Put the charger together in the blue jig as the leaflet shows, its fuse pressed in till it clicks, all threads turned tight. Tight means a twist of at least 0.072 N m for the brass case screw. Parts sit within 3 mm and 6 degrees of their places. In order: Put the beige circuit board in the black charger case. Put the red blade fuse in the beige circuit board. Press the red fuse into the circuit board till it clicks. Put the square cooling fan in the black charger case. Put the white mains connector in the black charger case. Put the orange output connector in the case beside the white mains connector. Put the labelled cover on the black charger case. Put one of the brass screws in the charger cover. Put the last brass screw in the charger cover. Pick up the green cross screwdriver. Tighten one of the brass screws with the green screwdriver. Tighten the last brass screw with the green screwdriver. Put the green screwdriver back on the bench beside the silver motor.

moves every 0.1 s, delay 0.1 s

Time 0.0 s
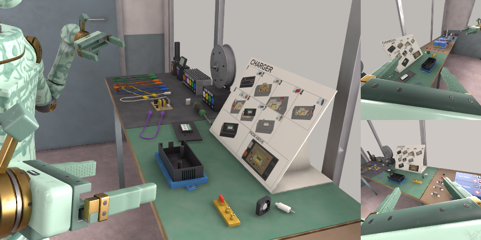C522 R481559344565527571575489435110e396591333 L438555540576514436435526429110e363611571

hold
R499497500 L499497500e497497501
R498491500e493488497 L499492501e481482508
R498484500500500499500e488478494 L498485501500500499500e471470511
R497478499e489472494 L497479500e479468509
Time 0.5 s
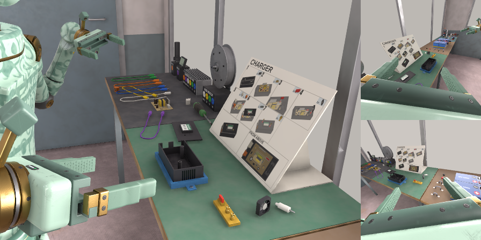C522 R481557344565527571575489435110e395589332 L439554540576514436435526429110e360608572

R498474499e492470494 L498474499e491470508
R500475500e493470495 L500474499e496472507
R500477500e494473496 L500477500e496475504
R500479500e494475497 L499479501e495476502
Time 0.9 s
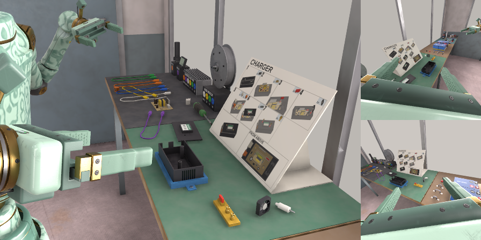C522 R480547344565527571575488435110e391577330 L438544540575514436435526429110e354594576

R500481500e495476498 L499481500e494477501
R500479500e495475498 L500480500e495476502
R499479500e495475497 L500479500e496476502
R500480500e495475498 L500480500e496476502
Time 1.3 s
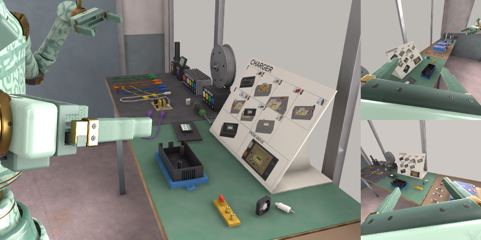C522 R480537344565526571575488435110e389566328 L438533540575513436435526429110e352584577

R500480500e495475498 L500481500e495476502
R500480500e496475498 L501480501e496475503
R500481500e496476498 L500481500e496476502
R501483500e496476498 L500483500e495477501
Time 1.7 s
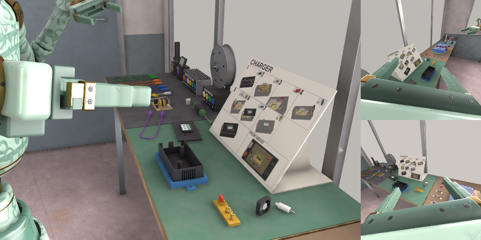C522 R480528344565526571575488435110e387555327 L438525540575513436435526429110e350574578

R501487500500500501500e495478499 L501486500500499501500e493479500
R501493500e496485499 Le494485500
hold
hold
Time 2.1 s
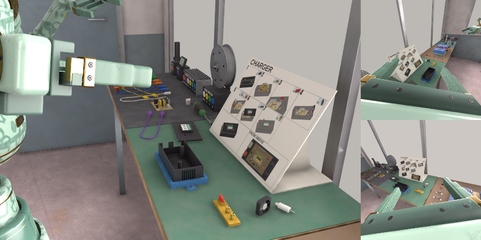C522 R480524344565527571576489436110e386546327 L438521540576514436435526428110e348565578

hold
hold
hold
R500498501 L500499500
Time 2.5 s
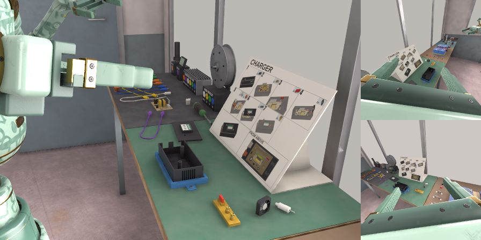C522 R481524344565527571576489435110e386546327 L438521540576514436435526428110e348565578

R501496504
R503493510501498499500
R504488517503496499500
R506483524504495500500e508489497
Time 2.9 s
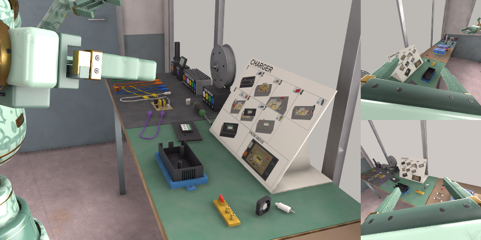C522 R482522347564526573577489437110e386546326 L438521540576514436435526428110e348565578

R507480530505494500500e509485496
R506476535506493500500e511483496
R505474539507492502500e512480496
R503472542508492503500e512477496
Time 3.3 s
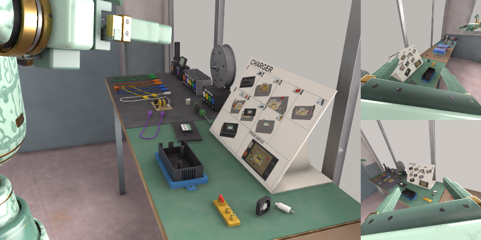C522 R484513361556521580582494444110e390540325 L438521540576514436435526428110e348565578

R501472543509492505500
R499473544510493508500
R498474542511495510500
R497476538512497513500
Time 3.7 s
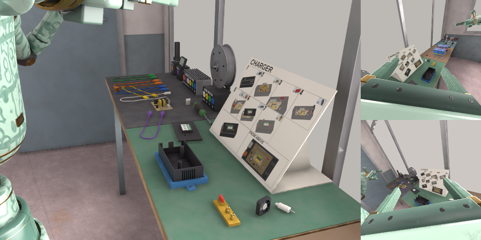C522 R485502379545515588588510453110e395529323 L439521540576514436435526428110e347565578

R497479532513499516500
R500482523515503518500e493464498 Le501500500
R508482514519508515500e491471499 Le501500500
R518483504521514509500e492484499
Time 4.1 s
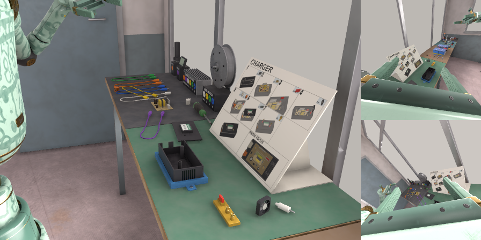C522 R484494391544507589581539457110e395514322 L438521540576514436435526428110e348565578

R526485494520519503500
R530492488517522500500
R531501484514524501500
R531510480512525505500
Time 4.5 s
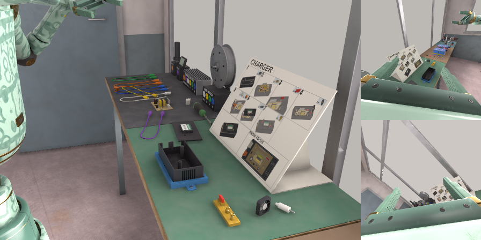C522 R495489388567487573566556449110e393511322 L438521540576514436435526428110e348565578

R528521478509525509500
R523532478505525512500
R517540480501523515500
R510544482496521517500
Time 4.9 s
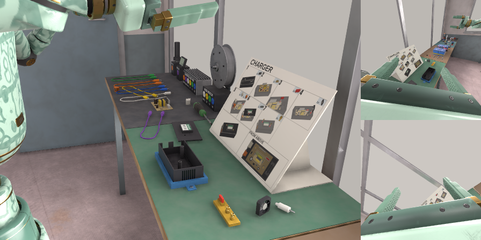C522 R505497380588489546541568439110e394514322 L439521540576514436435526428110e348565578

R502545484491518518500
R493542485485515518500
R486537487480510519500e499498499
R480532489477506519500e498501500 Le501501500
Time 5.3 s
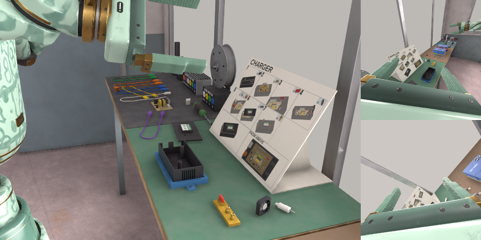C522 R506518372596520518502562422110e394515322 L439521540576514436435526428110e348565578

R477531492477502519500e497501499
R473531493476499519500e498500499
R472530495478496519500e498499499
R474524497481494517500e499499499
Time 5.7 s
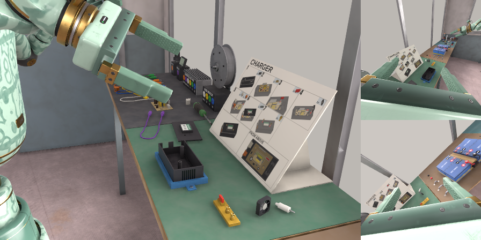C522 R496531368588548504487532406110e393514322 L438521540576514436435526428110e348566579

R476519498484493515500e499499499
R478516498487494513500e499503500 Le500500499
R482512499489494510500e500503500
R485509499491495508500e500501499
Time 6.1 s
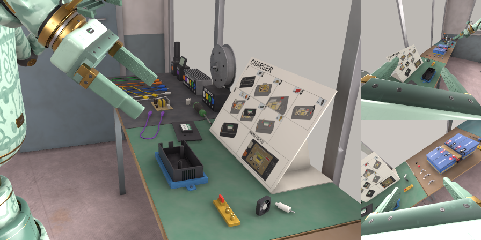C522 R487539368576565499491508401110e392514322 L438520540576514436435526428110e348566578

R489507500494497507500e500500500
R495502500497498503500e501500500
R498501500499499501500e500501499
hold
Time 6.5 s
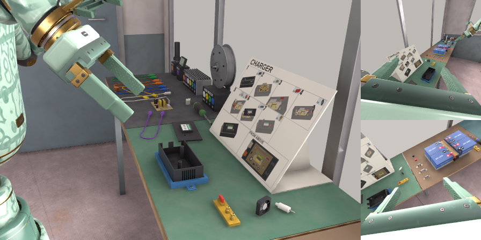C522 R483541368571570497496500400110e392514322 L438521540576514436435526428110e348566578

hold
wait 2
L501498498500502499500
L502496494499504498500
L504493490497505497500e507498503
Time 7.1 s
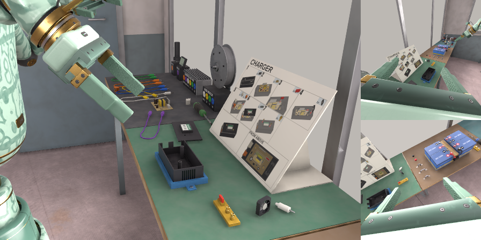C522 R483542367571570497496500400110e392514322 L439520540575514435434526429110e349566579

L505491486496507496500e509497504
L506488482494509495500e512496505
L507485480493510494500e515495505
L509484479492511494500e518494506
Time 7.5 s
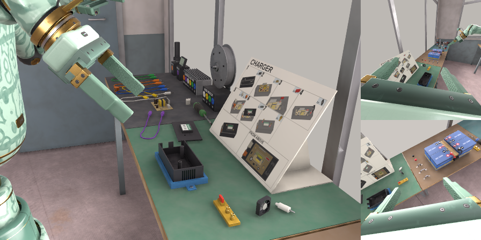C522 R483542367571571497496500400110e392514322 L440517535570507429430526434110e353564580

L510483479490511495500e519493506
L512483480489510496500e519492507
L514484481488509497500e520490507
L518485483487507498500e520488507
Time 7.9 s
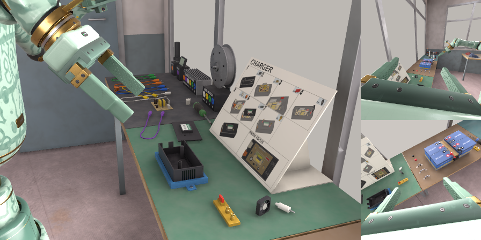C522 R483542367571570497496500400110e392514322 L445509525556490418421523443110e361561583

L523488486487504500500e519486507
L527492490487501503500e518484508
L532498495488498505500e517482508
L538506500489494508500e515480508
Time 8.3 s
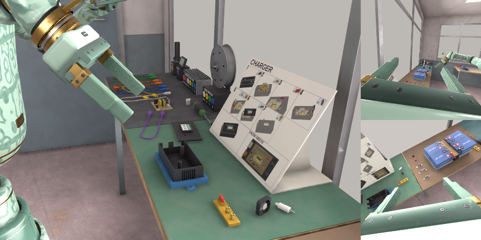C522 R483542367571571497496500400110e392514322 L455504519550474417417512446110e369555587

L543514506491490511500e513478508
L545524513494487513500e510478507
L545533521497484515500e507477507
L544542530499481517500e505477507
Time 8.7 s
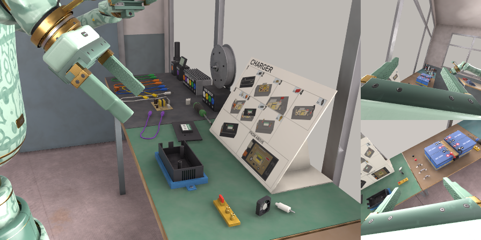C522 R483542367571571497496500400110e392514322 L470508520561471426422494438110e375546590

L540550539502478518500e502477507
L534556547505477519500
L526560555507476520500
L516563562508476521500e495480506
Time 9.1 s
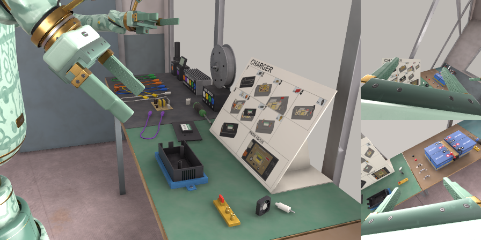C522 R483542367571570497496500400110e392514322 L490530536586493450450477417110e377537592

L506563566509477521500
L496561566509478521500
L487556565509479521500
L480553563509480521500
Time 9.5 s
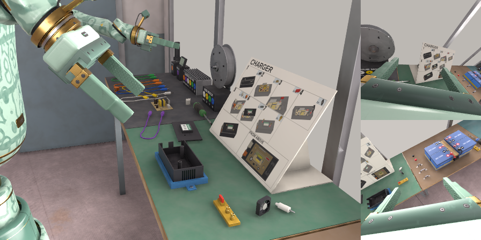C522 R483542367571571497496500400110e392514322 L495557562595525481487478403110e374530595

L475546558508483519500
L473539550507485517500e494491502
L472534544506487515500e494491502
L475526535504489513500e496495501
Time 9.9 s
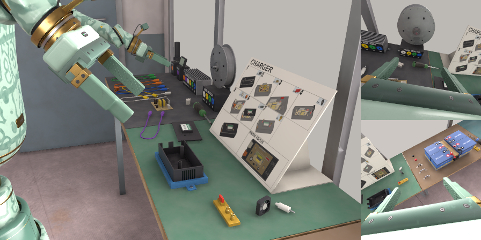C522 R483542367571570497496500400110e392514322 L485578587585551509517490402110e371526596

L478521527503491510500e495497501
L483515520502494508500
L489509512501497505500
L495504505501498503500
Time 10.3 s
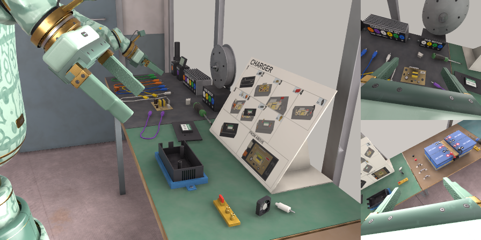C522 R483542367571571497496500400110e392515322 L476587598575562522529498404110e369524596

L498501501
L500499500500500500500
L500499500
L500499500500500500460
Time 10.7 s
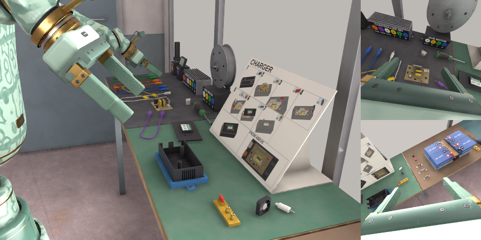C522 R483542367571571497496500400110e392515322 L474588601573565524531500405110e368524596

L499505500500500500460
L500514499500500500460
L500523500500500500460
L500527500500500499465
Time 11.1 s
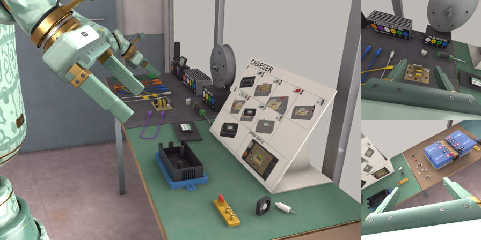C522 R483542367571570497496500400110e392515322 L474591601572565524531500405068e369525596

L499526500
L499520499
L500512500
L500505500
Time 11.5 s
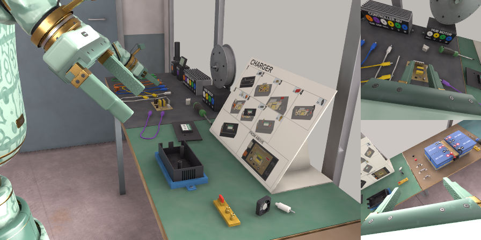C522 R483542367571571497496500400110e392515322 L474601601573564524532500405033e372529595

hold
hold
hold
hold
L504510500
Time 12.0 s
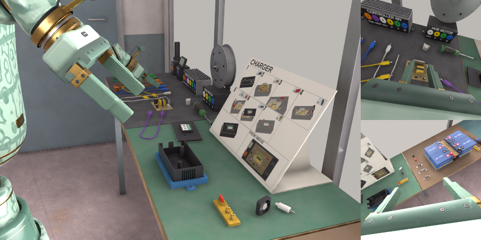C522 R483542367571570497496500400110e392515322 L474603601573564524532500405033e373529595

L509520499500501500500
L512526499499501500500
L512526499
L508523499
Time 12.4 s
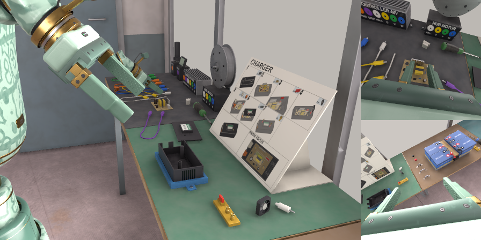C522 R483542367571571497496500400110e392515322 L478612600573564523531499405033e378534593

L504519499
L501516500500501501500
L500514500
L499509500500500500500
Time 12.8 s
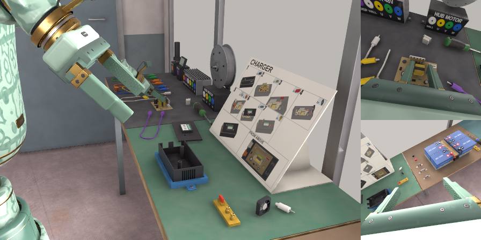C522 R483542367571571497496500400110e392515322 L480620600573565522530499405033e382540590

hold
hold
hold
hold
L500499500499500500492
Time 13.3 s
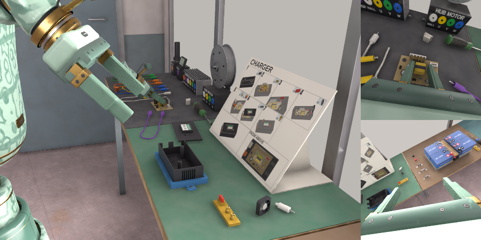C522 R483542367571570497496500400110e392515322 L480622600573565522530499405033e383541590

hold
L500499499500499500492
hold
hold
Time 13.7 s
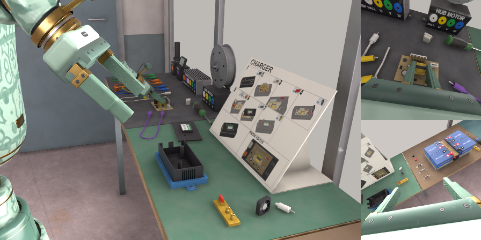C522 R483542367571571497496500400110e392515322 L480622600573565523531498405026e383541590

hold
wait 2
L500487500
L500475496
L503474481
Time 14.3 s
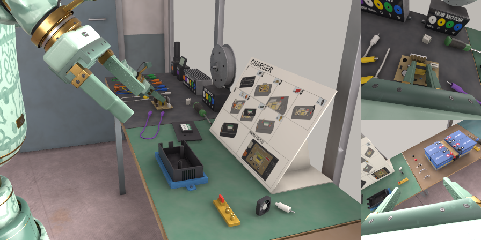C522 R483542368571571497496500400110e392515322 L480618600573565523531498405025e383540590

L506480462
L509486451
L509490448500499500500
L509492447e518505492
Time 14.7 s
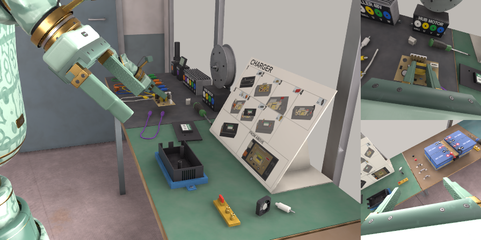C522 R483542367571571497496500400110e392515322 L482611586572565523531498405025e383537591

L509493446
L509492447
L508493446
L508493446
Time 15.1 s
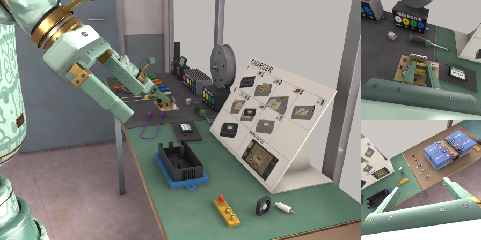C522 R483542367571571497496500400110e392514322 L486608561572565523532498405025e392540587

L508492447
L508492446500499500500
L508492446e530511473
L508492447e529510471
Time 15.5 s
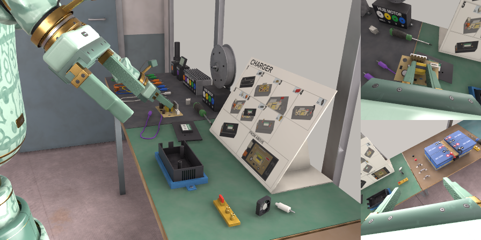C522 R483542367571571497496500400110e392514322 L490605538571566524533499406025e403546578

L508492447500501499500e528510468
L508493447
L508493445
L508493446501501500500
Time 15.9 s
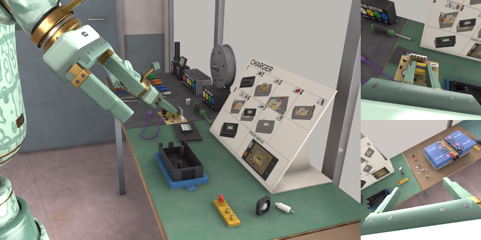C522 R483542367571571497496500400110e392514322 L493602516572565524532499405025e415550565

L507493446
L507492446500501499500
L507493447500501499500
L507493447501501499500e516500453
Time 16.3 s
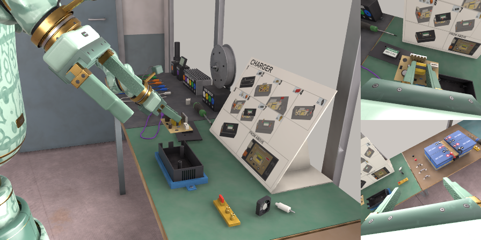C522 R483542367571571497496500400110e392514322 L497599493572565523531499405025e424555547

L507493447501502499500
L506494447
L506496454500501499500
L504505468500501499500
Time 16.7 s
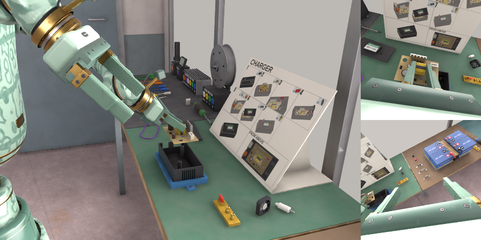C522 R483542367571571497496500400110e392514322 L500597470573565523530500405025e430554526

L502513484
L501510495
hold
L499500500
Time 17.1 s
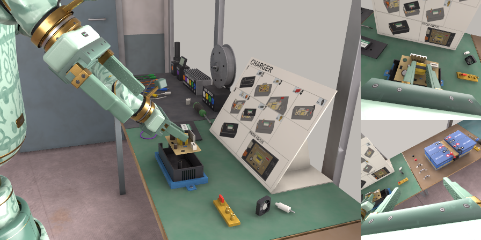C522 R483542367571571497496500400110e392514322 L501601463573564523529500404025e430555516

hold
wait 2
L497506501
L495513501501500500500
L495516501501500501500
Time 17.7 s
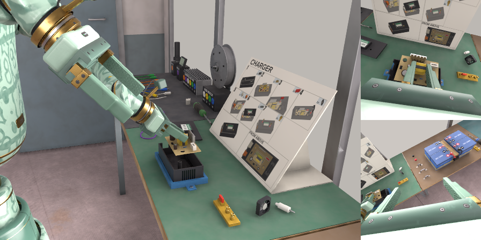C522 R483542367571571497496500400110e392514322 L501601463573564522529500404025e429555516

L496514501
L497507501
hold
hold
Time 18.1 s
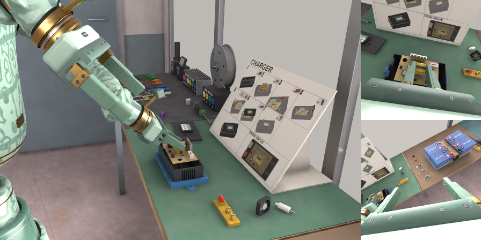C522 R483542367571571497496500400110e392514322 L499608464572565523529501404025e428558515

hold
L500501500499499500500
L500503501498499501500
L499505501
L499506501499500500500
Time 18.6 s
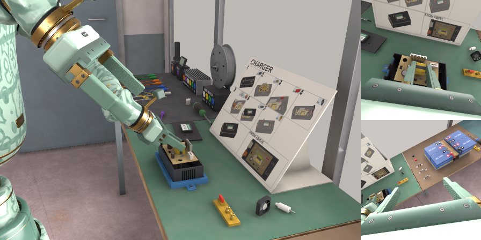C522 R483542367571571497496500400110e392514322 L499609464572566523530500405025e428558515

L499504500
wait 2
L500499500
hold
L500502500
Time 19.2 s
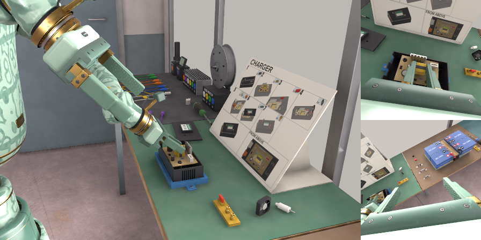C522 R483542367571571497496500400110e392514322 L499611464572566522530499405025e428558515

L499507500
L499511500
L500511500
L499511500
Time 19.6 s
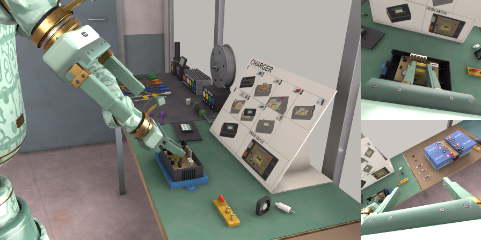C522 R483542367571571497496500400110e392514322 L499614464572566522530499405025e427559514

L499512500
L499509500
hold
hold
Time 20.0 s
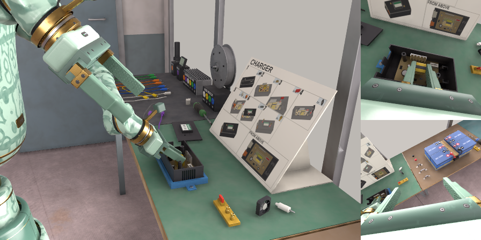C522 R483542367571571497496500400110e392514322 L499619464572566522530499405025e426560513

hold
L500501500501501500510
L500500500501501500506
hold
hold
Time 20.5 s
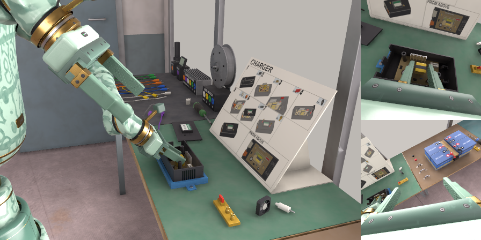C522 R483542367571570497496500400110e392514322 L499619464572566522530499405034e426561513

hold
L499494500
L499487500
L500481500e505493506
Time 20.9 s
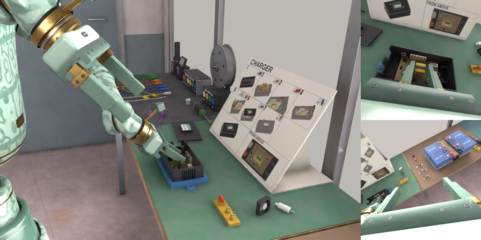C522 R483542367571571497496500400110e392514322 L499617464572566522530499404031e426560513

L500479501500499500500e506492506
L499481501
L499484500
L500491499
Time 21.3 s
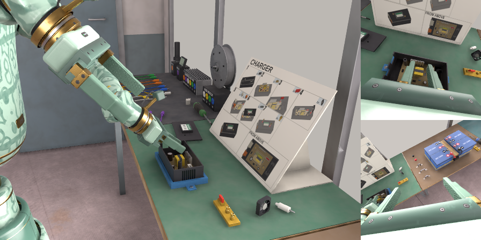C522 R483542367571571497496500400110e392515322 L498609464572566522530499405031e428558516

L500496500
hold
hold
R508508506502499501460 L497490505500501500500
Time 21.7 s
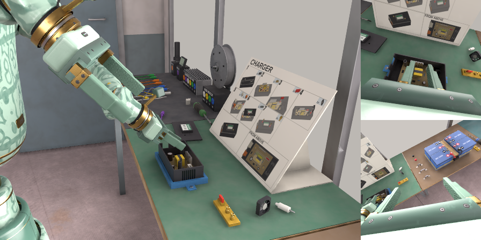C522 R483542367571571497496500400110e392515322 L499607464572566522530499405031e429557516

R518517511503498502460 L494479511500502501500
R528526517504497502460 L492471521500503502500
R532530522505497502462 L489468528500503502500
R532534524504497502500 L486465532500504502500
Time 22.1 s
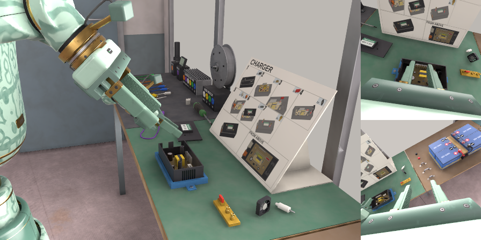C522 R492550372569572503499505400035e399518323 L496598470571567520527500404031e429556524

R531535525503496502500 L485464533500504502500
R529537527503496502500 L485463533500504502500e495484542
R527539528502496502500 L485463533500505502500
R524538529501495501500 L485463533500505502500
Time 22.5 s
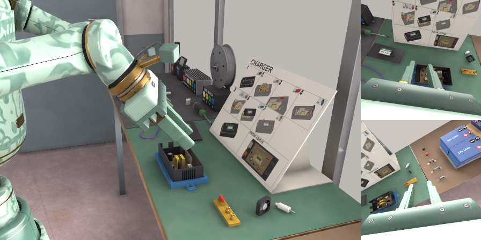C522 R504564382566575509504509400032e414527330 L490585482571569515521500402031e427551542

R522539531500495501500 L485464534500504502500
R520540532499494500500 L485463534500504502500
R517540533498494500500 L485463534500504502500
R514539534497493500500 L485463533500504502500
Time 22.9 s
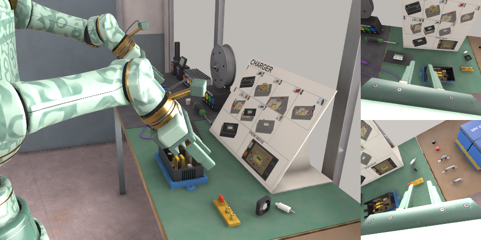C522 R515583396563576515512509401032e425537340 L483567498571570509513500401031e423543559

R513538536497492499500 L485462534500505503500
R511536536496492499500 L485463533500505503500
R510533535496492499500 L485462533500504502500
R507525528496493498500 L485463533499504502500
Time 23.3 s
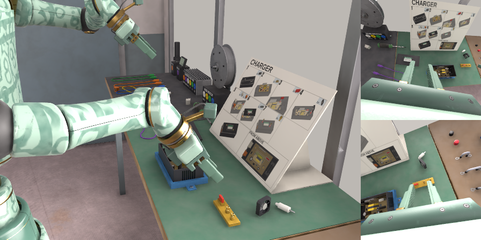C522 R521599411561577518523504403032e433546352 L477552512569572504506500400031e415533573

R504518520497495498500 L484462534499505502500
R501509511499497499500 L484463533500505502500
R500503504 L486467529500504502500
L489473523500503501500
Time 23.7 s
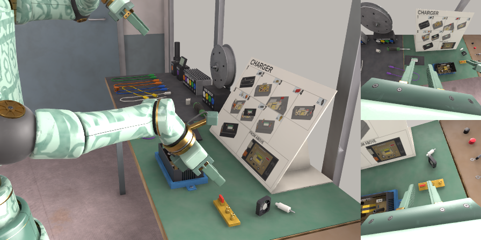C522 R523606418561577519529500404032e437551360 L471536526568574499499500400031e403524584

L492481516500502501500
L496490509
hold
L500500500500500500500
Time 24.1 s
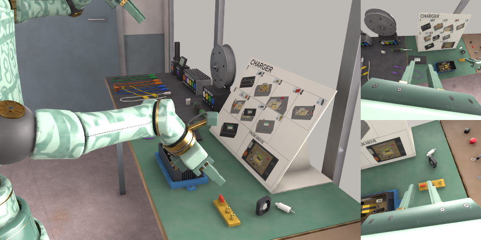C522 R523606418561577519529501404032e437551361 L468529532567574497496500400031e396519588

hold
hold
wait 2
R499498500
hold
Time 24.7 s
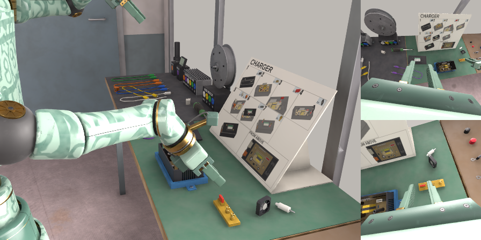C522 R523606418561577519529501404032e437551360 L468530532567575497496500400031e396519588

R500499500
hold
hold
R504510501
R509521503499501500500
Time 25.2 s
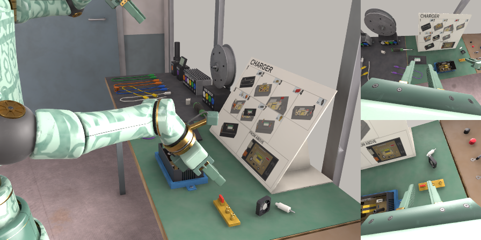C522 R523606418561577519529501404032e437551360 L468530532567575497496500400031e396519588

R510525504
R508523503
R504520501500501499500 L499499500
R501516501
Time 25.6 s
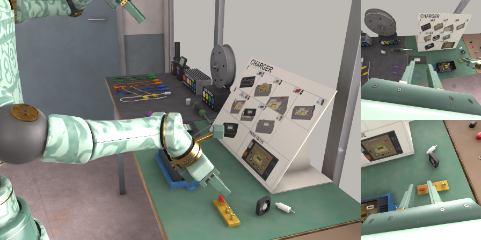C522 R526614420561577518529500404032e438554367 L468530532567575497496500400031e396519588

R500509500
hold
R499500500
hold
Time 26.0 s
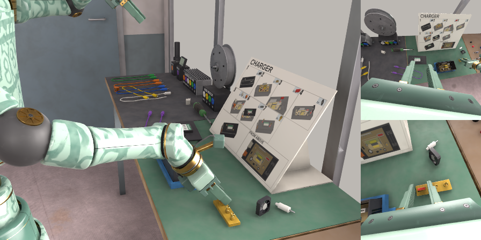C522 R527620420562576518528500404032e438556369 L468530532567574497496500400031e396519588

R499499500500500500468
hold
R499499499501500501500
hold
R500500500500500500500
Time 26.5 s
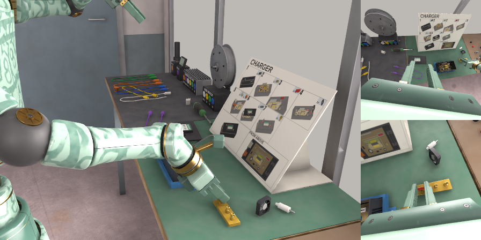C522 R527620420562577518528500404018e438556369 L468530532567575497496500400031e396519588

hold
hold
hold
hold
R499493499
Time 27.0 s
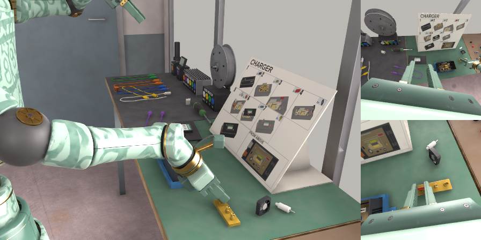C522 R527620420562577518528500404018e438556369 L468530532567575497496500400031e396519588

R499487500
R498480503
R495477509
R488481521499499500500
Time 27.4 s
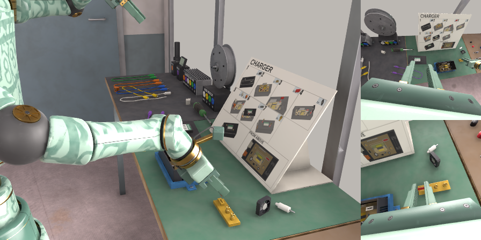C522 R526614421562577518528500404018e438555367 L468530532567575497496500400031e396519588

R481487533
R478489540499499501500
R477489541
R476489542499499500500
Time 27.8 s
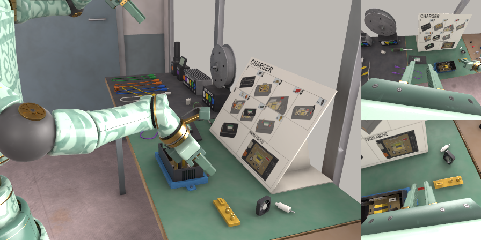C522 R519608435561577518529499404018e440555370 L468530532567575497496500400031e396519588

R476489541499499500500
R477491539
R480494535499499501500
R487504523
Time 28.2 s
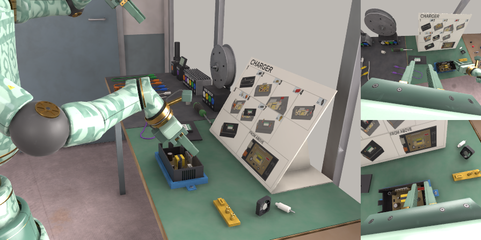C522 R509605452560578518530498405018e442557378 L468530532567575497496500400031e396519588

R493512511
R497510504
R499503501
hold
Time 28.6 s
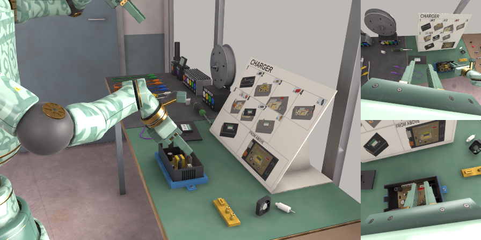C522 R506608457560578517531498405018e442559383 L468530532567575497496500400031e396519588

hold
R506506499501501499500
R511512499503502498500
R509515499
R503514499
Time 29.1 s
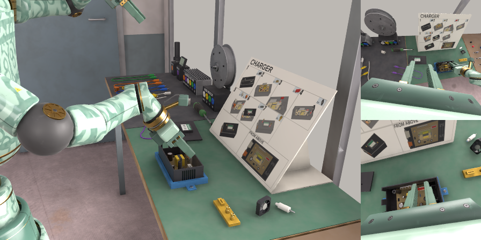C522 R509611457561577518529499404018e441560384 L468530532567575497496500400031e396519588

R499510500
hold
hold
R500499500
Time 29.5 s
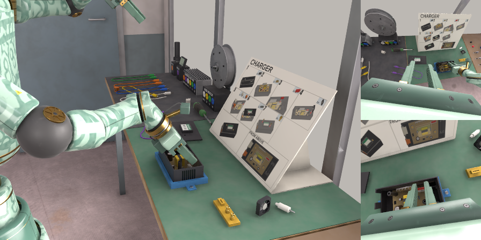C522 R509615456562577518529500404018e440561385 L468530532567575497496500400031e396519588

hold
R500502500
R500505500500500501500
R500507501
R501507501
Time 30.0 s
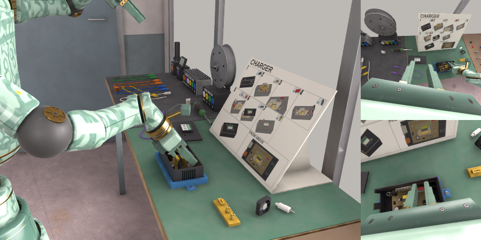C522 R510616456561577518529500404018e440562385 L468530532567574497496500400031e396519588

R501507500
hold
hold
R500502500
R499499500500501501510
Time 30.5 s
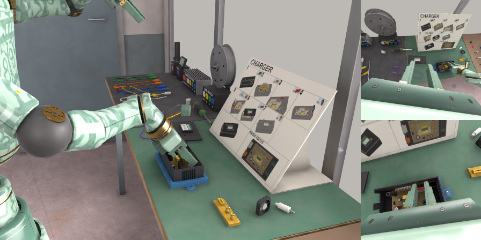C522 R510616457561577519529500404018e440562386 L468530532567574497496500400031e396519588

R499499500500500501506
R499498500500500500500
R500498500
R500498500
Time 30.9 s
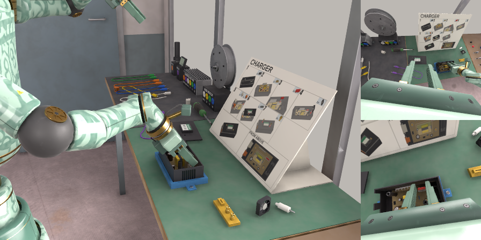C522 R510616457561577518529500404024e440562386 L468530532567575497496500400031e396519588

R500492500500500501500
R500485499499500503500
R499489499498500507500
R499497499497500512500
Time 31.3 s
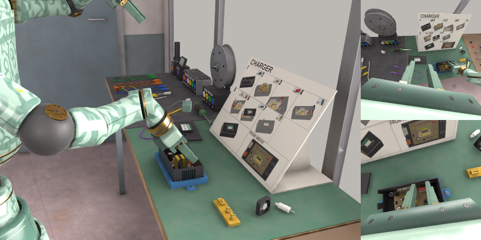C522 R510613457559578518528500404024e441560386 L468530532567575497496500400031e396519588

R499501500495500515500
R498500500495500516476
R497500499495500517500
R498500499495500517500
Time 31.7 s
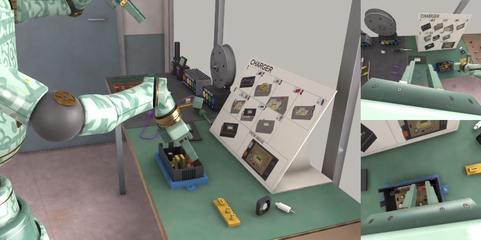C522 R509612457543590513528500404015e445555391 L468530532567575497496500400031e396519588

R498499499495500517500
R498499499494499517500
R498499499495499516500
R498498500495500514500
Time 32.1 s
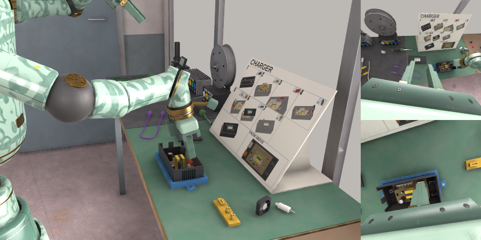C522 R509613456518598506528500404000e448550402 L468530532567575497496500400031e396519588

R498498499496500511500
R498499499497500508500
R499504499
R499509500
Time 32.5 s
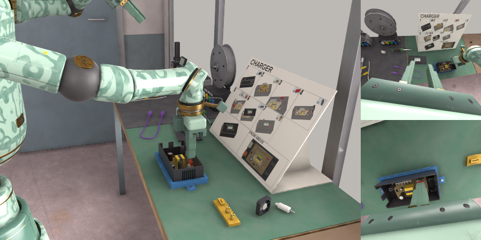C522 R508612456501600501529500404000e449545416 L468530532567575497496500400031e396519588

R499511499500500500500
R500509500
R500508500
R499511499
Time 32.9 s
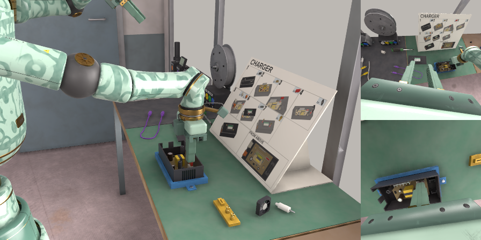C522 R508616456500600500529500404000e448545419 L468530532567574497496500400031e396519588

R499514499
R499516499
R499515499
R499514499
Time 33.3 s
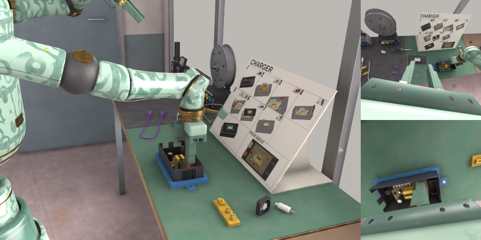C522 R508617456500600500529500404000e447544422 L467529532567574497496500400031e396519588

hold
hold
R499507499
R499499499
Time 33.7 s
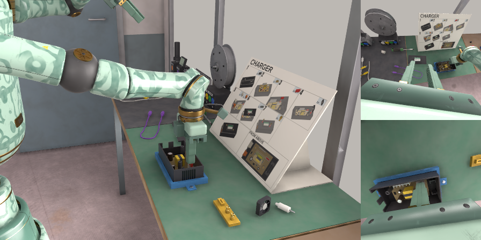C522 R508617456500600500529500404000e447544423 L467529532567574497496500400031e396519588

R500490499
R500481499
R499477500
R499480500
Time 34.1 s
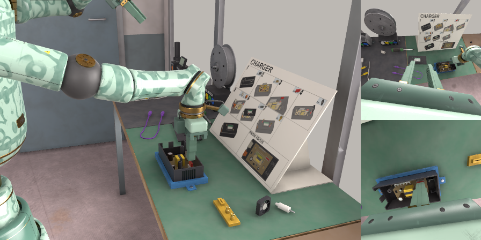C522 R508614456500600500529500404000e448545417 L469530532567575497496500400031e396519588

R500489499
hold
R499499500
hold
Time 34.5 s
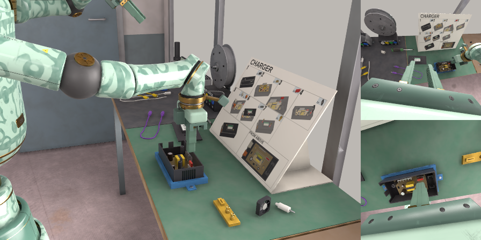C522 R508608456500600500529500404000e449544414 L468530532567575497496500400031e396519588

R500498499500501500540
R501492493499503499540e504496489
R502484486499506498540
R504478476498510496517
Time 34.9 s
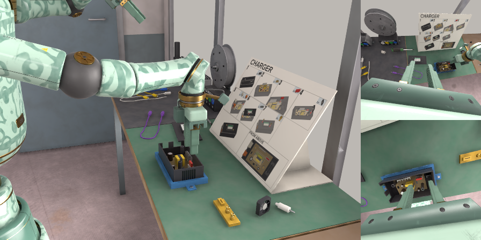C522 R508605454501600499526499403049e450543412 L468530532567575497496500400031e396519588

R505475468498513495500
R505475464498515495500
R506476463497515494500
R506478463497516494500
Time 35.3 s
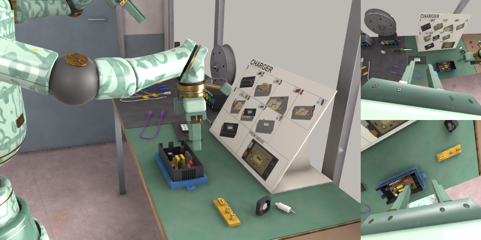C522 R510595441508600496506495400056e452541397 L468530532567574497496500400031e396519588

R505481464497516494500
R505484463497515495500
R506487463497515495500
R506490465498515494500
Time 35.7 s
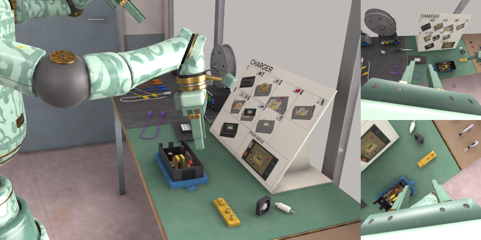C522 R513587425515598489482492402056e452538384 L468530532567574497496500400031e396519588

R505492468498513495500
R503493475498510496500
R502495482498508497500
R501497490
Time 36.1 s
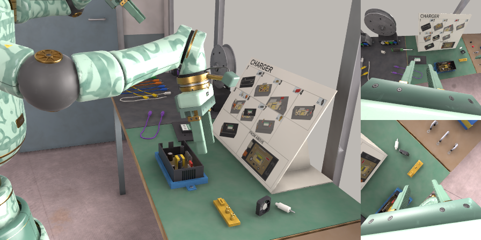C522 R515584413520597483465491407056e450536375 L468530532567575497496500400031e396519588

hold
R500499500500500500500
hold
hold
B503503504
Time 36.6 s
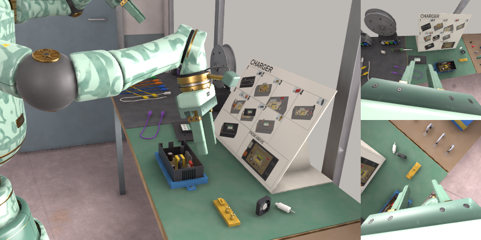C522 R515583411520596482462491408056e450535374 L468530532567575497496500400031e396519588

B508507511
B513513518
B517517524
B519520528
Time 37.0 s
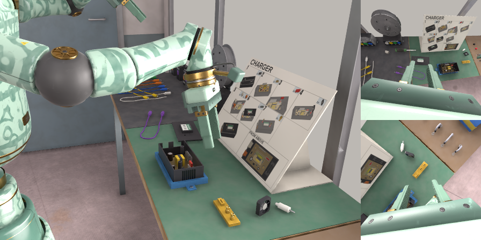C522 R520583421521596483466491406056e454535380 L469530540567574500500500400031e395519593

B521521530
B521521529
B519519527
B515516523
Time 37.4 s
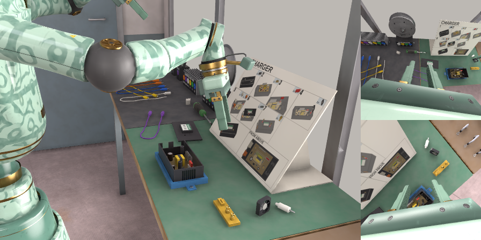C522 R530583446522596485474491404056e468535399 L468530560566575505508500400031e390519606

B512512517
B507506509
hold
hold
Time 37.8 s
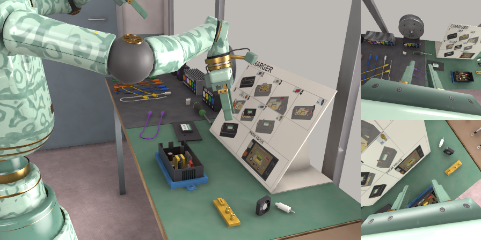C522 R534583459523596485478490403056e475535411 L467530570566575508513500401031e387519613

hold
hold
hold
hold
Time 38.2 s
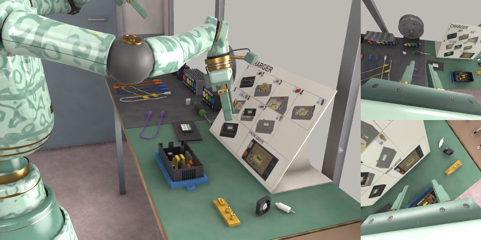C522 R533583458523596486478491403056e475535411 L467530570566575508513500401031e387519613

hold
hold
hold
R502502492500503498500
R505504483499507497500
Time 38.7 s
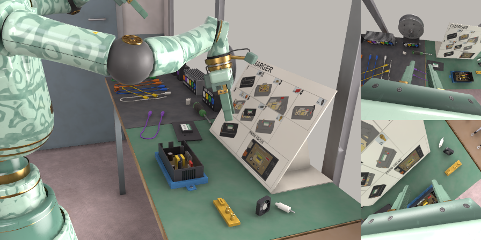C522 R533583458523596486478491403056e475535411 L467530570566575508513500401031e387519613

R507507474499511496500
R509509469499514494500
R510512466499515493500
R510514465498515493500
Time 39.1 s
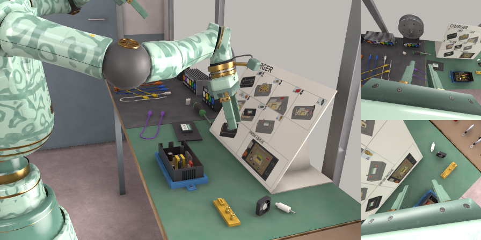C522 R536586448526595481463491407056e474537406 L467530569566575508513500401031e387519613

R510516465498515494500
R510517465499515494500
R510519465499515493500
R510520465498515493500
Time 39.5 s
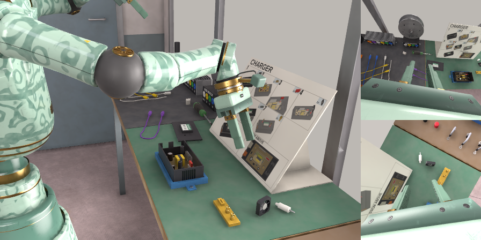C522 R540592435529592473445493417056e472539400 L467530569566575508513500401031e387519613

R509521466498514494500
R508520470499513495500
R506517476499511495500
R504511484499507496500
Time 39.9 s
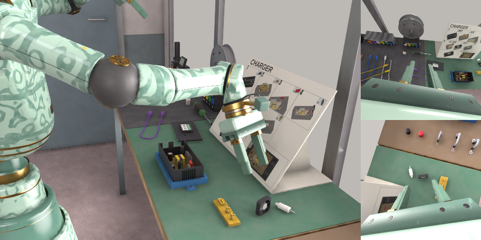C522 R545602419531588464426498432056e470543398 L467530569566575508513500401031e387519613

R502506491499504498500
hold
hold
hold
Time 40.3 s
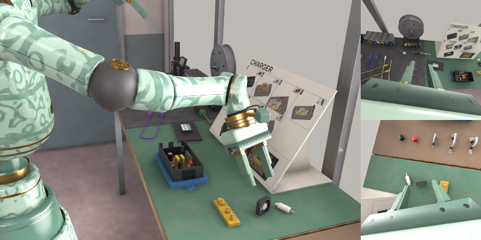C522 R546605414531587461422500438056e469544399 L467530569566575508513500401031e387519613

R503510498
R506521496500501500500
R505524497
R503520499500500499500
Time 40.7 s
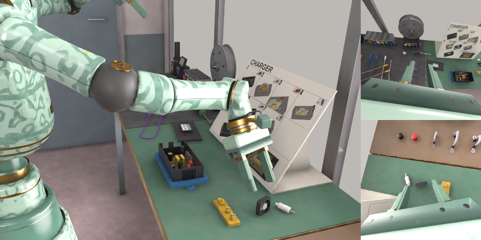C522 R548610413531587461421500438056e470546402 L467530569566574508513500401031e387519613

R501518500
R500516500
R500510500
hold
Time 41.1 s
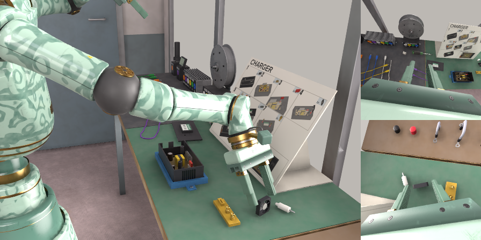C522 R549618413531586460421500438056e469549406 L467530569566574508513500401031e387519613

hold
hold
R500499500499501500494
hold
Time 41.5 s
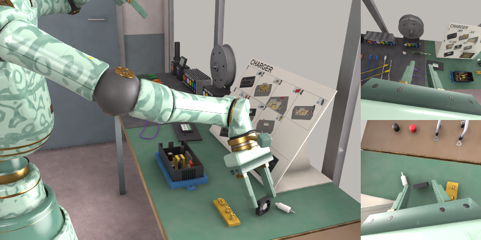C522 R549619413531586460421500439055e469549406 L467530569566574508513500401031e387519613

R500499500500501500494
hold
R499499500500500500494
hold
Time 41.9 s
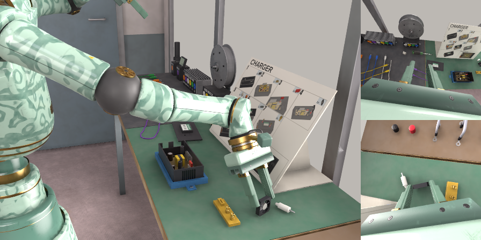C522 R549619413531586460420500440044e470549407 L467530569566575508513500401031e387519613

R500500500500500500494
hold
R500500500500500500494
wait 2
R499487500
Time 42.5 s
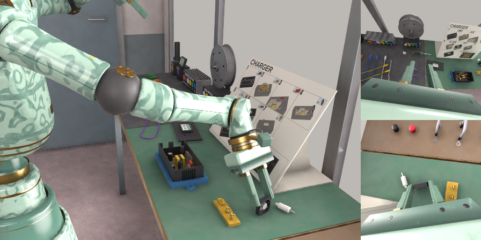C522 R549619413531586459420500439039e470549407 L467530569566574508513500401031e387519613

R496476502
R484474511500504500500e499490483
R470479522500508500500
R462483529500510500500
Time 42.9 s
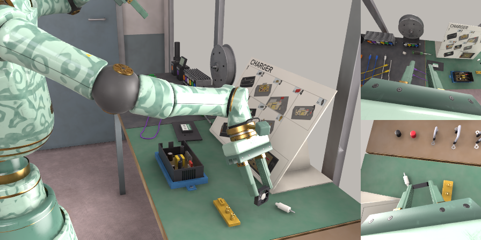C522 R546611415530586459419500441039e469547402 L467530569566575508513500401031e387520613

R459486530500511501500
R458488531500511501500
R459489531500510501500
R458489531500510501500
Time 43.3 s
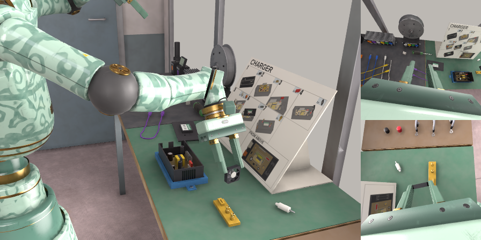C522 R530605428525586456412501453039e469547400 L467530569566575508513500401031e387520613

R458488532500511500500
R460489531500511500500
R464492527499510501500
R474503519500507501500
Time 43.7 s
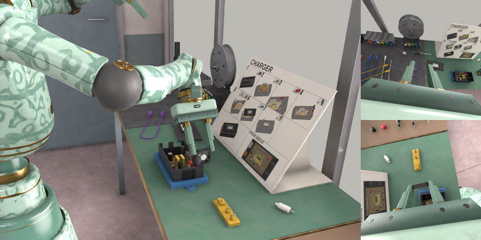C522 R513600441518586453406502467039e471545404 L467530569566575508513500401031e387519613

R486512510500504501500
R494511504
R498504502
hold
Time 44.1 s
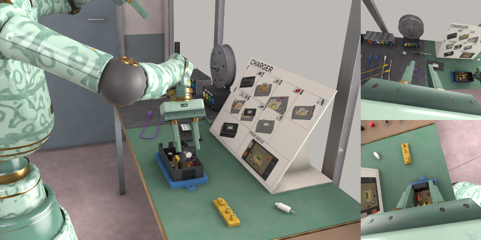C522 R505603447514586451404501473039e472545408 L467530569566575508513500401031e387520613

hold
R499507501501500499500
R499514502501499499500
R499517501
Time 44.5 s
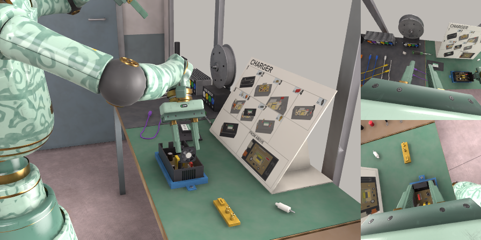C522 R505604447514586452404501474039e471546408 L467530569566574508513500401031e387519613

R499516500
R499515500
R499513500
R500507500
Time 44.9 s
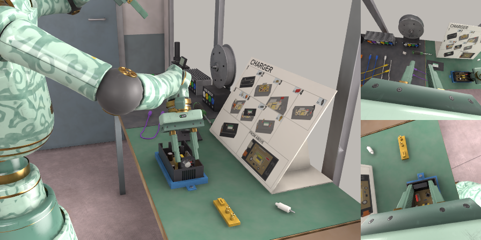C522 R505611448515586452404502473039e469551409 L467530569566575508513500401031e387520613

hold
hold
R499504500
R500508500
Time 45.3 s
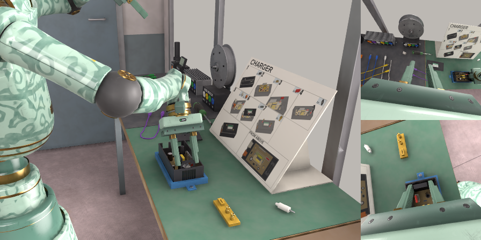C522 R505613447515586452404502473039e469552410 L467530569566574508513500401031e387519613

R500510500
R500508500
R499505500
hold
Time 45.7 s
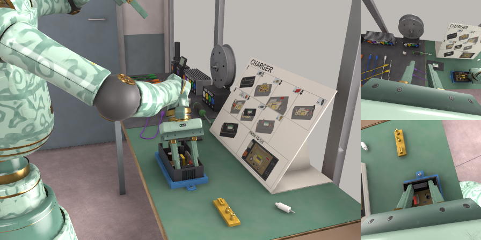C522 R505617448515586452404502472039e468554410 L467530569566575508513500401031e387520613

R499501500501500500500
hold
R500501500501500500510
R500501500500500500506
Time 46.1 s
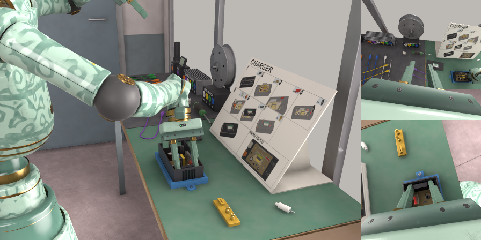C522 R505617448515586452404502472039e468554410 L467530569566575508513500401031e387520613

hold
R499500500
R499499500
R499494499
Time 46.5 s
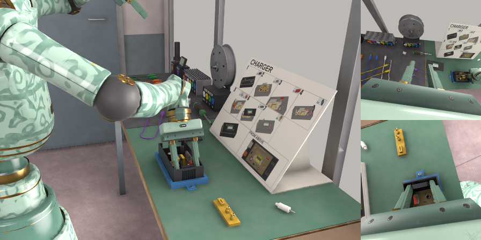C522 R505618448515586452404502472045e468554411 L467530570566575508513500401031e387520613

R500487499
R500481500
R500479500
R500480500
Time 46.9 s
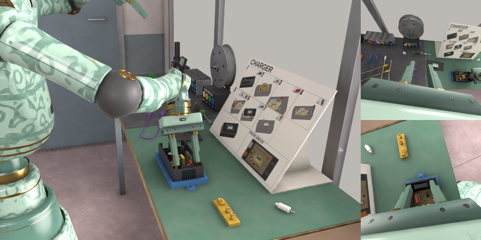C522 R505612448515587452404502472045e469551409 L467530569566574508513500401031e387520613

R500484500
R500491500
R500497499
hold
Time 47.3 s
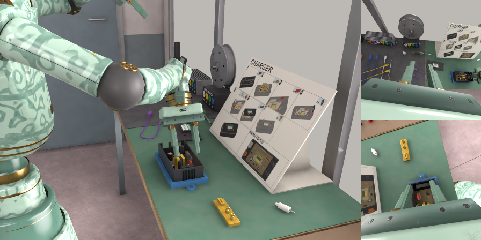C522 R505606448515587452404502472045e471547408 L467530569566575508513500401031e387519613

hold
R500499506502503500494
R501499513505506500500
R503500520507509499500
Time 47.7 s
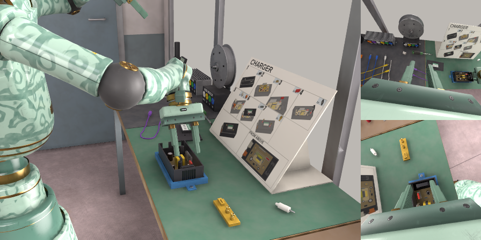C522 R505606449514587454403502475045e471547409 L467530569566575508513500401031e387520613

R503501524508512499500
R503501527509513499500
R504501528510513499500
R504502527510512499495
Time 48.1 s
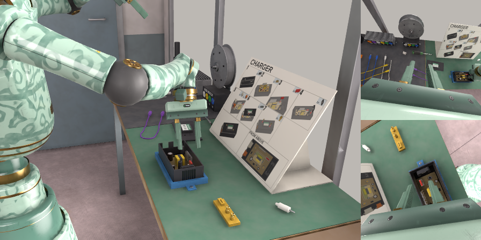C522 R507607460508592463400505493039e472548415 L467530570566575508513500401031e387519613

R503502524509511499500
R502501518507509500500
R502500514505506500500
R501500507503503499500
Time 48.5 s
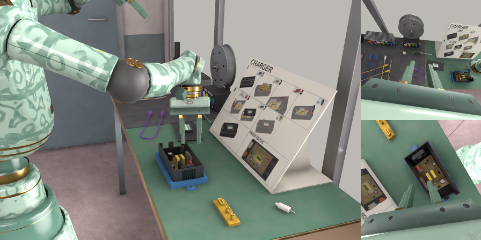C522 R508608469503596473401506509034e472548421 L467530570566575508513500401031e387519613

hold
R500500499500500500500
hold
hold
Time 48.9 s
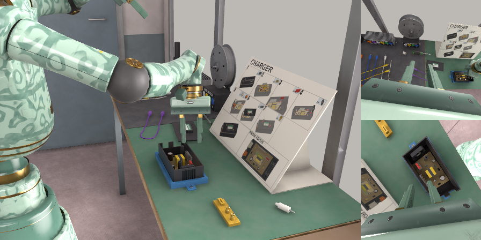C522 R509608470503597474401506511034e472548422 L467530569566575508513500401031e387519613

R499499500
B502502503
B505507509
B509512515
B512517521
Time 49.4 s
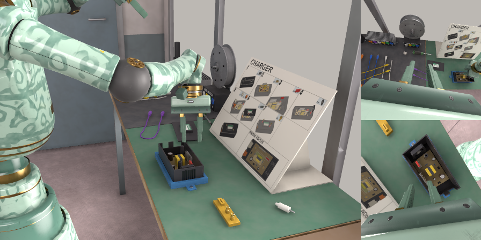C522 R509608471503597474401506510034e473548425 L467529570566574509513500401031e386519615

B515521527
B518525532
B521528536
B522531539
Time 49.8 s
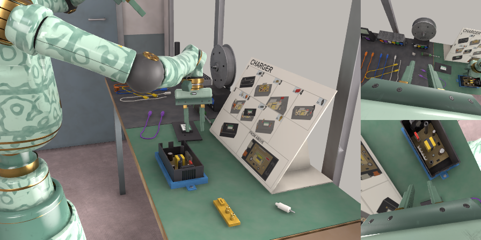C522 R512608490505597474400506503034e480548443 L463530586565574513520500402031e379519626

B524533542
B524534543
B524535544
B524535543
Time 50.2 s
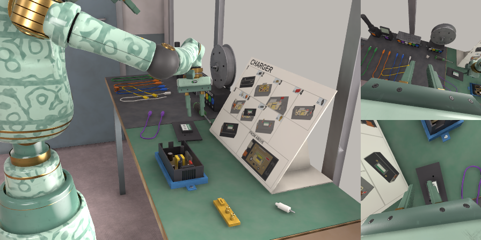C522 R514608528508596475401506490034e488548473 L453530617563575522533500406031e365519643

B524533542
B522531539
B520528536
B518524531
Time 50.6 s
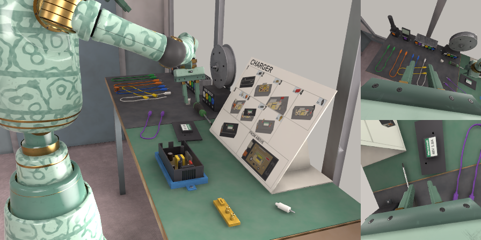C522 R511608563511596476403506477034e492548506 L440530643560575530545500410031e349520658

B515521527
B512517521
B509512515
B505507509
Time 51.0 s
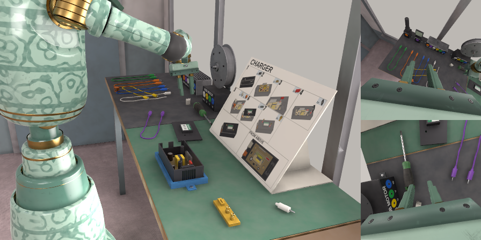C522 R507608585513596477405506469034e493548526 L429530660557575534552500414031e338520667

hold
hold
hold
hold
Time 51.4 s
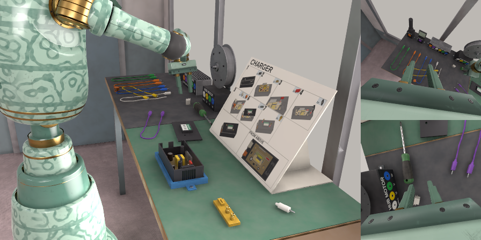C522 R506608589514596478405506468034e493548530 L427530662557574535553500415031e336520668

hold
hold
hold
R499500505502503501500
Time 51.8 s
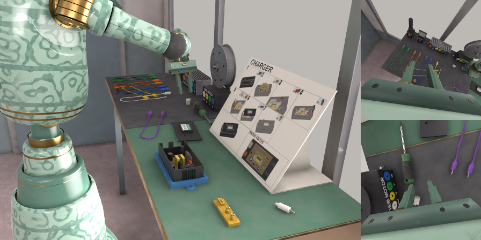C522 R506608589514596478405506468034e493548530 L427530662557575535553500415031e336520668

R497500512504506502500
R496501518506510502500
R495501522508512502500
R494501524509513503500
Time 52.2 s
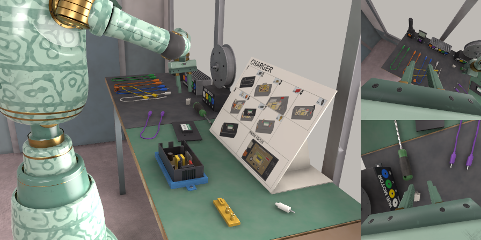C522 R505608592511598481404505474034e491549533 L427530662557575535553500415031e336519668

R494501525509513503500
R494501525509512503500
R494501523508511503500
R495501518506509502500
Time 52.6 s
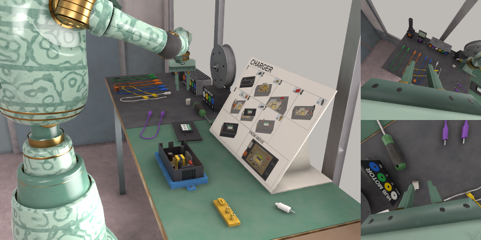C522 R503609603504600491400503493034e488549538 L427530662557575535553500415031e336519668

R496500513505506502500
R499500507503503501500
hold
R499499500
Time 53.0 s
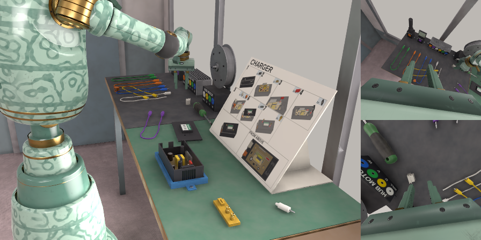C522 R502609610500600500400500505034e487549540 L427530662557575535553500415031e336519668

hold
R501501499
R506507498
R512514496500501500500
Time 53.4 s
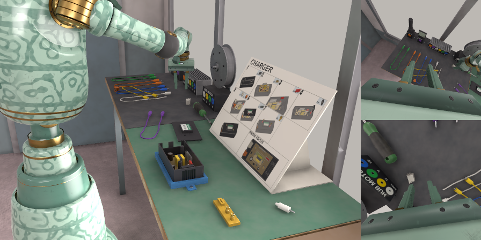C522 R502609610500600500400500505034e487549540 L427530662557575535553500415031e336519668

R516519495
R516520495501501499500
R511519496501501499500
R506517498
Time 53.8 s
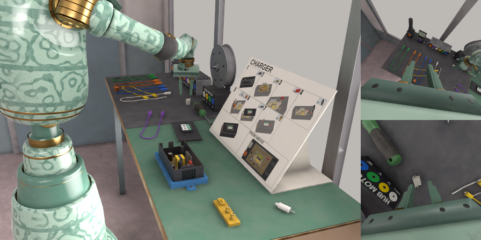C522 R508617609500600500400500506034e485551541 L427530662557575535553500415031e336520668

R502514500
R500512500
R500508499
hold
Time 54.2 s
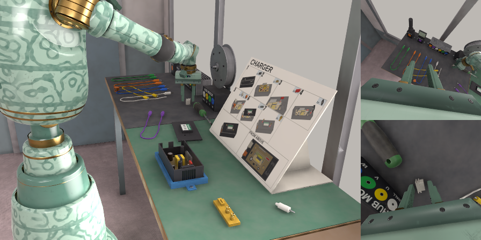C522 R509624608500600500400500507034e483553543 L427530662557575535553500415031e336519668

hold
hold
R499499501500501500494
hold
hold
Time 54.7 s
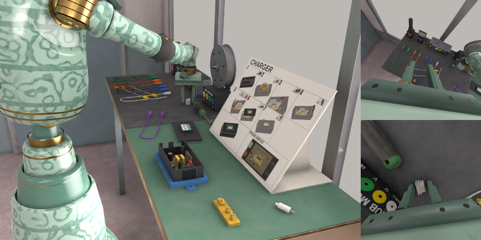C522 R509624608501600500400501507034e482553543 L427530662557575535553500415031e336520668

R500499500500500500494
hold
R500500500500500500494
hold
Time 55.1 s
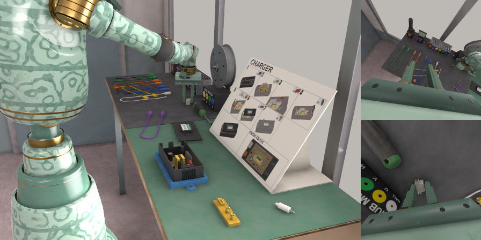C522 R509624608500600500400500508022e482553543 L427530662557575535553500415031e336520668

R500500500500500500494
hold
hold
R495490503
R489480506
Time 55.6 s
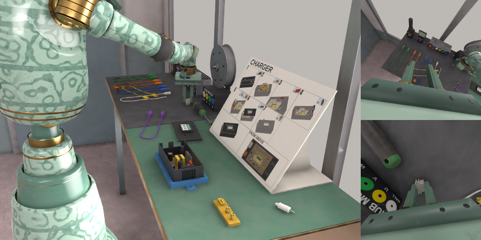C522 R509624609500600500400500508018e482553544 L427530662557575535553500415031e336520668

R483478507500496500500
R478482504500491500500
R482488494499486500500
R488494484499483501500
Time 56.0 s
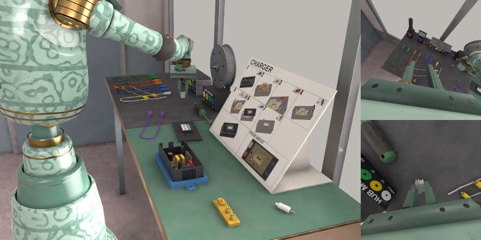C522 R504617611501600501400501504018e484552542 L427530662557575535553500415031e336520668

R492496479500481501500
R492496479500481501500
R492495479499482500500
R492495479499481500500
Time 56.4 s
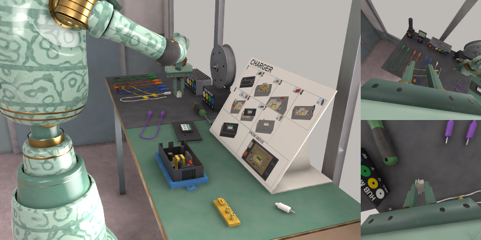C522 R498614604500600500403501475018e488554533 L427530662557575535553500415031e336520668

R493496479499481500500
R493496480499482500500
R493496479500482500500
R492496480500482501500
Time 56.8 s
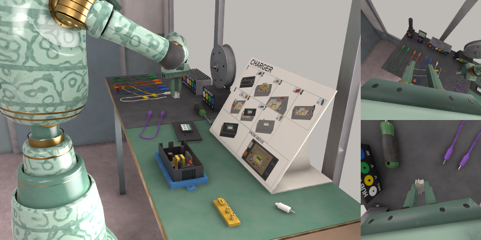C522 R495612595501600500414501449018e492555524 L427530662557575535553500415031e336520668

R493496480499482501500
R493496482499483500500
R494496486500487500500
R496497490500491500500
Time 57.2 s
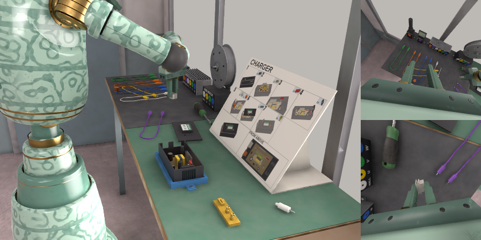C522 R492611588501600499428500431018e494555516 L427530662557575535553500415031e336520668

R498499494
R499500498500498500500
hold
hold
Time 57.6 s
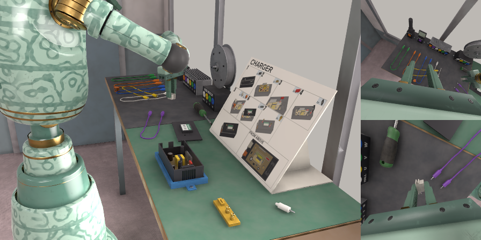C522 R491610584501600500436500423018e495555513 L427530662557575535553500415031e336520668

hold
B498496500
B495489500
B491482500
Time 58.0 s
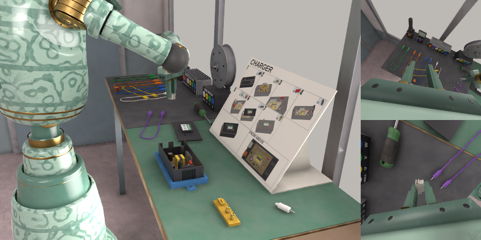C522 R491610584501600499437500423018e495555512 L427530662557575535553500415031e336519668

B488475500
B485468500
B483463500
B480459500
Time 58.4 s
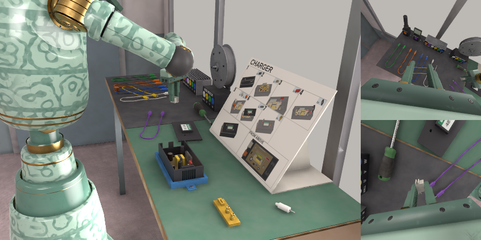C522 R495610571501600500437500423018e498555501 L431530649557575535553500415031e339520657

B478454500
B478453500
B478452499
B477452499
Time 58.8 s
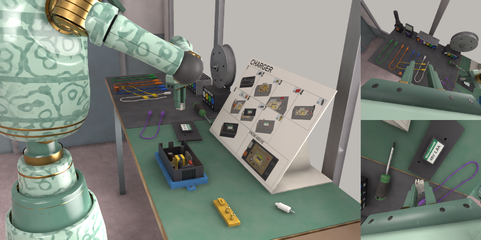C522 R501610550501600500437501423018e504555482 L437530628557574535553500415031e345519637

B478455500
B480458500
B482462500
B485466500
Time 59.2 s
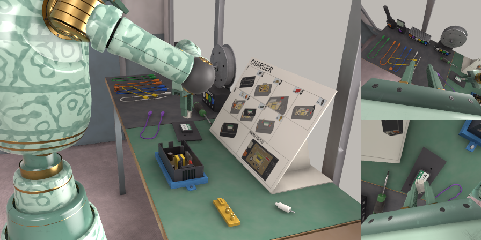C522 R507610529501600500437501423018e510555461 L443529607557574535553500415031e351519616

B487472500
B490480500
B494488500
R499499501499500500500
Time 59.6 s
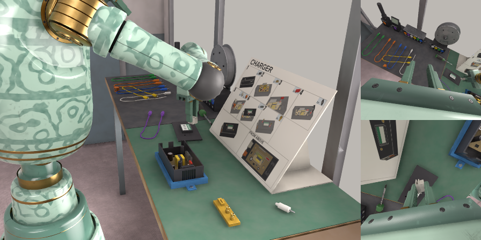C522 R511610518501600500437501423018e514555448 L447529596557574535553500415031e355520603

hold
hold
hold
hold
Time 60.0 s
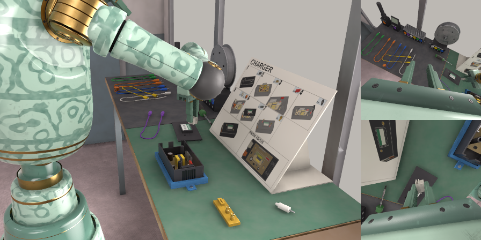C522 R511610518501600499437500423018e514555447 L447530596557575535553500415031e356520602

hold
hold
R498498494500495500500
R496497488500490500500
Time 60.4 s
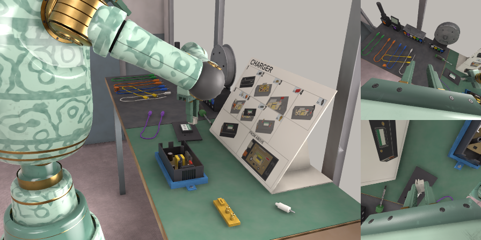C522 R511610517501600499437500422018e514555447 L447530596557575535553500415031e356520602

R494496483500486500500
R493496480500483500500
R493495478500482500500
R493495477499481500500
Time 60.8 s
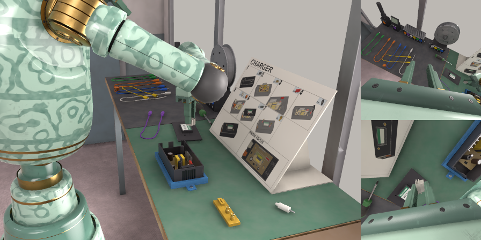C522 R508608510502600500456500410018e516555440 L447530596557575535553500415031e356520602

R492496478499481500500
R492496478500481500500
R492495478500481501500
R492495478499481501500
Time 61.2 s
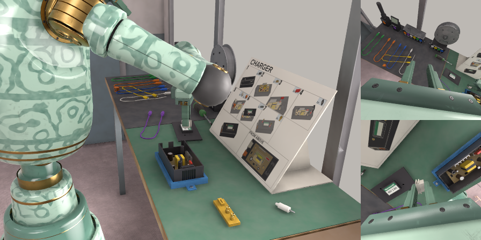C522 R505606501502600500483500401018e516553431 L447530596557575535553500415031e356520602

R492495479499481500500
R492495479500481500500
R493496480500482500500
R493498482499483500500
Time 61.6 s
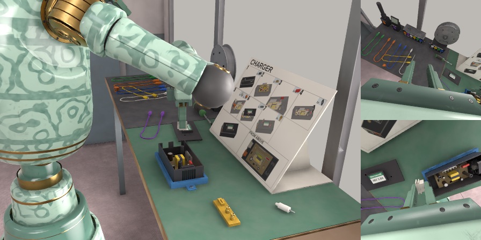C522 R502604491502600500511500401018e516552423 L447530596557575535553500415031e356520602

R495507487499488500500
R497515493500493500500
R498512497
hold
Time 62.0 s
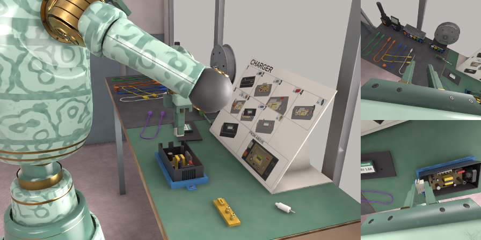C522 R500608487502600499527499404018e515552418 L447530596557575535553500415031e356520602

hold
hold
R498504496
R496508494500500501500
R496507495
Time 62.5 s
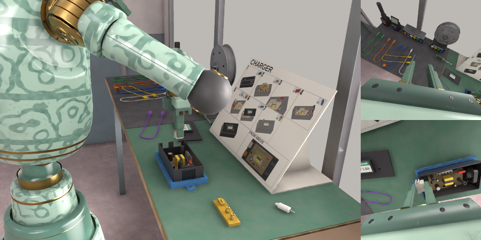C522 R499610486502600499527499404018e514553417 L447530596557575535553500415031e356519602

hold
hold
hold
R499504500
R499507500500499500500
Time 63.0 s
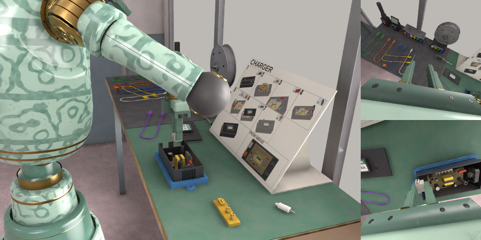C522 R499611485501600499527499404018e514554416 L447530596557575535553500415031e356520602

R499506499
hold
hold
hold
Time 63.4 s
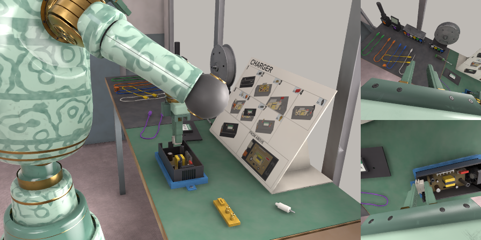C522 R498613485501600499528499404018e513555415 L447530596557575535553500415031e356520602

R500504500
R500509500
R500511500
R500509500e495508499
R499505500
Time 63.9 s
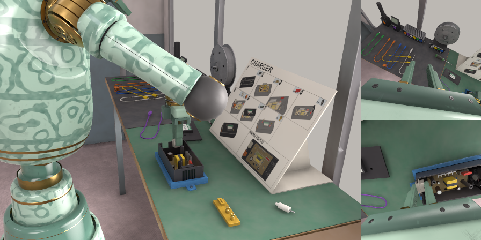C522 R499616485501600499528499404018e512556415 L447530596557575535553500415031e356520602

R499502500
hold
hold
R500501500500500500510
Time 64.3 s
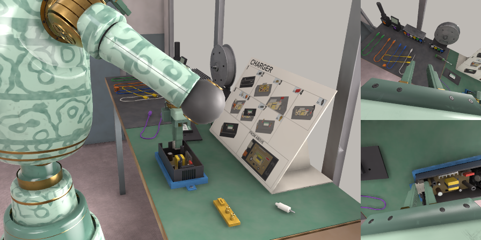C522 R499617485501600499528499404018e511558415 L447530596557574535553500415031e356520602

R500501500500500500506
hold
hold
R499496499
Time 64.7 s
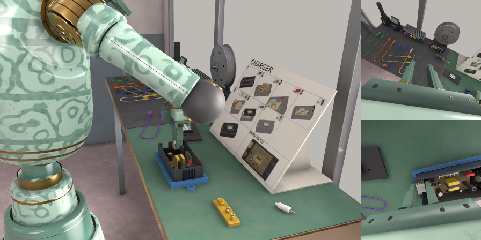C522 R499618485501600499528499404024e511558415 L447530596557575535553500415031e356520602

R500490499
R500484500
R500480500
R500480500
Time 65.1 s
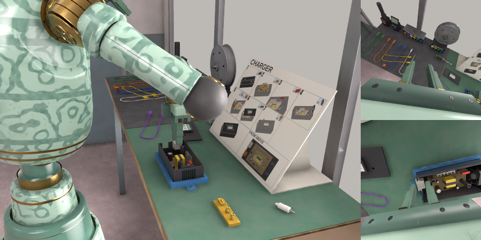C522 R498613485501600499528499404024e512556415 L447530596557574535553500415031e356520602

R500482499
R500488499
R500494500
hold
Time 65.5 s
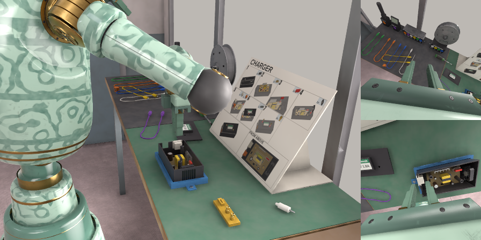C522 R499607485501600499528499404024e514552415 L447530596557574535553500415031e356520602

hold
hold
R507490506503497497500 L498504505501496500503
R515478513505494495500 L495509512501491500500
R522467518507492493500 L493514519501486499500
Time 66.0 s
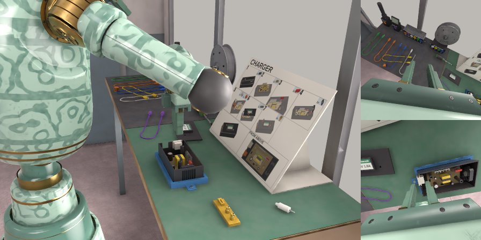C522 R500605486503600501530500404024e515552416 L447530596556574537555500416035e356520602

R525460521509490492500 L492518522501484499500
R526455523510489490500 L491520524502482500500
R525453522509488489500 L490520524502482500500
R523451520509488489500 L490521524503482500500
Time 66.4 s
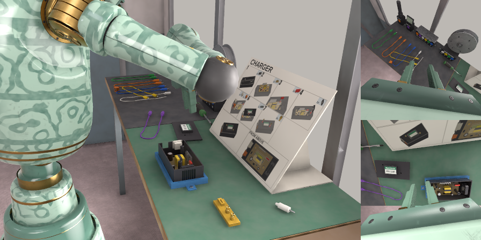C522 R510589495514598514543507410024e518545418 L444538606546573550572501431034e354522602

R521449518509489489500 L490523524502482500500
R519448515509489488500 L490524523502482499500
R517447513508489488500e504487504 L490526523502482499500
R514445512508489487500 L489527523503481500500
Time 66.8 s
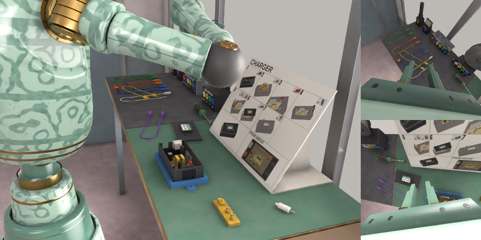C522 R519567503526592530559509420024e521538420 L440548616532572562588502452034e355525601

R512445511508489487500 L489528522503482500500
R509446508508489487500 L490529522502482500500
R507448506507490487500 L490531523502482500500
R505458504505493489500 L489532522502482500500
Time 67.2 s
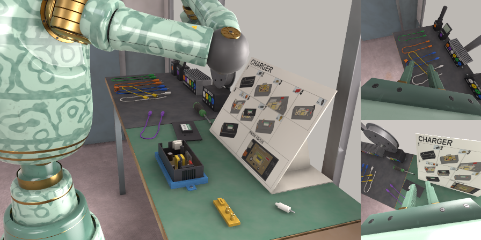C522 R524544507536582545573505432024e523532421 L436560626514570570598503478034e357530601

R503470503504495493500 L489533521502482499500
R502484501503497496500 L489535522502482499500
R501495500 L490535521502482500500
L490537521503482500500
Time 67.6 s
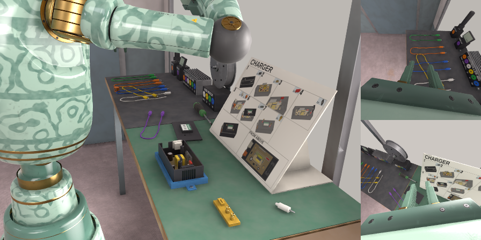C522 R526530508541574553579500438024e524527422 L432573634497568573600503502034e362536600

L490539521503482499500
L490541521502482499500
L490541521502483499500
L491541519502484499500
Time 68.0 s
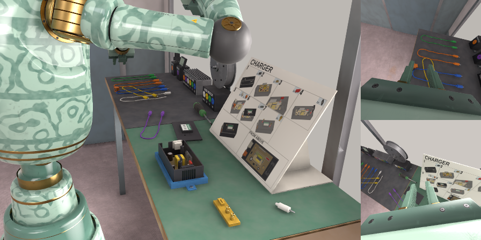C522 R526530508541574553579500439024e524527422 L427592645474566571594502533034e370543598

L491538517502485499500
L493531514501487499500
L496521510501491499500
L498511505
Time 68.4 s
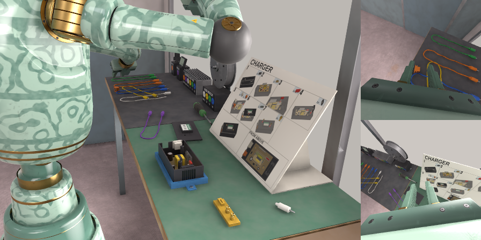C522 R526530508541574553579500438024e524528422 L423607652460564565586501552034e381550594

L499503501500499500500
hold
hold
hold
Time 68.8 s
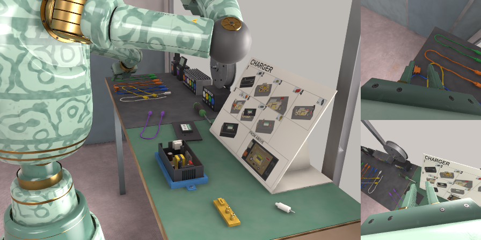C522 R526530508541574553579500439024e523528422 L422611654456564563582500557034e384551593

hold
L496510504500501499500
L492521507
L492524506
L496520503
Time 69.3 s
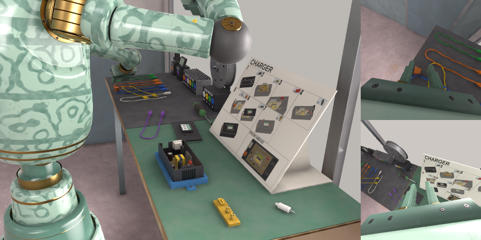C522 R526530508541574553579500439024e523528422 L421616655457564563583500556034e384552592

L498517501
L499516500500501500500
L500509500
hold
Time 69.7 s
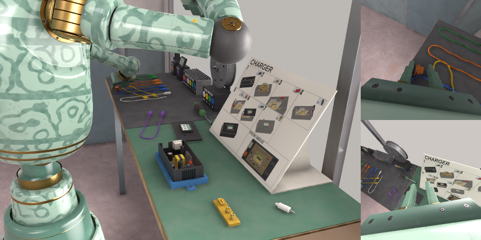C522 R526530508541574553579500439024e523528422 L420623656457564563583500556034e387555589

L500499500
hold
L499499500500500500494
hold
L499499499501500499494
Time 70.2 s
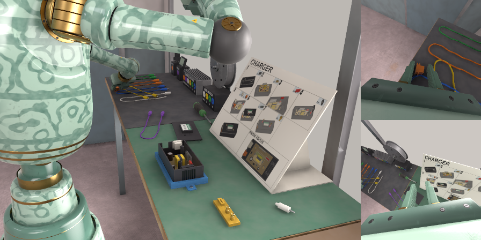C522 R526530508541574553579500439024e523528422 L420625656457564564583500556028e388555589

hold
L499500500500500500494
hold
L500500500500500500494
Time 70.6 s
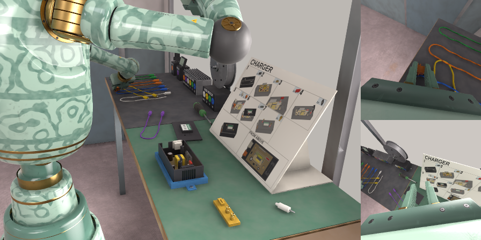C522 R526530508541574553579500439024e523528422 L419625656458564564583499556018e387556589

L500498499
L500488499
L501477497500501500500e486489511
R499499499 L508477485500507500500
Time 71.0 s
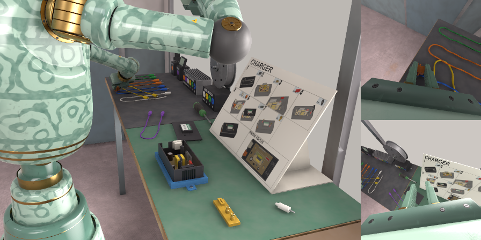C522 R526530508541574553579500439024e523528422 L420623656458564564583499556018e386555590

L516484472500513500500
L521490464500516501500
L522494461500517501500
L523495461500518501500
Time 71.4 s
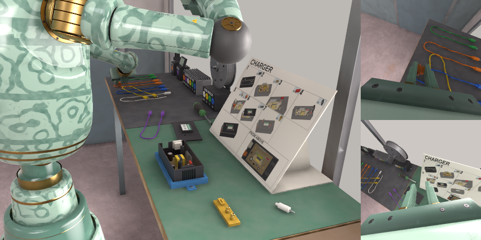C522 R526530508541574553579500439024e524528422 L425615646469564570591499541018e377552594

L524495460500519500500
L524495459500519500500e497500500
L524495460501518500500
L523495462500517500500
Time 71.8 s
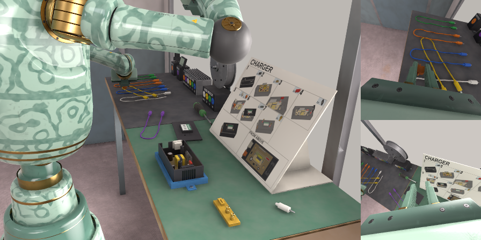C522 R526530508541574553579500439024e524528422 L434613631487564576598499519018e373553594

L521496464500516501500
L517496471500513500500
L512498479500510500500
L506499489
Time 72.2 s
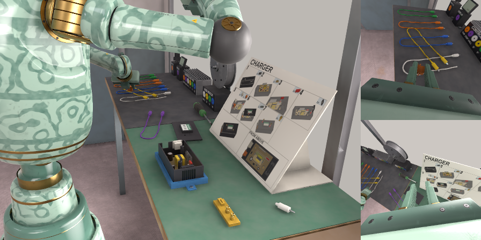C522 R526530508541574553579500439024e524528422 L444610615507563577600499492018e374554593

hold
hold
hold
B498498496
B493494485
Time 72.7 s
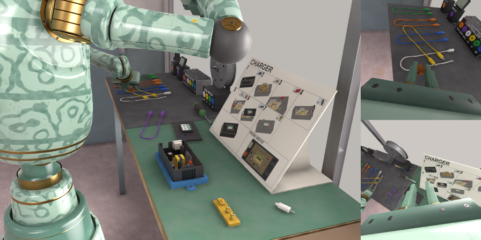C522 R526530508541574553579500439024e524527422 L446610612510563577599499488018e374555593

B485487470
R500499496500500500500 B477481455
B470476443
B466474435
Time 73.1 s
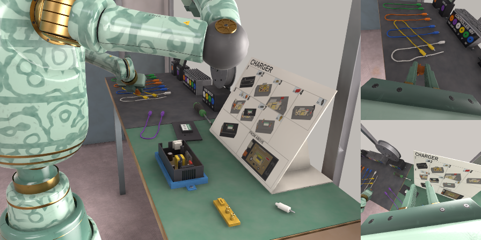C522 R528530491545574549574500432024e518527404 L456610600516564575598499480018e383554586

B464472430
B464471429
B466473433
B469476440
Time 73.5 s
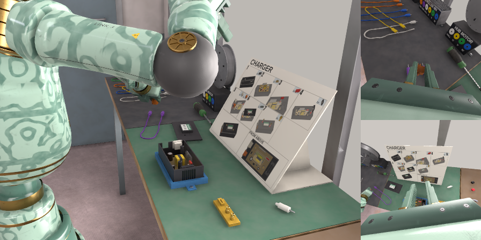C522 R525530444554574539558500419024e499527362 L477610566531563571592499461018e403555567

B474480450
B482485466
B491492481
hold
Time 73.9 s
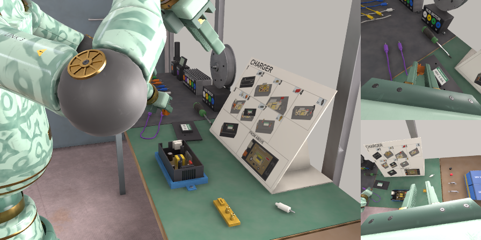C522 R517530413560574532547500412024e479527334 L487610540541563566586499448018e415555551

hold
hold
hold
hold
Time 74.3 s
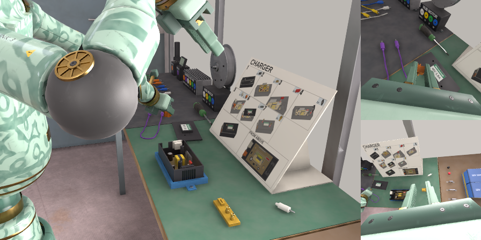C522 R517530409560574530545500411024e477527332 L489610537542563565585499447018e416555550

hold
hold
hold
hold
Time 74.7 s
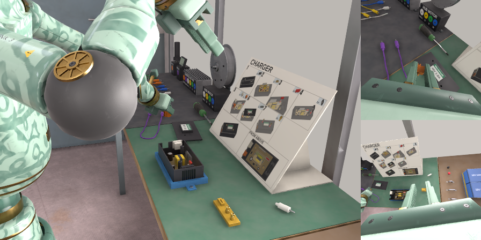C522 R516530409560574530545500411024e477527332 L489610537542563565585499447018e416554550

L500498490500504500500
L501497479500508500500
L502496468500512500500
L502496462501515500500
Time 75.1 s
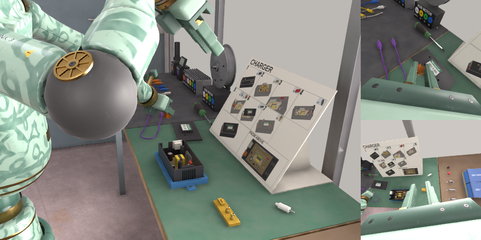C522 R516530409560574530545500411024e477527332 L489609531547563562580499440018e416555550

L502495458501517500500
L502495457500517500500
L503495455500518500500e511499493
L503494455500517500500e513498492
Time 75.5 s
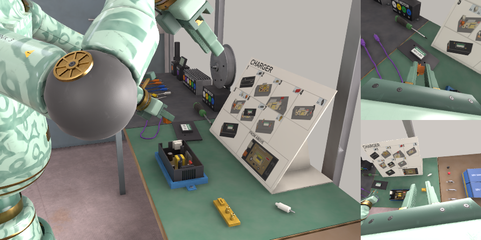C522 R516530409560574530545500411024e477527332 L490607513561563549563499422018e419556547

L503494454500517500500
L502495455500517500500
L502496458501517500500
L502499461500515500500
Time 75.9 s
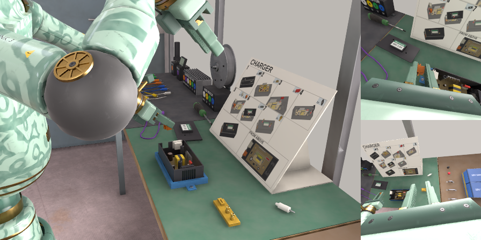C522 R516530409560574530545500411024e477527332 L491605494571562532541499409018e424556543

L501507474500510500500
L500513486500506500500
L500511495
hold
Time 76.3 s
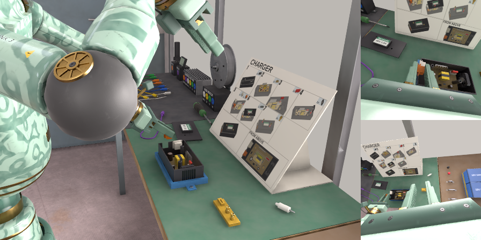C522 R516530409560574530545500411024e477527332 L492608484575562523529500404018e428557539

L499500500
hold
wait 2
L496501496498500500500
L492502492496499501500
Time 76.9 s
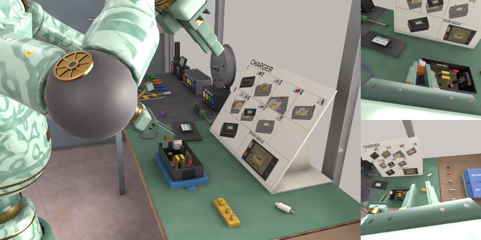C522 R516530409560574530545500411024e477527332 L492608484575562522529499404018e428557539

L494502494496499501500
hold
hold
hold
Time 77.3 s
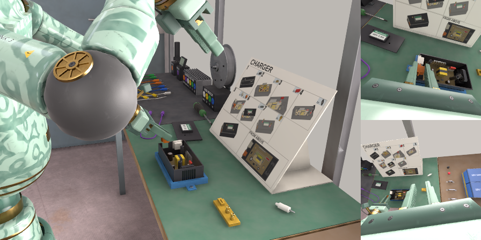C522 R516530409560574530545500411024e477527332 L490609482574564520530495405018e427559538

L499504500
L500509499501500500500e502500497
L500507499
hold
L499500500
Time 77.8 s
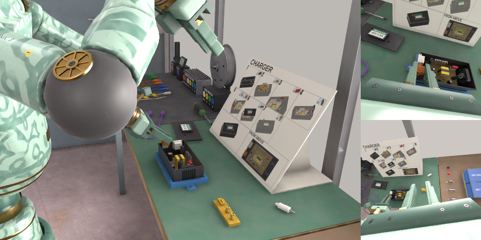C522 R516530409560574530545500411024e477527332 L490612482574564521530496405018e427559538

hold
L500500500
L500504500
L500508500
L499510500
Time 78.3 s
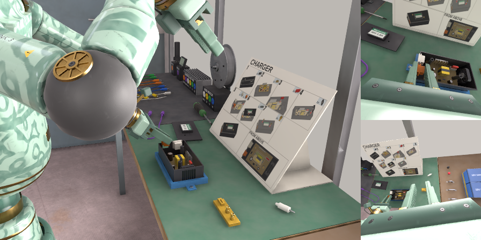C522 R516530409560574530545500411024e477527332 L490613482574564521530496405018e427559537

L499510499
L499506499
hold
L499501500
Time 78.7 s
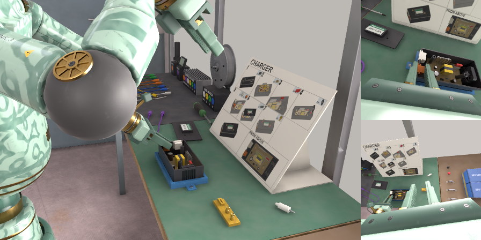C522 R516530409560574530545500411024e477527332 L490616482574564521530496405018e427560536

hold
L499501500500500500510
L499501500500500500506
hold
L500499500
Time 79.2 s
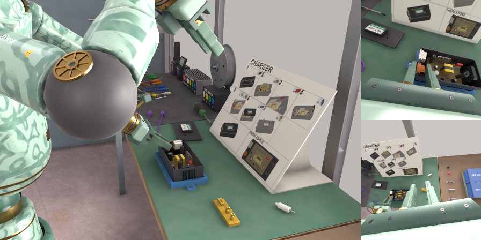C522 R516530409560574530545500411024e477527332 L490617482574564521530496405024e427560536

L500497500
L500490500
L500482500
L499477500
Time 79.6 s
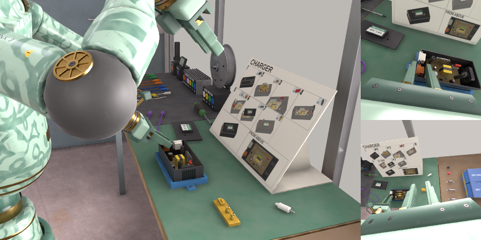C522 R516530409560574530545500411024e477527332 L490615482574564521530496405024e427560537

L500477500
L500485500
hold
hold
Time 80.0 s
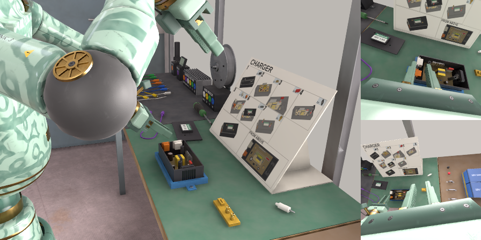C522 R516530409560574530545500411024e477527332 L490606482574564521530496405024e427558539

hold
L502500510500501500540
L504500522500502500540
L507501534501503500538
L509502543501503501500
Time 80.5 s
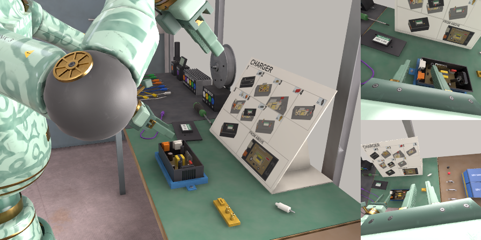C522 R516530409560574530545500411024e477527332 L490607485574564520529496404054e426555542

L509502547501504501500e483474529
L509502548501504501500e482474527
L509502548501504501500e481477523
L509502547501504500500e481481519
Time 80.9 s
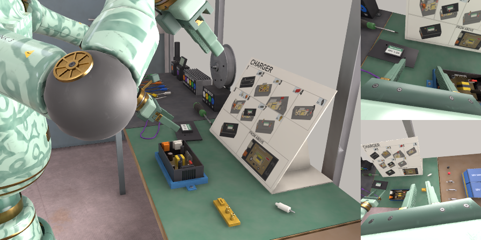C522 R516530409560574530545500411024e477527332 L495608505575564517523498403077e419545554

L508502545500504500500
L507503541500503501500
L506502532501502501500
L504501523501502500500
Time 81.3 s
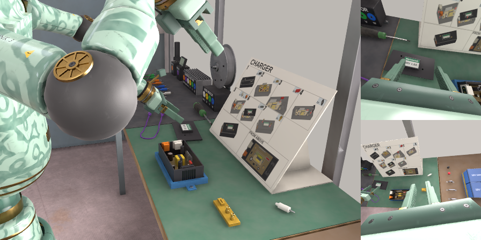C522 R516530409560574530545500411024e477527332 L499609524576564513518499402077e411538561

L502499512
hold
L500500500
hold
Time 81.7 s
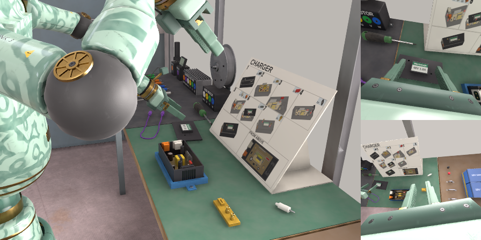C522 R516530409560574530545500411024e477527332 L500609530576564512516500401077e409536562

L501501500
L506509500499500501500
L512518499498500501500
L513522499498500501500
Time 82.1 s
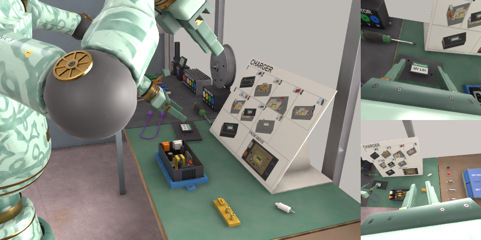C522 R516530409560574530545500411024e477527332 L502612530575565512516499401077e410537561

L510521500
L505519500
L501516500
L500509499
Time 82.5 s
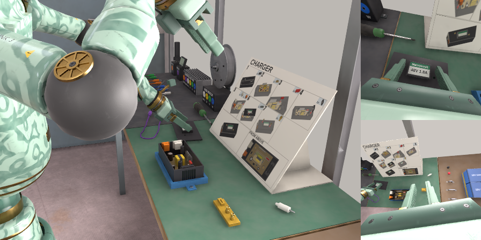C522 R516530409560574530545500411024e477527332 L506622530575565511516498401077e415542557

hold
hold
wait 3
L499499501
hold
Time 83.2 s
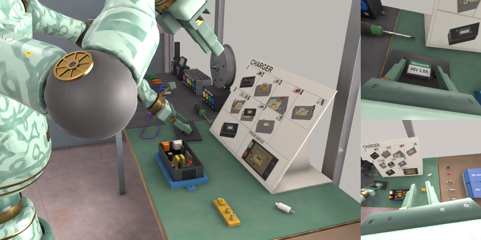C522 R516530409560574530545500411024e477527332 L506623530575565511516498401077e415544556

hold
hold
L500500499500500500492
hold
L499500500500501500492
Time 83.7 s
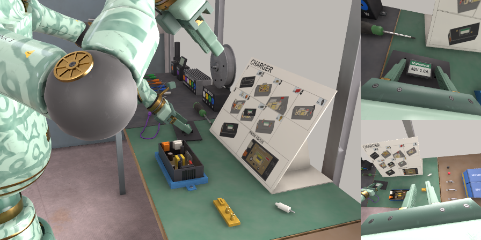C522 R516530409560574530545500411024e477527332 L506623530575565511516498401068e415544557

hold
L500499500500500500492
L500499500
hold
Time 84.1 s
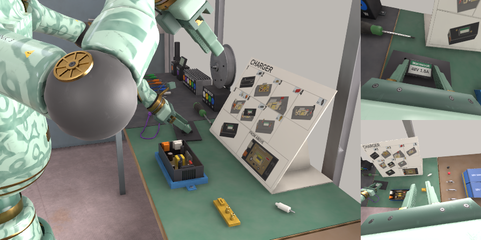C522 R516530409560574530545500411024e477527332 L506623530575565510516498401061e415544557

hold
hold
L500488500
L499477497
L495474485500499500500
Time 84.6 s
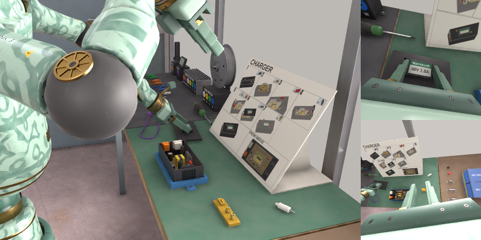C522 R516530409560574530545500411024e477527332 L506621530575565510516498401061e415543557

L492476472500498500500
L490481462500497500500
L488486456500496500500e514505490
L487489454500496500500e517508486
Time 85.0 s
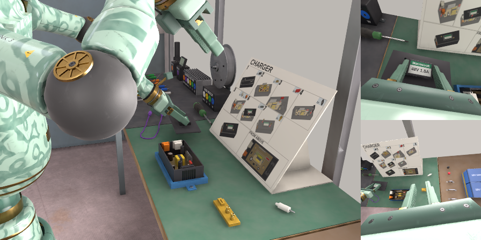C522 R516530409560574530545500411024e477527332 L503611520574566512518498402061e416540558

L488489454500497500500
L487489453500497500500
L487489454500497500500
L487489454500497499500
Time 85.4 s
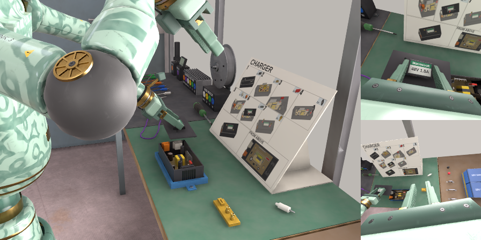C522 R516530409560574530545500411024e477527332 L497607500573566516523498403061e423545551

L487489455500497499500
L488490456500496500500e519518469
L489494462500497500500
L493504474
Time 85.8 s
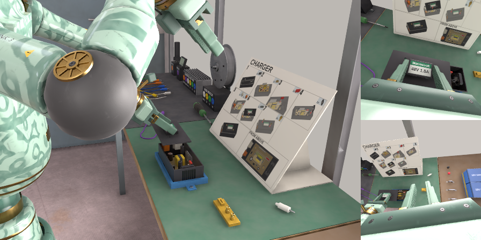C522 R516530409560574530545500411024e477527332 L491602481572566520528498404061e431553539

L496512488500499500500
L498510496
hold
hold
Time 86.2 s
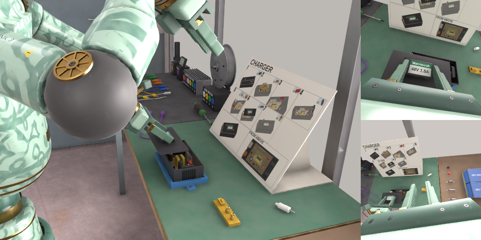C522 R516530409560574530545500411024e477527332 L489605474572566521530498405061e433558532

L500499501
L501500500
L508502494
L515504487
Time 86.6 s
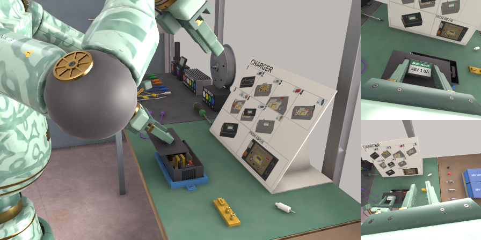C522 R516530409560574530545500411024e477527332 L490605474572566521530498405061e433558532

L519504482
L519505482500501500500
L514506487
L509506492
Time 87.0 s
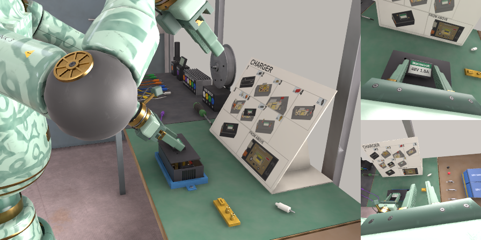C522 R517530409560574530545500411024e477527332 L498608467572566521530498405061e438558525

L504506496
L501507498
hold
hold
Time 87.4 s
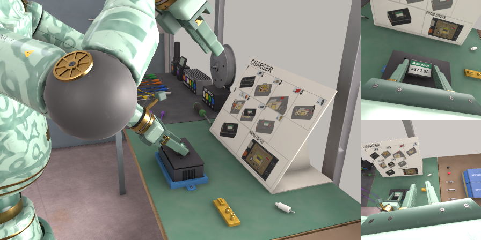C522 R516530409560574530545500411024e477527332 L500610465572566521530498405061e439558522

L499503500
hold
hold
L498500500
L498498500
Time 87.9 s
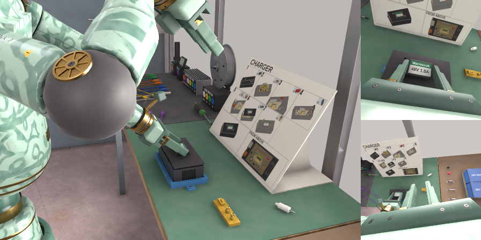C522 R516530409560574530545500411024e477527332 L500610465572566521530498404061e439559522

L499498500
L499499500
L499502500
L499503500
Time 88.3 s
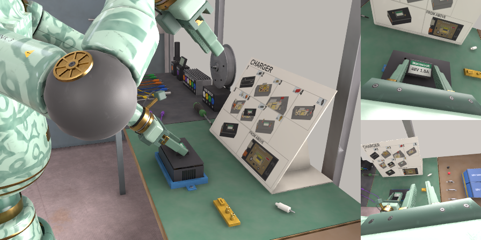C522 R516530409560574530545500411024e477527332 L499610465572566521530498404061e439559522

L499502500
hold
L500500500
hold
L500500500500500500510
L500500500500500500506
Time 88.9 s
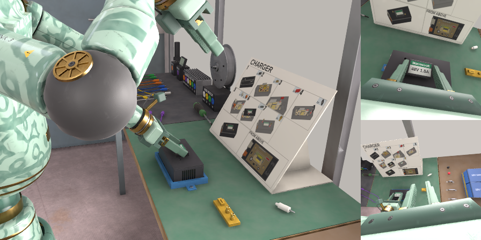C522 R516530409560574530545500411024e477527332 L499611465572566521530498405061e438559521

hold
hold
L499498500
L499493500
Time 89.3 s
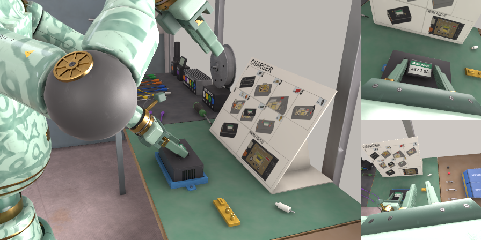C522 R516530409560574530545500411024e477527332 L499611465572566521530498405067e438559521

L500487500
L500483500e504493503
L499484500e504493503
L500490500
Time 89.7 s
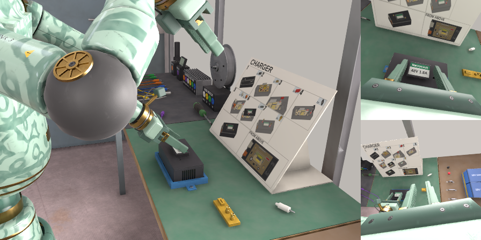C522 R516530409560574530545500411024e477527332 L499607465572566521530498404067e439557522

L500497500
hold
hold
hold
R500506500501504502494 L501491508500500501500
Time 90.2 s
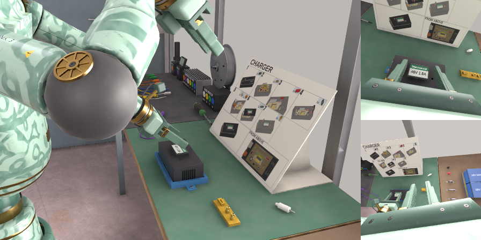C522 R516530409560574530545500411024e477527332 L499604465572566521530498404067e440556523

R502512500502508504500 L503481518500499502500
R503518500502512505500 L505472528501499504500
R503523500502514506500 L506467534502499505500
R503525499503516507500 L506463537502499505500
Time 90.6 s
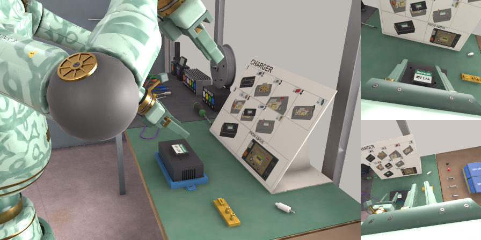C522 R517535409559576526535504406018e478528333 L500597472570568522530499405067e439552529

R503525499503516507500 L505462536502499505500
R503525499503516507500 L504460536501500505500
R503525500503516508500 L502460535500500504500
R503525500503516508500 L499460533500500503500
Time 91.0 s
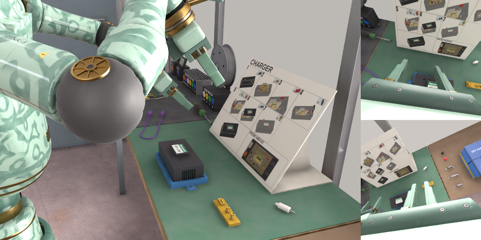C522 R519544409557581517515510402018e479530335 L503583486565572524530504405067e437540540

R503525500503516507500 L497459532500501503500
R503526499503516507500 L495457532500502503500
R502525500503516507500 L492458530499502503500
R502525500503516507500 L489457529498502502500
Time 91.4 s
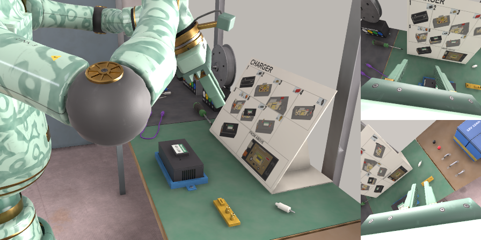C522 R521557408549587507486516402018e480532338 L502564501562575522528505404067e430529551

R502525500503516507500 L486457527498503501500
R502525501503516508500e502510509 L481458525498505500500
R502525500503515507500e501512509 L477460522498506499500
R502525500503515507500 L474463520498506498500
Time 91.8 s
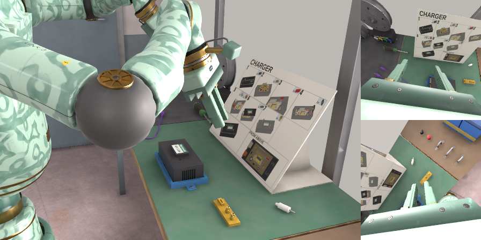C522 R522568409540592500461517409018e481536342 L496546513562577517522503403067e418519560

R502525500504516507500 L473467517498506497500
R503524501504516507500 L476474513498505498500
R502525501503516507500 L482482509499504499500
R502525501503516507500 L491491504
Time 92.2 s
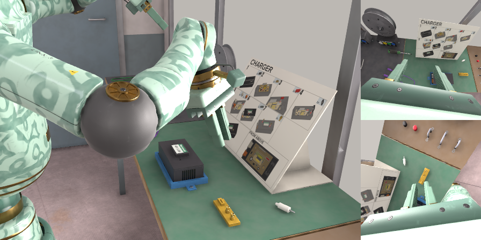C522 R523579409529596497439516422018e482540345 L485531521566574509514500401067e403515567

R502524501503516507500 L498497501500501500500
R503524501503516508500
R502524501503516507500 L500500500
R502525502503516507500
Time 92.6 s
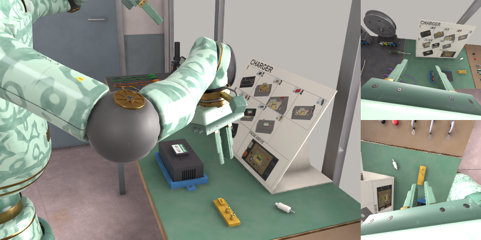C522 R524590409517598496421511440018e482543348 L483529522567574507511500401067e400514568

R502525502504516507500
R502523502504515507500
R502521501503514506500
R501517501502511505500
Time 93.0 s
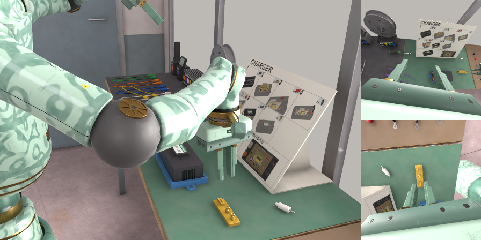C522 R526601410506600498408505460018e482547352 L483529522566574507511500401067e400514568

R501511501501508503500
R500505501501504502500
hold
hold
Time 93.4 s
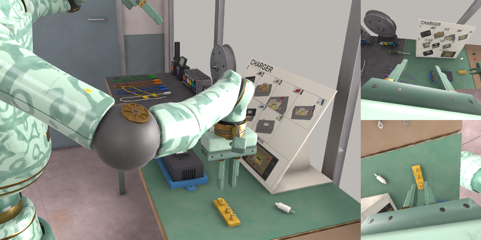C522 R526606410500600500404500472018e481550355 L483529522566574507511500401067e400514568

R502511500500500499500
R504522501
R504527501
R504525501500501499500
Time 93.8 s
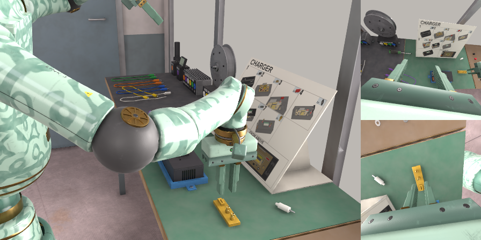C522 R527611411500600500404500472018e481552356 L483529522566574507511500401067e400514568

R502521501
R501516500
R500509500
hold
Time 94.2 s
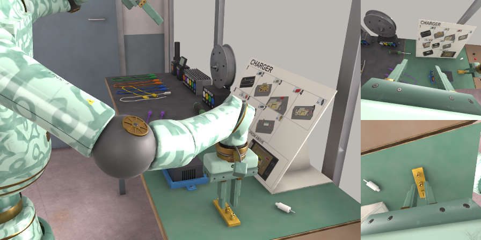C522 R528620411501600500404501473018e479556359 L483529522566574507511500401067e400514568

hold
hold
R500499499501500500494
hold
R499500500
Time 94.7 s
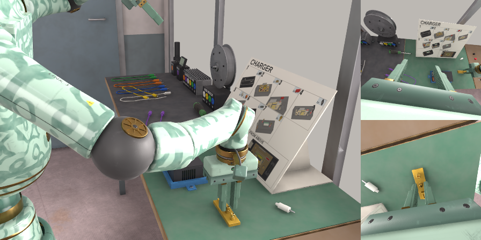C522 R528621411501600500404501473016e479556359 L483529522566574507511500401067e400514568

R499500500500500500496
hold
R499499500500500500497
hold
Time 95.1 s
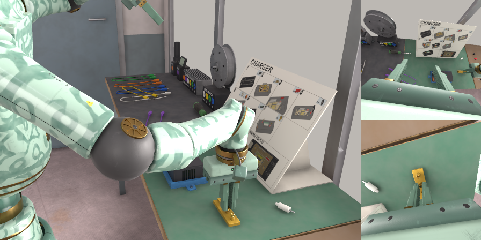C522 R528621411501600501404501473008e479556359 L483529522566574507511500401067e400514568

hold
R499494500
R499486500
R498478501
R496475505
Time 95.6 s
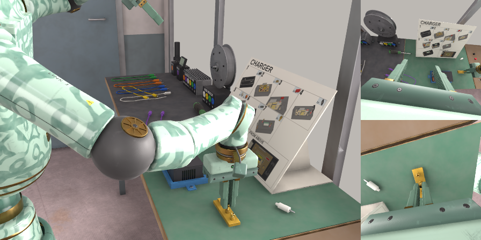C522 R528619411501600501404501473008e479555358 L483529522566574507511500401067e400514568

R488478517
R479482529500499500500
R472486537
R471488539499499501500
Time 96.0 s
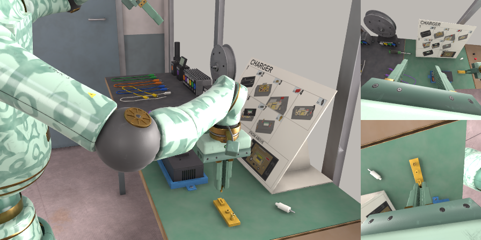C522 R525610416501600501404501473008e481552359 L483529522566574507511500401067e400514568

R471489539
R471489539
R471488538500499500500
R471488538
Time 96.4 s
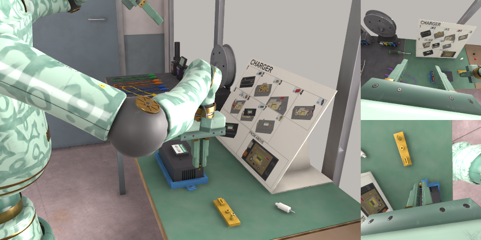C522 R511605435500600500404500472008e484551368 L483529522566574507511500401067e400514568

R473490536e501499529
R476494532
R483503522
R492511511
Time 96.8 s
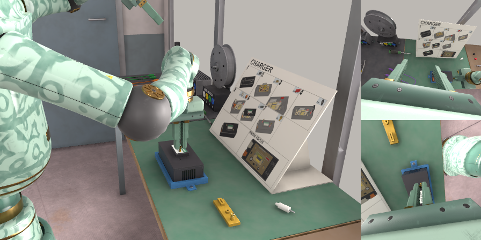C522 R500601450500600500404500471008e484550380 L483529522566574507511500401067e400514568

R497510504
R499504500
hold
hold
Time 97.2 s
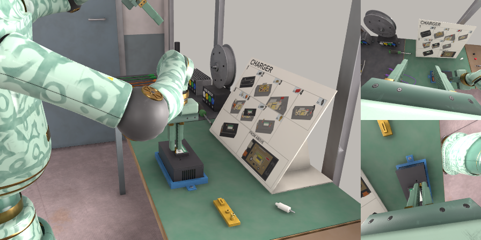C522 R498605453500600500404500471008e483552383 L483529522566574507511500401067e400514568

R503504501
R506509501
R507511502500501501500
R506510502
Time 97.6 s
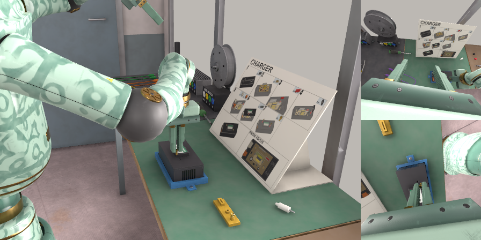C522 R498606453500600500404500471008e483553384 L483529522567574507511500401067e400514568

R503506501500501500500
hold
hold
R500502500501500499500
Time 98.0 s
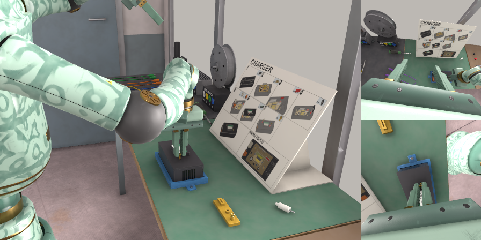C522 R501609454499600500404499472008e482554385 L483529522566574507511500401067e400514568

R501506500501501499500
R500507500
R500507500
hold
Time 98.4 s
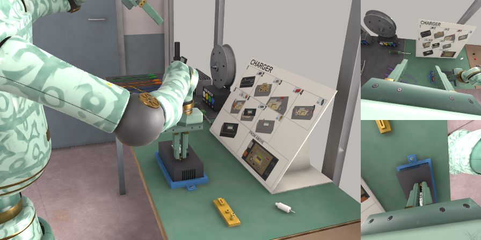C522 R501612454500600501404501473008e481555385 L483529522566574507511500401067e400514568

hold
hold
R500501500500509500500
R500501500500519500500
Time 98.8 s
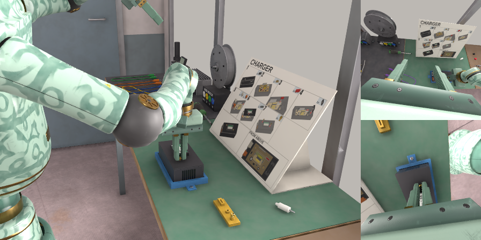C522 R501612454500600501404501473008e481556385 L483529522567574507511500401067e400514568

R500501500500524500500
R500501500500523500500
R500501500500514500500
hold
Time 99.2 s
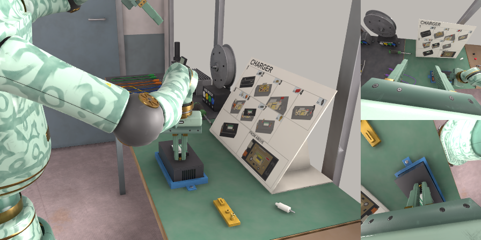C522 R501612454501600501400501503008e481555385 L483529522567574507511500401067e400514568

R500501500500501500500
hold
R500501500500500500509
hold
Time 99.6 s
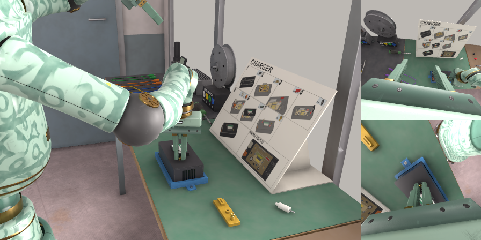C522 R501612454501600501400501507008e481555385 L483529522567574507511500401067e400514568

hold
hold
R499498500
R499491500
R500483500
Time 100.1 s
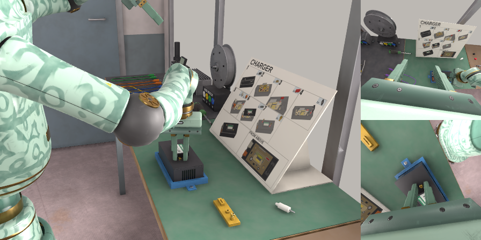C522 R501613454501600500400501507017e481555385 L483529522566574507511500401067e400514568

R500479500
R499480499
R500487499
hold
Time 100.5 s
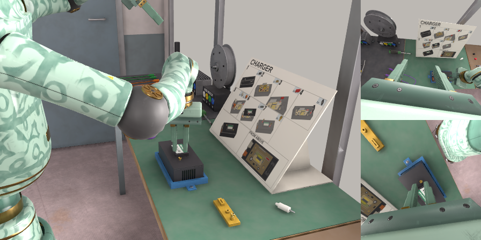C522 R501605454501600501400501507017e484551384 L483529522567574507511500401067e400514568

hold
hold
R506500489500498500500
R514501477500495500500
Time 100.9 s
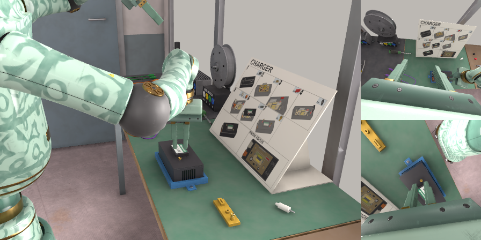C522 R501604454500600501400500507017e484551384 L483529522566574507511500401067e400514568

R521502465500493500500
R524502458500492500500e498504468
R526503454500491500500
R527503454500490500500
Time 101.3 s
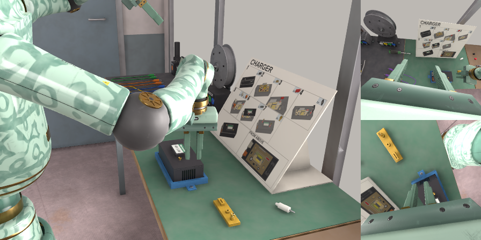C522 R510605438500600501400500496017e484551373 L483529522566574507511500401067e400514568

R528503454499491500500
R527502454499491500500
R526502455500491500500
R524502459500492500500
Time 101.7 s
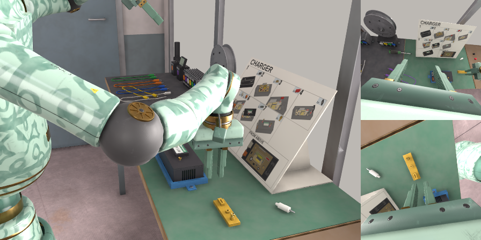C522 R521606420500600500401500484017e482551360 L483529522567574507511500401067e400514568

R520502467500493499500
R514501476500495499500
R507500488
hold
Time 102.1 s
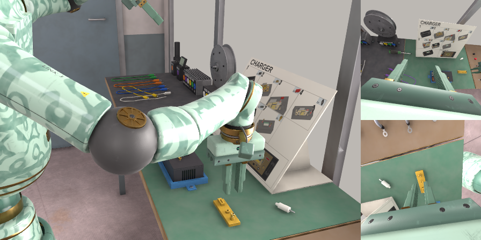C522 R530606405501600501404501473017e480550353 L483529522566574507511500401067e400514568

hold
hold
R500500499500499500500
R500501499
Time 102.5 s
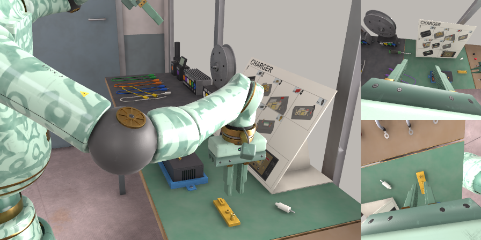C522 R530606405501600500404501473017e480550352 L483529522566574507511500401067e400514568

R500510500
R499520500
R499526500
R500526500
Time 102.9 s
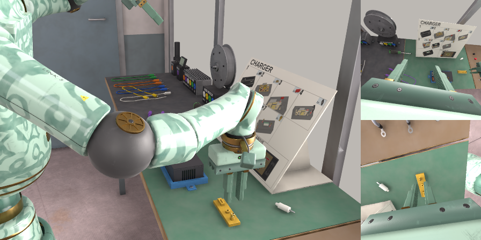C522 R530612405500600500404500473017e480552353 L483529522566574507511500401067e400514568

R500522500
R500516500
R499509500
hold
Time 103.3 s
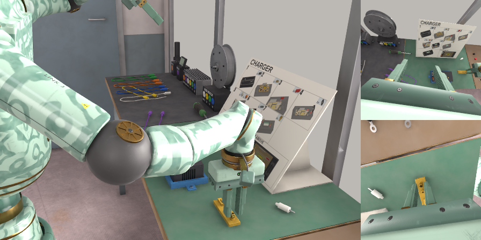C522 R530621405500600500404500472017e478556356 L483529522566574507511500401067e400514568

hold
hold
R500498500500500499494
hold
R500499500500500500497
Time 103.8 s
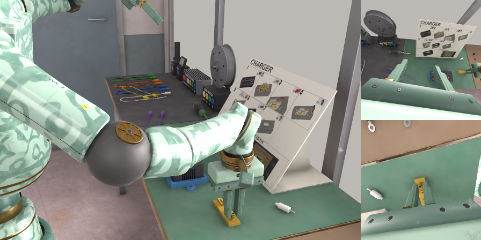C522 R530621405501600500404501472011e478556355 L483529522566574507511500401067e400514568

hold
R500499501500500500497
hold
hold
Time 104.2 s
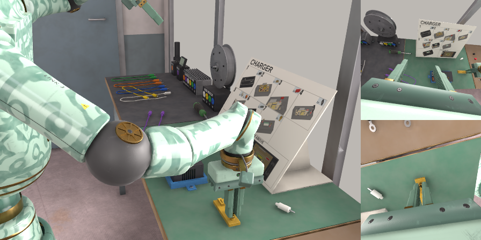C522 R530621405501600500404501473008e478556356 L483529522566574507511500401067e400514568

R500500500
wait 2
R500493500
R500486501
R499478503
R496474508
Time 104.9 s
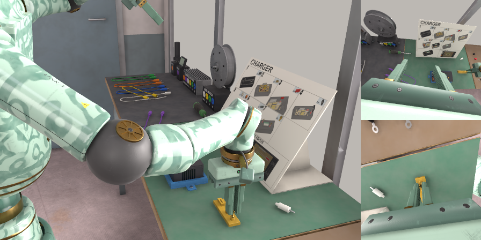C522 R530618405501600500404501473008e479555355 L483529522566574507511500401067e400514568

R491478523
R485487537
R482490546
R481491548
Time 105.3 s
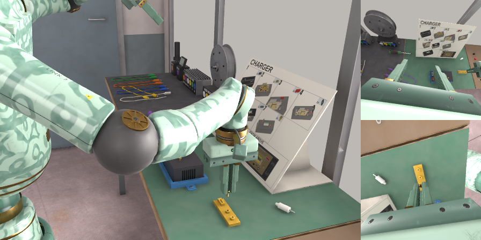C522 R527610414501600500404501473008e481553358 L483529522566574507511500401067e400514568

R482491547
R482492546
R482492547
R482491547
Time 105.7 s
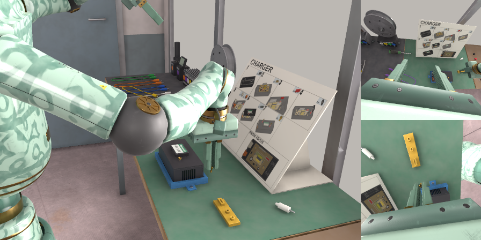C522 R519606435501600500404501473008e484552372 L483529522566574507511500401067e400514568

R482491547
R482491546500500501500
R481491546
R482491547
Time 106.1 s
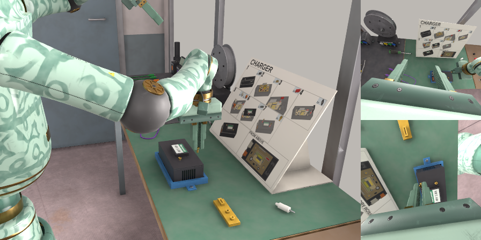C522 R513604452501600500404501473008e484550389 L483529522566574507511500401067e400514568

R482493545
R484496540
R489505527
R495512514
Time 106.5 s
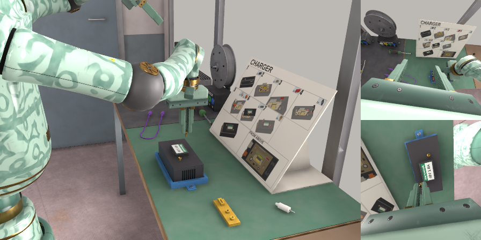C522 R504601474500600500404500473008e480546407 L483529522566574507511500401067e400514568

R498510505
hold
hold
hold
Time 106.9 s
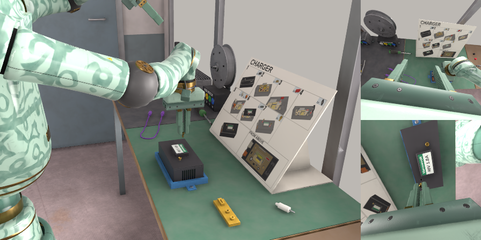C522 R503604478500600500404500473008e477547411 L483529522566574507511500401067e400514568

R499506499
R498511499
R498513500
R499511500
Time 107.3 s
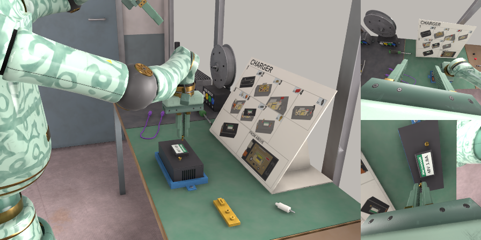C522 R503607478500600500404500473008e477548411 L483529522566574507511500401067e400514568

R499507499
hold
hold
hold
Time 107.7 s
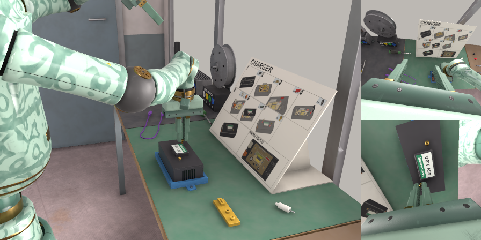C522 R502610477500600500404500473008e476550411 L483529522566574507511500401067e400514568

R500502501
R499505501
R499507500
R499507500
hold
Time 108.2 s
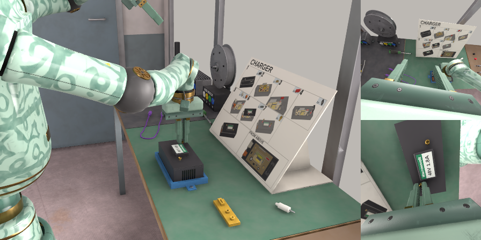C522 R502611478500600500404500473008e475550411 L483529522567574507511500401067e400514568

hold
R499502501500510500500
R499502501500520500500
R499502501500524500500
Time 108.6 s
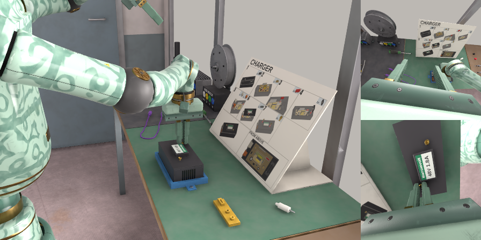C522 R502612478500600500402500478008e475551412 L483529522567574507511500401067e400514568

R499502501500522500500
R499502501501514500500
hold
hold
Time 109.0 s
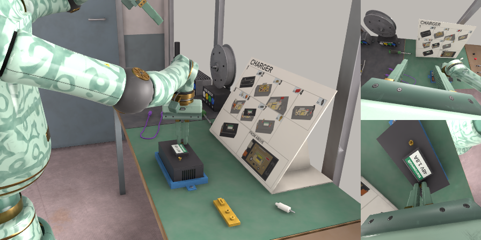C522 R502612478500600500400501507008e475551412 L483529522567574507511500401067e400514568

R499502501500500501509
hold
hold
hold
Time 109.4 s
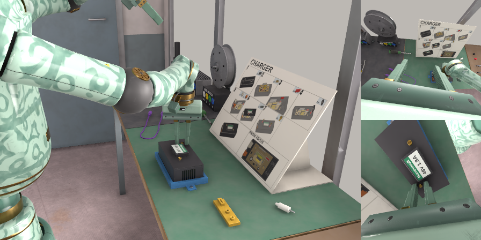C522 R502613478500600500400500507017e475551412 L483529522566574507511500401067e400514568

R499498500
R500491499
R500483499
R500479499
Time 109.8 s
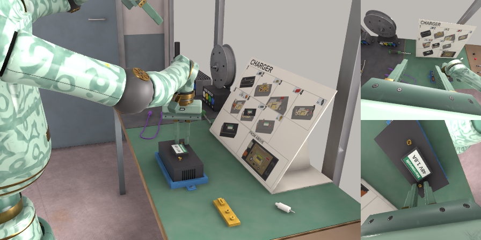C522 R502612478500600500400500507017e475551412 L483529522567574507511500401067e400514568

R500480500
R500487500
hold
hold
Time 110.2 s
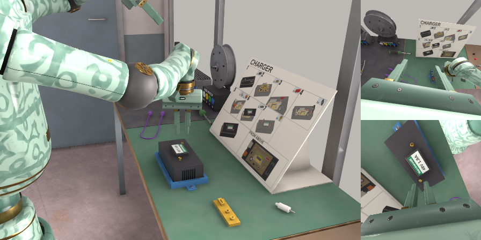C522 R502604478500600500400500507017e477548411 L483529522567574507511500401067e400514568

hold
R500493490499496498500 L501504504499495500492
R502486478497492497500 L503509508499490500500
R505480467496489496500 L505514511499486501492
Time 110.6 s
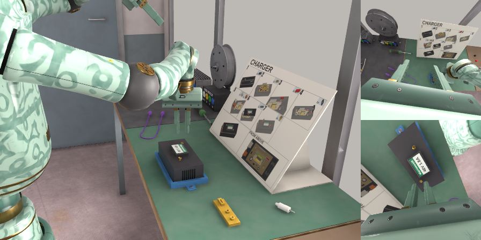C522 R502603476501600500400501505017e478548409 L483530523566574509514499401059e401514568

R506477461495486495500 L507517515498483501500
R506474457495484495500 L507520516498481501500
R506473456494483495500 L506521516498481502500
R506473455494483494500 L506522516498481502500
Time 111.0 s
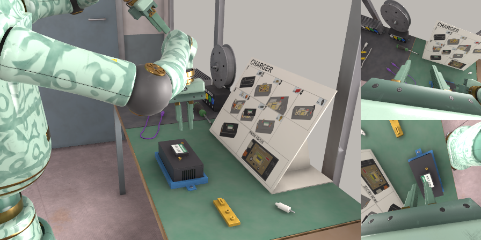C522 R505592459510599494402508483017e484545394 L486538529560576524540497408051e404515567

R506472455494484494500 L506523517498481501500
R506472456494484495500 L506524517499481501497
R506473456493484495500e504484463 L505525516498481501500
R506473456493483495500e502485462 L505526515498482501500
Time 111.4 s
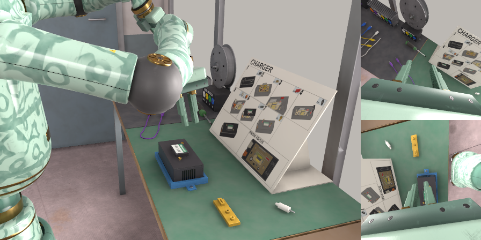C522 R507582443519598490409514462017e489538378 L489547536551578535561495421048e409518565

R506472456494483495500e500484461 L505524514498483501500
R506472457494484495500e497485461 L504519511499486501500
R507471457494484495500 L502513507499490501500
R506472457494484495500 L500507504500495500500
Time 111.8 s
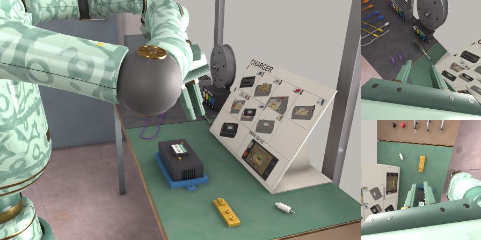C522 R510570424530595488422517440017e489532361 L491558542540580544579495439048e413520563

R506472456494484494500
R507472457494484494500e485485458
R506472457494484495500
R506472458494484495500
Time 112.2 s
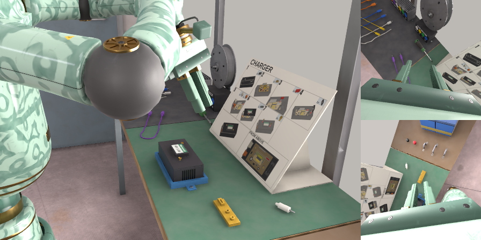C522 R513557404542590489443517420017e484526343 L492560543537581546582495443048e414521562

R506472458494483494500
R506472458494484494500
R505472458494484495500
R506472459495484495500
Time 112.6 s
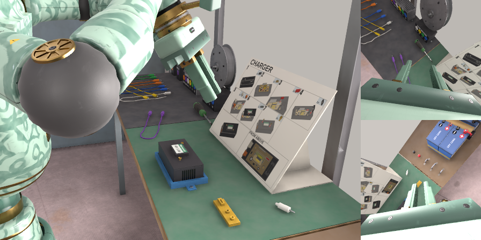C522 R515545386551586493465514407017e474524327 L492560543538580546582495443048e414521562

R506473459495484494500
R505473458495484494500e464495472
R505473458494484495500
R505474461495484495500
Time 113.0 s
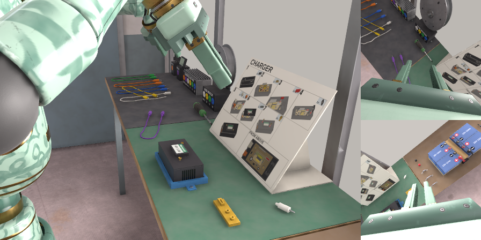C522 R517533369559581500489508401017e459523313 L492560543538580546582495443048e414521562

R505475464495485495500
R503480471496488495500
R502486480497492496500
R501492489498496498500
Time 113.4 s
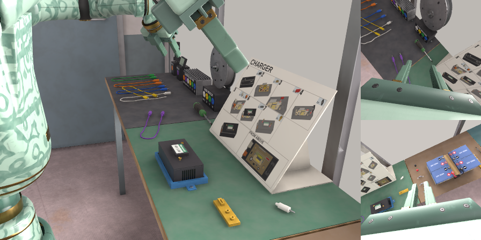C522 R519524356563578506508502400017e442514304 L492560543538580546582495443048e414521562

hold
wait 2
R499499500
hold
B501500500
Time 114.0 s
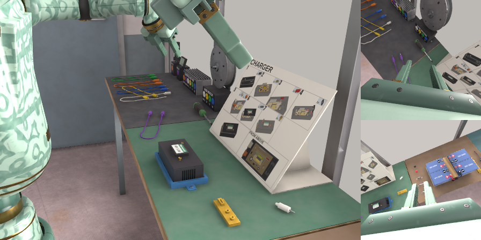C522 R519522353564577507511500401017e439511302 L492560543538580546582495443048e414521562

B505500500
B511499501
B517498501
B521498502
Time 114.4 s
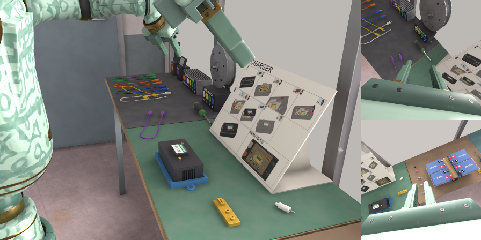C522 R521522354564576507511500401017e441511303 L493559543538580546582494443048e416521563

B524498502
B526498502
B526498501
B525498501
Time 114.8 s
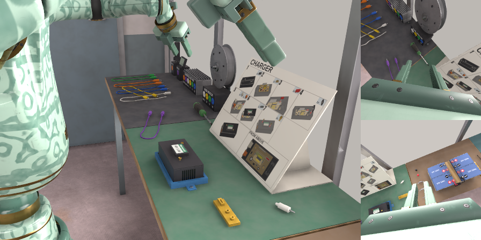C522 R532522356564577508512500401017e452511305 L503560546537580546582495443048e425521565

B522498502
B519498502
B514499501
B509499500
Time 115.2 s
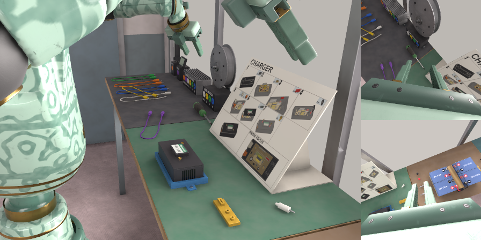C522 R541522359564577508512500401017e462511308 L511560548537581546582495444048e434521567

hold
hold
hold
hold
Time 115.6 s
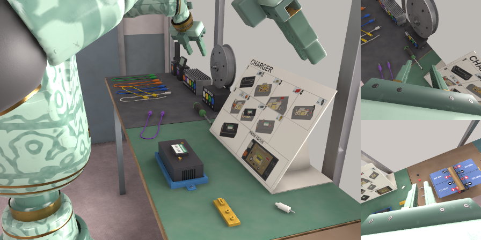C522 R544522359564577508512500401017e464511308 L514560549537580546582495444048e436521567

hold
hold
hold
L500508504500495500500
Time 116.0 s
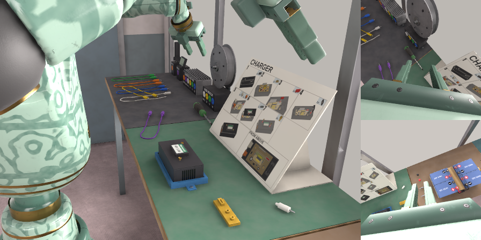C522 R544522360564577508512500401017e464511308 L514560549537580546582495444048e436521567

L502518508499490501500
L504527512498486501500
L504532514498484501500
L504535515498482501500
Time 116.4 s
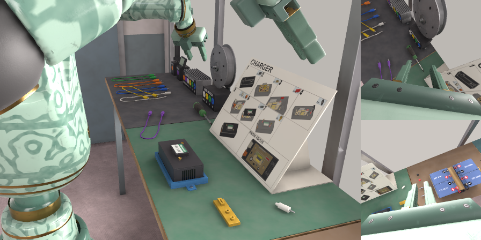C522 R544522359564577508512500401017e464511308 L515565551532581549588495452048e439523566

L503537515498481502500
L504538515498481502500
L504539515498481501500
L504539515498481501500
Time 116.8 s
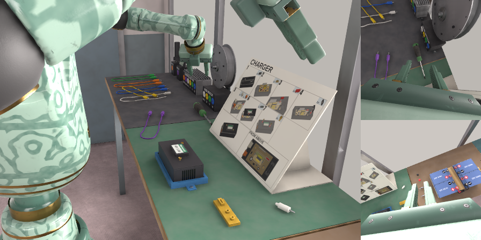C522 R544522359564577508512500401017e464511308 L517583558513584553598497481048e445529561

L504539514498482501500
L505539513498482500500
L505536512499484500500
L504529510499487500500
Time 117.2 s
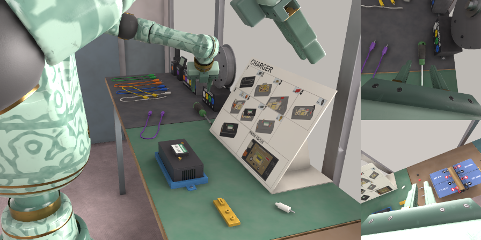C522 R544522360564577508512500401017e464511308 L519600564496586551600499509048e452537554

L503521507499490500500
L501511504
L500503501
hold
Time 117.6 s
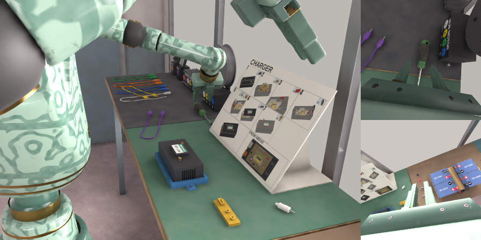C522 R544522359564577508512500401017e464511308 L520610567488586549597500524048e458541547

hold
L502509506499499500500
L503518512499498500500
L503520510
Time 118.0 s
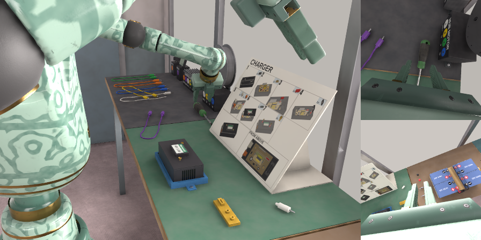C522 R544522359564577508512500401017e464511308 L520611568488587548597500525048e458542546

L502518506
L501517502
L500517501
L500516500
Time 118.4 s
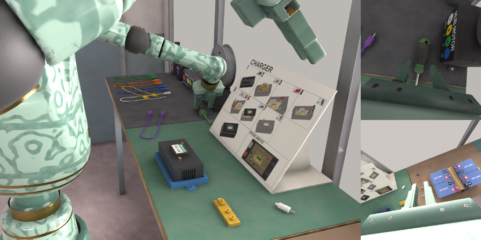C522 R544522359564577508512500401017e464511308 L521620571487587548597500526048e461546540

L500514500
L499509500
hold
hold
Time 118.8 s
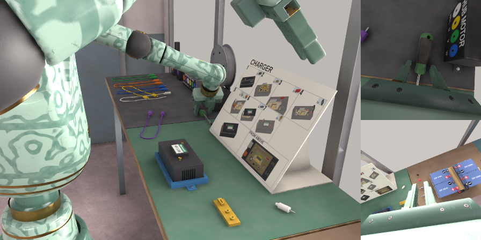C522 R544522359564577508512500401017e464511308 L521626571487587548597500526048e463549535

hold
L500499500500500500460
L500499500500500500460
L500500500500500499470
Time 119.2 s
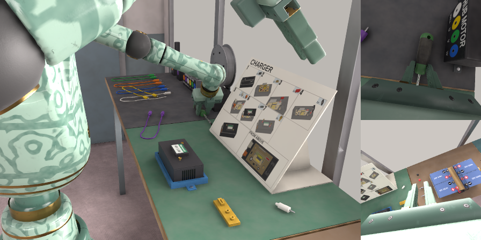C522 R544522360564577508512500401017e464511308 L521626571487587548597500526030e463549535

hold
L500500501500500500500
hold
hold
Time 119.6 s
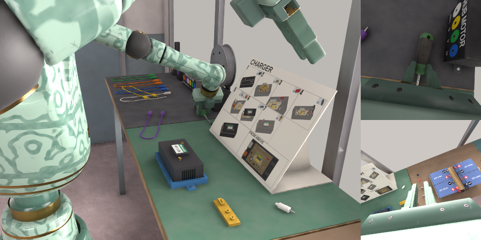C522 R544522359564577508512500401017e464511308 L521626571487587548597500526026e463549535

hold
L499487500
L499473499
L496462495503505499500e483481536
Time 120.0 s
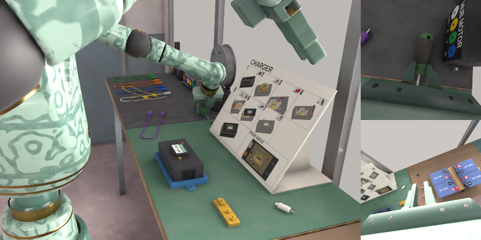C522 R544522359564577508512500401017e464511308 L521623571488587548597500526026e462548537

L493459490506509498500
L489459487509513498500
L489462485510515498500
L489464484510515498500
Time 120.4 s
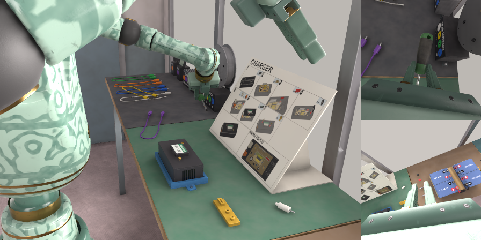C522 R544522360564577508512500401017e464511308 L519608568496583556599495514026e453540552

L490464484510515498500
L491465484511515498500
L492466483511515497500
L494469482510516497500
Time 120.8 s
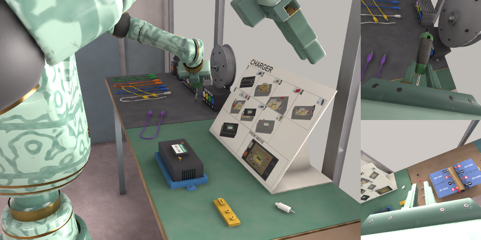C522 R544522360564577508512500401017e464511308 L514591560516572568599490486026e446535560

L496470482510516497500
L498472482510515497500
L499474482510515497500
L501477482510516497500
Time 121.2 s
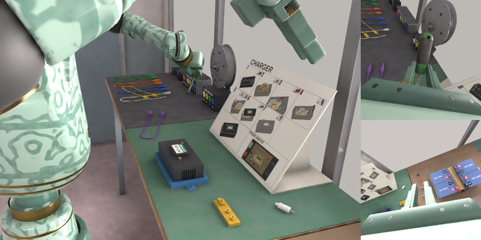C522 R544522360564577508512500401017e464511308 L513579554534562571593489465026e442531563

L502478481510517497500
L503479480510516497500e499492502
L504480480509516497500
L504481480509516497500
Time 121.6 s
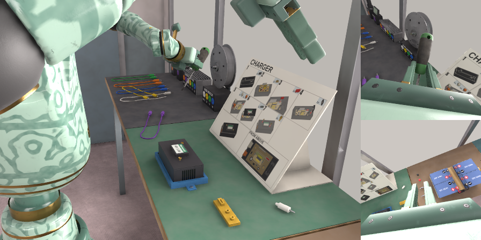C522 R544522360564577508512500401017e464511308 L514569545556548568580492440026e440529564

L503483481508514497500
L503486485507511498500
L502489489505509498500
L501495494
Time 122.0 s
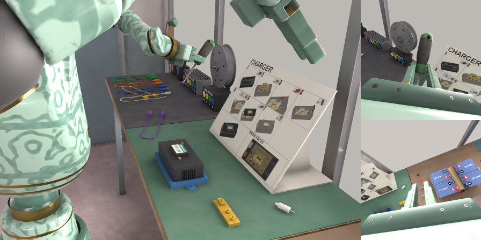C522 R544522360564577508512500401017e464511308 L516562538570538561566497425026e440527565

hold
L500499500500500500500
L499499500
hold
B499503501
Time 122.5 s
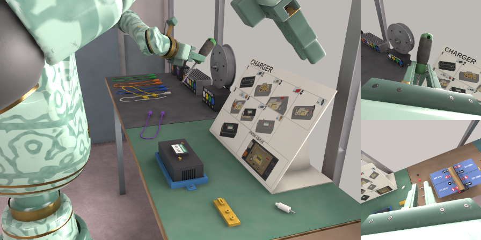C522 R544522360564577508512500401017e464511308 L516561537572537559564497423026e440526565

B499506501
B499506501
hold
hold
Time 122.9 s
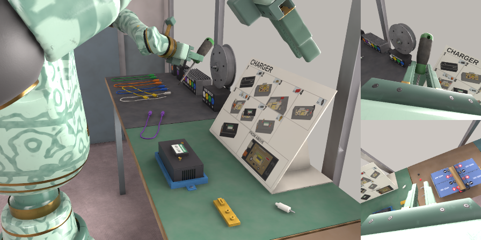C522 R543522362564577508512500401017e463511310 L514562539572537559565497424026e438526567

hold
hold
hold
hold
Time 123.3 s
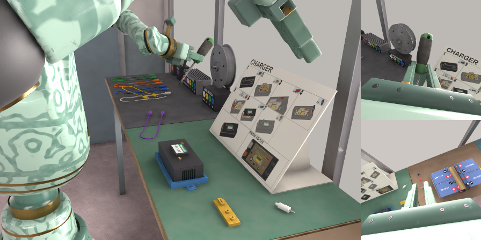C522 R543522361564577508512500401017e463511310 L514561538572537559565497424026e438526567

hold
L500499499
L502499494502504499500
R499500502500500501539 L505500488504508498500
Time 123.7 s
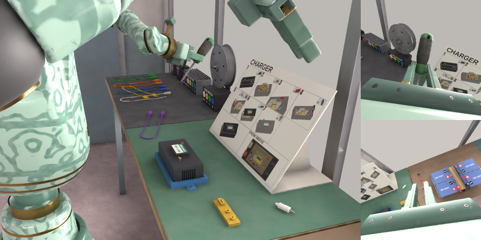C522 R543522361564577508512500401017e463511310 L514561538572537559565497424026e438526567

R500504513502500504500 L507500482506511497500
R501509526504499507500 L509500478508513497500
R502514539506499511500 L510500476508515496500
R501516548507499514500 L510500476508515496500
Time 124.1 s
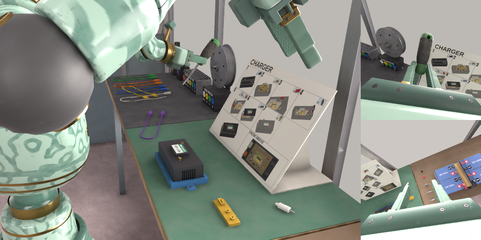C522 R543525369558581512513505401056e471517313 L518561530583528549550503414026e440527566

R500517553507499515500 L509500475509516496500
R499517554508499516500 L510501474509516496500e509494495
R499517554508499516500 L510504472508515496500e512495493
R500517554508499516500 L510506471508515496500e513497491
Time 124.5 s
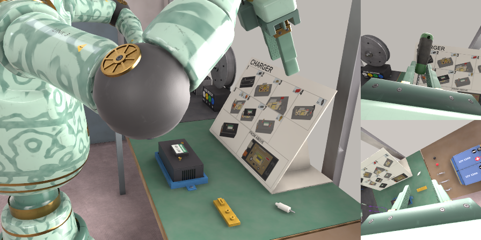C522 R544533391538590522511520403056e491525327 L522562519593517532530512405026e443525564

R500517554508500515500 L510508471509516495500e513499490
R500517554509500515500 L510509470509516495500e514500489
R500517553509499515500 L510511469508515495500e516501487
R500516553509499516500 L511512467508515495500e515506487
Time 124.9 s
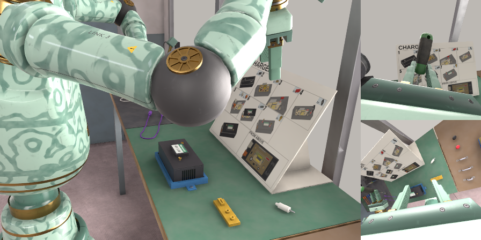C522 R544540415516593534505533406056e503528343 L527566506599508512510522403026e449525560

R500516552509499516500 L511514467508515495500e512512487
R500515553509499515500 L511517467509515495500e511516486
R500515554509500515500 L511518466509515494500e511517484
R500516553509500515500 L511520465508515494500e511518483
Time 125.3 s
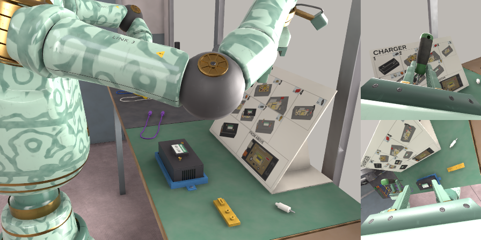C522 R544547437493589545498545411056e510533360 L532573492599499490491534407026e455529554

R498519548508500513500 L510519467507514495500e510517484
R497522542506500510500 L509518469507513495500e508516485
R496521530504500505500 L507513475506511496500e505514488
R495518518 L504509483504507497500
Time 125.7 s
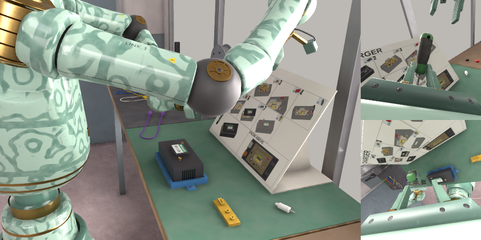C522 R544556457477582552489551415056e512539378 L537581478595493470476545414026e460537547

R497511508502501500500 L502505491502503499500
L500501497501501500500
L500499500
hold
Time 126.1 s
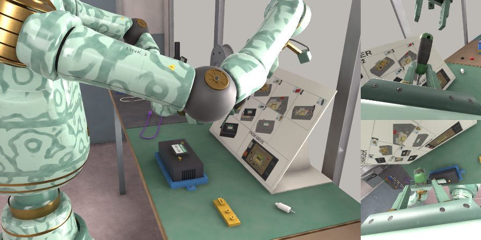C522 R543560461477581554489553416056e511543381 L537583475593493465473548417026e461539544

R500500500
R501507503501501499500
R502514508502502499500
R499519512
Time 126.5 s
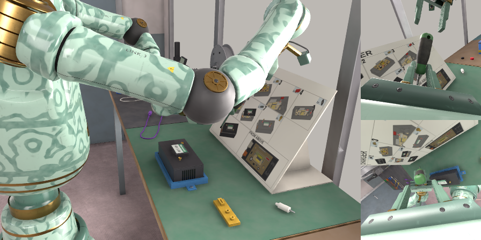C522 R543562462478581555488554417056e510544382 L537582475594492465473548417026e461539544

R496520514
R493521515
R493521515
R494518514
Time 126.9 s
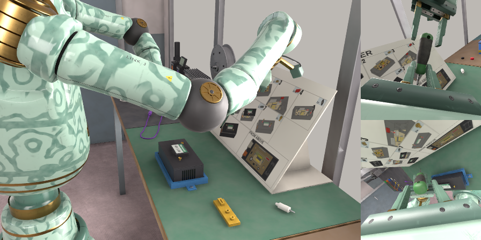C522 R542571468479580556488554417056e508549385 L537582475594492465473548416026e461539544

R495514511
R497508506
hold
hold
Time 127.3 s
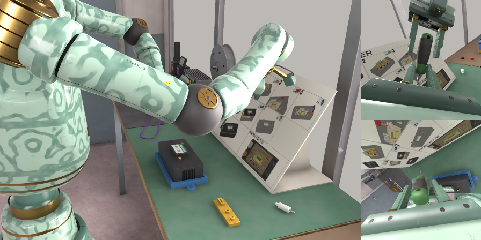C522 R540576472479580556488554417056e507552389 L537582475594492465473548416026e461539544

R500499499500500500460
R500499499500500500460
R500499500500500500460
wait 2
R499499499500500500465
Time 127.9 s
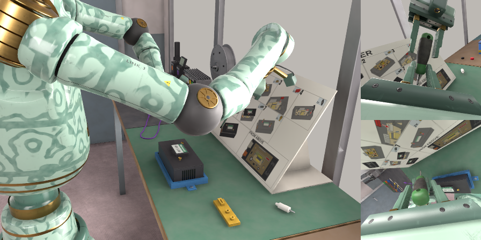C522 R540576472479580556488554417035e507552389 L537582475594492465473548416026e461539544

hold
hold
R499500500
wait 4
L500499500500500500523
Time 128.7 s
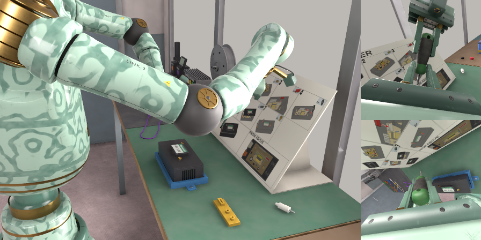C522 R540576472479580556487555417031e507552389 L537582475593492465473548417026e461539544

hold
hold
hold
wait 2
L494500502
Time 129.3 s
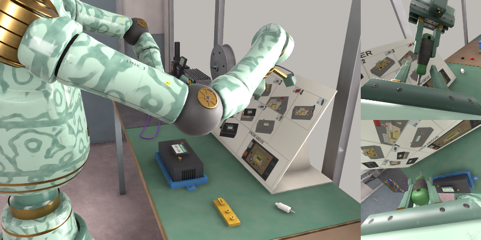C522 R540576471479580556488554417031e507552389 L538582475593492465473548417049e461539544

L484501505
L475502509
L471502512e481507519
L473502517e477507521
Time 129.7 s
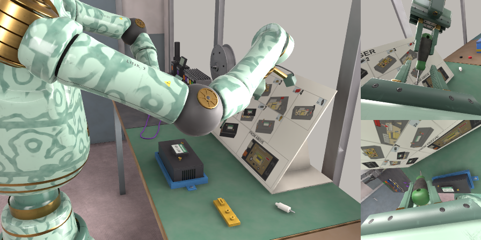C522 R540576471479580556488554417031e507552389 L532583477594493465473548417049e458540548

L476502524e475503523
R495497500498500498500 L479501532e469500526
R485495502494498497500 L482501540e463499528
R474491504490497495500 L484499543e463495526
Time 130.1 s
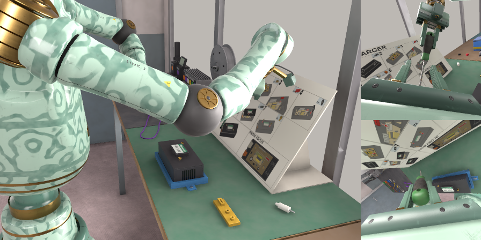C522 R540576471479581555488554416031e507552388 L522584487594493466473548417049e447541558

R466488505487495493500 L485500542e467493522
R463488504485494492500 L489500535e471495517
R461487505483494492500 L492500527500500500500e477497512
R460486505483495492500 L494500517
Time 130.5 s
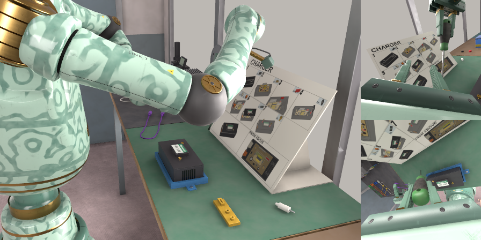C522 R527572473485591538498539408031e509547390 L516584504593492465473548417049e432539567

R460486505483494492500
R462487503483494493500 L500499501
R467488500484495493500
R475495499487496494500
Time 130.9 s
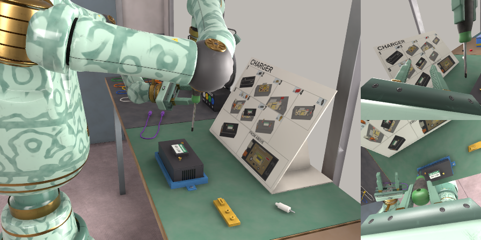C522 R510567476494599514509514401031e512533400 L514584509593492465473548417049e429538569

R484507499492497496500
R492512499496488498500
R497507499499471499500e496517505
R499501500500459500500e495519504
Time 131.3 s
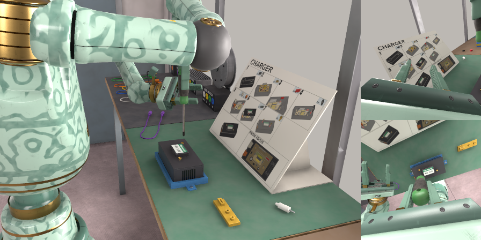C522 R503568475500600500519500402031e511527406 L514584509593492465473548417049e429538569

R499499500500455500500 L499499500
R499499500500454500500
R500499500500454500500e498508502
R500499500500454500500e500501500
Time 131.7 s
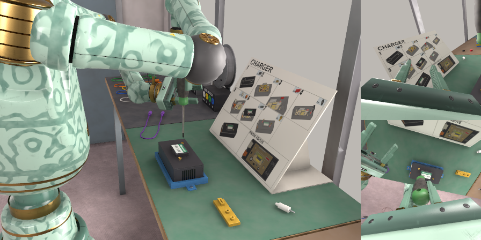C522 R503569475500600500568500426031e509535407 L514583509593492465473548417049e429538569

R500499500500455500500e500500500
R499499500500464500500e500499499
R499500500500483500500
hold
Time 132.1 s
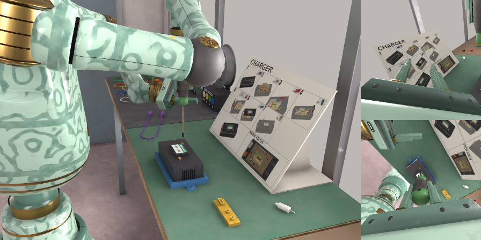C522 R503569476500600500599500489031e509535408 L514583509593492465473548417049e429538569

hold
R500499500500500500500
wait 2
R499502501
R498504502
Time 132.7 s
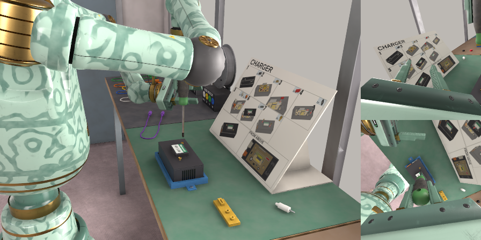C522 R503569476500600500600500492031e509535408 L514584509593492465473548417049e429538569

R498505502500499500500
R499505503
R499505503
R499505503
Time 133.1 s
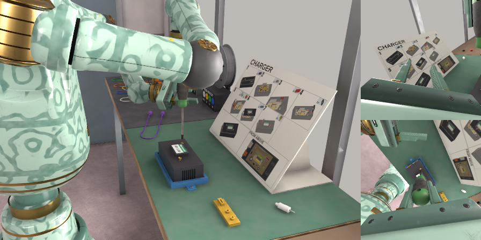C522 R502571476500600500600500493031e508537409 L514584509593492465473548417049e429538569

R499504501
R499503500
R500504500501500500500
R500505500
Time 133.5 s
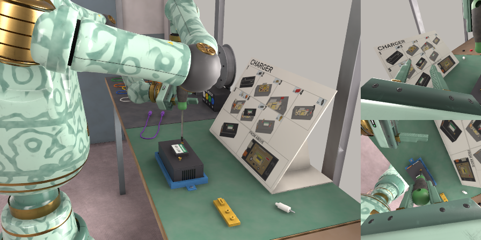C522 R502573478500600500600500493031e507539409 L514584509593492465473548417049e429538569

R499505499
R499504500
R500503500
R500503500
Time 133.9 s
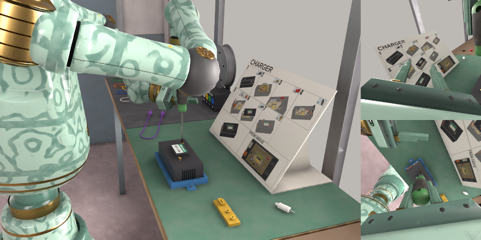C522 R502575477501600500600499493031e507540409 L514583509593492465473548417049e429538569

hold
hold
R499503500500522500500
R499503500500544500500
R500503500500553500500
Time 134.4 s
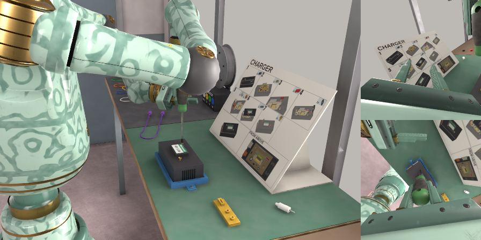C522 R502575478501600500598499482031e507539409 L514583509593492465473548417049e429538569

R500503500500553500500e505486497
R500503500500554500500
R500503499500554500500
R500503499500555500500
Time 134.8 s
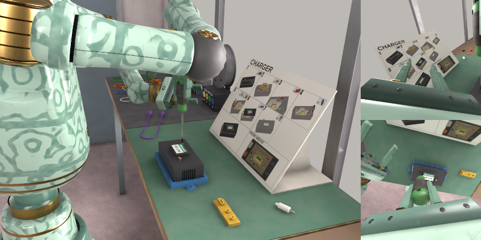C522 R502575478500600500558500418031e510531408 L514584509593492465473548417049e429538569

R500503499499555500500e502485499
R500503499499554500500
R500503499499554500500
R500504499499554499500
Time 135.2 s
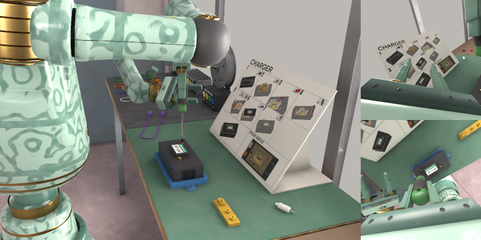C522 R502575478500600501483501401031e511524407 L514583509593492465473548417049e429538569

R500504499498554500500
R501504499498554500500
R501504498498554500500
R500504497498554499500e499486502
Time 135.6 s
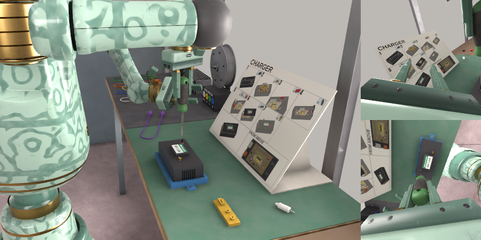C522 R502574478500600501418500442031e511516407 L514583509593492465473548417049e429538569

R500504497498553499500
R500504497498554500500
R501504497498554500500
R500504497498553500500
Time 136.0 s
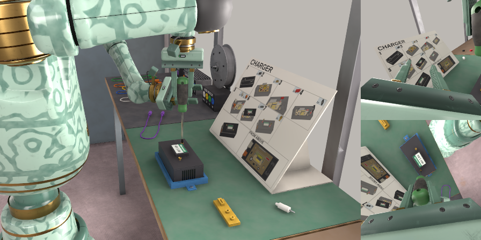C522 R502574478500600502400500508031e511509407 L514583509593492465473548417049e429538569

R500505497498554500500
R500505497497554500500
R500505497497554500500
R500505497497554500500
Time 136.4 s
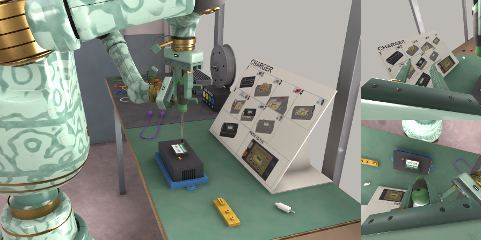C522 R502574478500600502443498582031e509501408 L514583509593492465473548417049e429538569

R500505497498550500500
R500505497498532500500
hold
hold
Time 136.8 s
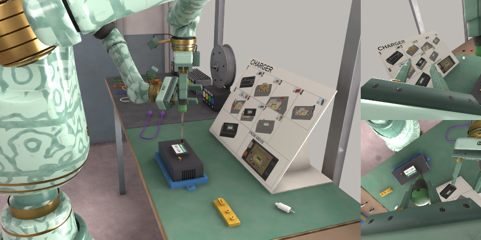C522 R502574478500600502505498600031e507494410 L514583509593492465473548417049e429538569

hold
R499499499498497500500
R499494502498491500500
R499493502498474500500
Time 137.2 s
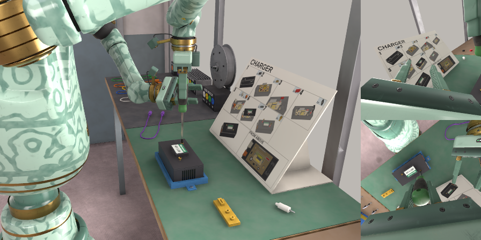C522 R502574478500600502505498600031e507494410 L514584509593492465473548417049e429538569

R499496501500458500500
R500498500500449501500
R500499500500447501500
R499500500500447501500
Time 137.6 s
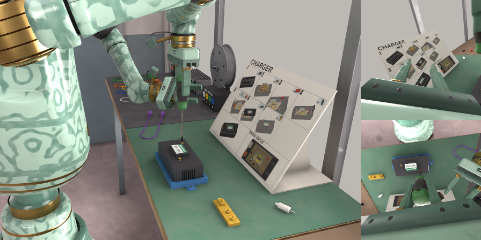C522 R502572479500600500453500588031e508499410 L514583509593492465473548417049e429538569

R499500500500447500500
R499499499501447500500
R500499499501447500500
R500500500500448500500
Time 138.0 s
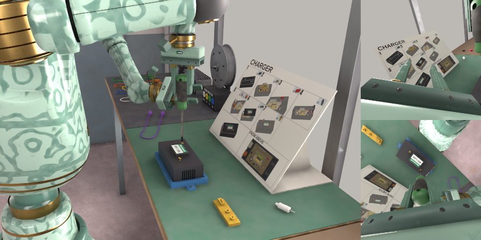C522 R502572479500600500404500528031e510507408 L514583509593492465473548417049e429538569

R499500500500447500500
R499500500500447500500
R499499499500447500500
R499499500500447500500
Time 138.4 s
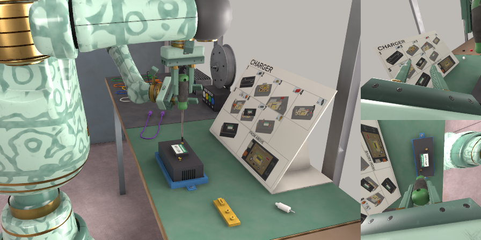C522 R502573478500600500412500453031e511515408 L514583509593492465473548417049e429538569

R499500500500448500500
R499500500500447500500e499522500
R500500499500446500500
R500500499500447500500
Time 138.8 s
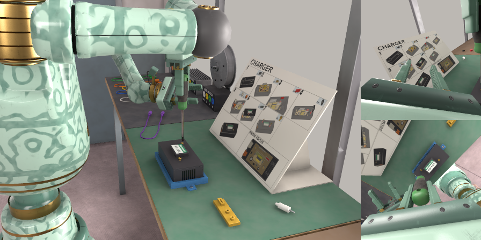C522 R502573478500600500471500404031e511523408 L514583509593492465473548417049e429538569

R499499499500447500500
R499499500500447500500
R499499500500447500500e495520502
R499500499500448500500
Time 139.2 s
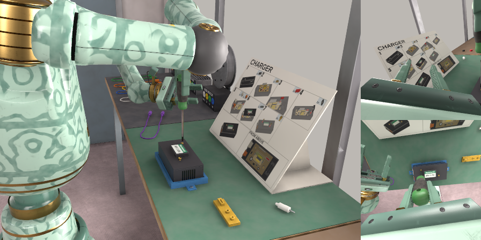C522 R502573478501600500539500408031e510530408 L514583509593492465473548417049e429538569

R499500499500448500500
R500499499500447500500
R500499499500450500500e496510501
R500500500500469500500
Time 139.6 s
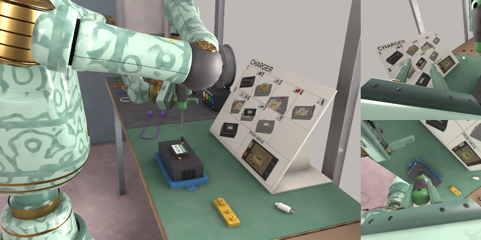C522 R502573478501600500592500461031e508538409 L514583509593492465473548417049e429538569

R500500500500489500500
hold
hold
R499502499
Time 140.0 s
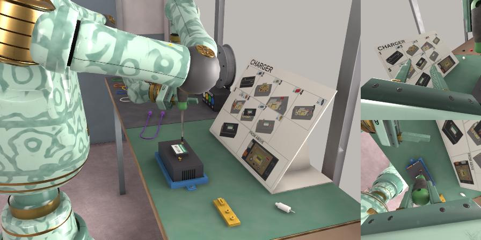C522 R502573478500600500600500499031e507539409 L514584509593492465473548417049e429538569

R498504499
R498505499
R499505500500501500500
R499504500500507501500
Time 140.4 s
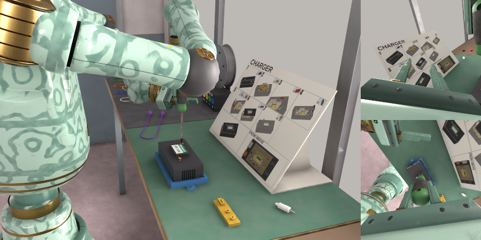C522 R502575477501600500600499498031e507541409 L514583509593492465473548417049e429538569

R499502500500515501500
R499502500500531501500
R499502500500545501500
R499502500500552500500
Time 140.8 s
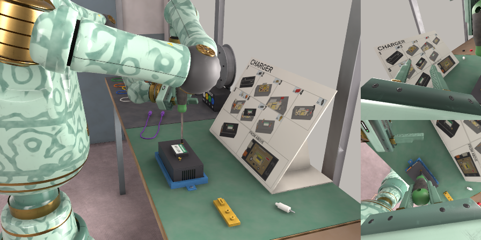C522 R502575477501600500598499483031e508538409 L514583509593492465473548417049e429538569

R499502501500552500500e504487498
R499502501500553500500
R500503500500553500500
R500503500500553500500
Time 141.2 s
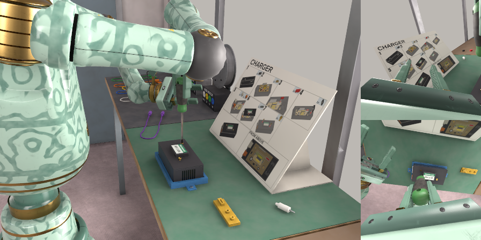C522 R502575478501600500552499415031e510531408 L514584509593492465473548417049e429538569

R500503500500553500500
R500503500500554500500
R500503500500553500500e502487499
R500503500500553500500
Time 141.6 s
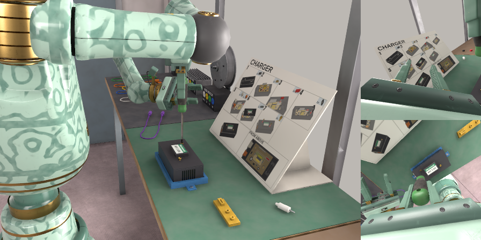C522 R502575478500600500479500402031e511523407 L514583509593492465473548417049e429538569

R500503500499552500500
R500503500499553500500
R499503500499553499500
R499503500500553500500
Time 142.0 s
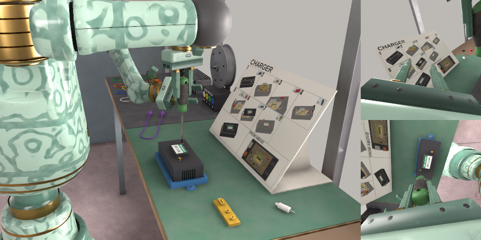C522 R502575478500600500422500438031e511516408 L514583509593492465473548417049e429538569

R500503499500554500500
R500503499500553500500
R500503500499553500500e497486503
R499503500499553500500
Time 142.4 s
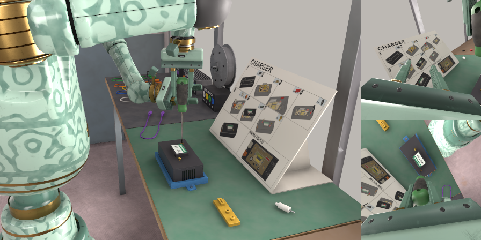C522 R502575478500600500402500520031e511508408 L514583509593492465473548417049e429538569

R499503499499554500500
R499503499500554500500
R499503499500553500500
R499503499500553500500
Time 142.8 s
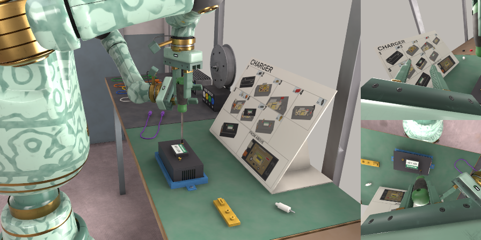C522 R502574479500600500436500577031e509500410 L514583509593492465473548417049e429538569

R499503500500550500500
R499503500500532500500
R499503500500512501500
hold
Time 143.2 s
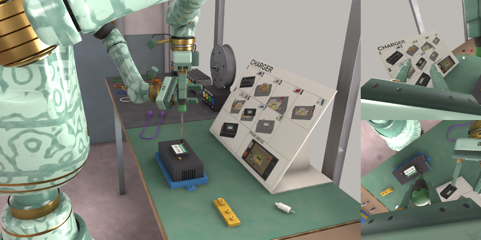C522 R502574479500600500502500600031e506493412 L514583509593492465473548417049e429538569

hold
R499498500500497500500
R499493500500491501500
R499493500500474501500
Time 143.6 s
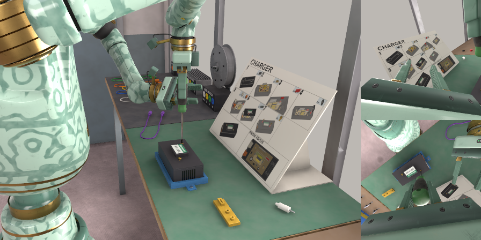C522 R502574479500600500505500600031e506493412 L514584509593492465473548417049e429538569

R499496499500457501500
R500499499500450500500
R500499500500448500500
R499500500500447501500
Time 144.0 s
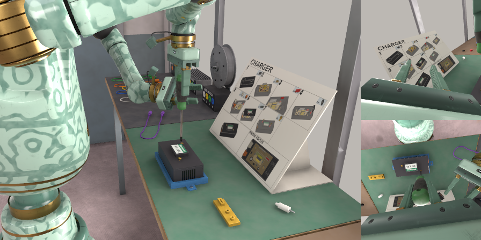C522 R502572478499600500462500592031e508498410 L514583509593492465473548417049e429538569

R500500500500446501500
R500500500500447500500
R499499500501448500500
R499499500501447500500
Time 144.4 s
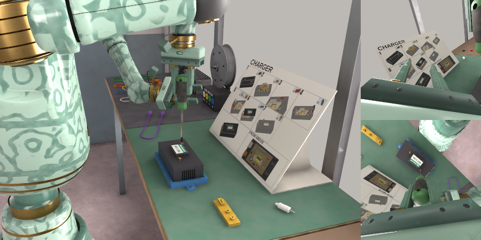C522 R502573478499600500404500529031e510507408 L514583509593492465473548417049e429538569

R499500500500447500500
R499500499500448500500
R499500499500447500500
R500500499500447500500
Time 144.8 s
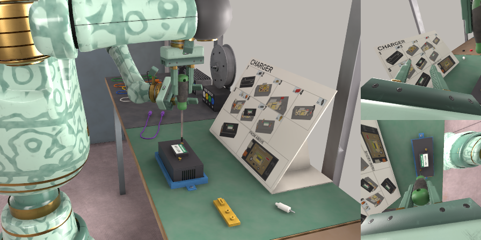C522 R502573478500600500412500453031e511515408 L514583509593492465473548417049e429538569

R499500500500447500500
R499499500500447500500e499520500
R499499500500446500500
R499500499500447500500
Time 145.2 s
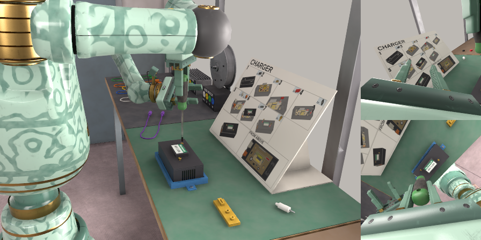C522 R502573478500600500471500404031e511522408 L514584509593492465473548417049e429538569

R500500499500447500500
R500499499500447500500
R499499499500447501500e495521502
R499500499500447501500
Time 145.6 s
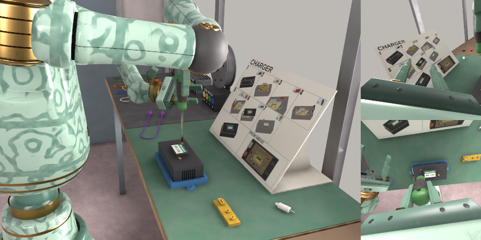C522 R502573478501600500538500408031e510530408 L514583509593492465473548417049e429538569

R499500500501448500500
R500499500501447500500
R500500499500451500500e497510502
R500500499500469500500
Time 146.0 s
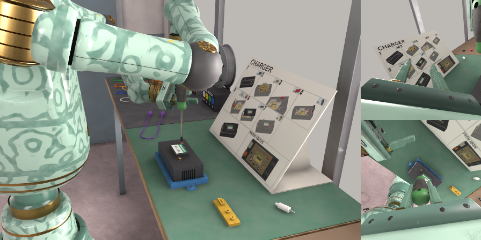C522 R502573477500600501596500471031e508538409 L514583509593492465473548417049e429538569

hold
hold
hold
R499502500
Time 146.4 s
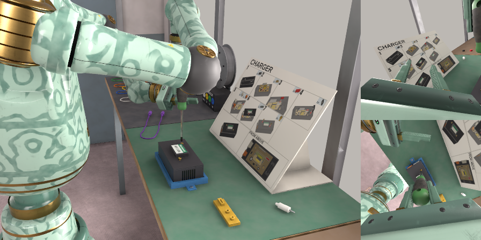C522 R502573477500600500600500498031e507539409 L514583509593492465473548417049e429538569

R500504500
R500506500
R499506500
R499503500500506500500
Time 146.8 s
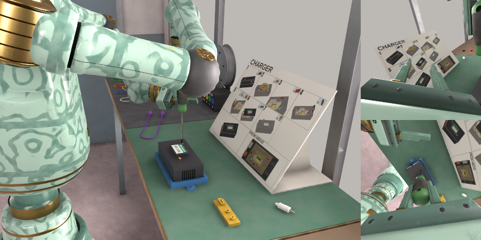C522 R502575477500600500600500498031e507541409 L514583509593492465473548417049e429538569

R499502500500515500500
R499502500500531500500
R499502500500545500500
R500502500500552500500
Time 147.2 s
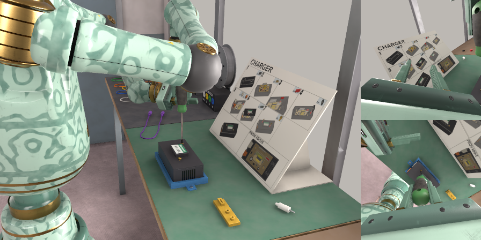C522 R502575477501600500594499466031e508538409 L514583509593492465473548417049e429538569

R500502500500553500500
R499502500500553500500e503486498
R499502500500553500500
R499502501500553500500
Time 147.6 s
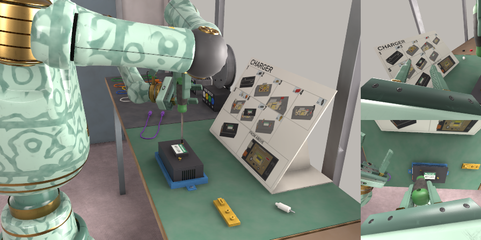C522 R502575478500600500545500410031e510531408 L514583509593492465473548417049e429538569

R500502501500554500500
R500503500500553500500
R500503500500553500500e501487501
R500503500500553500500
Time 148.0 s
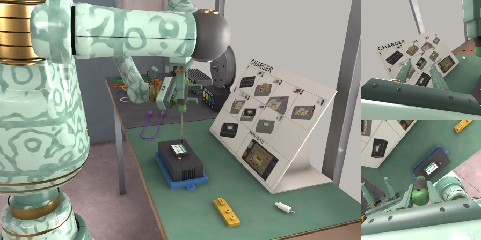C522 R502575478500600500478500402031e511523407 L514583509593492465473548417049e429538569

R500503500500553500500
R500503500500553500500
R500503500500554500500
R500503500500553500500
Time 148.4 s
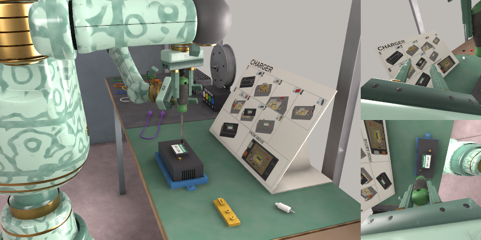C522 R502575478500600500416500446031e511516408 L514583509593492465473548417049e429538569

R500503500500553500500
R499503500499553500500
R499503500499553500500
R499503499500553500500
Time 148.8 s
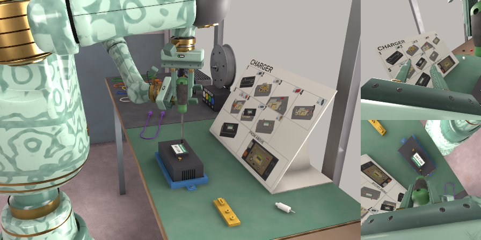C522 R502575479500600500404500529031e510508409 L514583509593492465473548417049e429538569

R499503499500553500500
R499503499500553500500
R499503500500553500500
R499503500500554500500
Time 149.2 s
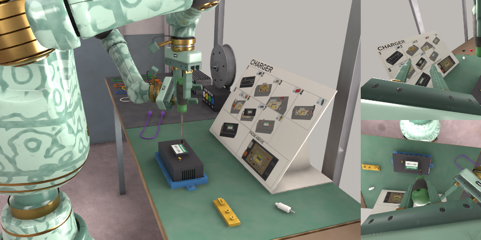C522 R502575479500600500451500587031e509500410 L514583509593492465473548417049e429538569

R499503500500550500500
R499503500500531500500
R499503500500512500500
hold
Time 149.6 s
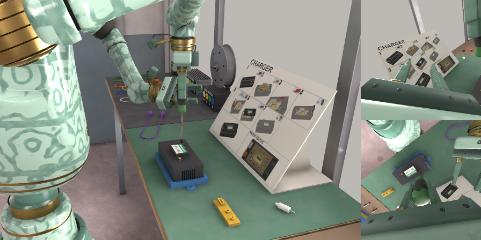C522 R502575479500600500504500600031e506493412 L514583509593492465473548417049e429538569

hold
R499497499500497501500
R499493500500491501500
R499493500500474501500
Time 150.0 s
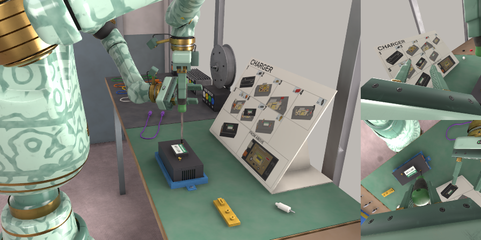C522 R502574479500600500503500600031e506493412 L514584509593492465473548417049e429538569

R499496500500457501500
R500499499500449500500
R501500500501448500500
R500500500500447501500
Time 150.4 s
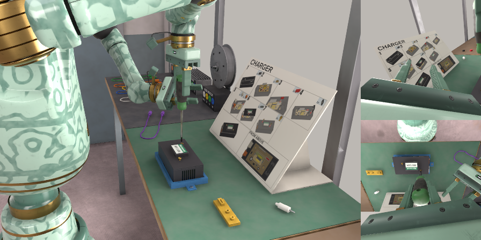C522 R502573479500600500444500583031e508498410 L514583509593492465473548417049e429538569

R499499500500447501500
R499499500500448500500
R499500499500447500500
R499500499500447500500
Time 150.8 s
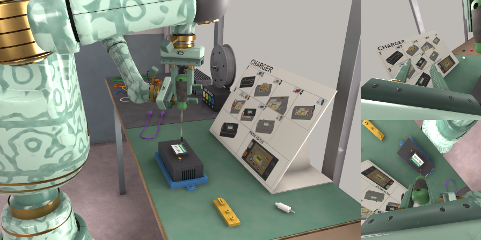C522 R502573478500600500402500520031e510506409 L514583509593492465473548417049e429538569

R499500500500447500500
R500500500500447500500
R500500500500447501500
R499499499500447501500e501522498
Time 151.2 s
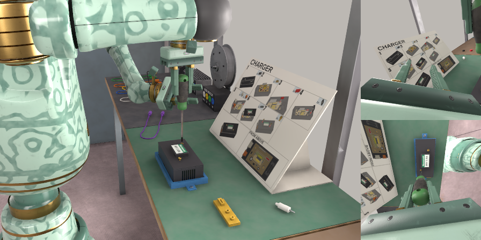C522 R502573478500600499412500453031e511514408 L514583509593492465473548417049e429538569

R499499499501447500500
R500500499501447500500
R500500500500448500500
R499500500500448500500
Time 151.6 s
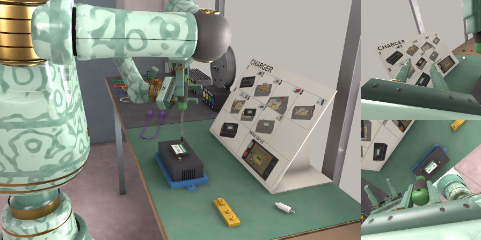C522 R502573478500600500481500402031e511523407 L514583509593492465473548417049e429538569

R499499500500447500500
R499499499500446500500e496520501
R499500499501447500500
R499500499501447500500
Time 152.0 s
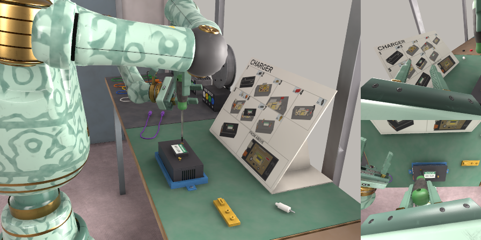C522 R502573478500600500547500412031e510530408 L514583509593492465473548417049e429538569

R500500499500447500500
R500499499500448500500
R499500500500451500500
R499500500500468500500e498505501
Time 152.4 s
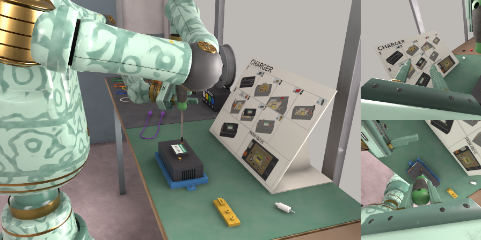C522 R502573477500600501598500480031e508538409 L514584509593492465473548417049e429538569

hold
R500499499
R500499499
hold
R500502500
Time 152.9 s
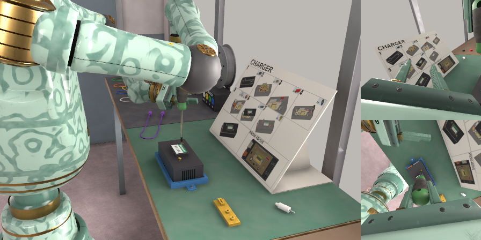C522 R502573477500600500600500498031e508539409 L514583509593492465473548417049e429538569

R500504500
R500506500
R499505499
R499503499500506500500
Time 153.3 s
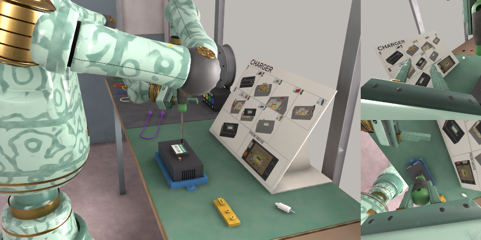C522 R502575477500600500600500498031e507540409 L514584509593492465473548417049e429538569

R499502500500515500500
R500502500500531500500
R500502500500545500500
R500502500500552500500e504487499
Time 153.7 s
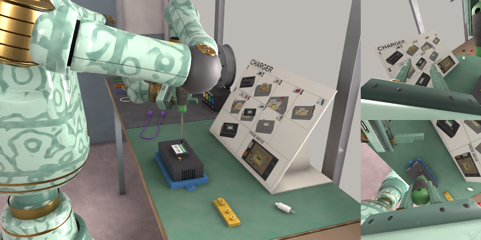C522 R502575477500600500597500475031e508538408 L514583509593492465473548417049e429538569

R499502501499553500500
R499502501499553500500
R499502500500552500500
R500502500500553500500
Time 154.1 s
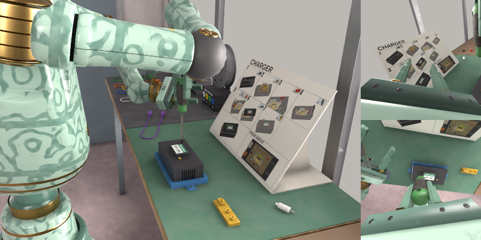C522 R502575478500600500560500420031e510531408 L514583509593492465473548417049e429538569

R500502500500553500500
R500502500500553500500e502487500
R499502500500553499500
R499502500500553499500
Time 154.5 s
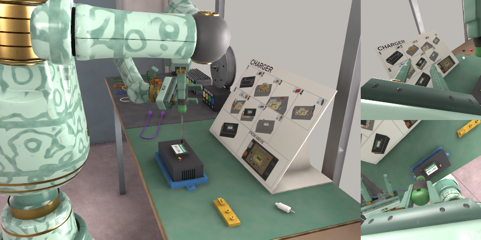C522 R502575478500600500488500401031e511523407 L514583509593492465473548417049e429538569

R500502500500553500500
R500502500500553500500
R500502500500553500500
R500502500499553500500
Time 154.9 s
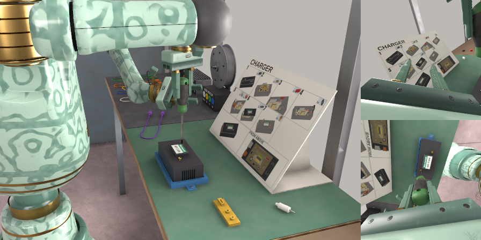C522 R502575478500600500416500445031e511516408 L514583509593492465473548417049e429538569

R500502500499552500500
R499502500500553499500
R499502499500554499500e497485504
R500502500500553500500
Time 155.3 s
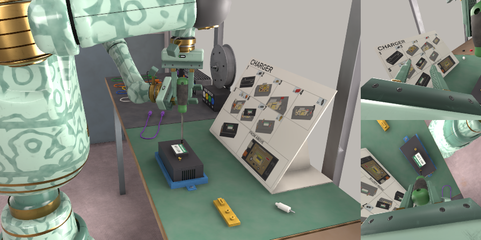C522 R502575478500600500402500519031e510508409 L514583509593492465473548417049e429538569

R500503500500552500500
R499502500500553500500
R499502500500553499500
R499503500500554500500
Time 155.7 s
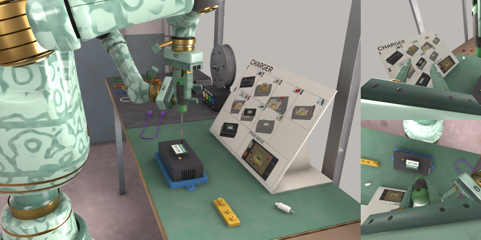C522 R502575479500600500443500582031e509500410 L514583509593492465473548417049e429538569

R499503500500549500500
R499502500500531500500
R499502500500513500500
hold
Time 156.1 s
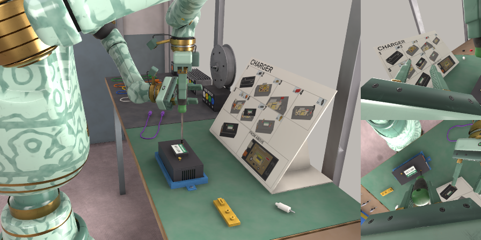C522 R502575479500600500502500600031e506494412 L514583509593492465473548417049e429538569

hold
R499497499500497500500
R499493499500491500500
R499493500500474501500
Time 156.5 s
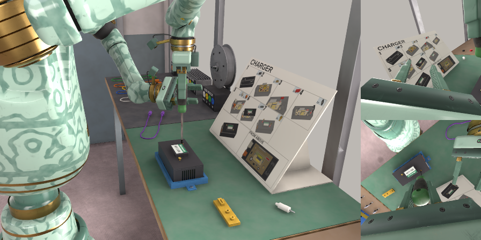C522 R502574479500600500505500600031e506493412 L514584509593492465473548417049e429538569

R499496500500457501500
R500499500500449501500
R500500500500447501500
R500500500500447500500
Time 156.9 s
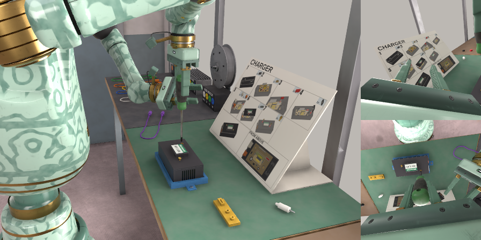C522 R502573479499600500453500588031e508498410 L514583509593492465473548417049e429538569

R500499500501446500500
R499499499500446501500
R499500499500447500500
R499500500500447500500
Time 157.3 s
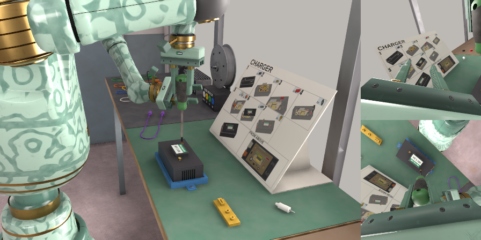C522 R502573478499600500404499529031e510507408 L514583509593492465473548417049e429538569

R500500500500447500500
R500500500500448500500
R499500499500447501500
R499499499500447501500
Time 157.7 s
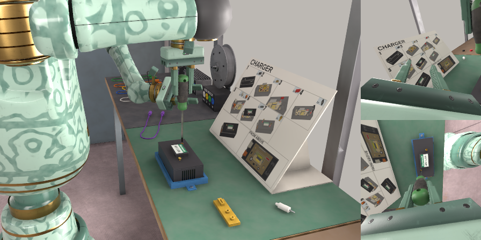C522 R502573478500600500412500453031e511515408 L514583509593492465473548417049e429538569

R500499499500447500500
R500500500501447500500
R499500500501448500500
R499500499500447500500e497521501
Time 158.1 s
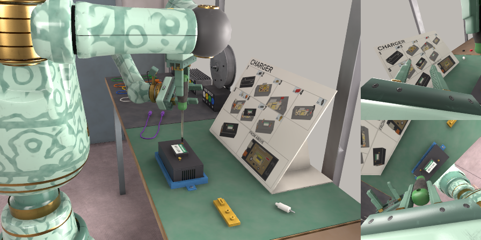C522 R502573478500600500471500404031e511522408 L514583509593492465473548417049e429538569

R499499499500447500500
R500500499500447500500
R500500499500447500500
R499500499500447500500
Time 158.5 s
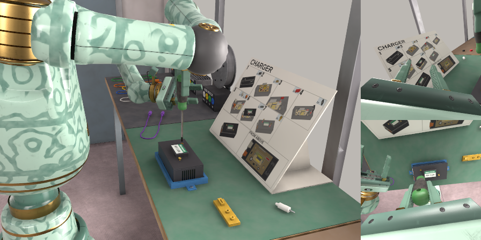C522 R502573478500600500547500412031e510530408 L514583509593492465473548417049e429538569

R499499500501448500500e494520503
R499499500501447500500
R500500499500451500500
R500500499500468500500
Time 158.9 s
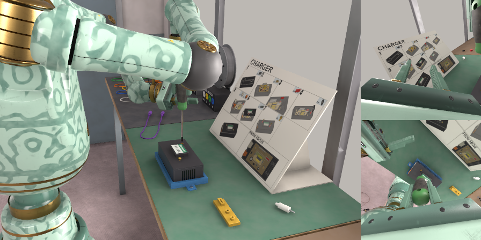C522 R502573478500600501596500471031e508538409 L514583509593492465473548417049e429538569

hold
hold
hold
R499502500
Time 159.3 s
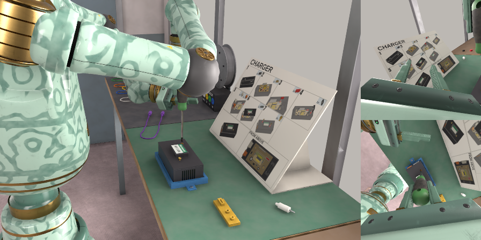C522 R502573477500600501600500498031e507541409 L514583509593492465473548417049e429538569

R499504500
R499505500
R499505500500501500500
R500504500500507500500
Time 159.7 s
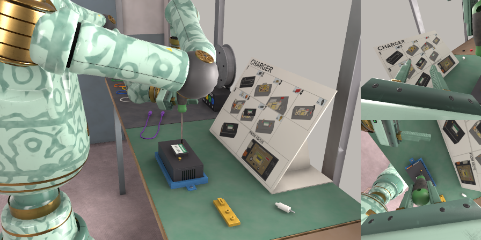C522 R502575477500600500600500498031e506542409 L514584509593492465473548417049e429538569

R500502500500515500500
R500502500500531500500
R499502500500544500500
R499502500500551500500
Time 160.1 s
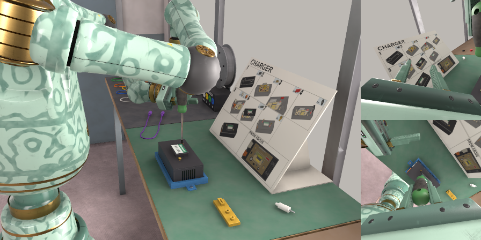C522 R502575478500600500594500466031e507539409 L514583509593492465473548417049e429538569

R499502500500553500500
R499502500500553500500e504486499
R499502501500553500500
R500502501500553500500
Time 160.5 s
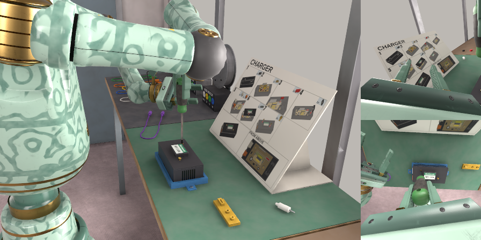C522 R502575478501600500545500411031e510532408 L514584509593492465473548417049e429538569

R500502500500554500500
R500502500500554500500
R500502500500553500500e502486499
R499502500500553500500
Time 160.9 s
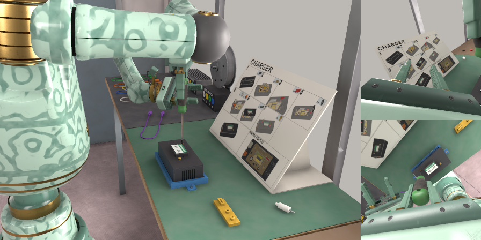C522 R502575478500600500469500405031e511524408 L514583509593492465473548417049e429538569

R499502500500553500500
R500502500500554500500
R500502500500554500500
R499502500500553500500
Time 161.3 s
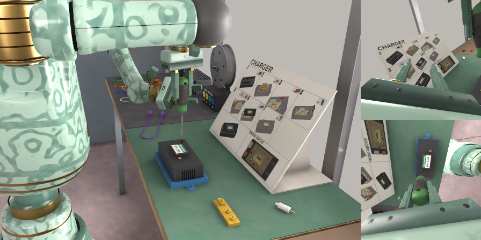C522 R502575478500600500411500454031e511517408 L514583509593492465473548417049e429538569

R499502500500553500500e499487501
R499502500500554500500
R499502500500553500500
R499502500500553500500
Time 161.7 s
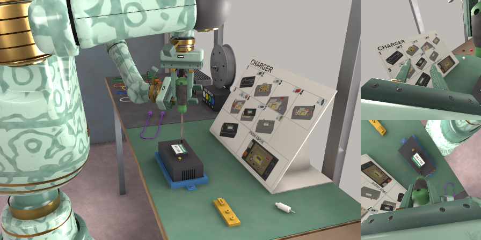C522 R502575479500600500404500529031e511510409 L514583509593492465473548417049e429538569

R499502500500553500500
R499502500500553500500
R499502499500553500500
R499502499501554500500
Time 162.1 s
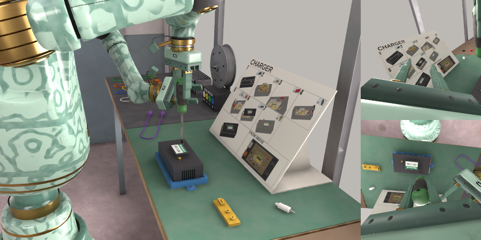C522 R502575479500600500443500582031e509501410 L514583509593492465473548417049e429538569

R499502500500550500500
R499502500500532500500
R499502500500513500500
hold
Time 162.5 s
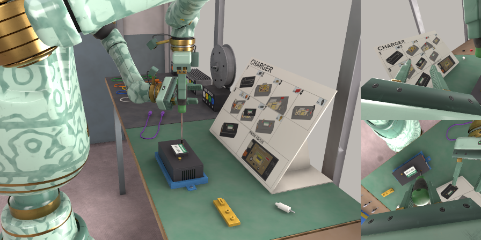C522 R502575479500600500506500600031e506495412 L514583509593492465473548417049e429538569

hold
R499497500500497501500
R499493500500491501500
R499493499500474501500
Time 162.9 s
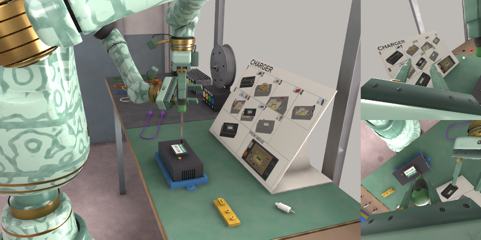C522 R502574479500600500503500600031e506494412 L514584509593492465473548417049e429538569

R499496499501457501500
R500499499501449501500
R500500500500448500500
R500500500500447500500
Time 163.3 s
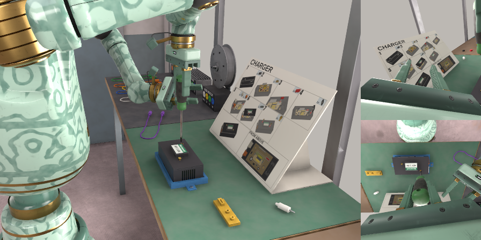C522 R502573478499600500444499583031e509500410 L514583509593492465473548417049e429538569

R500499500500448500500
R500500500500448500500
R499500500500447500500
R499500500500447501500
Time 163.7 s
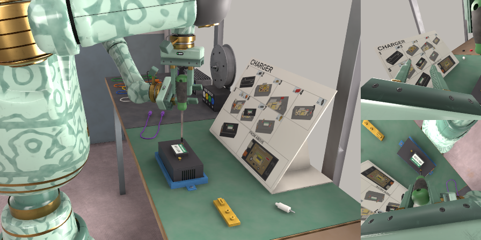C522 R502573479500600500402500520031e511508408 L514583509593492465473548417049e429538569

R499499500500447501500
R500499499500447500500
R500499499501446500500
R499500500501447500500
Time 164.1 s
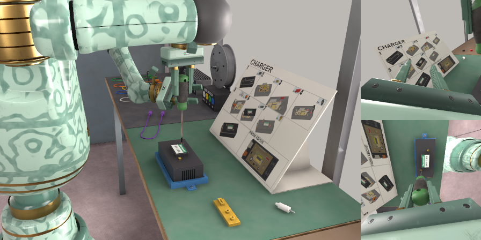C522 R502573478500600499417500445031e511515408 L514583509593492465473548417049e429538569

R499500500500447500500
R499500499500447500500e498521501
R499499499500447500500
R499500499500447500500
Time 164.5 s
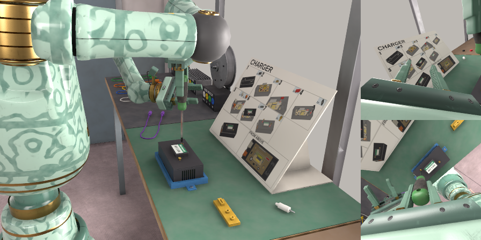C522 R502573478500600500480500402031e511523408 L514583509593492465473548417049e429538569

R499500500500447500500
R500499500500447500500
R500499499501447500500e495521501
R499500499501447500500
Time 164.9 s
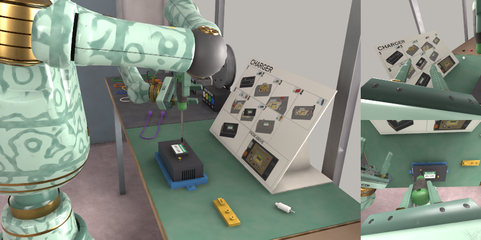C522 R502573478501600500556499417031e510531408 L514584509593492465473548417049e429538569

R499500499500447500500
R500499500500447500500
R500499500500451500500e497510502
R500500499500468500500
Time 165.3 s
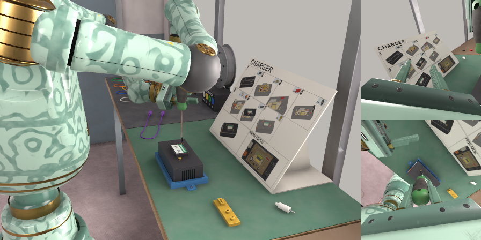C522 R502573478500600501598500480031e507539409 L514584509593492465473548417049e429538569

hold
hold
hold
R499502500
R499504500
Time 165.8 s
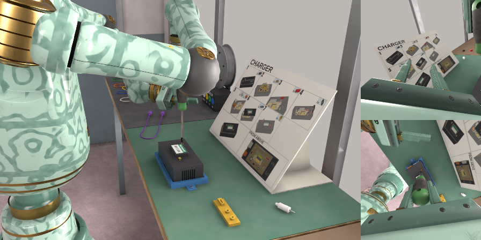C522 R502574477500600500600500499031e507540409 L514583509593492465473548417049e429538569

R499505500
R499505500500501500500
R499503500500507500500
R499502500500515500500
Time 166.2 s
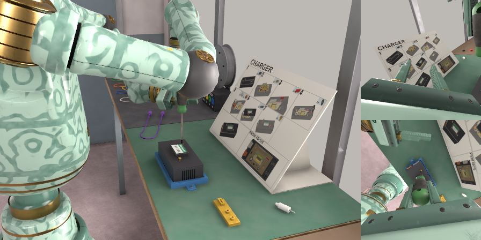C522 R502576478500600500600500498031e506542409 L514583509593492465473548417049e429538569

R499502500500531501500
R500502500500546501500
R499502500500553501500
R499502500500554500500e504486498
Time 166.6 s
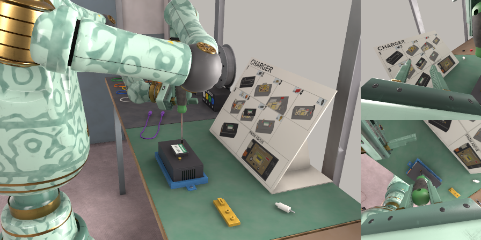C522 R502575478501600500590500457031e508537408 L514583509593492465473548417049e429538569

R499502501500554500500
R499502501500555500500
R499502500500554500500
R499502500500554500500
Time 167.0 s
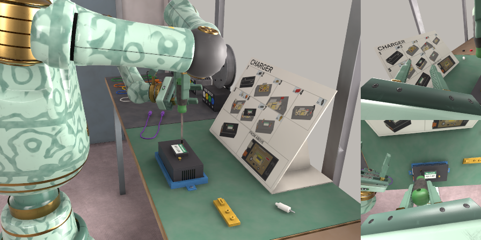C522 R502575478501600500533499406031e510530408 L514583509593492465473548417049e429538569

R499502500500554501500e502486500
R499502500500555501500
R499502500500555500500
R499502500500552500500
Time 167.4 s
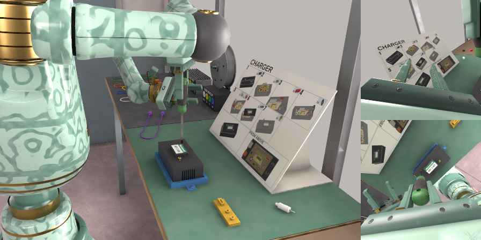C522 R502575478501600499457500410031e511522408 L514584509593492465473548417049e429538569

R499502500500534501500
R499502500500514501500
hold
hold
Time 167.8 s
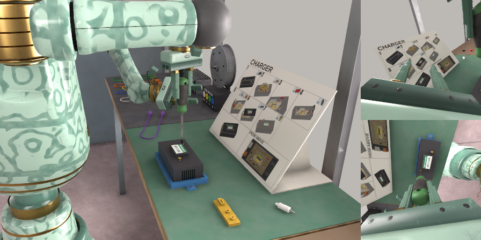C522 R502575478501600499421500439031e511517408 L514584509593492465473548417049e429538569

R499501500501498501500
R499501500500494501500
R499501500500494501500
hold
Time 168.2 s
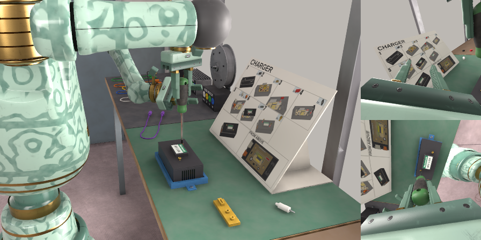C522 R502575479501600499424500435031e511517408 L514583509593492465473548417049e429538569

hold
R499495499
R499489499501497501500
R499484500500479501500
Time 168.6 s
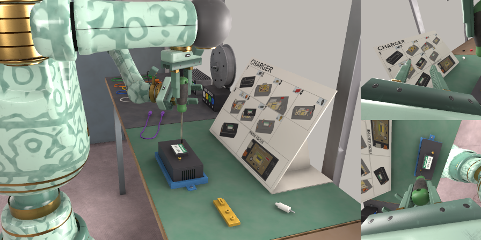C522 R502574478500600500425500434031e511517408 L514584509593492465473548417049e429538569

R500485499500458500500
R499490495500448500500e501515496
R499496488500448500500
R498499479500447500500
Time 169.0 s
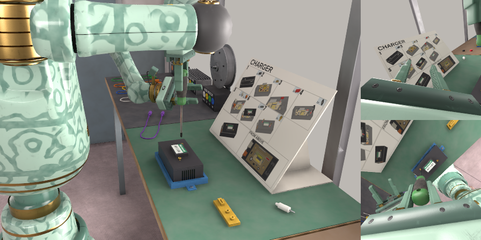C522 R501569477500600500475500403031e511519407 L514584509593492465473548417049e429538569

R498500472500446500500
R497500467500447500500
R497500465500447501500e502522470
R497499466499448501500e500522472
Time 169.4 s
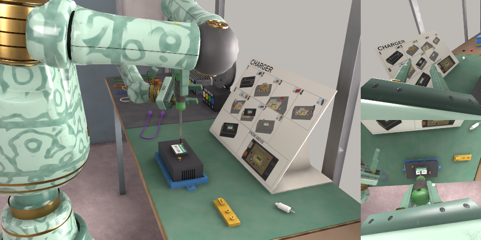C522 R501569465501600501551500414031e513527397 L514583509593492465473548417049e429538569

R498500469499448500500
R498500477500447500500
R498500484500450500500e498509487
R499500492499469500500
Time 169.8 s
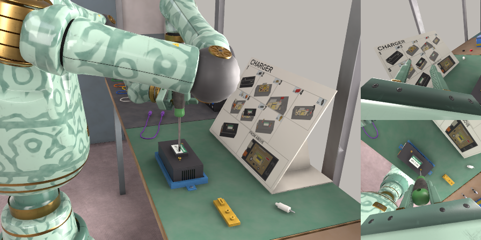C522 R500569454501600501594500466031e513536387 L514583509593492465473548417049e429538569

hold
R499499500500498500500
hold
hold
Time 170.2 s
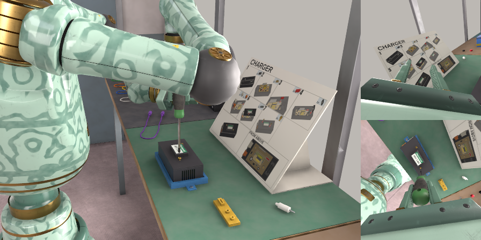C522 R500569452501600500600500493031e513536385 L514584509593492465473548417049e429538569

R500502501
R500505502500501501500
R500506503
R500505503
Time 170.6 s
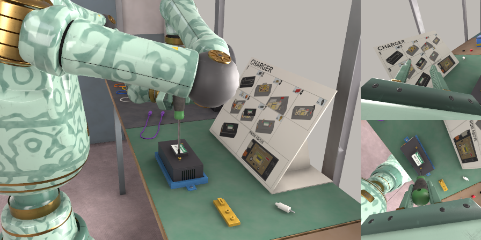C522 R500570452500600500600500493031e512537385 L514583509593492465473548417049e429538569

R500504503501500500500
R500504503
R500504502
R500503501
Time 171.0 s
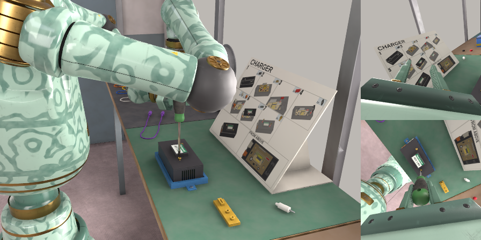C522 R500573454500600501600501493031e512540386 L514583509593492465473548417049e429538569

R499503500
R499504499
R499505499
R500505500
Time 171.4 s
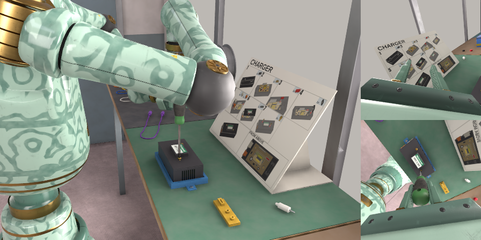C522 R500575454500600501600500493031e511542386 L514583509593492465473548417049e429538569

hold
hold
hold
R499503500500522500500
R499503500500544500500
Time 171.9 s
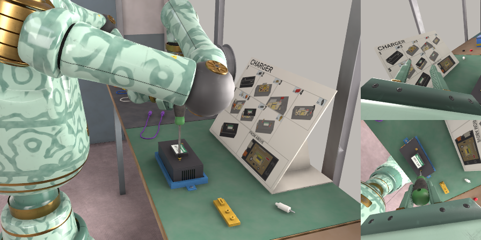C522 R500575454500600501600500493031e511542386 L514583509593492465473548417049e429538569

R499503500500553500500e504486497
R499503500500554500500
R500503501500553500500
R500503501500554500500e504484499
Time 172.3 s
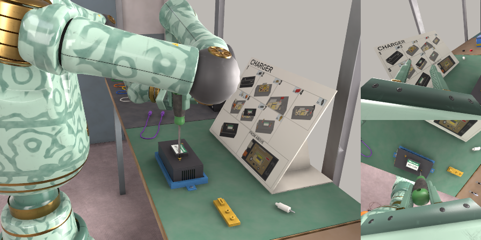C522 R500575454501600501572500431031e513535385 L514583509593492465473548417049e429538569

R500503501500555500500
R500503500500554500500
R500503500500554500500e502484500
R500503500500554500500
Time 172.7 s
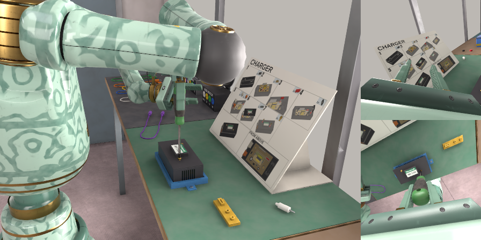C522 R500575454501600500512500401031e515527385 L514583509593492465473548417049e429538569

R500503500499554500500
R500503500499554500500
R500503500499554499500e500485503
R500503499500554499500
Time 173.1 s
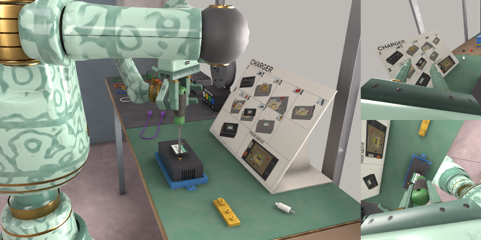C522 R500575455501600500430500428031e515518385 L514583509593492465473548417049e429538569

R501503499500554500500
R501503499499554500500
R500503500499553500500
R500503499499554500500
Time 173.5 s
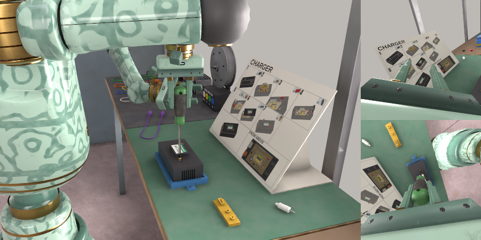C522 R500575455500600500400500498031e515511386 L514583509593492465473548417049e429538569

R500503499499554500500e498485504
R499503499499554500500
R499503499499553499500
R499503499499553500500
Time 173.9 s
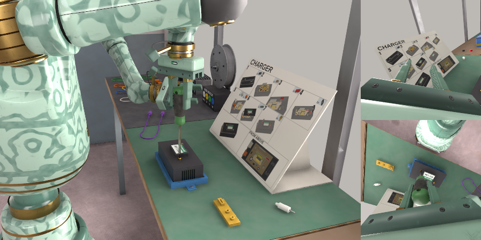C522 R500574455499600499429500570031e514503387 L514584509593492465473548417049e429538569

R499503499500554500500e496485505
R499503499500551500500
R499503499500532500500
hold
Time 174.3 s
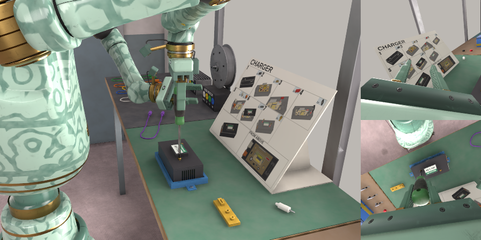C522 R500574455499600500497500600031e512496389 L514583509593492465473548417049e429538569

hold
R500503500500501501500
hold
hold
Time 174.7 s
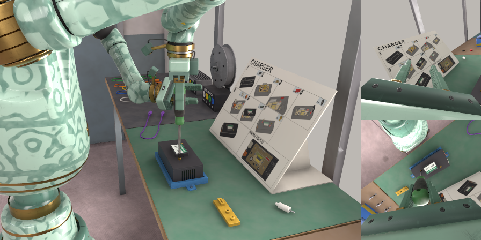C522 R500574455499600500507500600031e512495389 L514583509593492465473548417049e429538569

R499497499500497500500
R499493500500491500500
R500493500500474501500
R500497500500457501500
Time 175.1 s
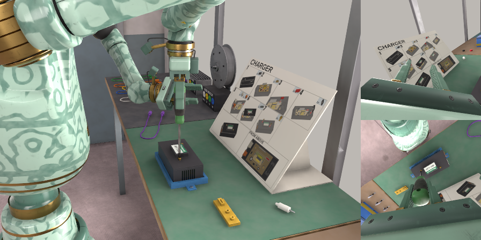C522 R500573455499600500501500600031e512494389 L514584509593492465473548417049e429538569

R499499500500449500500
R500500500500447500500
R500500500500448501500e504521498
R499499499500447501500
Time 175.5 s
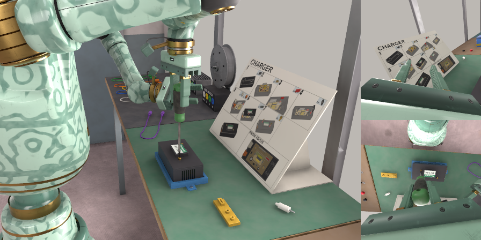C522 R500573455499600499437500578031e513501387 L514583509593492465473548417049e429538569

R499499499500447500500
R499500500500447500500
R500500500500447500500
R500500500501447500500e501522499
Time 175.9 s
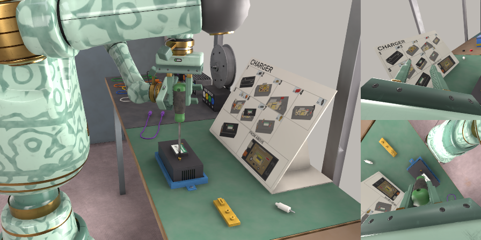C522 R500573455500600499401500510031e515509386 L514583509593492465473548417049e429538569

R499500500501447500500
R499500499500447500500
R499499499500447500500
R499499500500447500500e500521498
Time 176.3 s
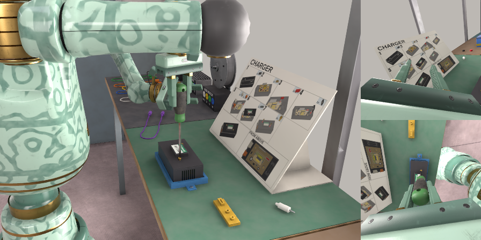C522 R500573455501600499422500437031e515517385 L514583509593492465473548417049e429538569

R499500500500447500500
R499500500500446500500
R500499500500448500500
R499500499500447500500e497521500
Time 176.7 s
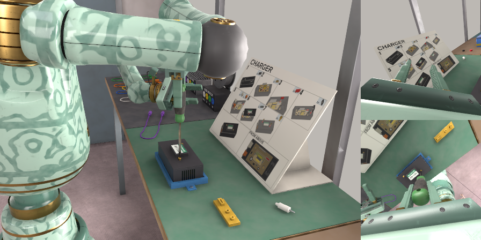C522 R500573455501600500490500401031e515526385 L514584509593492465473548417049e429538569

R499500499500447500500
R499500499500448500500
R500499499500448500500e495520502
R500499499500447501500
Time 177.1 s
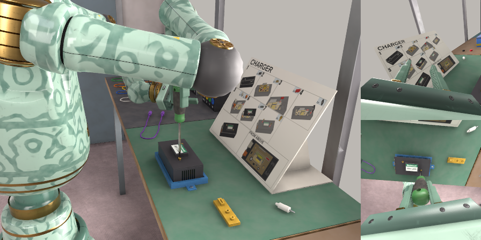C522 R500573454501600501563500422031e513534385 L514584509593492465473548417049e429538569

R500500499500447500500
R499500500500451500500e497510501
R499500500500469500500
R500499500500489500500
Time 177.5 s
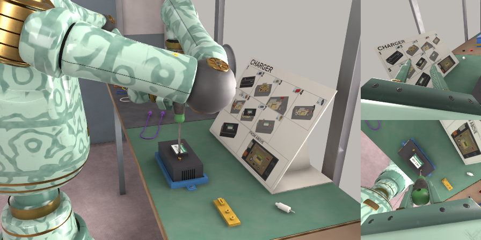C522 R500573454500600501599500488031e511541386 L514584509593492465473548417049e429538569

hold
hold
R499502500
R499505500
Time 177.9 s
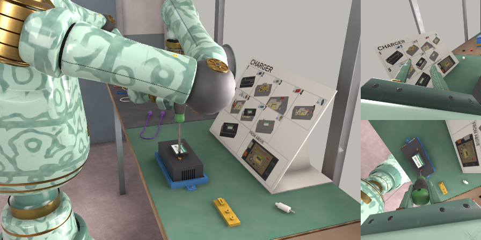C522 R500573454500600501600500497031e511541387 L514584509593492465473548417049e429538569

R499506500
R500505500500501500500
R500503500500506500500
R500503499500515500500
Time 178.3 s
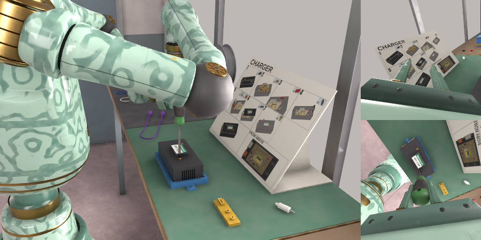C522 R500575454500600501600500497031e511543387 L514583509593492465473548417049e429538569

R500503500500531500500
R499503500500545500500
R499503500500552500500e504487497
R500503500500553500500
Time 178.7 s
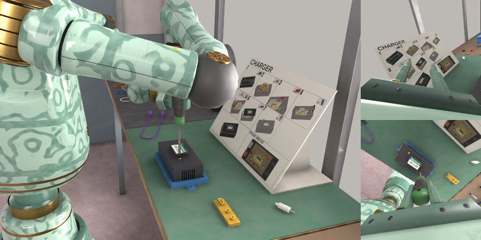C522 R500575454501600501586500448031e512538385 L514583509593492465473548417049e429538569

R500503501500553500500
R500503501500553500500
R500503501500553500500
R500503500500554500500e502486500
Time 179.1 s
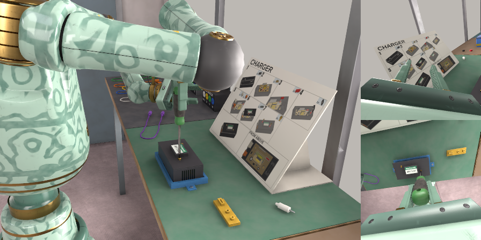C522 R500575454501600500525500403031e514530385 L514583509593492465473548417049e429538569

R500503500500553500500
R500503500500552500500
R500503500500553500500
R500503500500553499500
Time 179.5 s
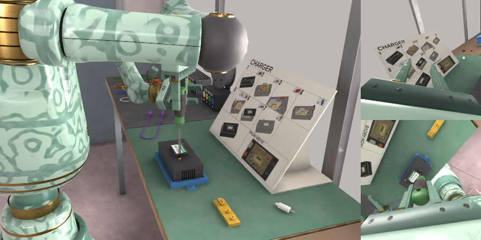C522 R500575455501600500451500413031e515523385 L514583509593492465473548417049e429538569

R500503500499553500500e500486504
R500503500500554500500
R500503500500553500500
R500503500500553500500
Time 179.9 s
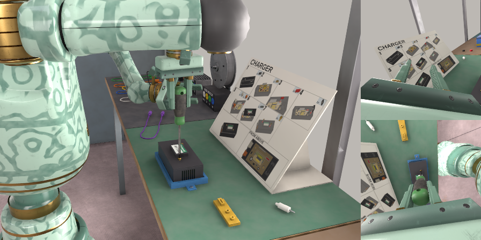C522 R500575455501600499404500472031e515515386 L514583509593492465473548417049e429538569

R500503500499553500500
R500503500500553500500
R500503499500554500500e498486502
R500503499500554499500
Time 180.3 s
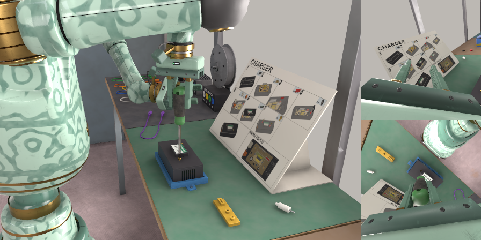C522 R500575455500600499408500538031e514507387 L514583509593492465473548417049e429538569

R500503500500553500500
R500503500499552500500
R499503500500553500500
R499503499500550499500
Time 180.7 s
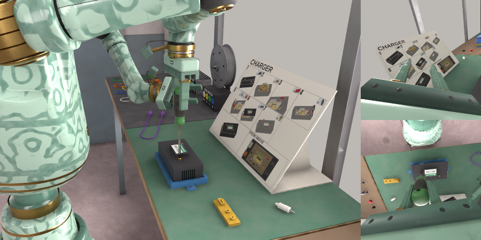C522 R500575455499600499470500595031e513499388 L514583509593492465473548417049e429538569

R499503500500532500500e498493502
R500503500500513500500
hold
hold
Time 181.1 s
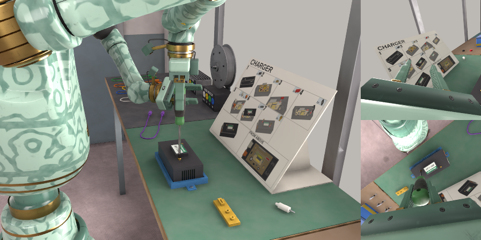C522 R500575455499600500507501600031e512495389 L514584509593492465473548417049e429538569

R499497500500497500500
R499493500500491500500
R500493500500474501500
R500497499500458501500
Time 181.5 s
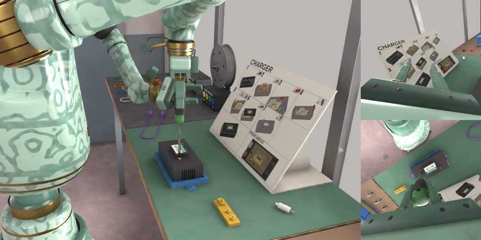C522 R500573455499600500501500600031e512495389 L514584509593492465473548417049e429538569

R500500499500450500500
R500500500500447500500
R499499500500447501500
R499499500500447501500
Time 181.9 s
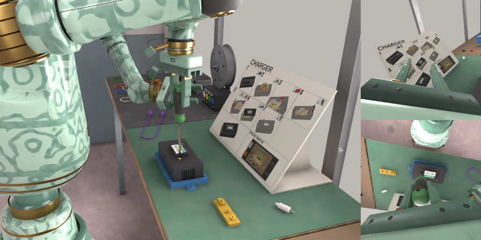C522 R500573455500600499430501571031e514501387 L514583509593492465473548417049e429538569

R499500500500447500500e503521498
R500500500501448500500
R500500500500447501500
R499500500500447500500
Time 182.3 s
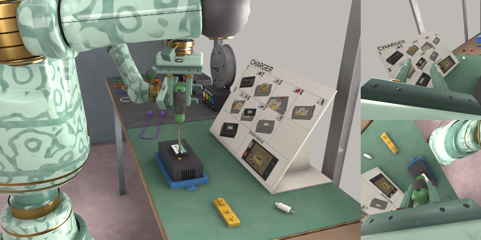C522 R500573455500600499400500501031e515510386 L514583509593492465473548417049e429538569

R499499500500447500500
R499499499500447500500e500521499
R499499499500447501500
R500500500501448501500
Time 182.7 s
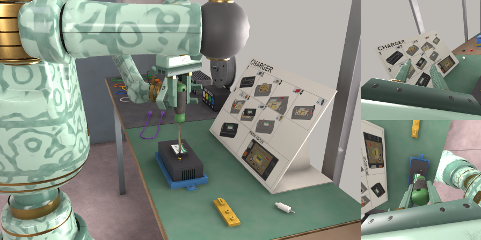C522 R500573455501600499429500430031e515518386 L514583509593492465473548417049e429538569

R500500500501447500500
R499500499500447499500
R499500499500447500500e498521501
R499499500500447500500
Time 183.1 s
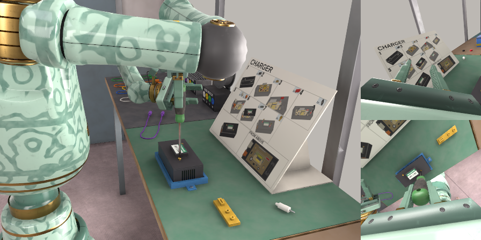C522 R500573454501600500489500401031e515525385 L514583509593492465473548417049e429538569

R500500499500447500500
R499499499500446500500
R499500499500447500500e494522502
R500500499501448500500
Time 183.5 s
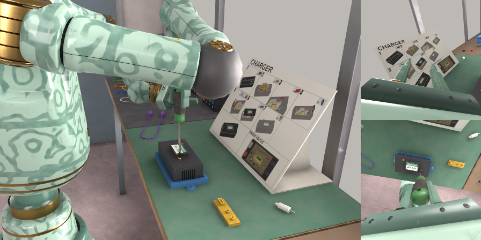C522 R500573454501600501571500429031e513534386 L514583509593492465473548417049e429538569

R500500499501448500500
R499500499500450500500e498508502
R499499500500468500500
R500499500500489500500
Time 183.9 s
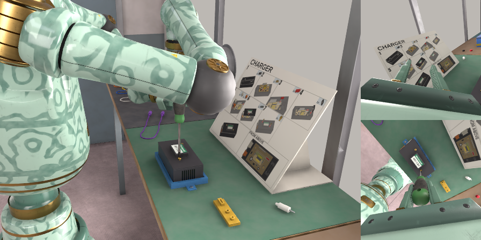C522 R500573454500600501600500494031e511541386 L514584509593492465473548417049e429538569

hold
hold
R499502500
R499504500
R499506500
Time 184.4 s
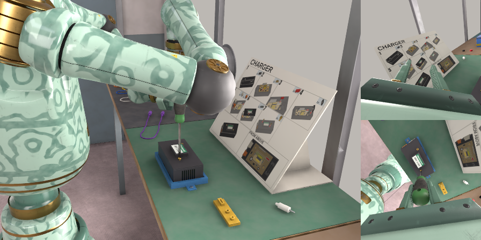C522 R500574454500600501600500498031e511541386 L514583509593492465473548417049e429538569

R500506500500501500500
R499503500500507500500
R499503500500515500500
R500503500500530501500
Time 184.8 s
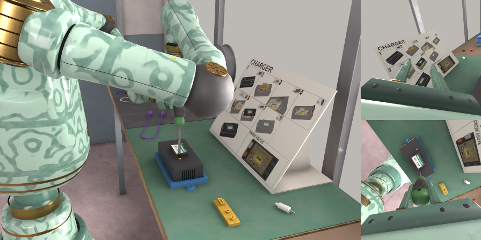C522 R500575454500600501600500493031e511542386 L514583509593492465473548417049e429538569

R500503500500545501500e504488497
R499503501500552500500
R499503501500553500500
R500503500500553500500e503485498
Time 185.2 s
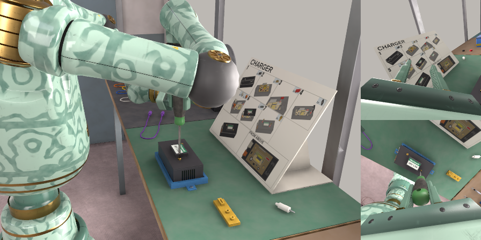C522 R500575454501600501580500440031e513536385 L514583509593492465473548417049e429538569

R500503500500554500500
R500503500500553500500
R500503501500553500500
R500503501500553500500e502485501
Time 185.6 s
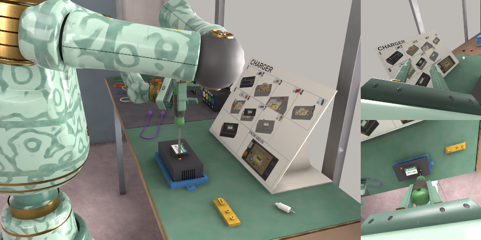C522 R500575454501600501516500401031e514528385 L514583509593492465473548417049e429538569

R500503501500553500500
R500503500500553500500
R500503500500554500500
R500503500500553500500e500486502
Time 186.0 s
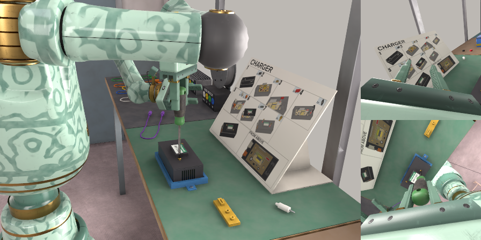C522 R500575455501600500442500418031e515520385 L514583509593492465473548417049e429538569

R500503500500554500500
R500503500500553500500
R500503500500553500500
R500503500500554500500e499486502
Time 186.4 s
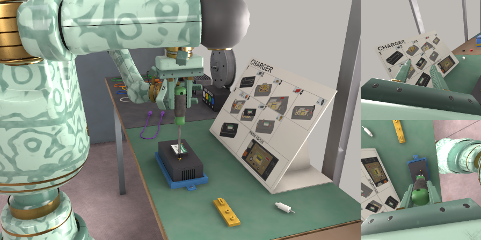C522 R500575455500600499402500481031e515513386 L514583509593492465473548417049e429538569

R500503500500554500500
R500503500500553500500
R499503500500553499500
R499503500500553499500
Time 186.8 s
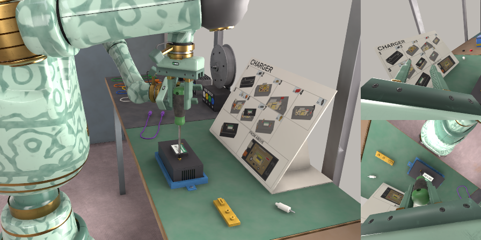C522 R500575455499600499417500556031e514505387 L514583509593492465473548417049e429538569

R500503500500553500500
R500503500500553500500e497487503
R499503500500549500500
R499503499500532500500
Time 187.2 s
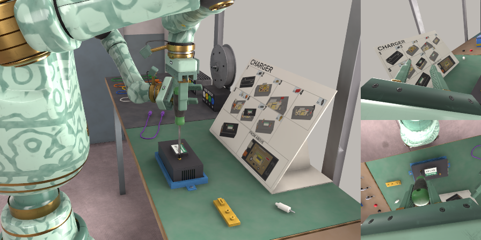C522 R500575455499600499480501598031e513498389 L514583509593492465473548417049e429538569

hold
hold
hold
R499497500500498500500
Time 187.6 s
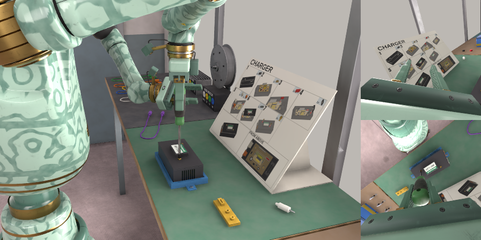C522 R500575455499600500507500600031e512495389 L514583509593492465473548417049e429538569

R499493500500492500500
R499493500500474501500
R500497499500457501500
R500499499500448501500
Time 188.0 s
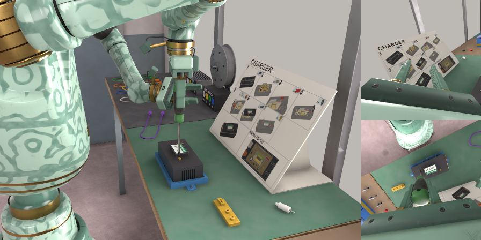C522 R500573455499600499481500598031e512496389 L514583509593492465473548417049e429538569

R500500500500446500500
R499500500501447500500
R499499500501447501500
R500499500500447501500e503521498
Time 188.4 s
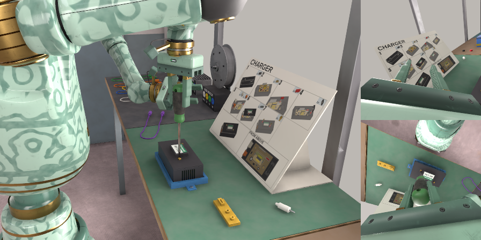C522 R500573455500600499417500556031e514503387 L514583509593492465473548417049e429538569

R500500500500447500500
R500500500500447500500
R499500499500448500500
R499500500500448500500
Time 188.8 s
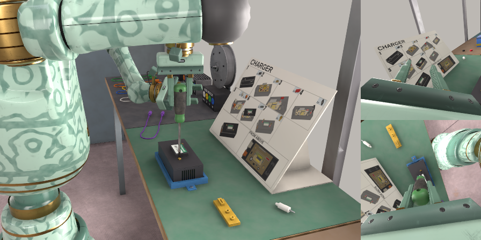C522 R500573455500600499402500481031e515512386 L514583509593492465473548417049e429538569

R499499500501448500500
R499499500501447500500e500522497
R500500499500447500500
R500500499500446500500
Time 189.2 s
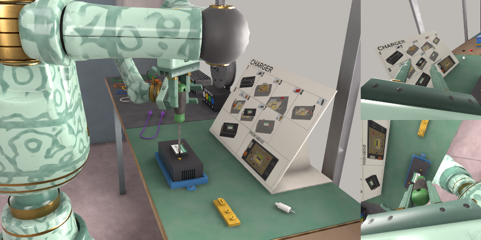C522 R500573455501600500444501417031e515520385 L514584509593492465473548417049e429538569

R499499500500447500500
R499500499500447500500e497521500
R499500499500447500500
R499500499500447500500
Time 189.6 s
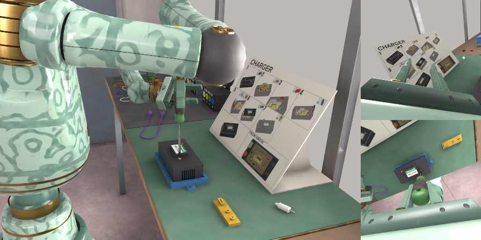C522 R500573454501600500509500400031e514528385 L514583509593492465473548417049e429538569

R499500500500447500500e496521502
R500499500501447500500
R500499499501447500500
R499500499500448500500
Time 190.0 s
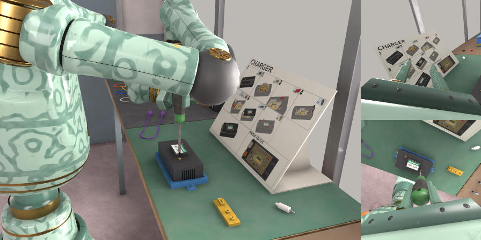C522 R500573454500600502583501444031e513537386 L514584509593492465473548417049e429538569

R499500499500451500500e497510503
R500500500500469500500
hold
hold
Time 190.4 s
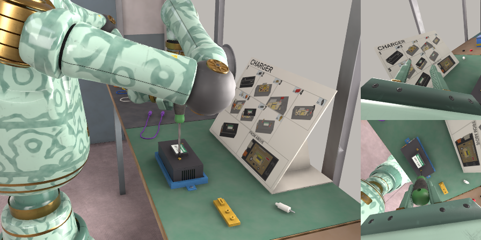C522 R500573454500600501600500497031e511541386 L514584509593492465473548417049e429538569

R499499499500500500500
hold
R499502500
R499504500
R499506500
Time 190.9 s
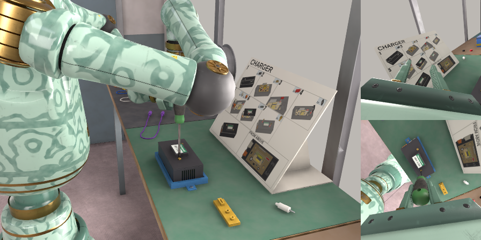C522 R500574454500600501600500498031e511542386 L514583509593492465473548417049e429538569

R500505500500501500500
R499504500500507500500
R499503500500516500500
R499503500500531501500
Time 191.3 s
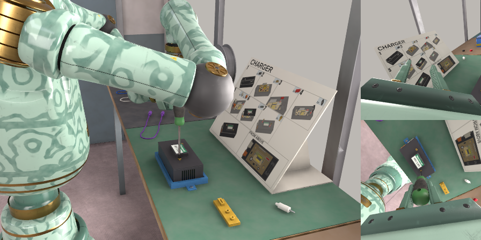C522 R500575454500600501600500494031e511543386 L514583509593492465473548417049e429538569

R500503500500544501500
R499503500500551500500e504486498
R499503501499553500500
R499503501499554500500
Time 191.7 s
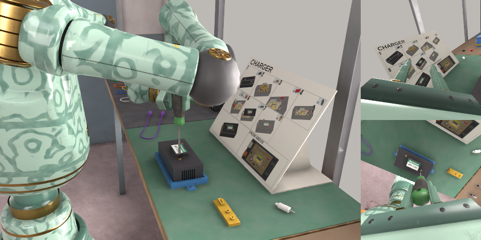C522 R500575454501600501575500433031e513537385 L514583509593492465473548417049e429538569

R500503500500554501500
R500503500500553500500e502487498
R500503500500553500500
R499503500500553500500
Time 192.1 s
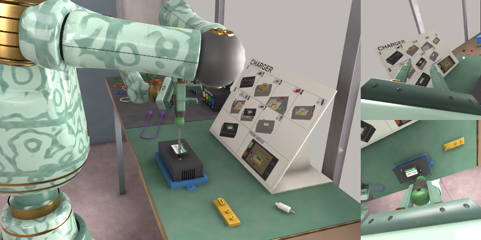C522 R500575454501600501516500401031e514529385 L514583509593492465473548417049e429538569

R500503500500553500500
R500503500500553500500
R500503500500552500500e501486502
R500503500500553500500
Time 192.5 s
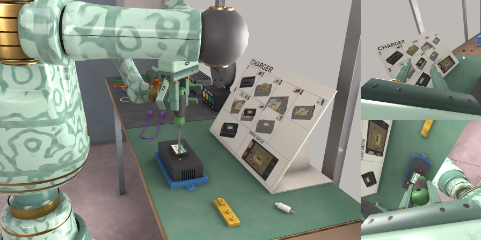C522 R500575455501600500435501424031e515520385 L514583509593492465473548417049e429538569

R500503500500553500500
R500503500500554500500
R500503500500553500500
R500503500500553500500e499487501
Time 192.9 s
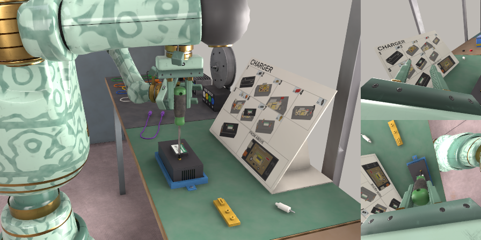C522 R500575455501600499400501492031e515513386 L514583509593492465473548417049e429538569

R500503500500553500500
R499503500500553500500
R499503500500553500500
R499503500500553500500
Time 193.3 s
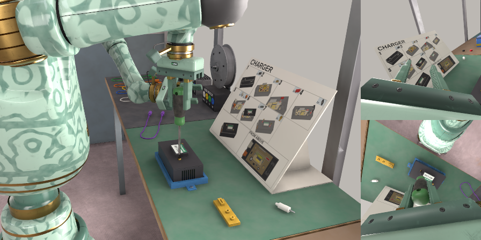C522 R500575455500600499423500564031e514506387 L514583509593492465473548417049e429538569

R499503500500553500500
R499503500500553500500e497487503
R499503500500549500500
R499503500500532500500
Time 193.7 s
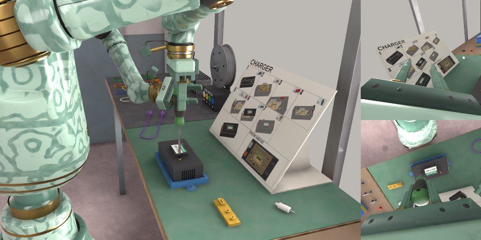C522 R500575455499600499488501599031e513498389 L514583509593492465473548417049e429538569

R499503500500513500500
hold
hold
R500498499501497501500
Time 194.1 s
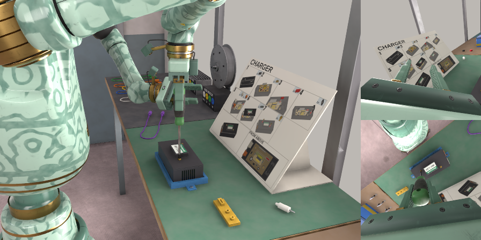C522 R500575455499600499507501600031e512495390 L514583509593492465473548417049e429538569

R500493499501491501500
R499493500500474501500
R499496500500457500500
R500499500500450500500
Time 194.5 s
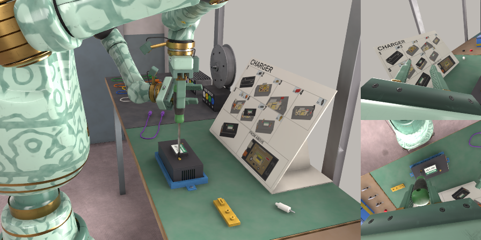C522 R500573455499600500480500598031e512496388 L514583509593492465473548417049e429538569

R500500499500448500500
R500500499500447501500
R499499500500446501500
R499499500500447500500e503521498
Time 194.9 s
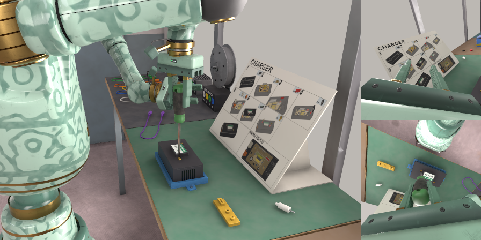C522 R500573455499600499423500564031e514503387 L514583509593492465473548417049e429538569

R499500500500447500500
R500500500500447500500
R500500500501447500500
R499500500501447500500
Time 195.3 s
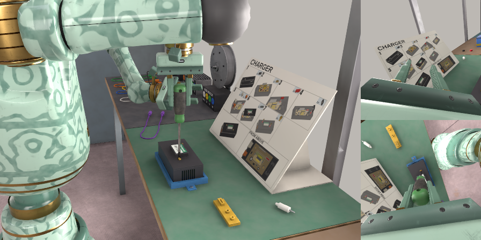C522 R500573455501600499402500481031e515512386 L514583509593492465473548417049e429538569

R499499500500447500500
R499499500500447500500e499520500
R499500499500447500500
R500500499500447500500
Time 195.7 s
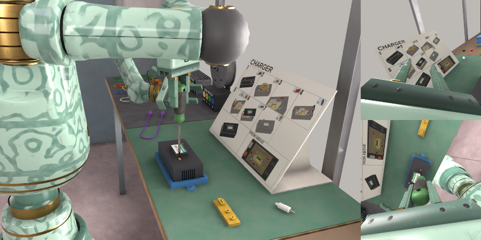C522 R500573455501600500444501417031e515520385 L514583509593492465473548417049e429538569

R500500499500447500500
R499499500500446500500e498521501
R499499500500448500500
R499500500500447500500
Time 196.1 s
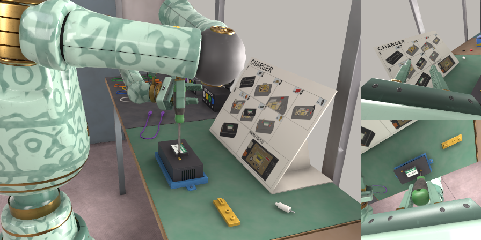C522 R500573454501600501519500402031e514528385 L514584509593492465473548417049e429538569

R499500499500447500500
R499500499500447500500e494522502
R500499499500448500500
R500500499500447500500
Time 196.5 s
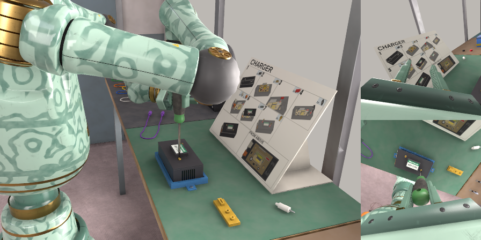C522 R500573454500600501583500444031e513536386 L514583509593492465473548417049e429538569

R500500499500450500500e498510501
R500500500500469500500
R500499500500489500500
hold
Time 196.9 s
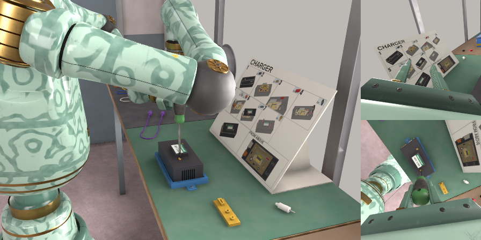C522 R500574454500600501600500497031e511541387 L514584509593492465473548417049e429538569

hold
R499502500
R499505501
R499506500
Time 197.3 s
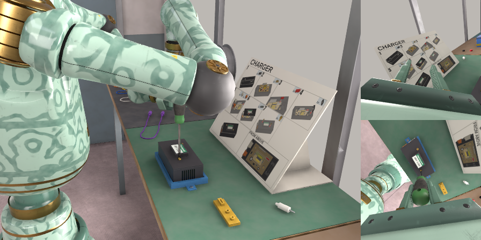C522 R500574454500600501600500498031e511542387 L514583509593492465473548417049e429538569

R500505500500501500500
R499503500500507500500
R499503500500516500500
R500503500500531501500
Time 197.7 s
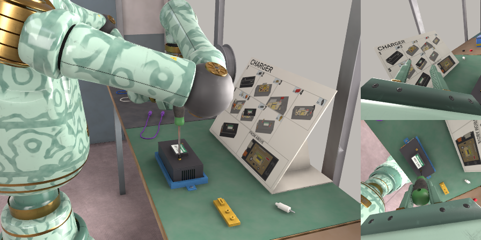C522 R500575454501600501600499491031e511543387 L514583509593492465473548417049e429538569

R500503500500545501500
R499503500500551500500e504486497
R499503500500552500500
R499503501500553500500
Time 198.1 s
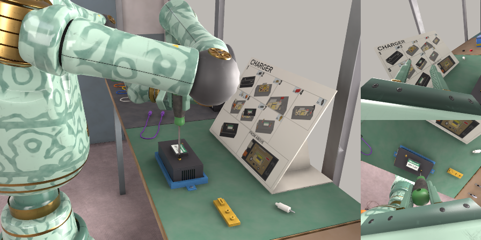C522 R500575454501600501574500433031e513537385 L514583509593492465473548417049e429538569

R499503501500553501500
R499503501500554501500e503485500
R499503500500553500500
R499503500500553500500
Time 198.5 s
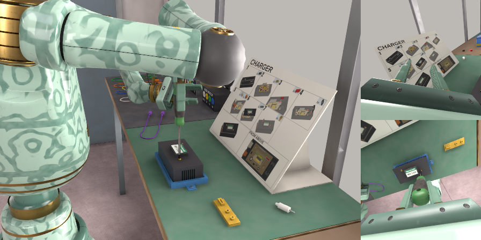C522 R500575455502600500507500400031e514528385 L514584509593492465473548417049e429538569

R500503500500554501500e501486500
R500503501500553501500
R499503501500554500500
R499503500500553500500
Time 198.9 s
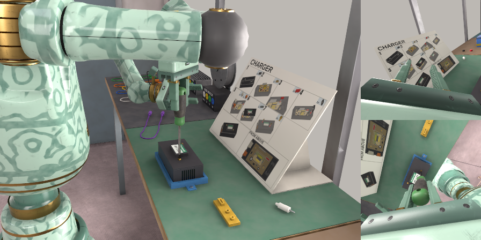C522 R500575455501600499442500418031e515521386 L514583509593492465473548417049e429538569

R500503500501554500500
R500503500501553500500e500488500
R500503500500553500500
R499503500500553500500
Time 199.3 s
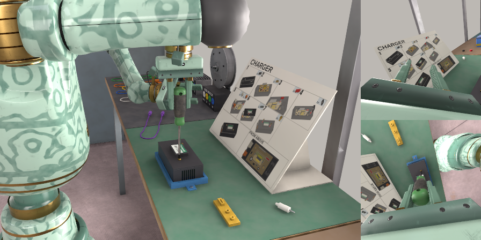C522 R500575455501600499400501491031e515513386 L514584509593492465473548417049e429538569

R499503500500553500500
R499503500500553500500
R499503500500554500500e498487502
R499503500501553500500
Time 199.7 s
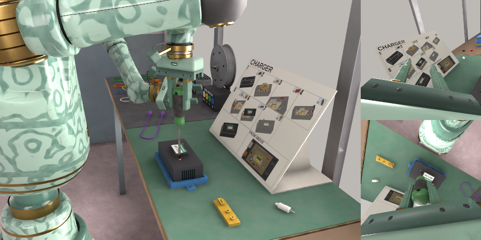C522 R500575455500600498422501563031e514505388 L514583509593492465473548417049e429538569

R499503500501554500500
R499503500501554500500
R499503500500550500500
R499503500500531500500
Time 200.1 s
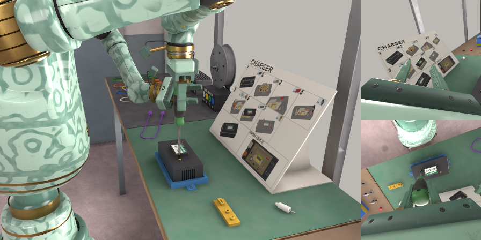C522 R500575455499600499489501599031e513498389 L514583509593492465473548417049e429538569

hold
R500503500501503501500
hold
R499502500
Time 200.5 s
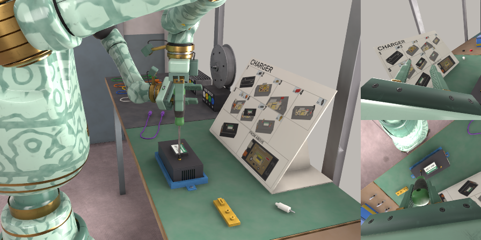C522 R500575455499600499508501600031e512495390 L514583509593492465473548417049e429538569

R499498500501497500500
R499493500500491500500
R499493500500474501500
R500497499500457501500
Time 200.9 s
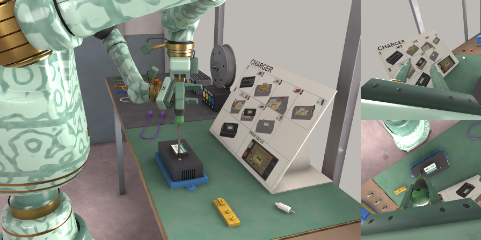C522 R500574456499600500502500600031e512495389 L514584509593492465473548417049e429538569

R500499499500449501500
R500499500500447500500
R499500500500447500500
R499500500500447501500e504523496
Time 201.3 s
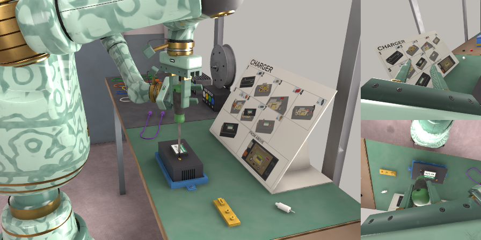C522 R500573455500600499430500571031e514501388 L514583509593492465473548417049e429538569

R500500500500447501500
R500500500501447500500
R499500500501447500500
R499499500500447500500
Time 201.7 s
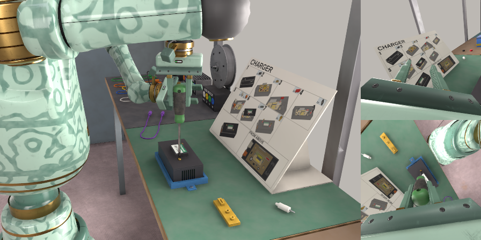C522 R500573455500600499400500501031e515510386 L514583509593492465473548417049e429538569

R500499500500447500500
R499499500500447500500e500521499
R499500499500447500500
R499500499500447500500
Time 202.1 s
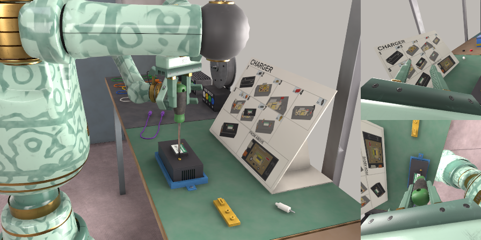C522 R500573455501600500429500430031e515518386 L514583509593492465473548417049e429538569

R500500500500447500500
R500500500500447500500
R499499499500447500500e498521500
R499499499500447500500
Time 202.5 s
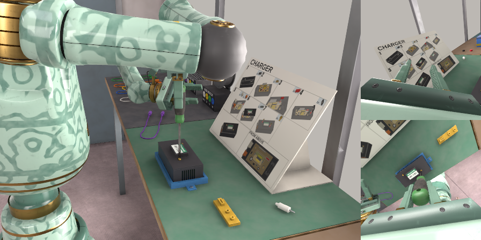C522 R500574455501600500499500400031e515526385 L514584509593492465473548417049e429538569

R499500500500447500500
R499500500500447500500
R499500499500447500500e495521501
R500499499500447500500
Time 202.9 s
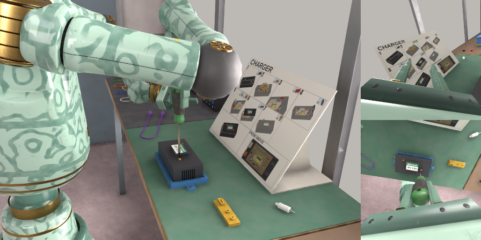C522 R500574454501600501570500428031e513534386 L514583509593492465473548417049e429538569

R500499499500447501500
R500500500500451500500e497510501
R500500500500469500500
R500499499500488500500
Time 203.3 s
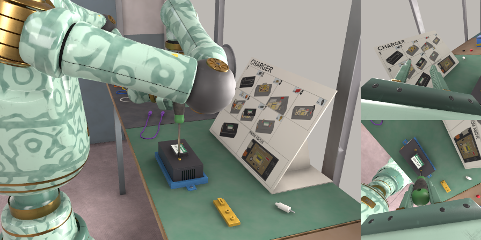C522 R500574454500600501599500487031e511541387 L514583509593492465473548417049e429538569

hold
hold
R499502501
R499504501
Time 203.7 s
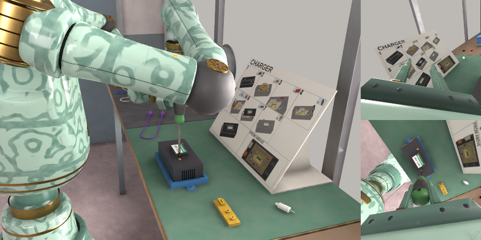C522 R500574454500600501600500498031e511541387 L514583509593492465473548417049e429538569

R499506500
R500506500501501500500
R499503500501507500500
R499503500500516500500
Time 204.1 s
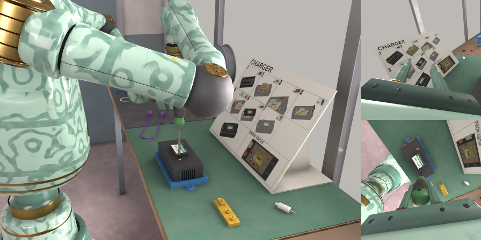C522 R500576454500600501600500496031e511543387 L514583509593492465473548417049e429538569

R499503501500531500500
R499503501500546501500
R499503500500553501500e504486497
R499503500500554500500
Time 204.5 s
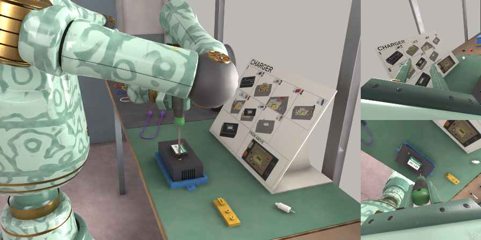C522 R500576454501600501585500448031e512538386 L514583509593492465473548417049e429538569

R499503501500555500500
R499503501500555501500e503485499
R499503500500554501500
R499503500500554500500
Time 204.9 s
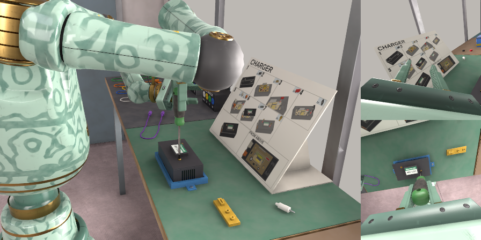C522 R500575455502600500532500405031e514530386 L514583509593492465473548417049e429538569

R499503500500555500500
R500503501500555501500e502486500
R500503501501555501500
R499503500501552500500
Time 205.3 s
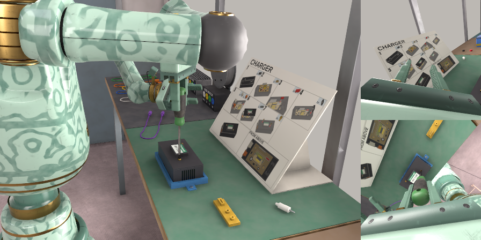C522 R500575455502600499456500410031e515522386 L514583509593492465473548417049e429538569

R499503500501535500500
hold
hold
hold
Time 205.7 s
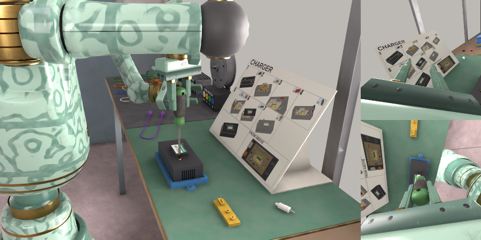C522 R500575455502600499420501440031e515517386 L514583509593492465473548417049e429538569

R500502500501498501500
R500502500501494501500
hold
hold
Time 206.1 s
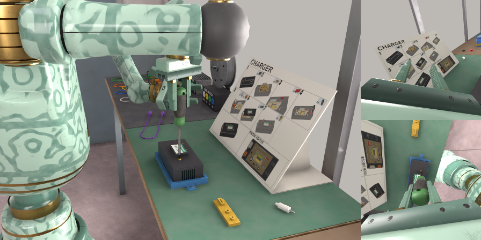C522 R500575455501600499423500436031e515518386 L514583509593492465473548417049e429538569

hold
R499494500
R500487501501499500500
R504486503503497500500
R509492504504494500500
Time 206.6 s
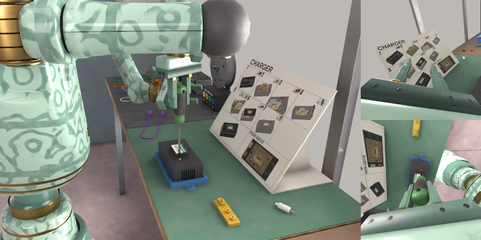C522 R500574455501600500424501435031e515516386 L514584509593492465473548417049e429538569

R516498507507491500500
R521502509510489500500
R524504510512488500500e497530486
R524504510512487500500
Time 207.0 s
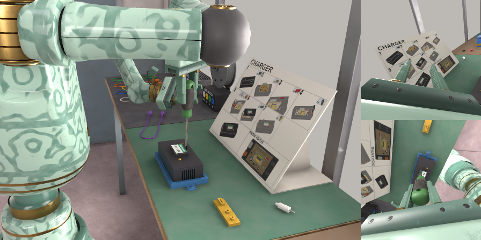C522 R506571458500600510432507427031e515521382 L514583509593492465473548417049e429538569

R524503510512487500500
R524503510512487499500
R524503511512487499500
R524503510512487499500 L500500498
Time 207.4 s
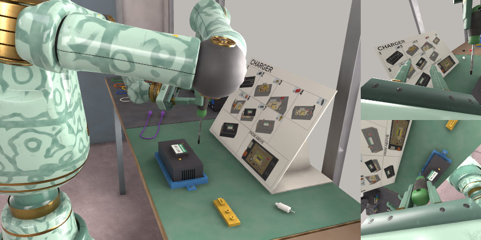C522 R517573462497596526448521417031e513532377 L514583509593492465473548417049e429538569

R524503510512486499500 L503500489
R523503510512486500500 L507499477
R523503510513487500500 L510499465
R523502510513487499500 L512500458
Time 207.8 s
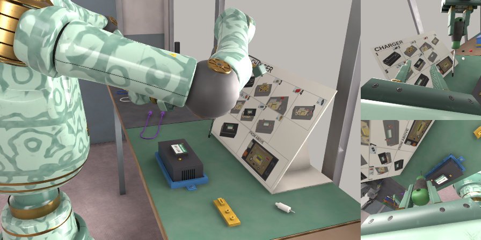C522 R526574466492592539463534413031e511540377 L515584506593492465473548417049e431540567

R522502509512488499500 L513500456e528514479
R520502509510489500500 L512499460e527512478
R516502507508491500500 L510499467
R511500505506493499500 L507499477
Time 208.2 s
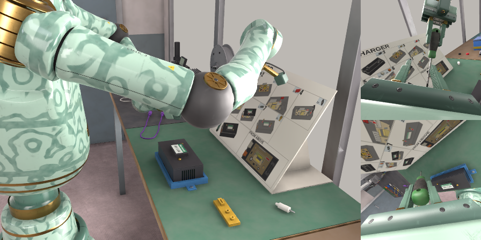C522 R537576470482583553481550416031e510545381 L521584487593492465473548417049e442546559

R505499503 L503500487
hold
R499499500501500500500
R499499500
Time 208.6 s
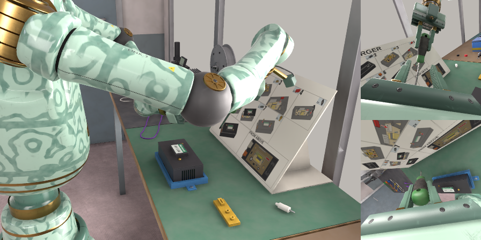C522 R540577472479580556487555417031e510546384 L523584480594492465473548417049e446548555

L499499500
L501499499
L510498496500499500500
L520497492
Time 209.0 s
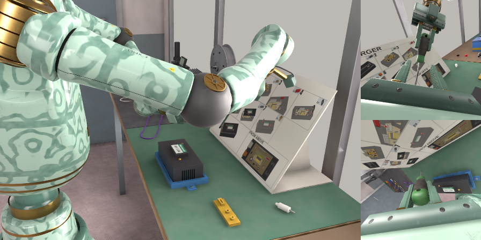C522 R540576472479580557487555418031e510546384 L523584480594492465473548417049e446548555

L523497491500499500500
L522497492
L520498493
L517497493
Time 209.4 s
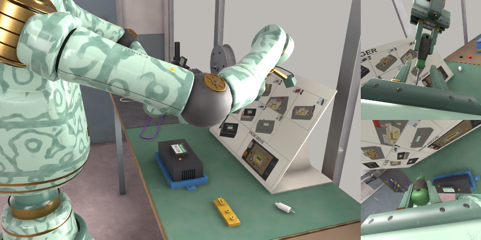C522 R540577472479580557487555418031e510546384 L533583477594492467474548416049e451549550

L510498496
L503499498500499500500
hold
L499500500500500500460
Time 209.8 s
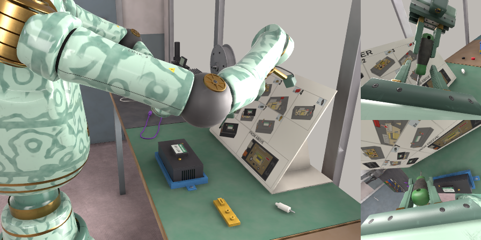C522 R540576472479580557487555418031e510546384 L538582475594492467474548416049e454549547

L499499500500500500460
L499499500500500500465
L499499500
hold
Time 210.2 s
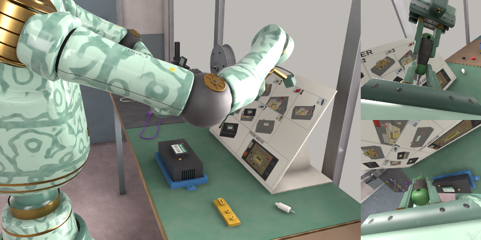C522 R540576472479579557487555418031e510546384 L538582475594493467474548416026e454549547

hold
R500500500500500500525
hold
R499499500
hold
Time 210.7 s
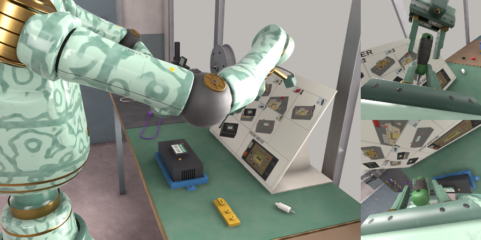C522 R540577472479579557487555418056e510546384 L538582475594493467474548416026e454549547

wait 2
R501496497
R503489492
R504481486
R506476482
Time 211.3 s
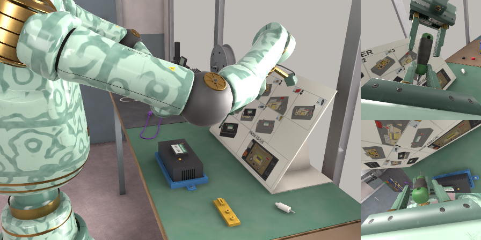C522 R541574470479579557487555418056e510545383 L538582475594492467474548416026e454549547

R506474482
R507474482
R506477483
R504481487
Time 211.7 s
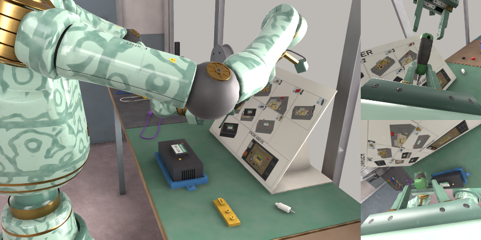C522 R544564463479579557487555418056e512539378 L538582475594492467474548416026e454549547

R502488492
R500494497
hold
hold
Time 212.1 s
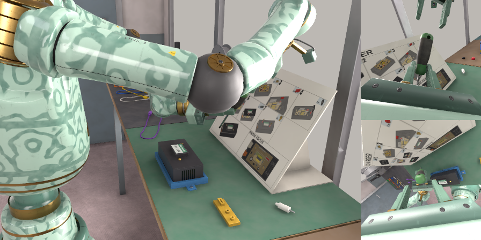C522 R545558459479579557487555418056e512536375 L538582475594492467474548416026e454549547

R500500500
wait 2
L499495508498497501500e498497504
L498491517495493502500e494496508
L497486525493489503500e490498512
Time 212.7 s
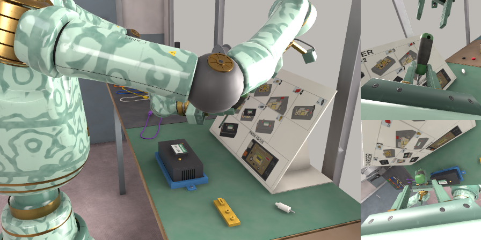C522 R545558459479579557487555418056e512536375 L538582476595493469476547415026e454548547

L497483531491486504500e487499514
L497482534490485504500
L496482535490485504500
L495483534491485504500
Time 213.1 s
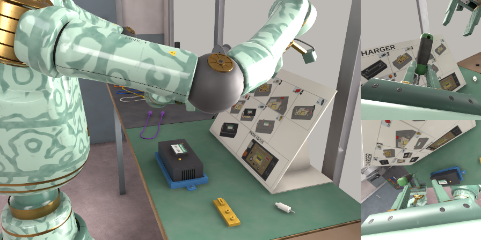C522 R545558459479579557487555418056e512536375 L537575489599496487490535407026e448547553

L496484534491485504500
L495486533490485504500
L494488532490485503500e491500507
L493489532490485503500
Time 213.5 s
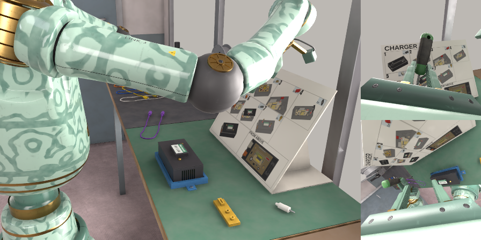C522 R545558459479579557487555418056e512536375 L535569503600503509508521403026e443548558

L493491531491485504500
L492494530491485504500
L492495529490484503500
L491497528490484503500
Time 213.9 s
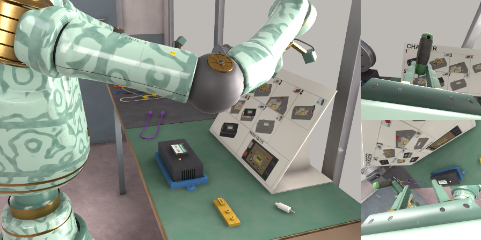C522 R545559459479579557487555418056e512536375 L532566515596510527526510404026e439548560

L491499528491485503500
L490500528491485503500e496504500
L489501527491485504500e497504499
L490501525491485503500e497505498
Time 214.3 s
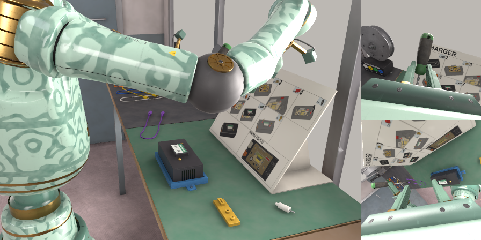C522 R545558459479579557487555418056e512536375 L528565528587520545547499411026e436551560

L491502523492486503500
L492501518493489502500
L494501513495492502500
L497499507
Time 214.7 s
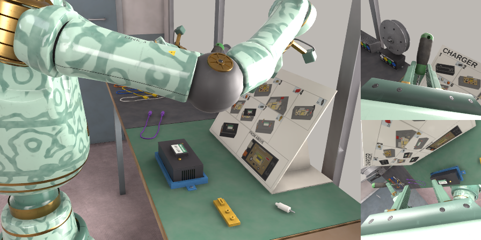C522 R545558459479579557487555418056e512536375 L524566539574532560565491425026e435553559

L499499502
hold
hold
B501500500
B505499500
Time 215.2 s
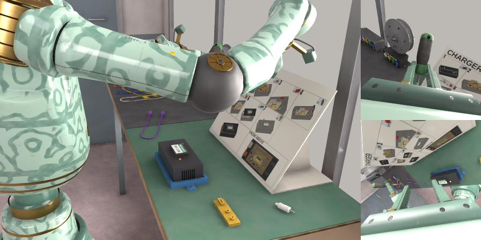C522 R545558459479579557487555418056e512536375 L523566541571534562568490427026e435553559

B511499499
B516498499
B519498499
B520498499
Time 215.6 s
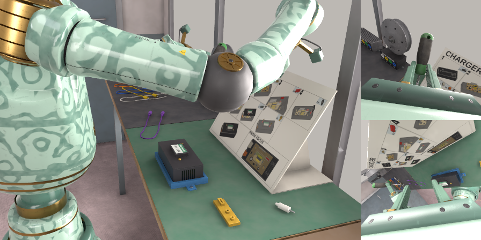C522 R550559460479579557486555418056e516536376 L529566542571534561568490427026e439553560

B518498499
B514499500
B510499500
hold
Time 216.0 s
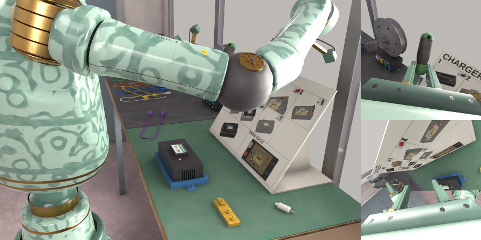C522 R557559461479579557486555418056e524536377 L536567543571534561568490427026e447553561

hold
hold
hold
hold
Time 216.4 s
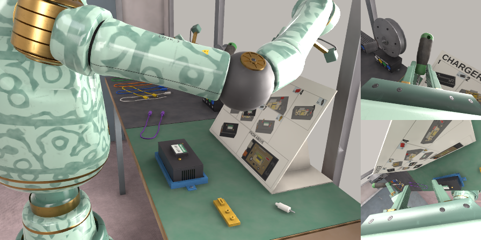C522 R558558461479579557486555418056e525536377 L536566543571534561568490427026e448553562

hold
hold
L499500500
L497504504498497501500
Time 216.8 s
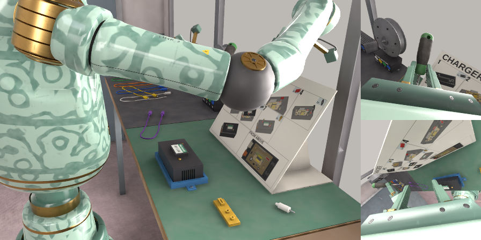C522 R558558461479579557486555418056e525536377 L536566543571534561568490427026e448553562

L494508509495493502500
L492512513493489502500
L490515516492487503500
L489518517492486504500
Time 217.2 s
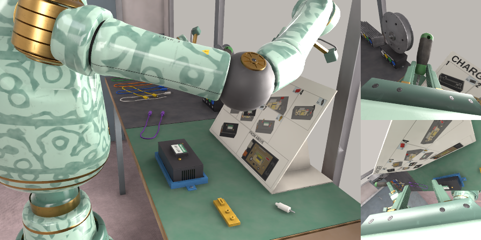C522 R558558461479579557486555418056e525536377 L534571547563541566576487436026e447555560

L489518518491485504500
L489518517491485503500
L489519516491485503500
L489520516491485504500
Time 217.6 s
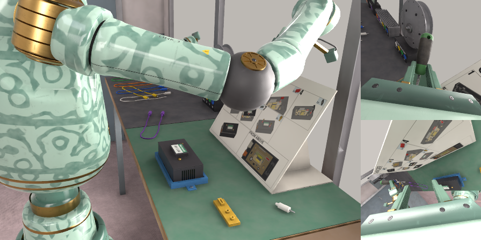C522 R558558461479579557486555418056e525536377 L530579555545553572589484456026e447560557

L490521516490485504500
L491523515490485504500
L492524514491486504500
L493526512491486504500e505503494
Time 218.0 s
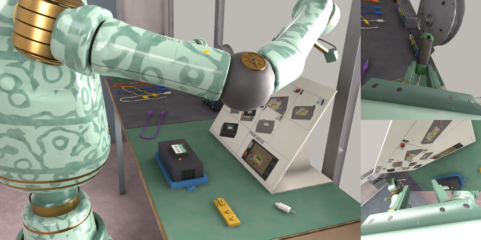C522 R558558461479579557486555418056e525536377 L526589562525566571597485479026e447565553

L493527512490486504500
L494527511490486504500
L494528510490486504500
L495529510490487504500
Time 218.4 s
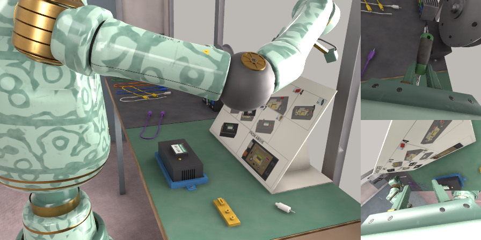C522 R558558461479579557486555418056e525536377 L523601567506577563600490502026e450566550

L495530509490487504500
L495530509490487503500
L497529507492489502500
L498528505495494502500
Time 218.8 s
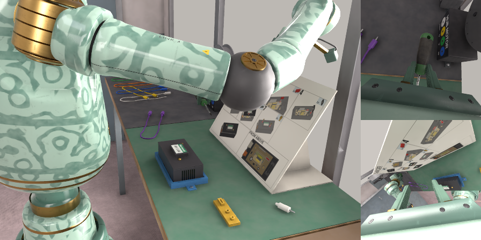C522 R558559461479579557486555418056e525536377 L521615571490586551597498522026e454566547

L499526502
L499520501
L499514500
L500506499
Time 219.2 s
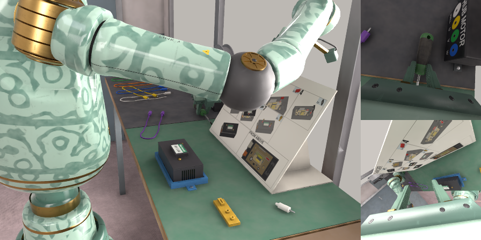C522 R558559461479579557486555418056e525536377 L521625572487587548597500526026e457566544

L500502499
hold
hold
L500502499499500500515
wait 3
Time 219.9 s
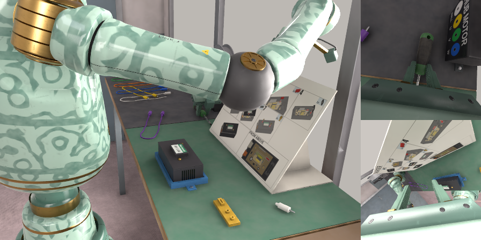C522 R558558461479579557486555418056e525536377 L521626572487587548597500526026e457566544

hold
hold
hold
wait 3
L500494500
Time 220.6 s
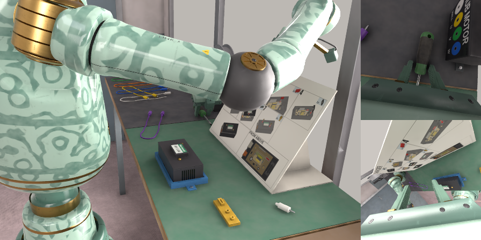C522 R558558461479579557486555418056e525536377 L521626571487587547597500526041e457566544

L500483500
L500472498
L501464494
L501460492
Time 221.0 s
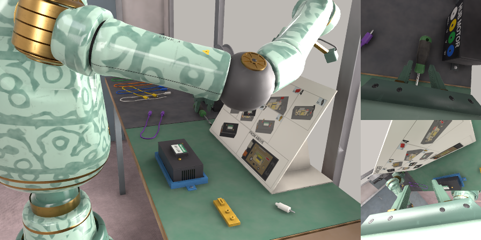C522 R558558461479579557486555418056e525536377 L521620571487587547597500526041e456566545

L502456490
L502461491e507496497
L502468493
L501480496
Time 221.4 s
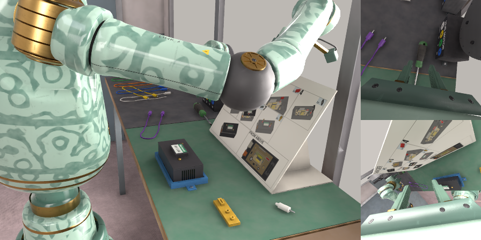C522 R558558461479579557486555418056e525536377 L522603568488587548597500525041e458565545

L500492498
hold
hold
hold
hold
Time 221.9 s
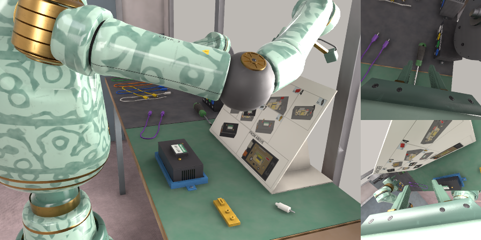C522 R558558461479579557486555418056e525536377 L522598567487587548597500526041e459564544

hold
L499500499
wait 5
L500499499
hold
hold
hold
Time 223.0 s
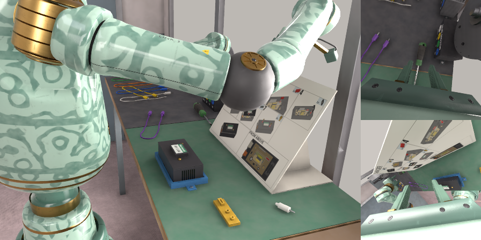C522 R558558461479579557486555418056e525536377 L522598566487587548597500526041e459565543

hold
hold
hold
hold
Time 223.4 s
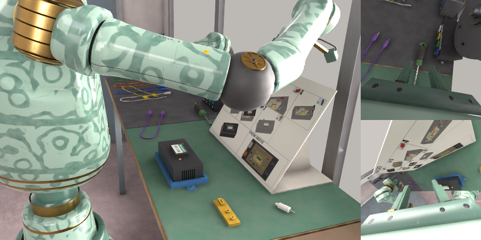C522 R558558461479579557486555418056e525536377 L522598566487587548597500526041e459565543

hold
hold
hold
hold
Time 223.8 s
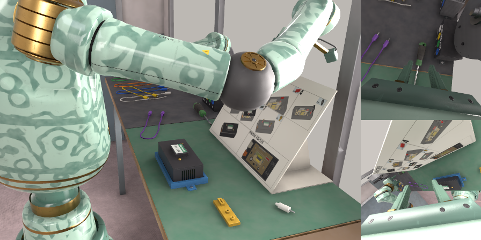C522 R558558461479579557486555418056e525536377 L522598566487587548597500526041e459565543

done
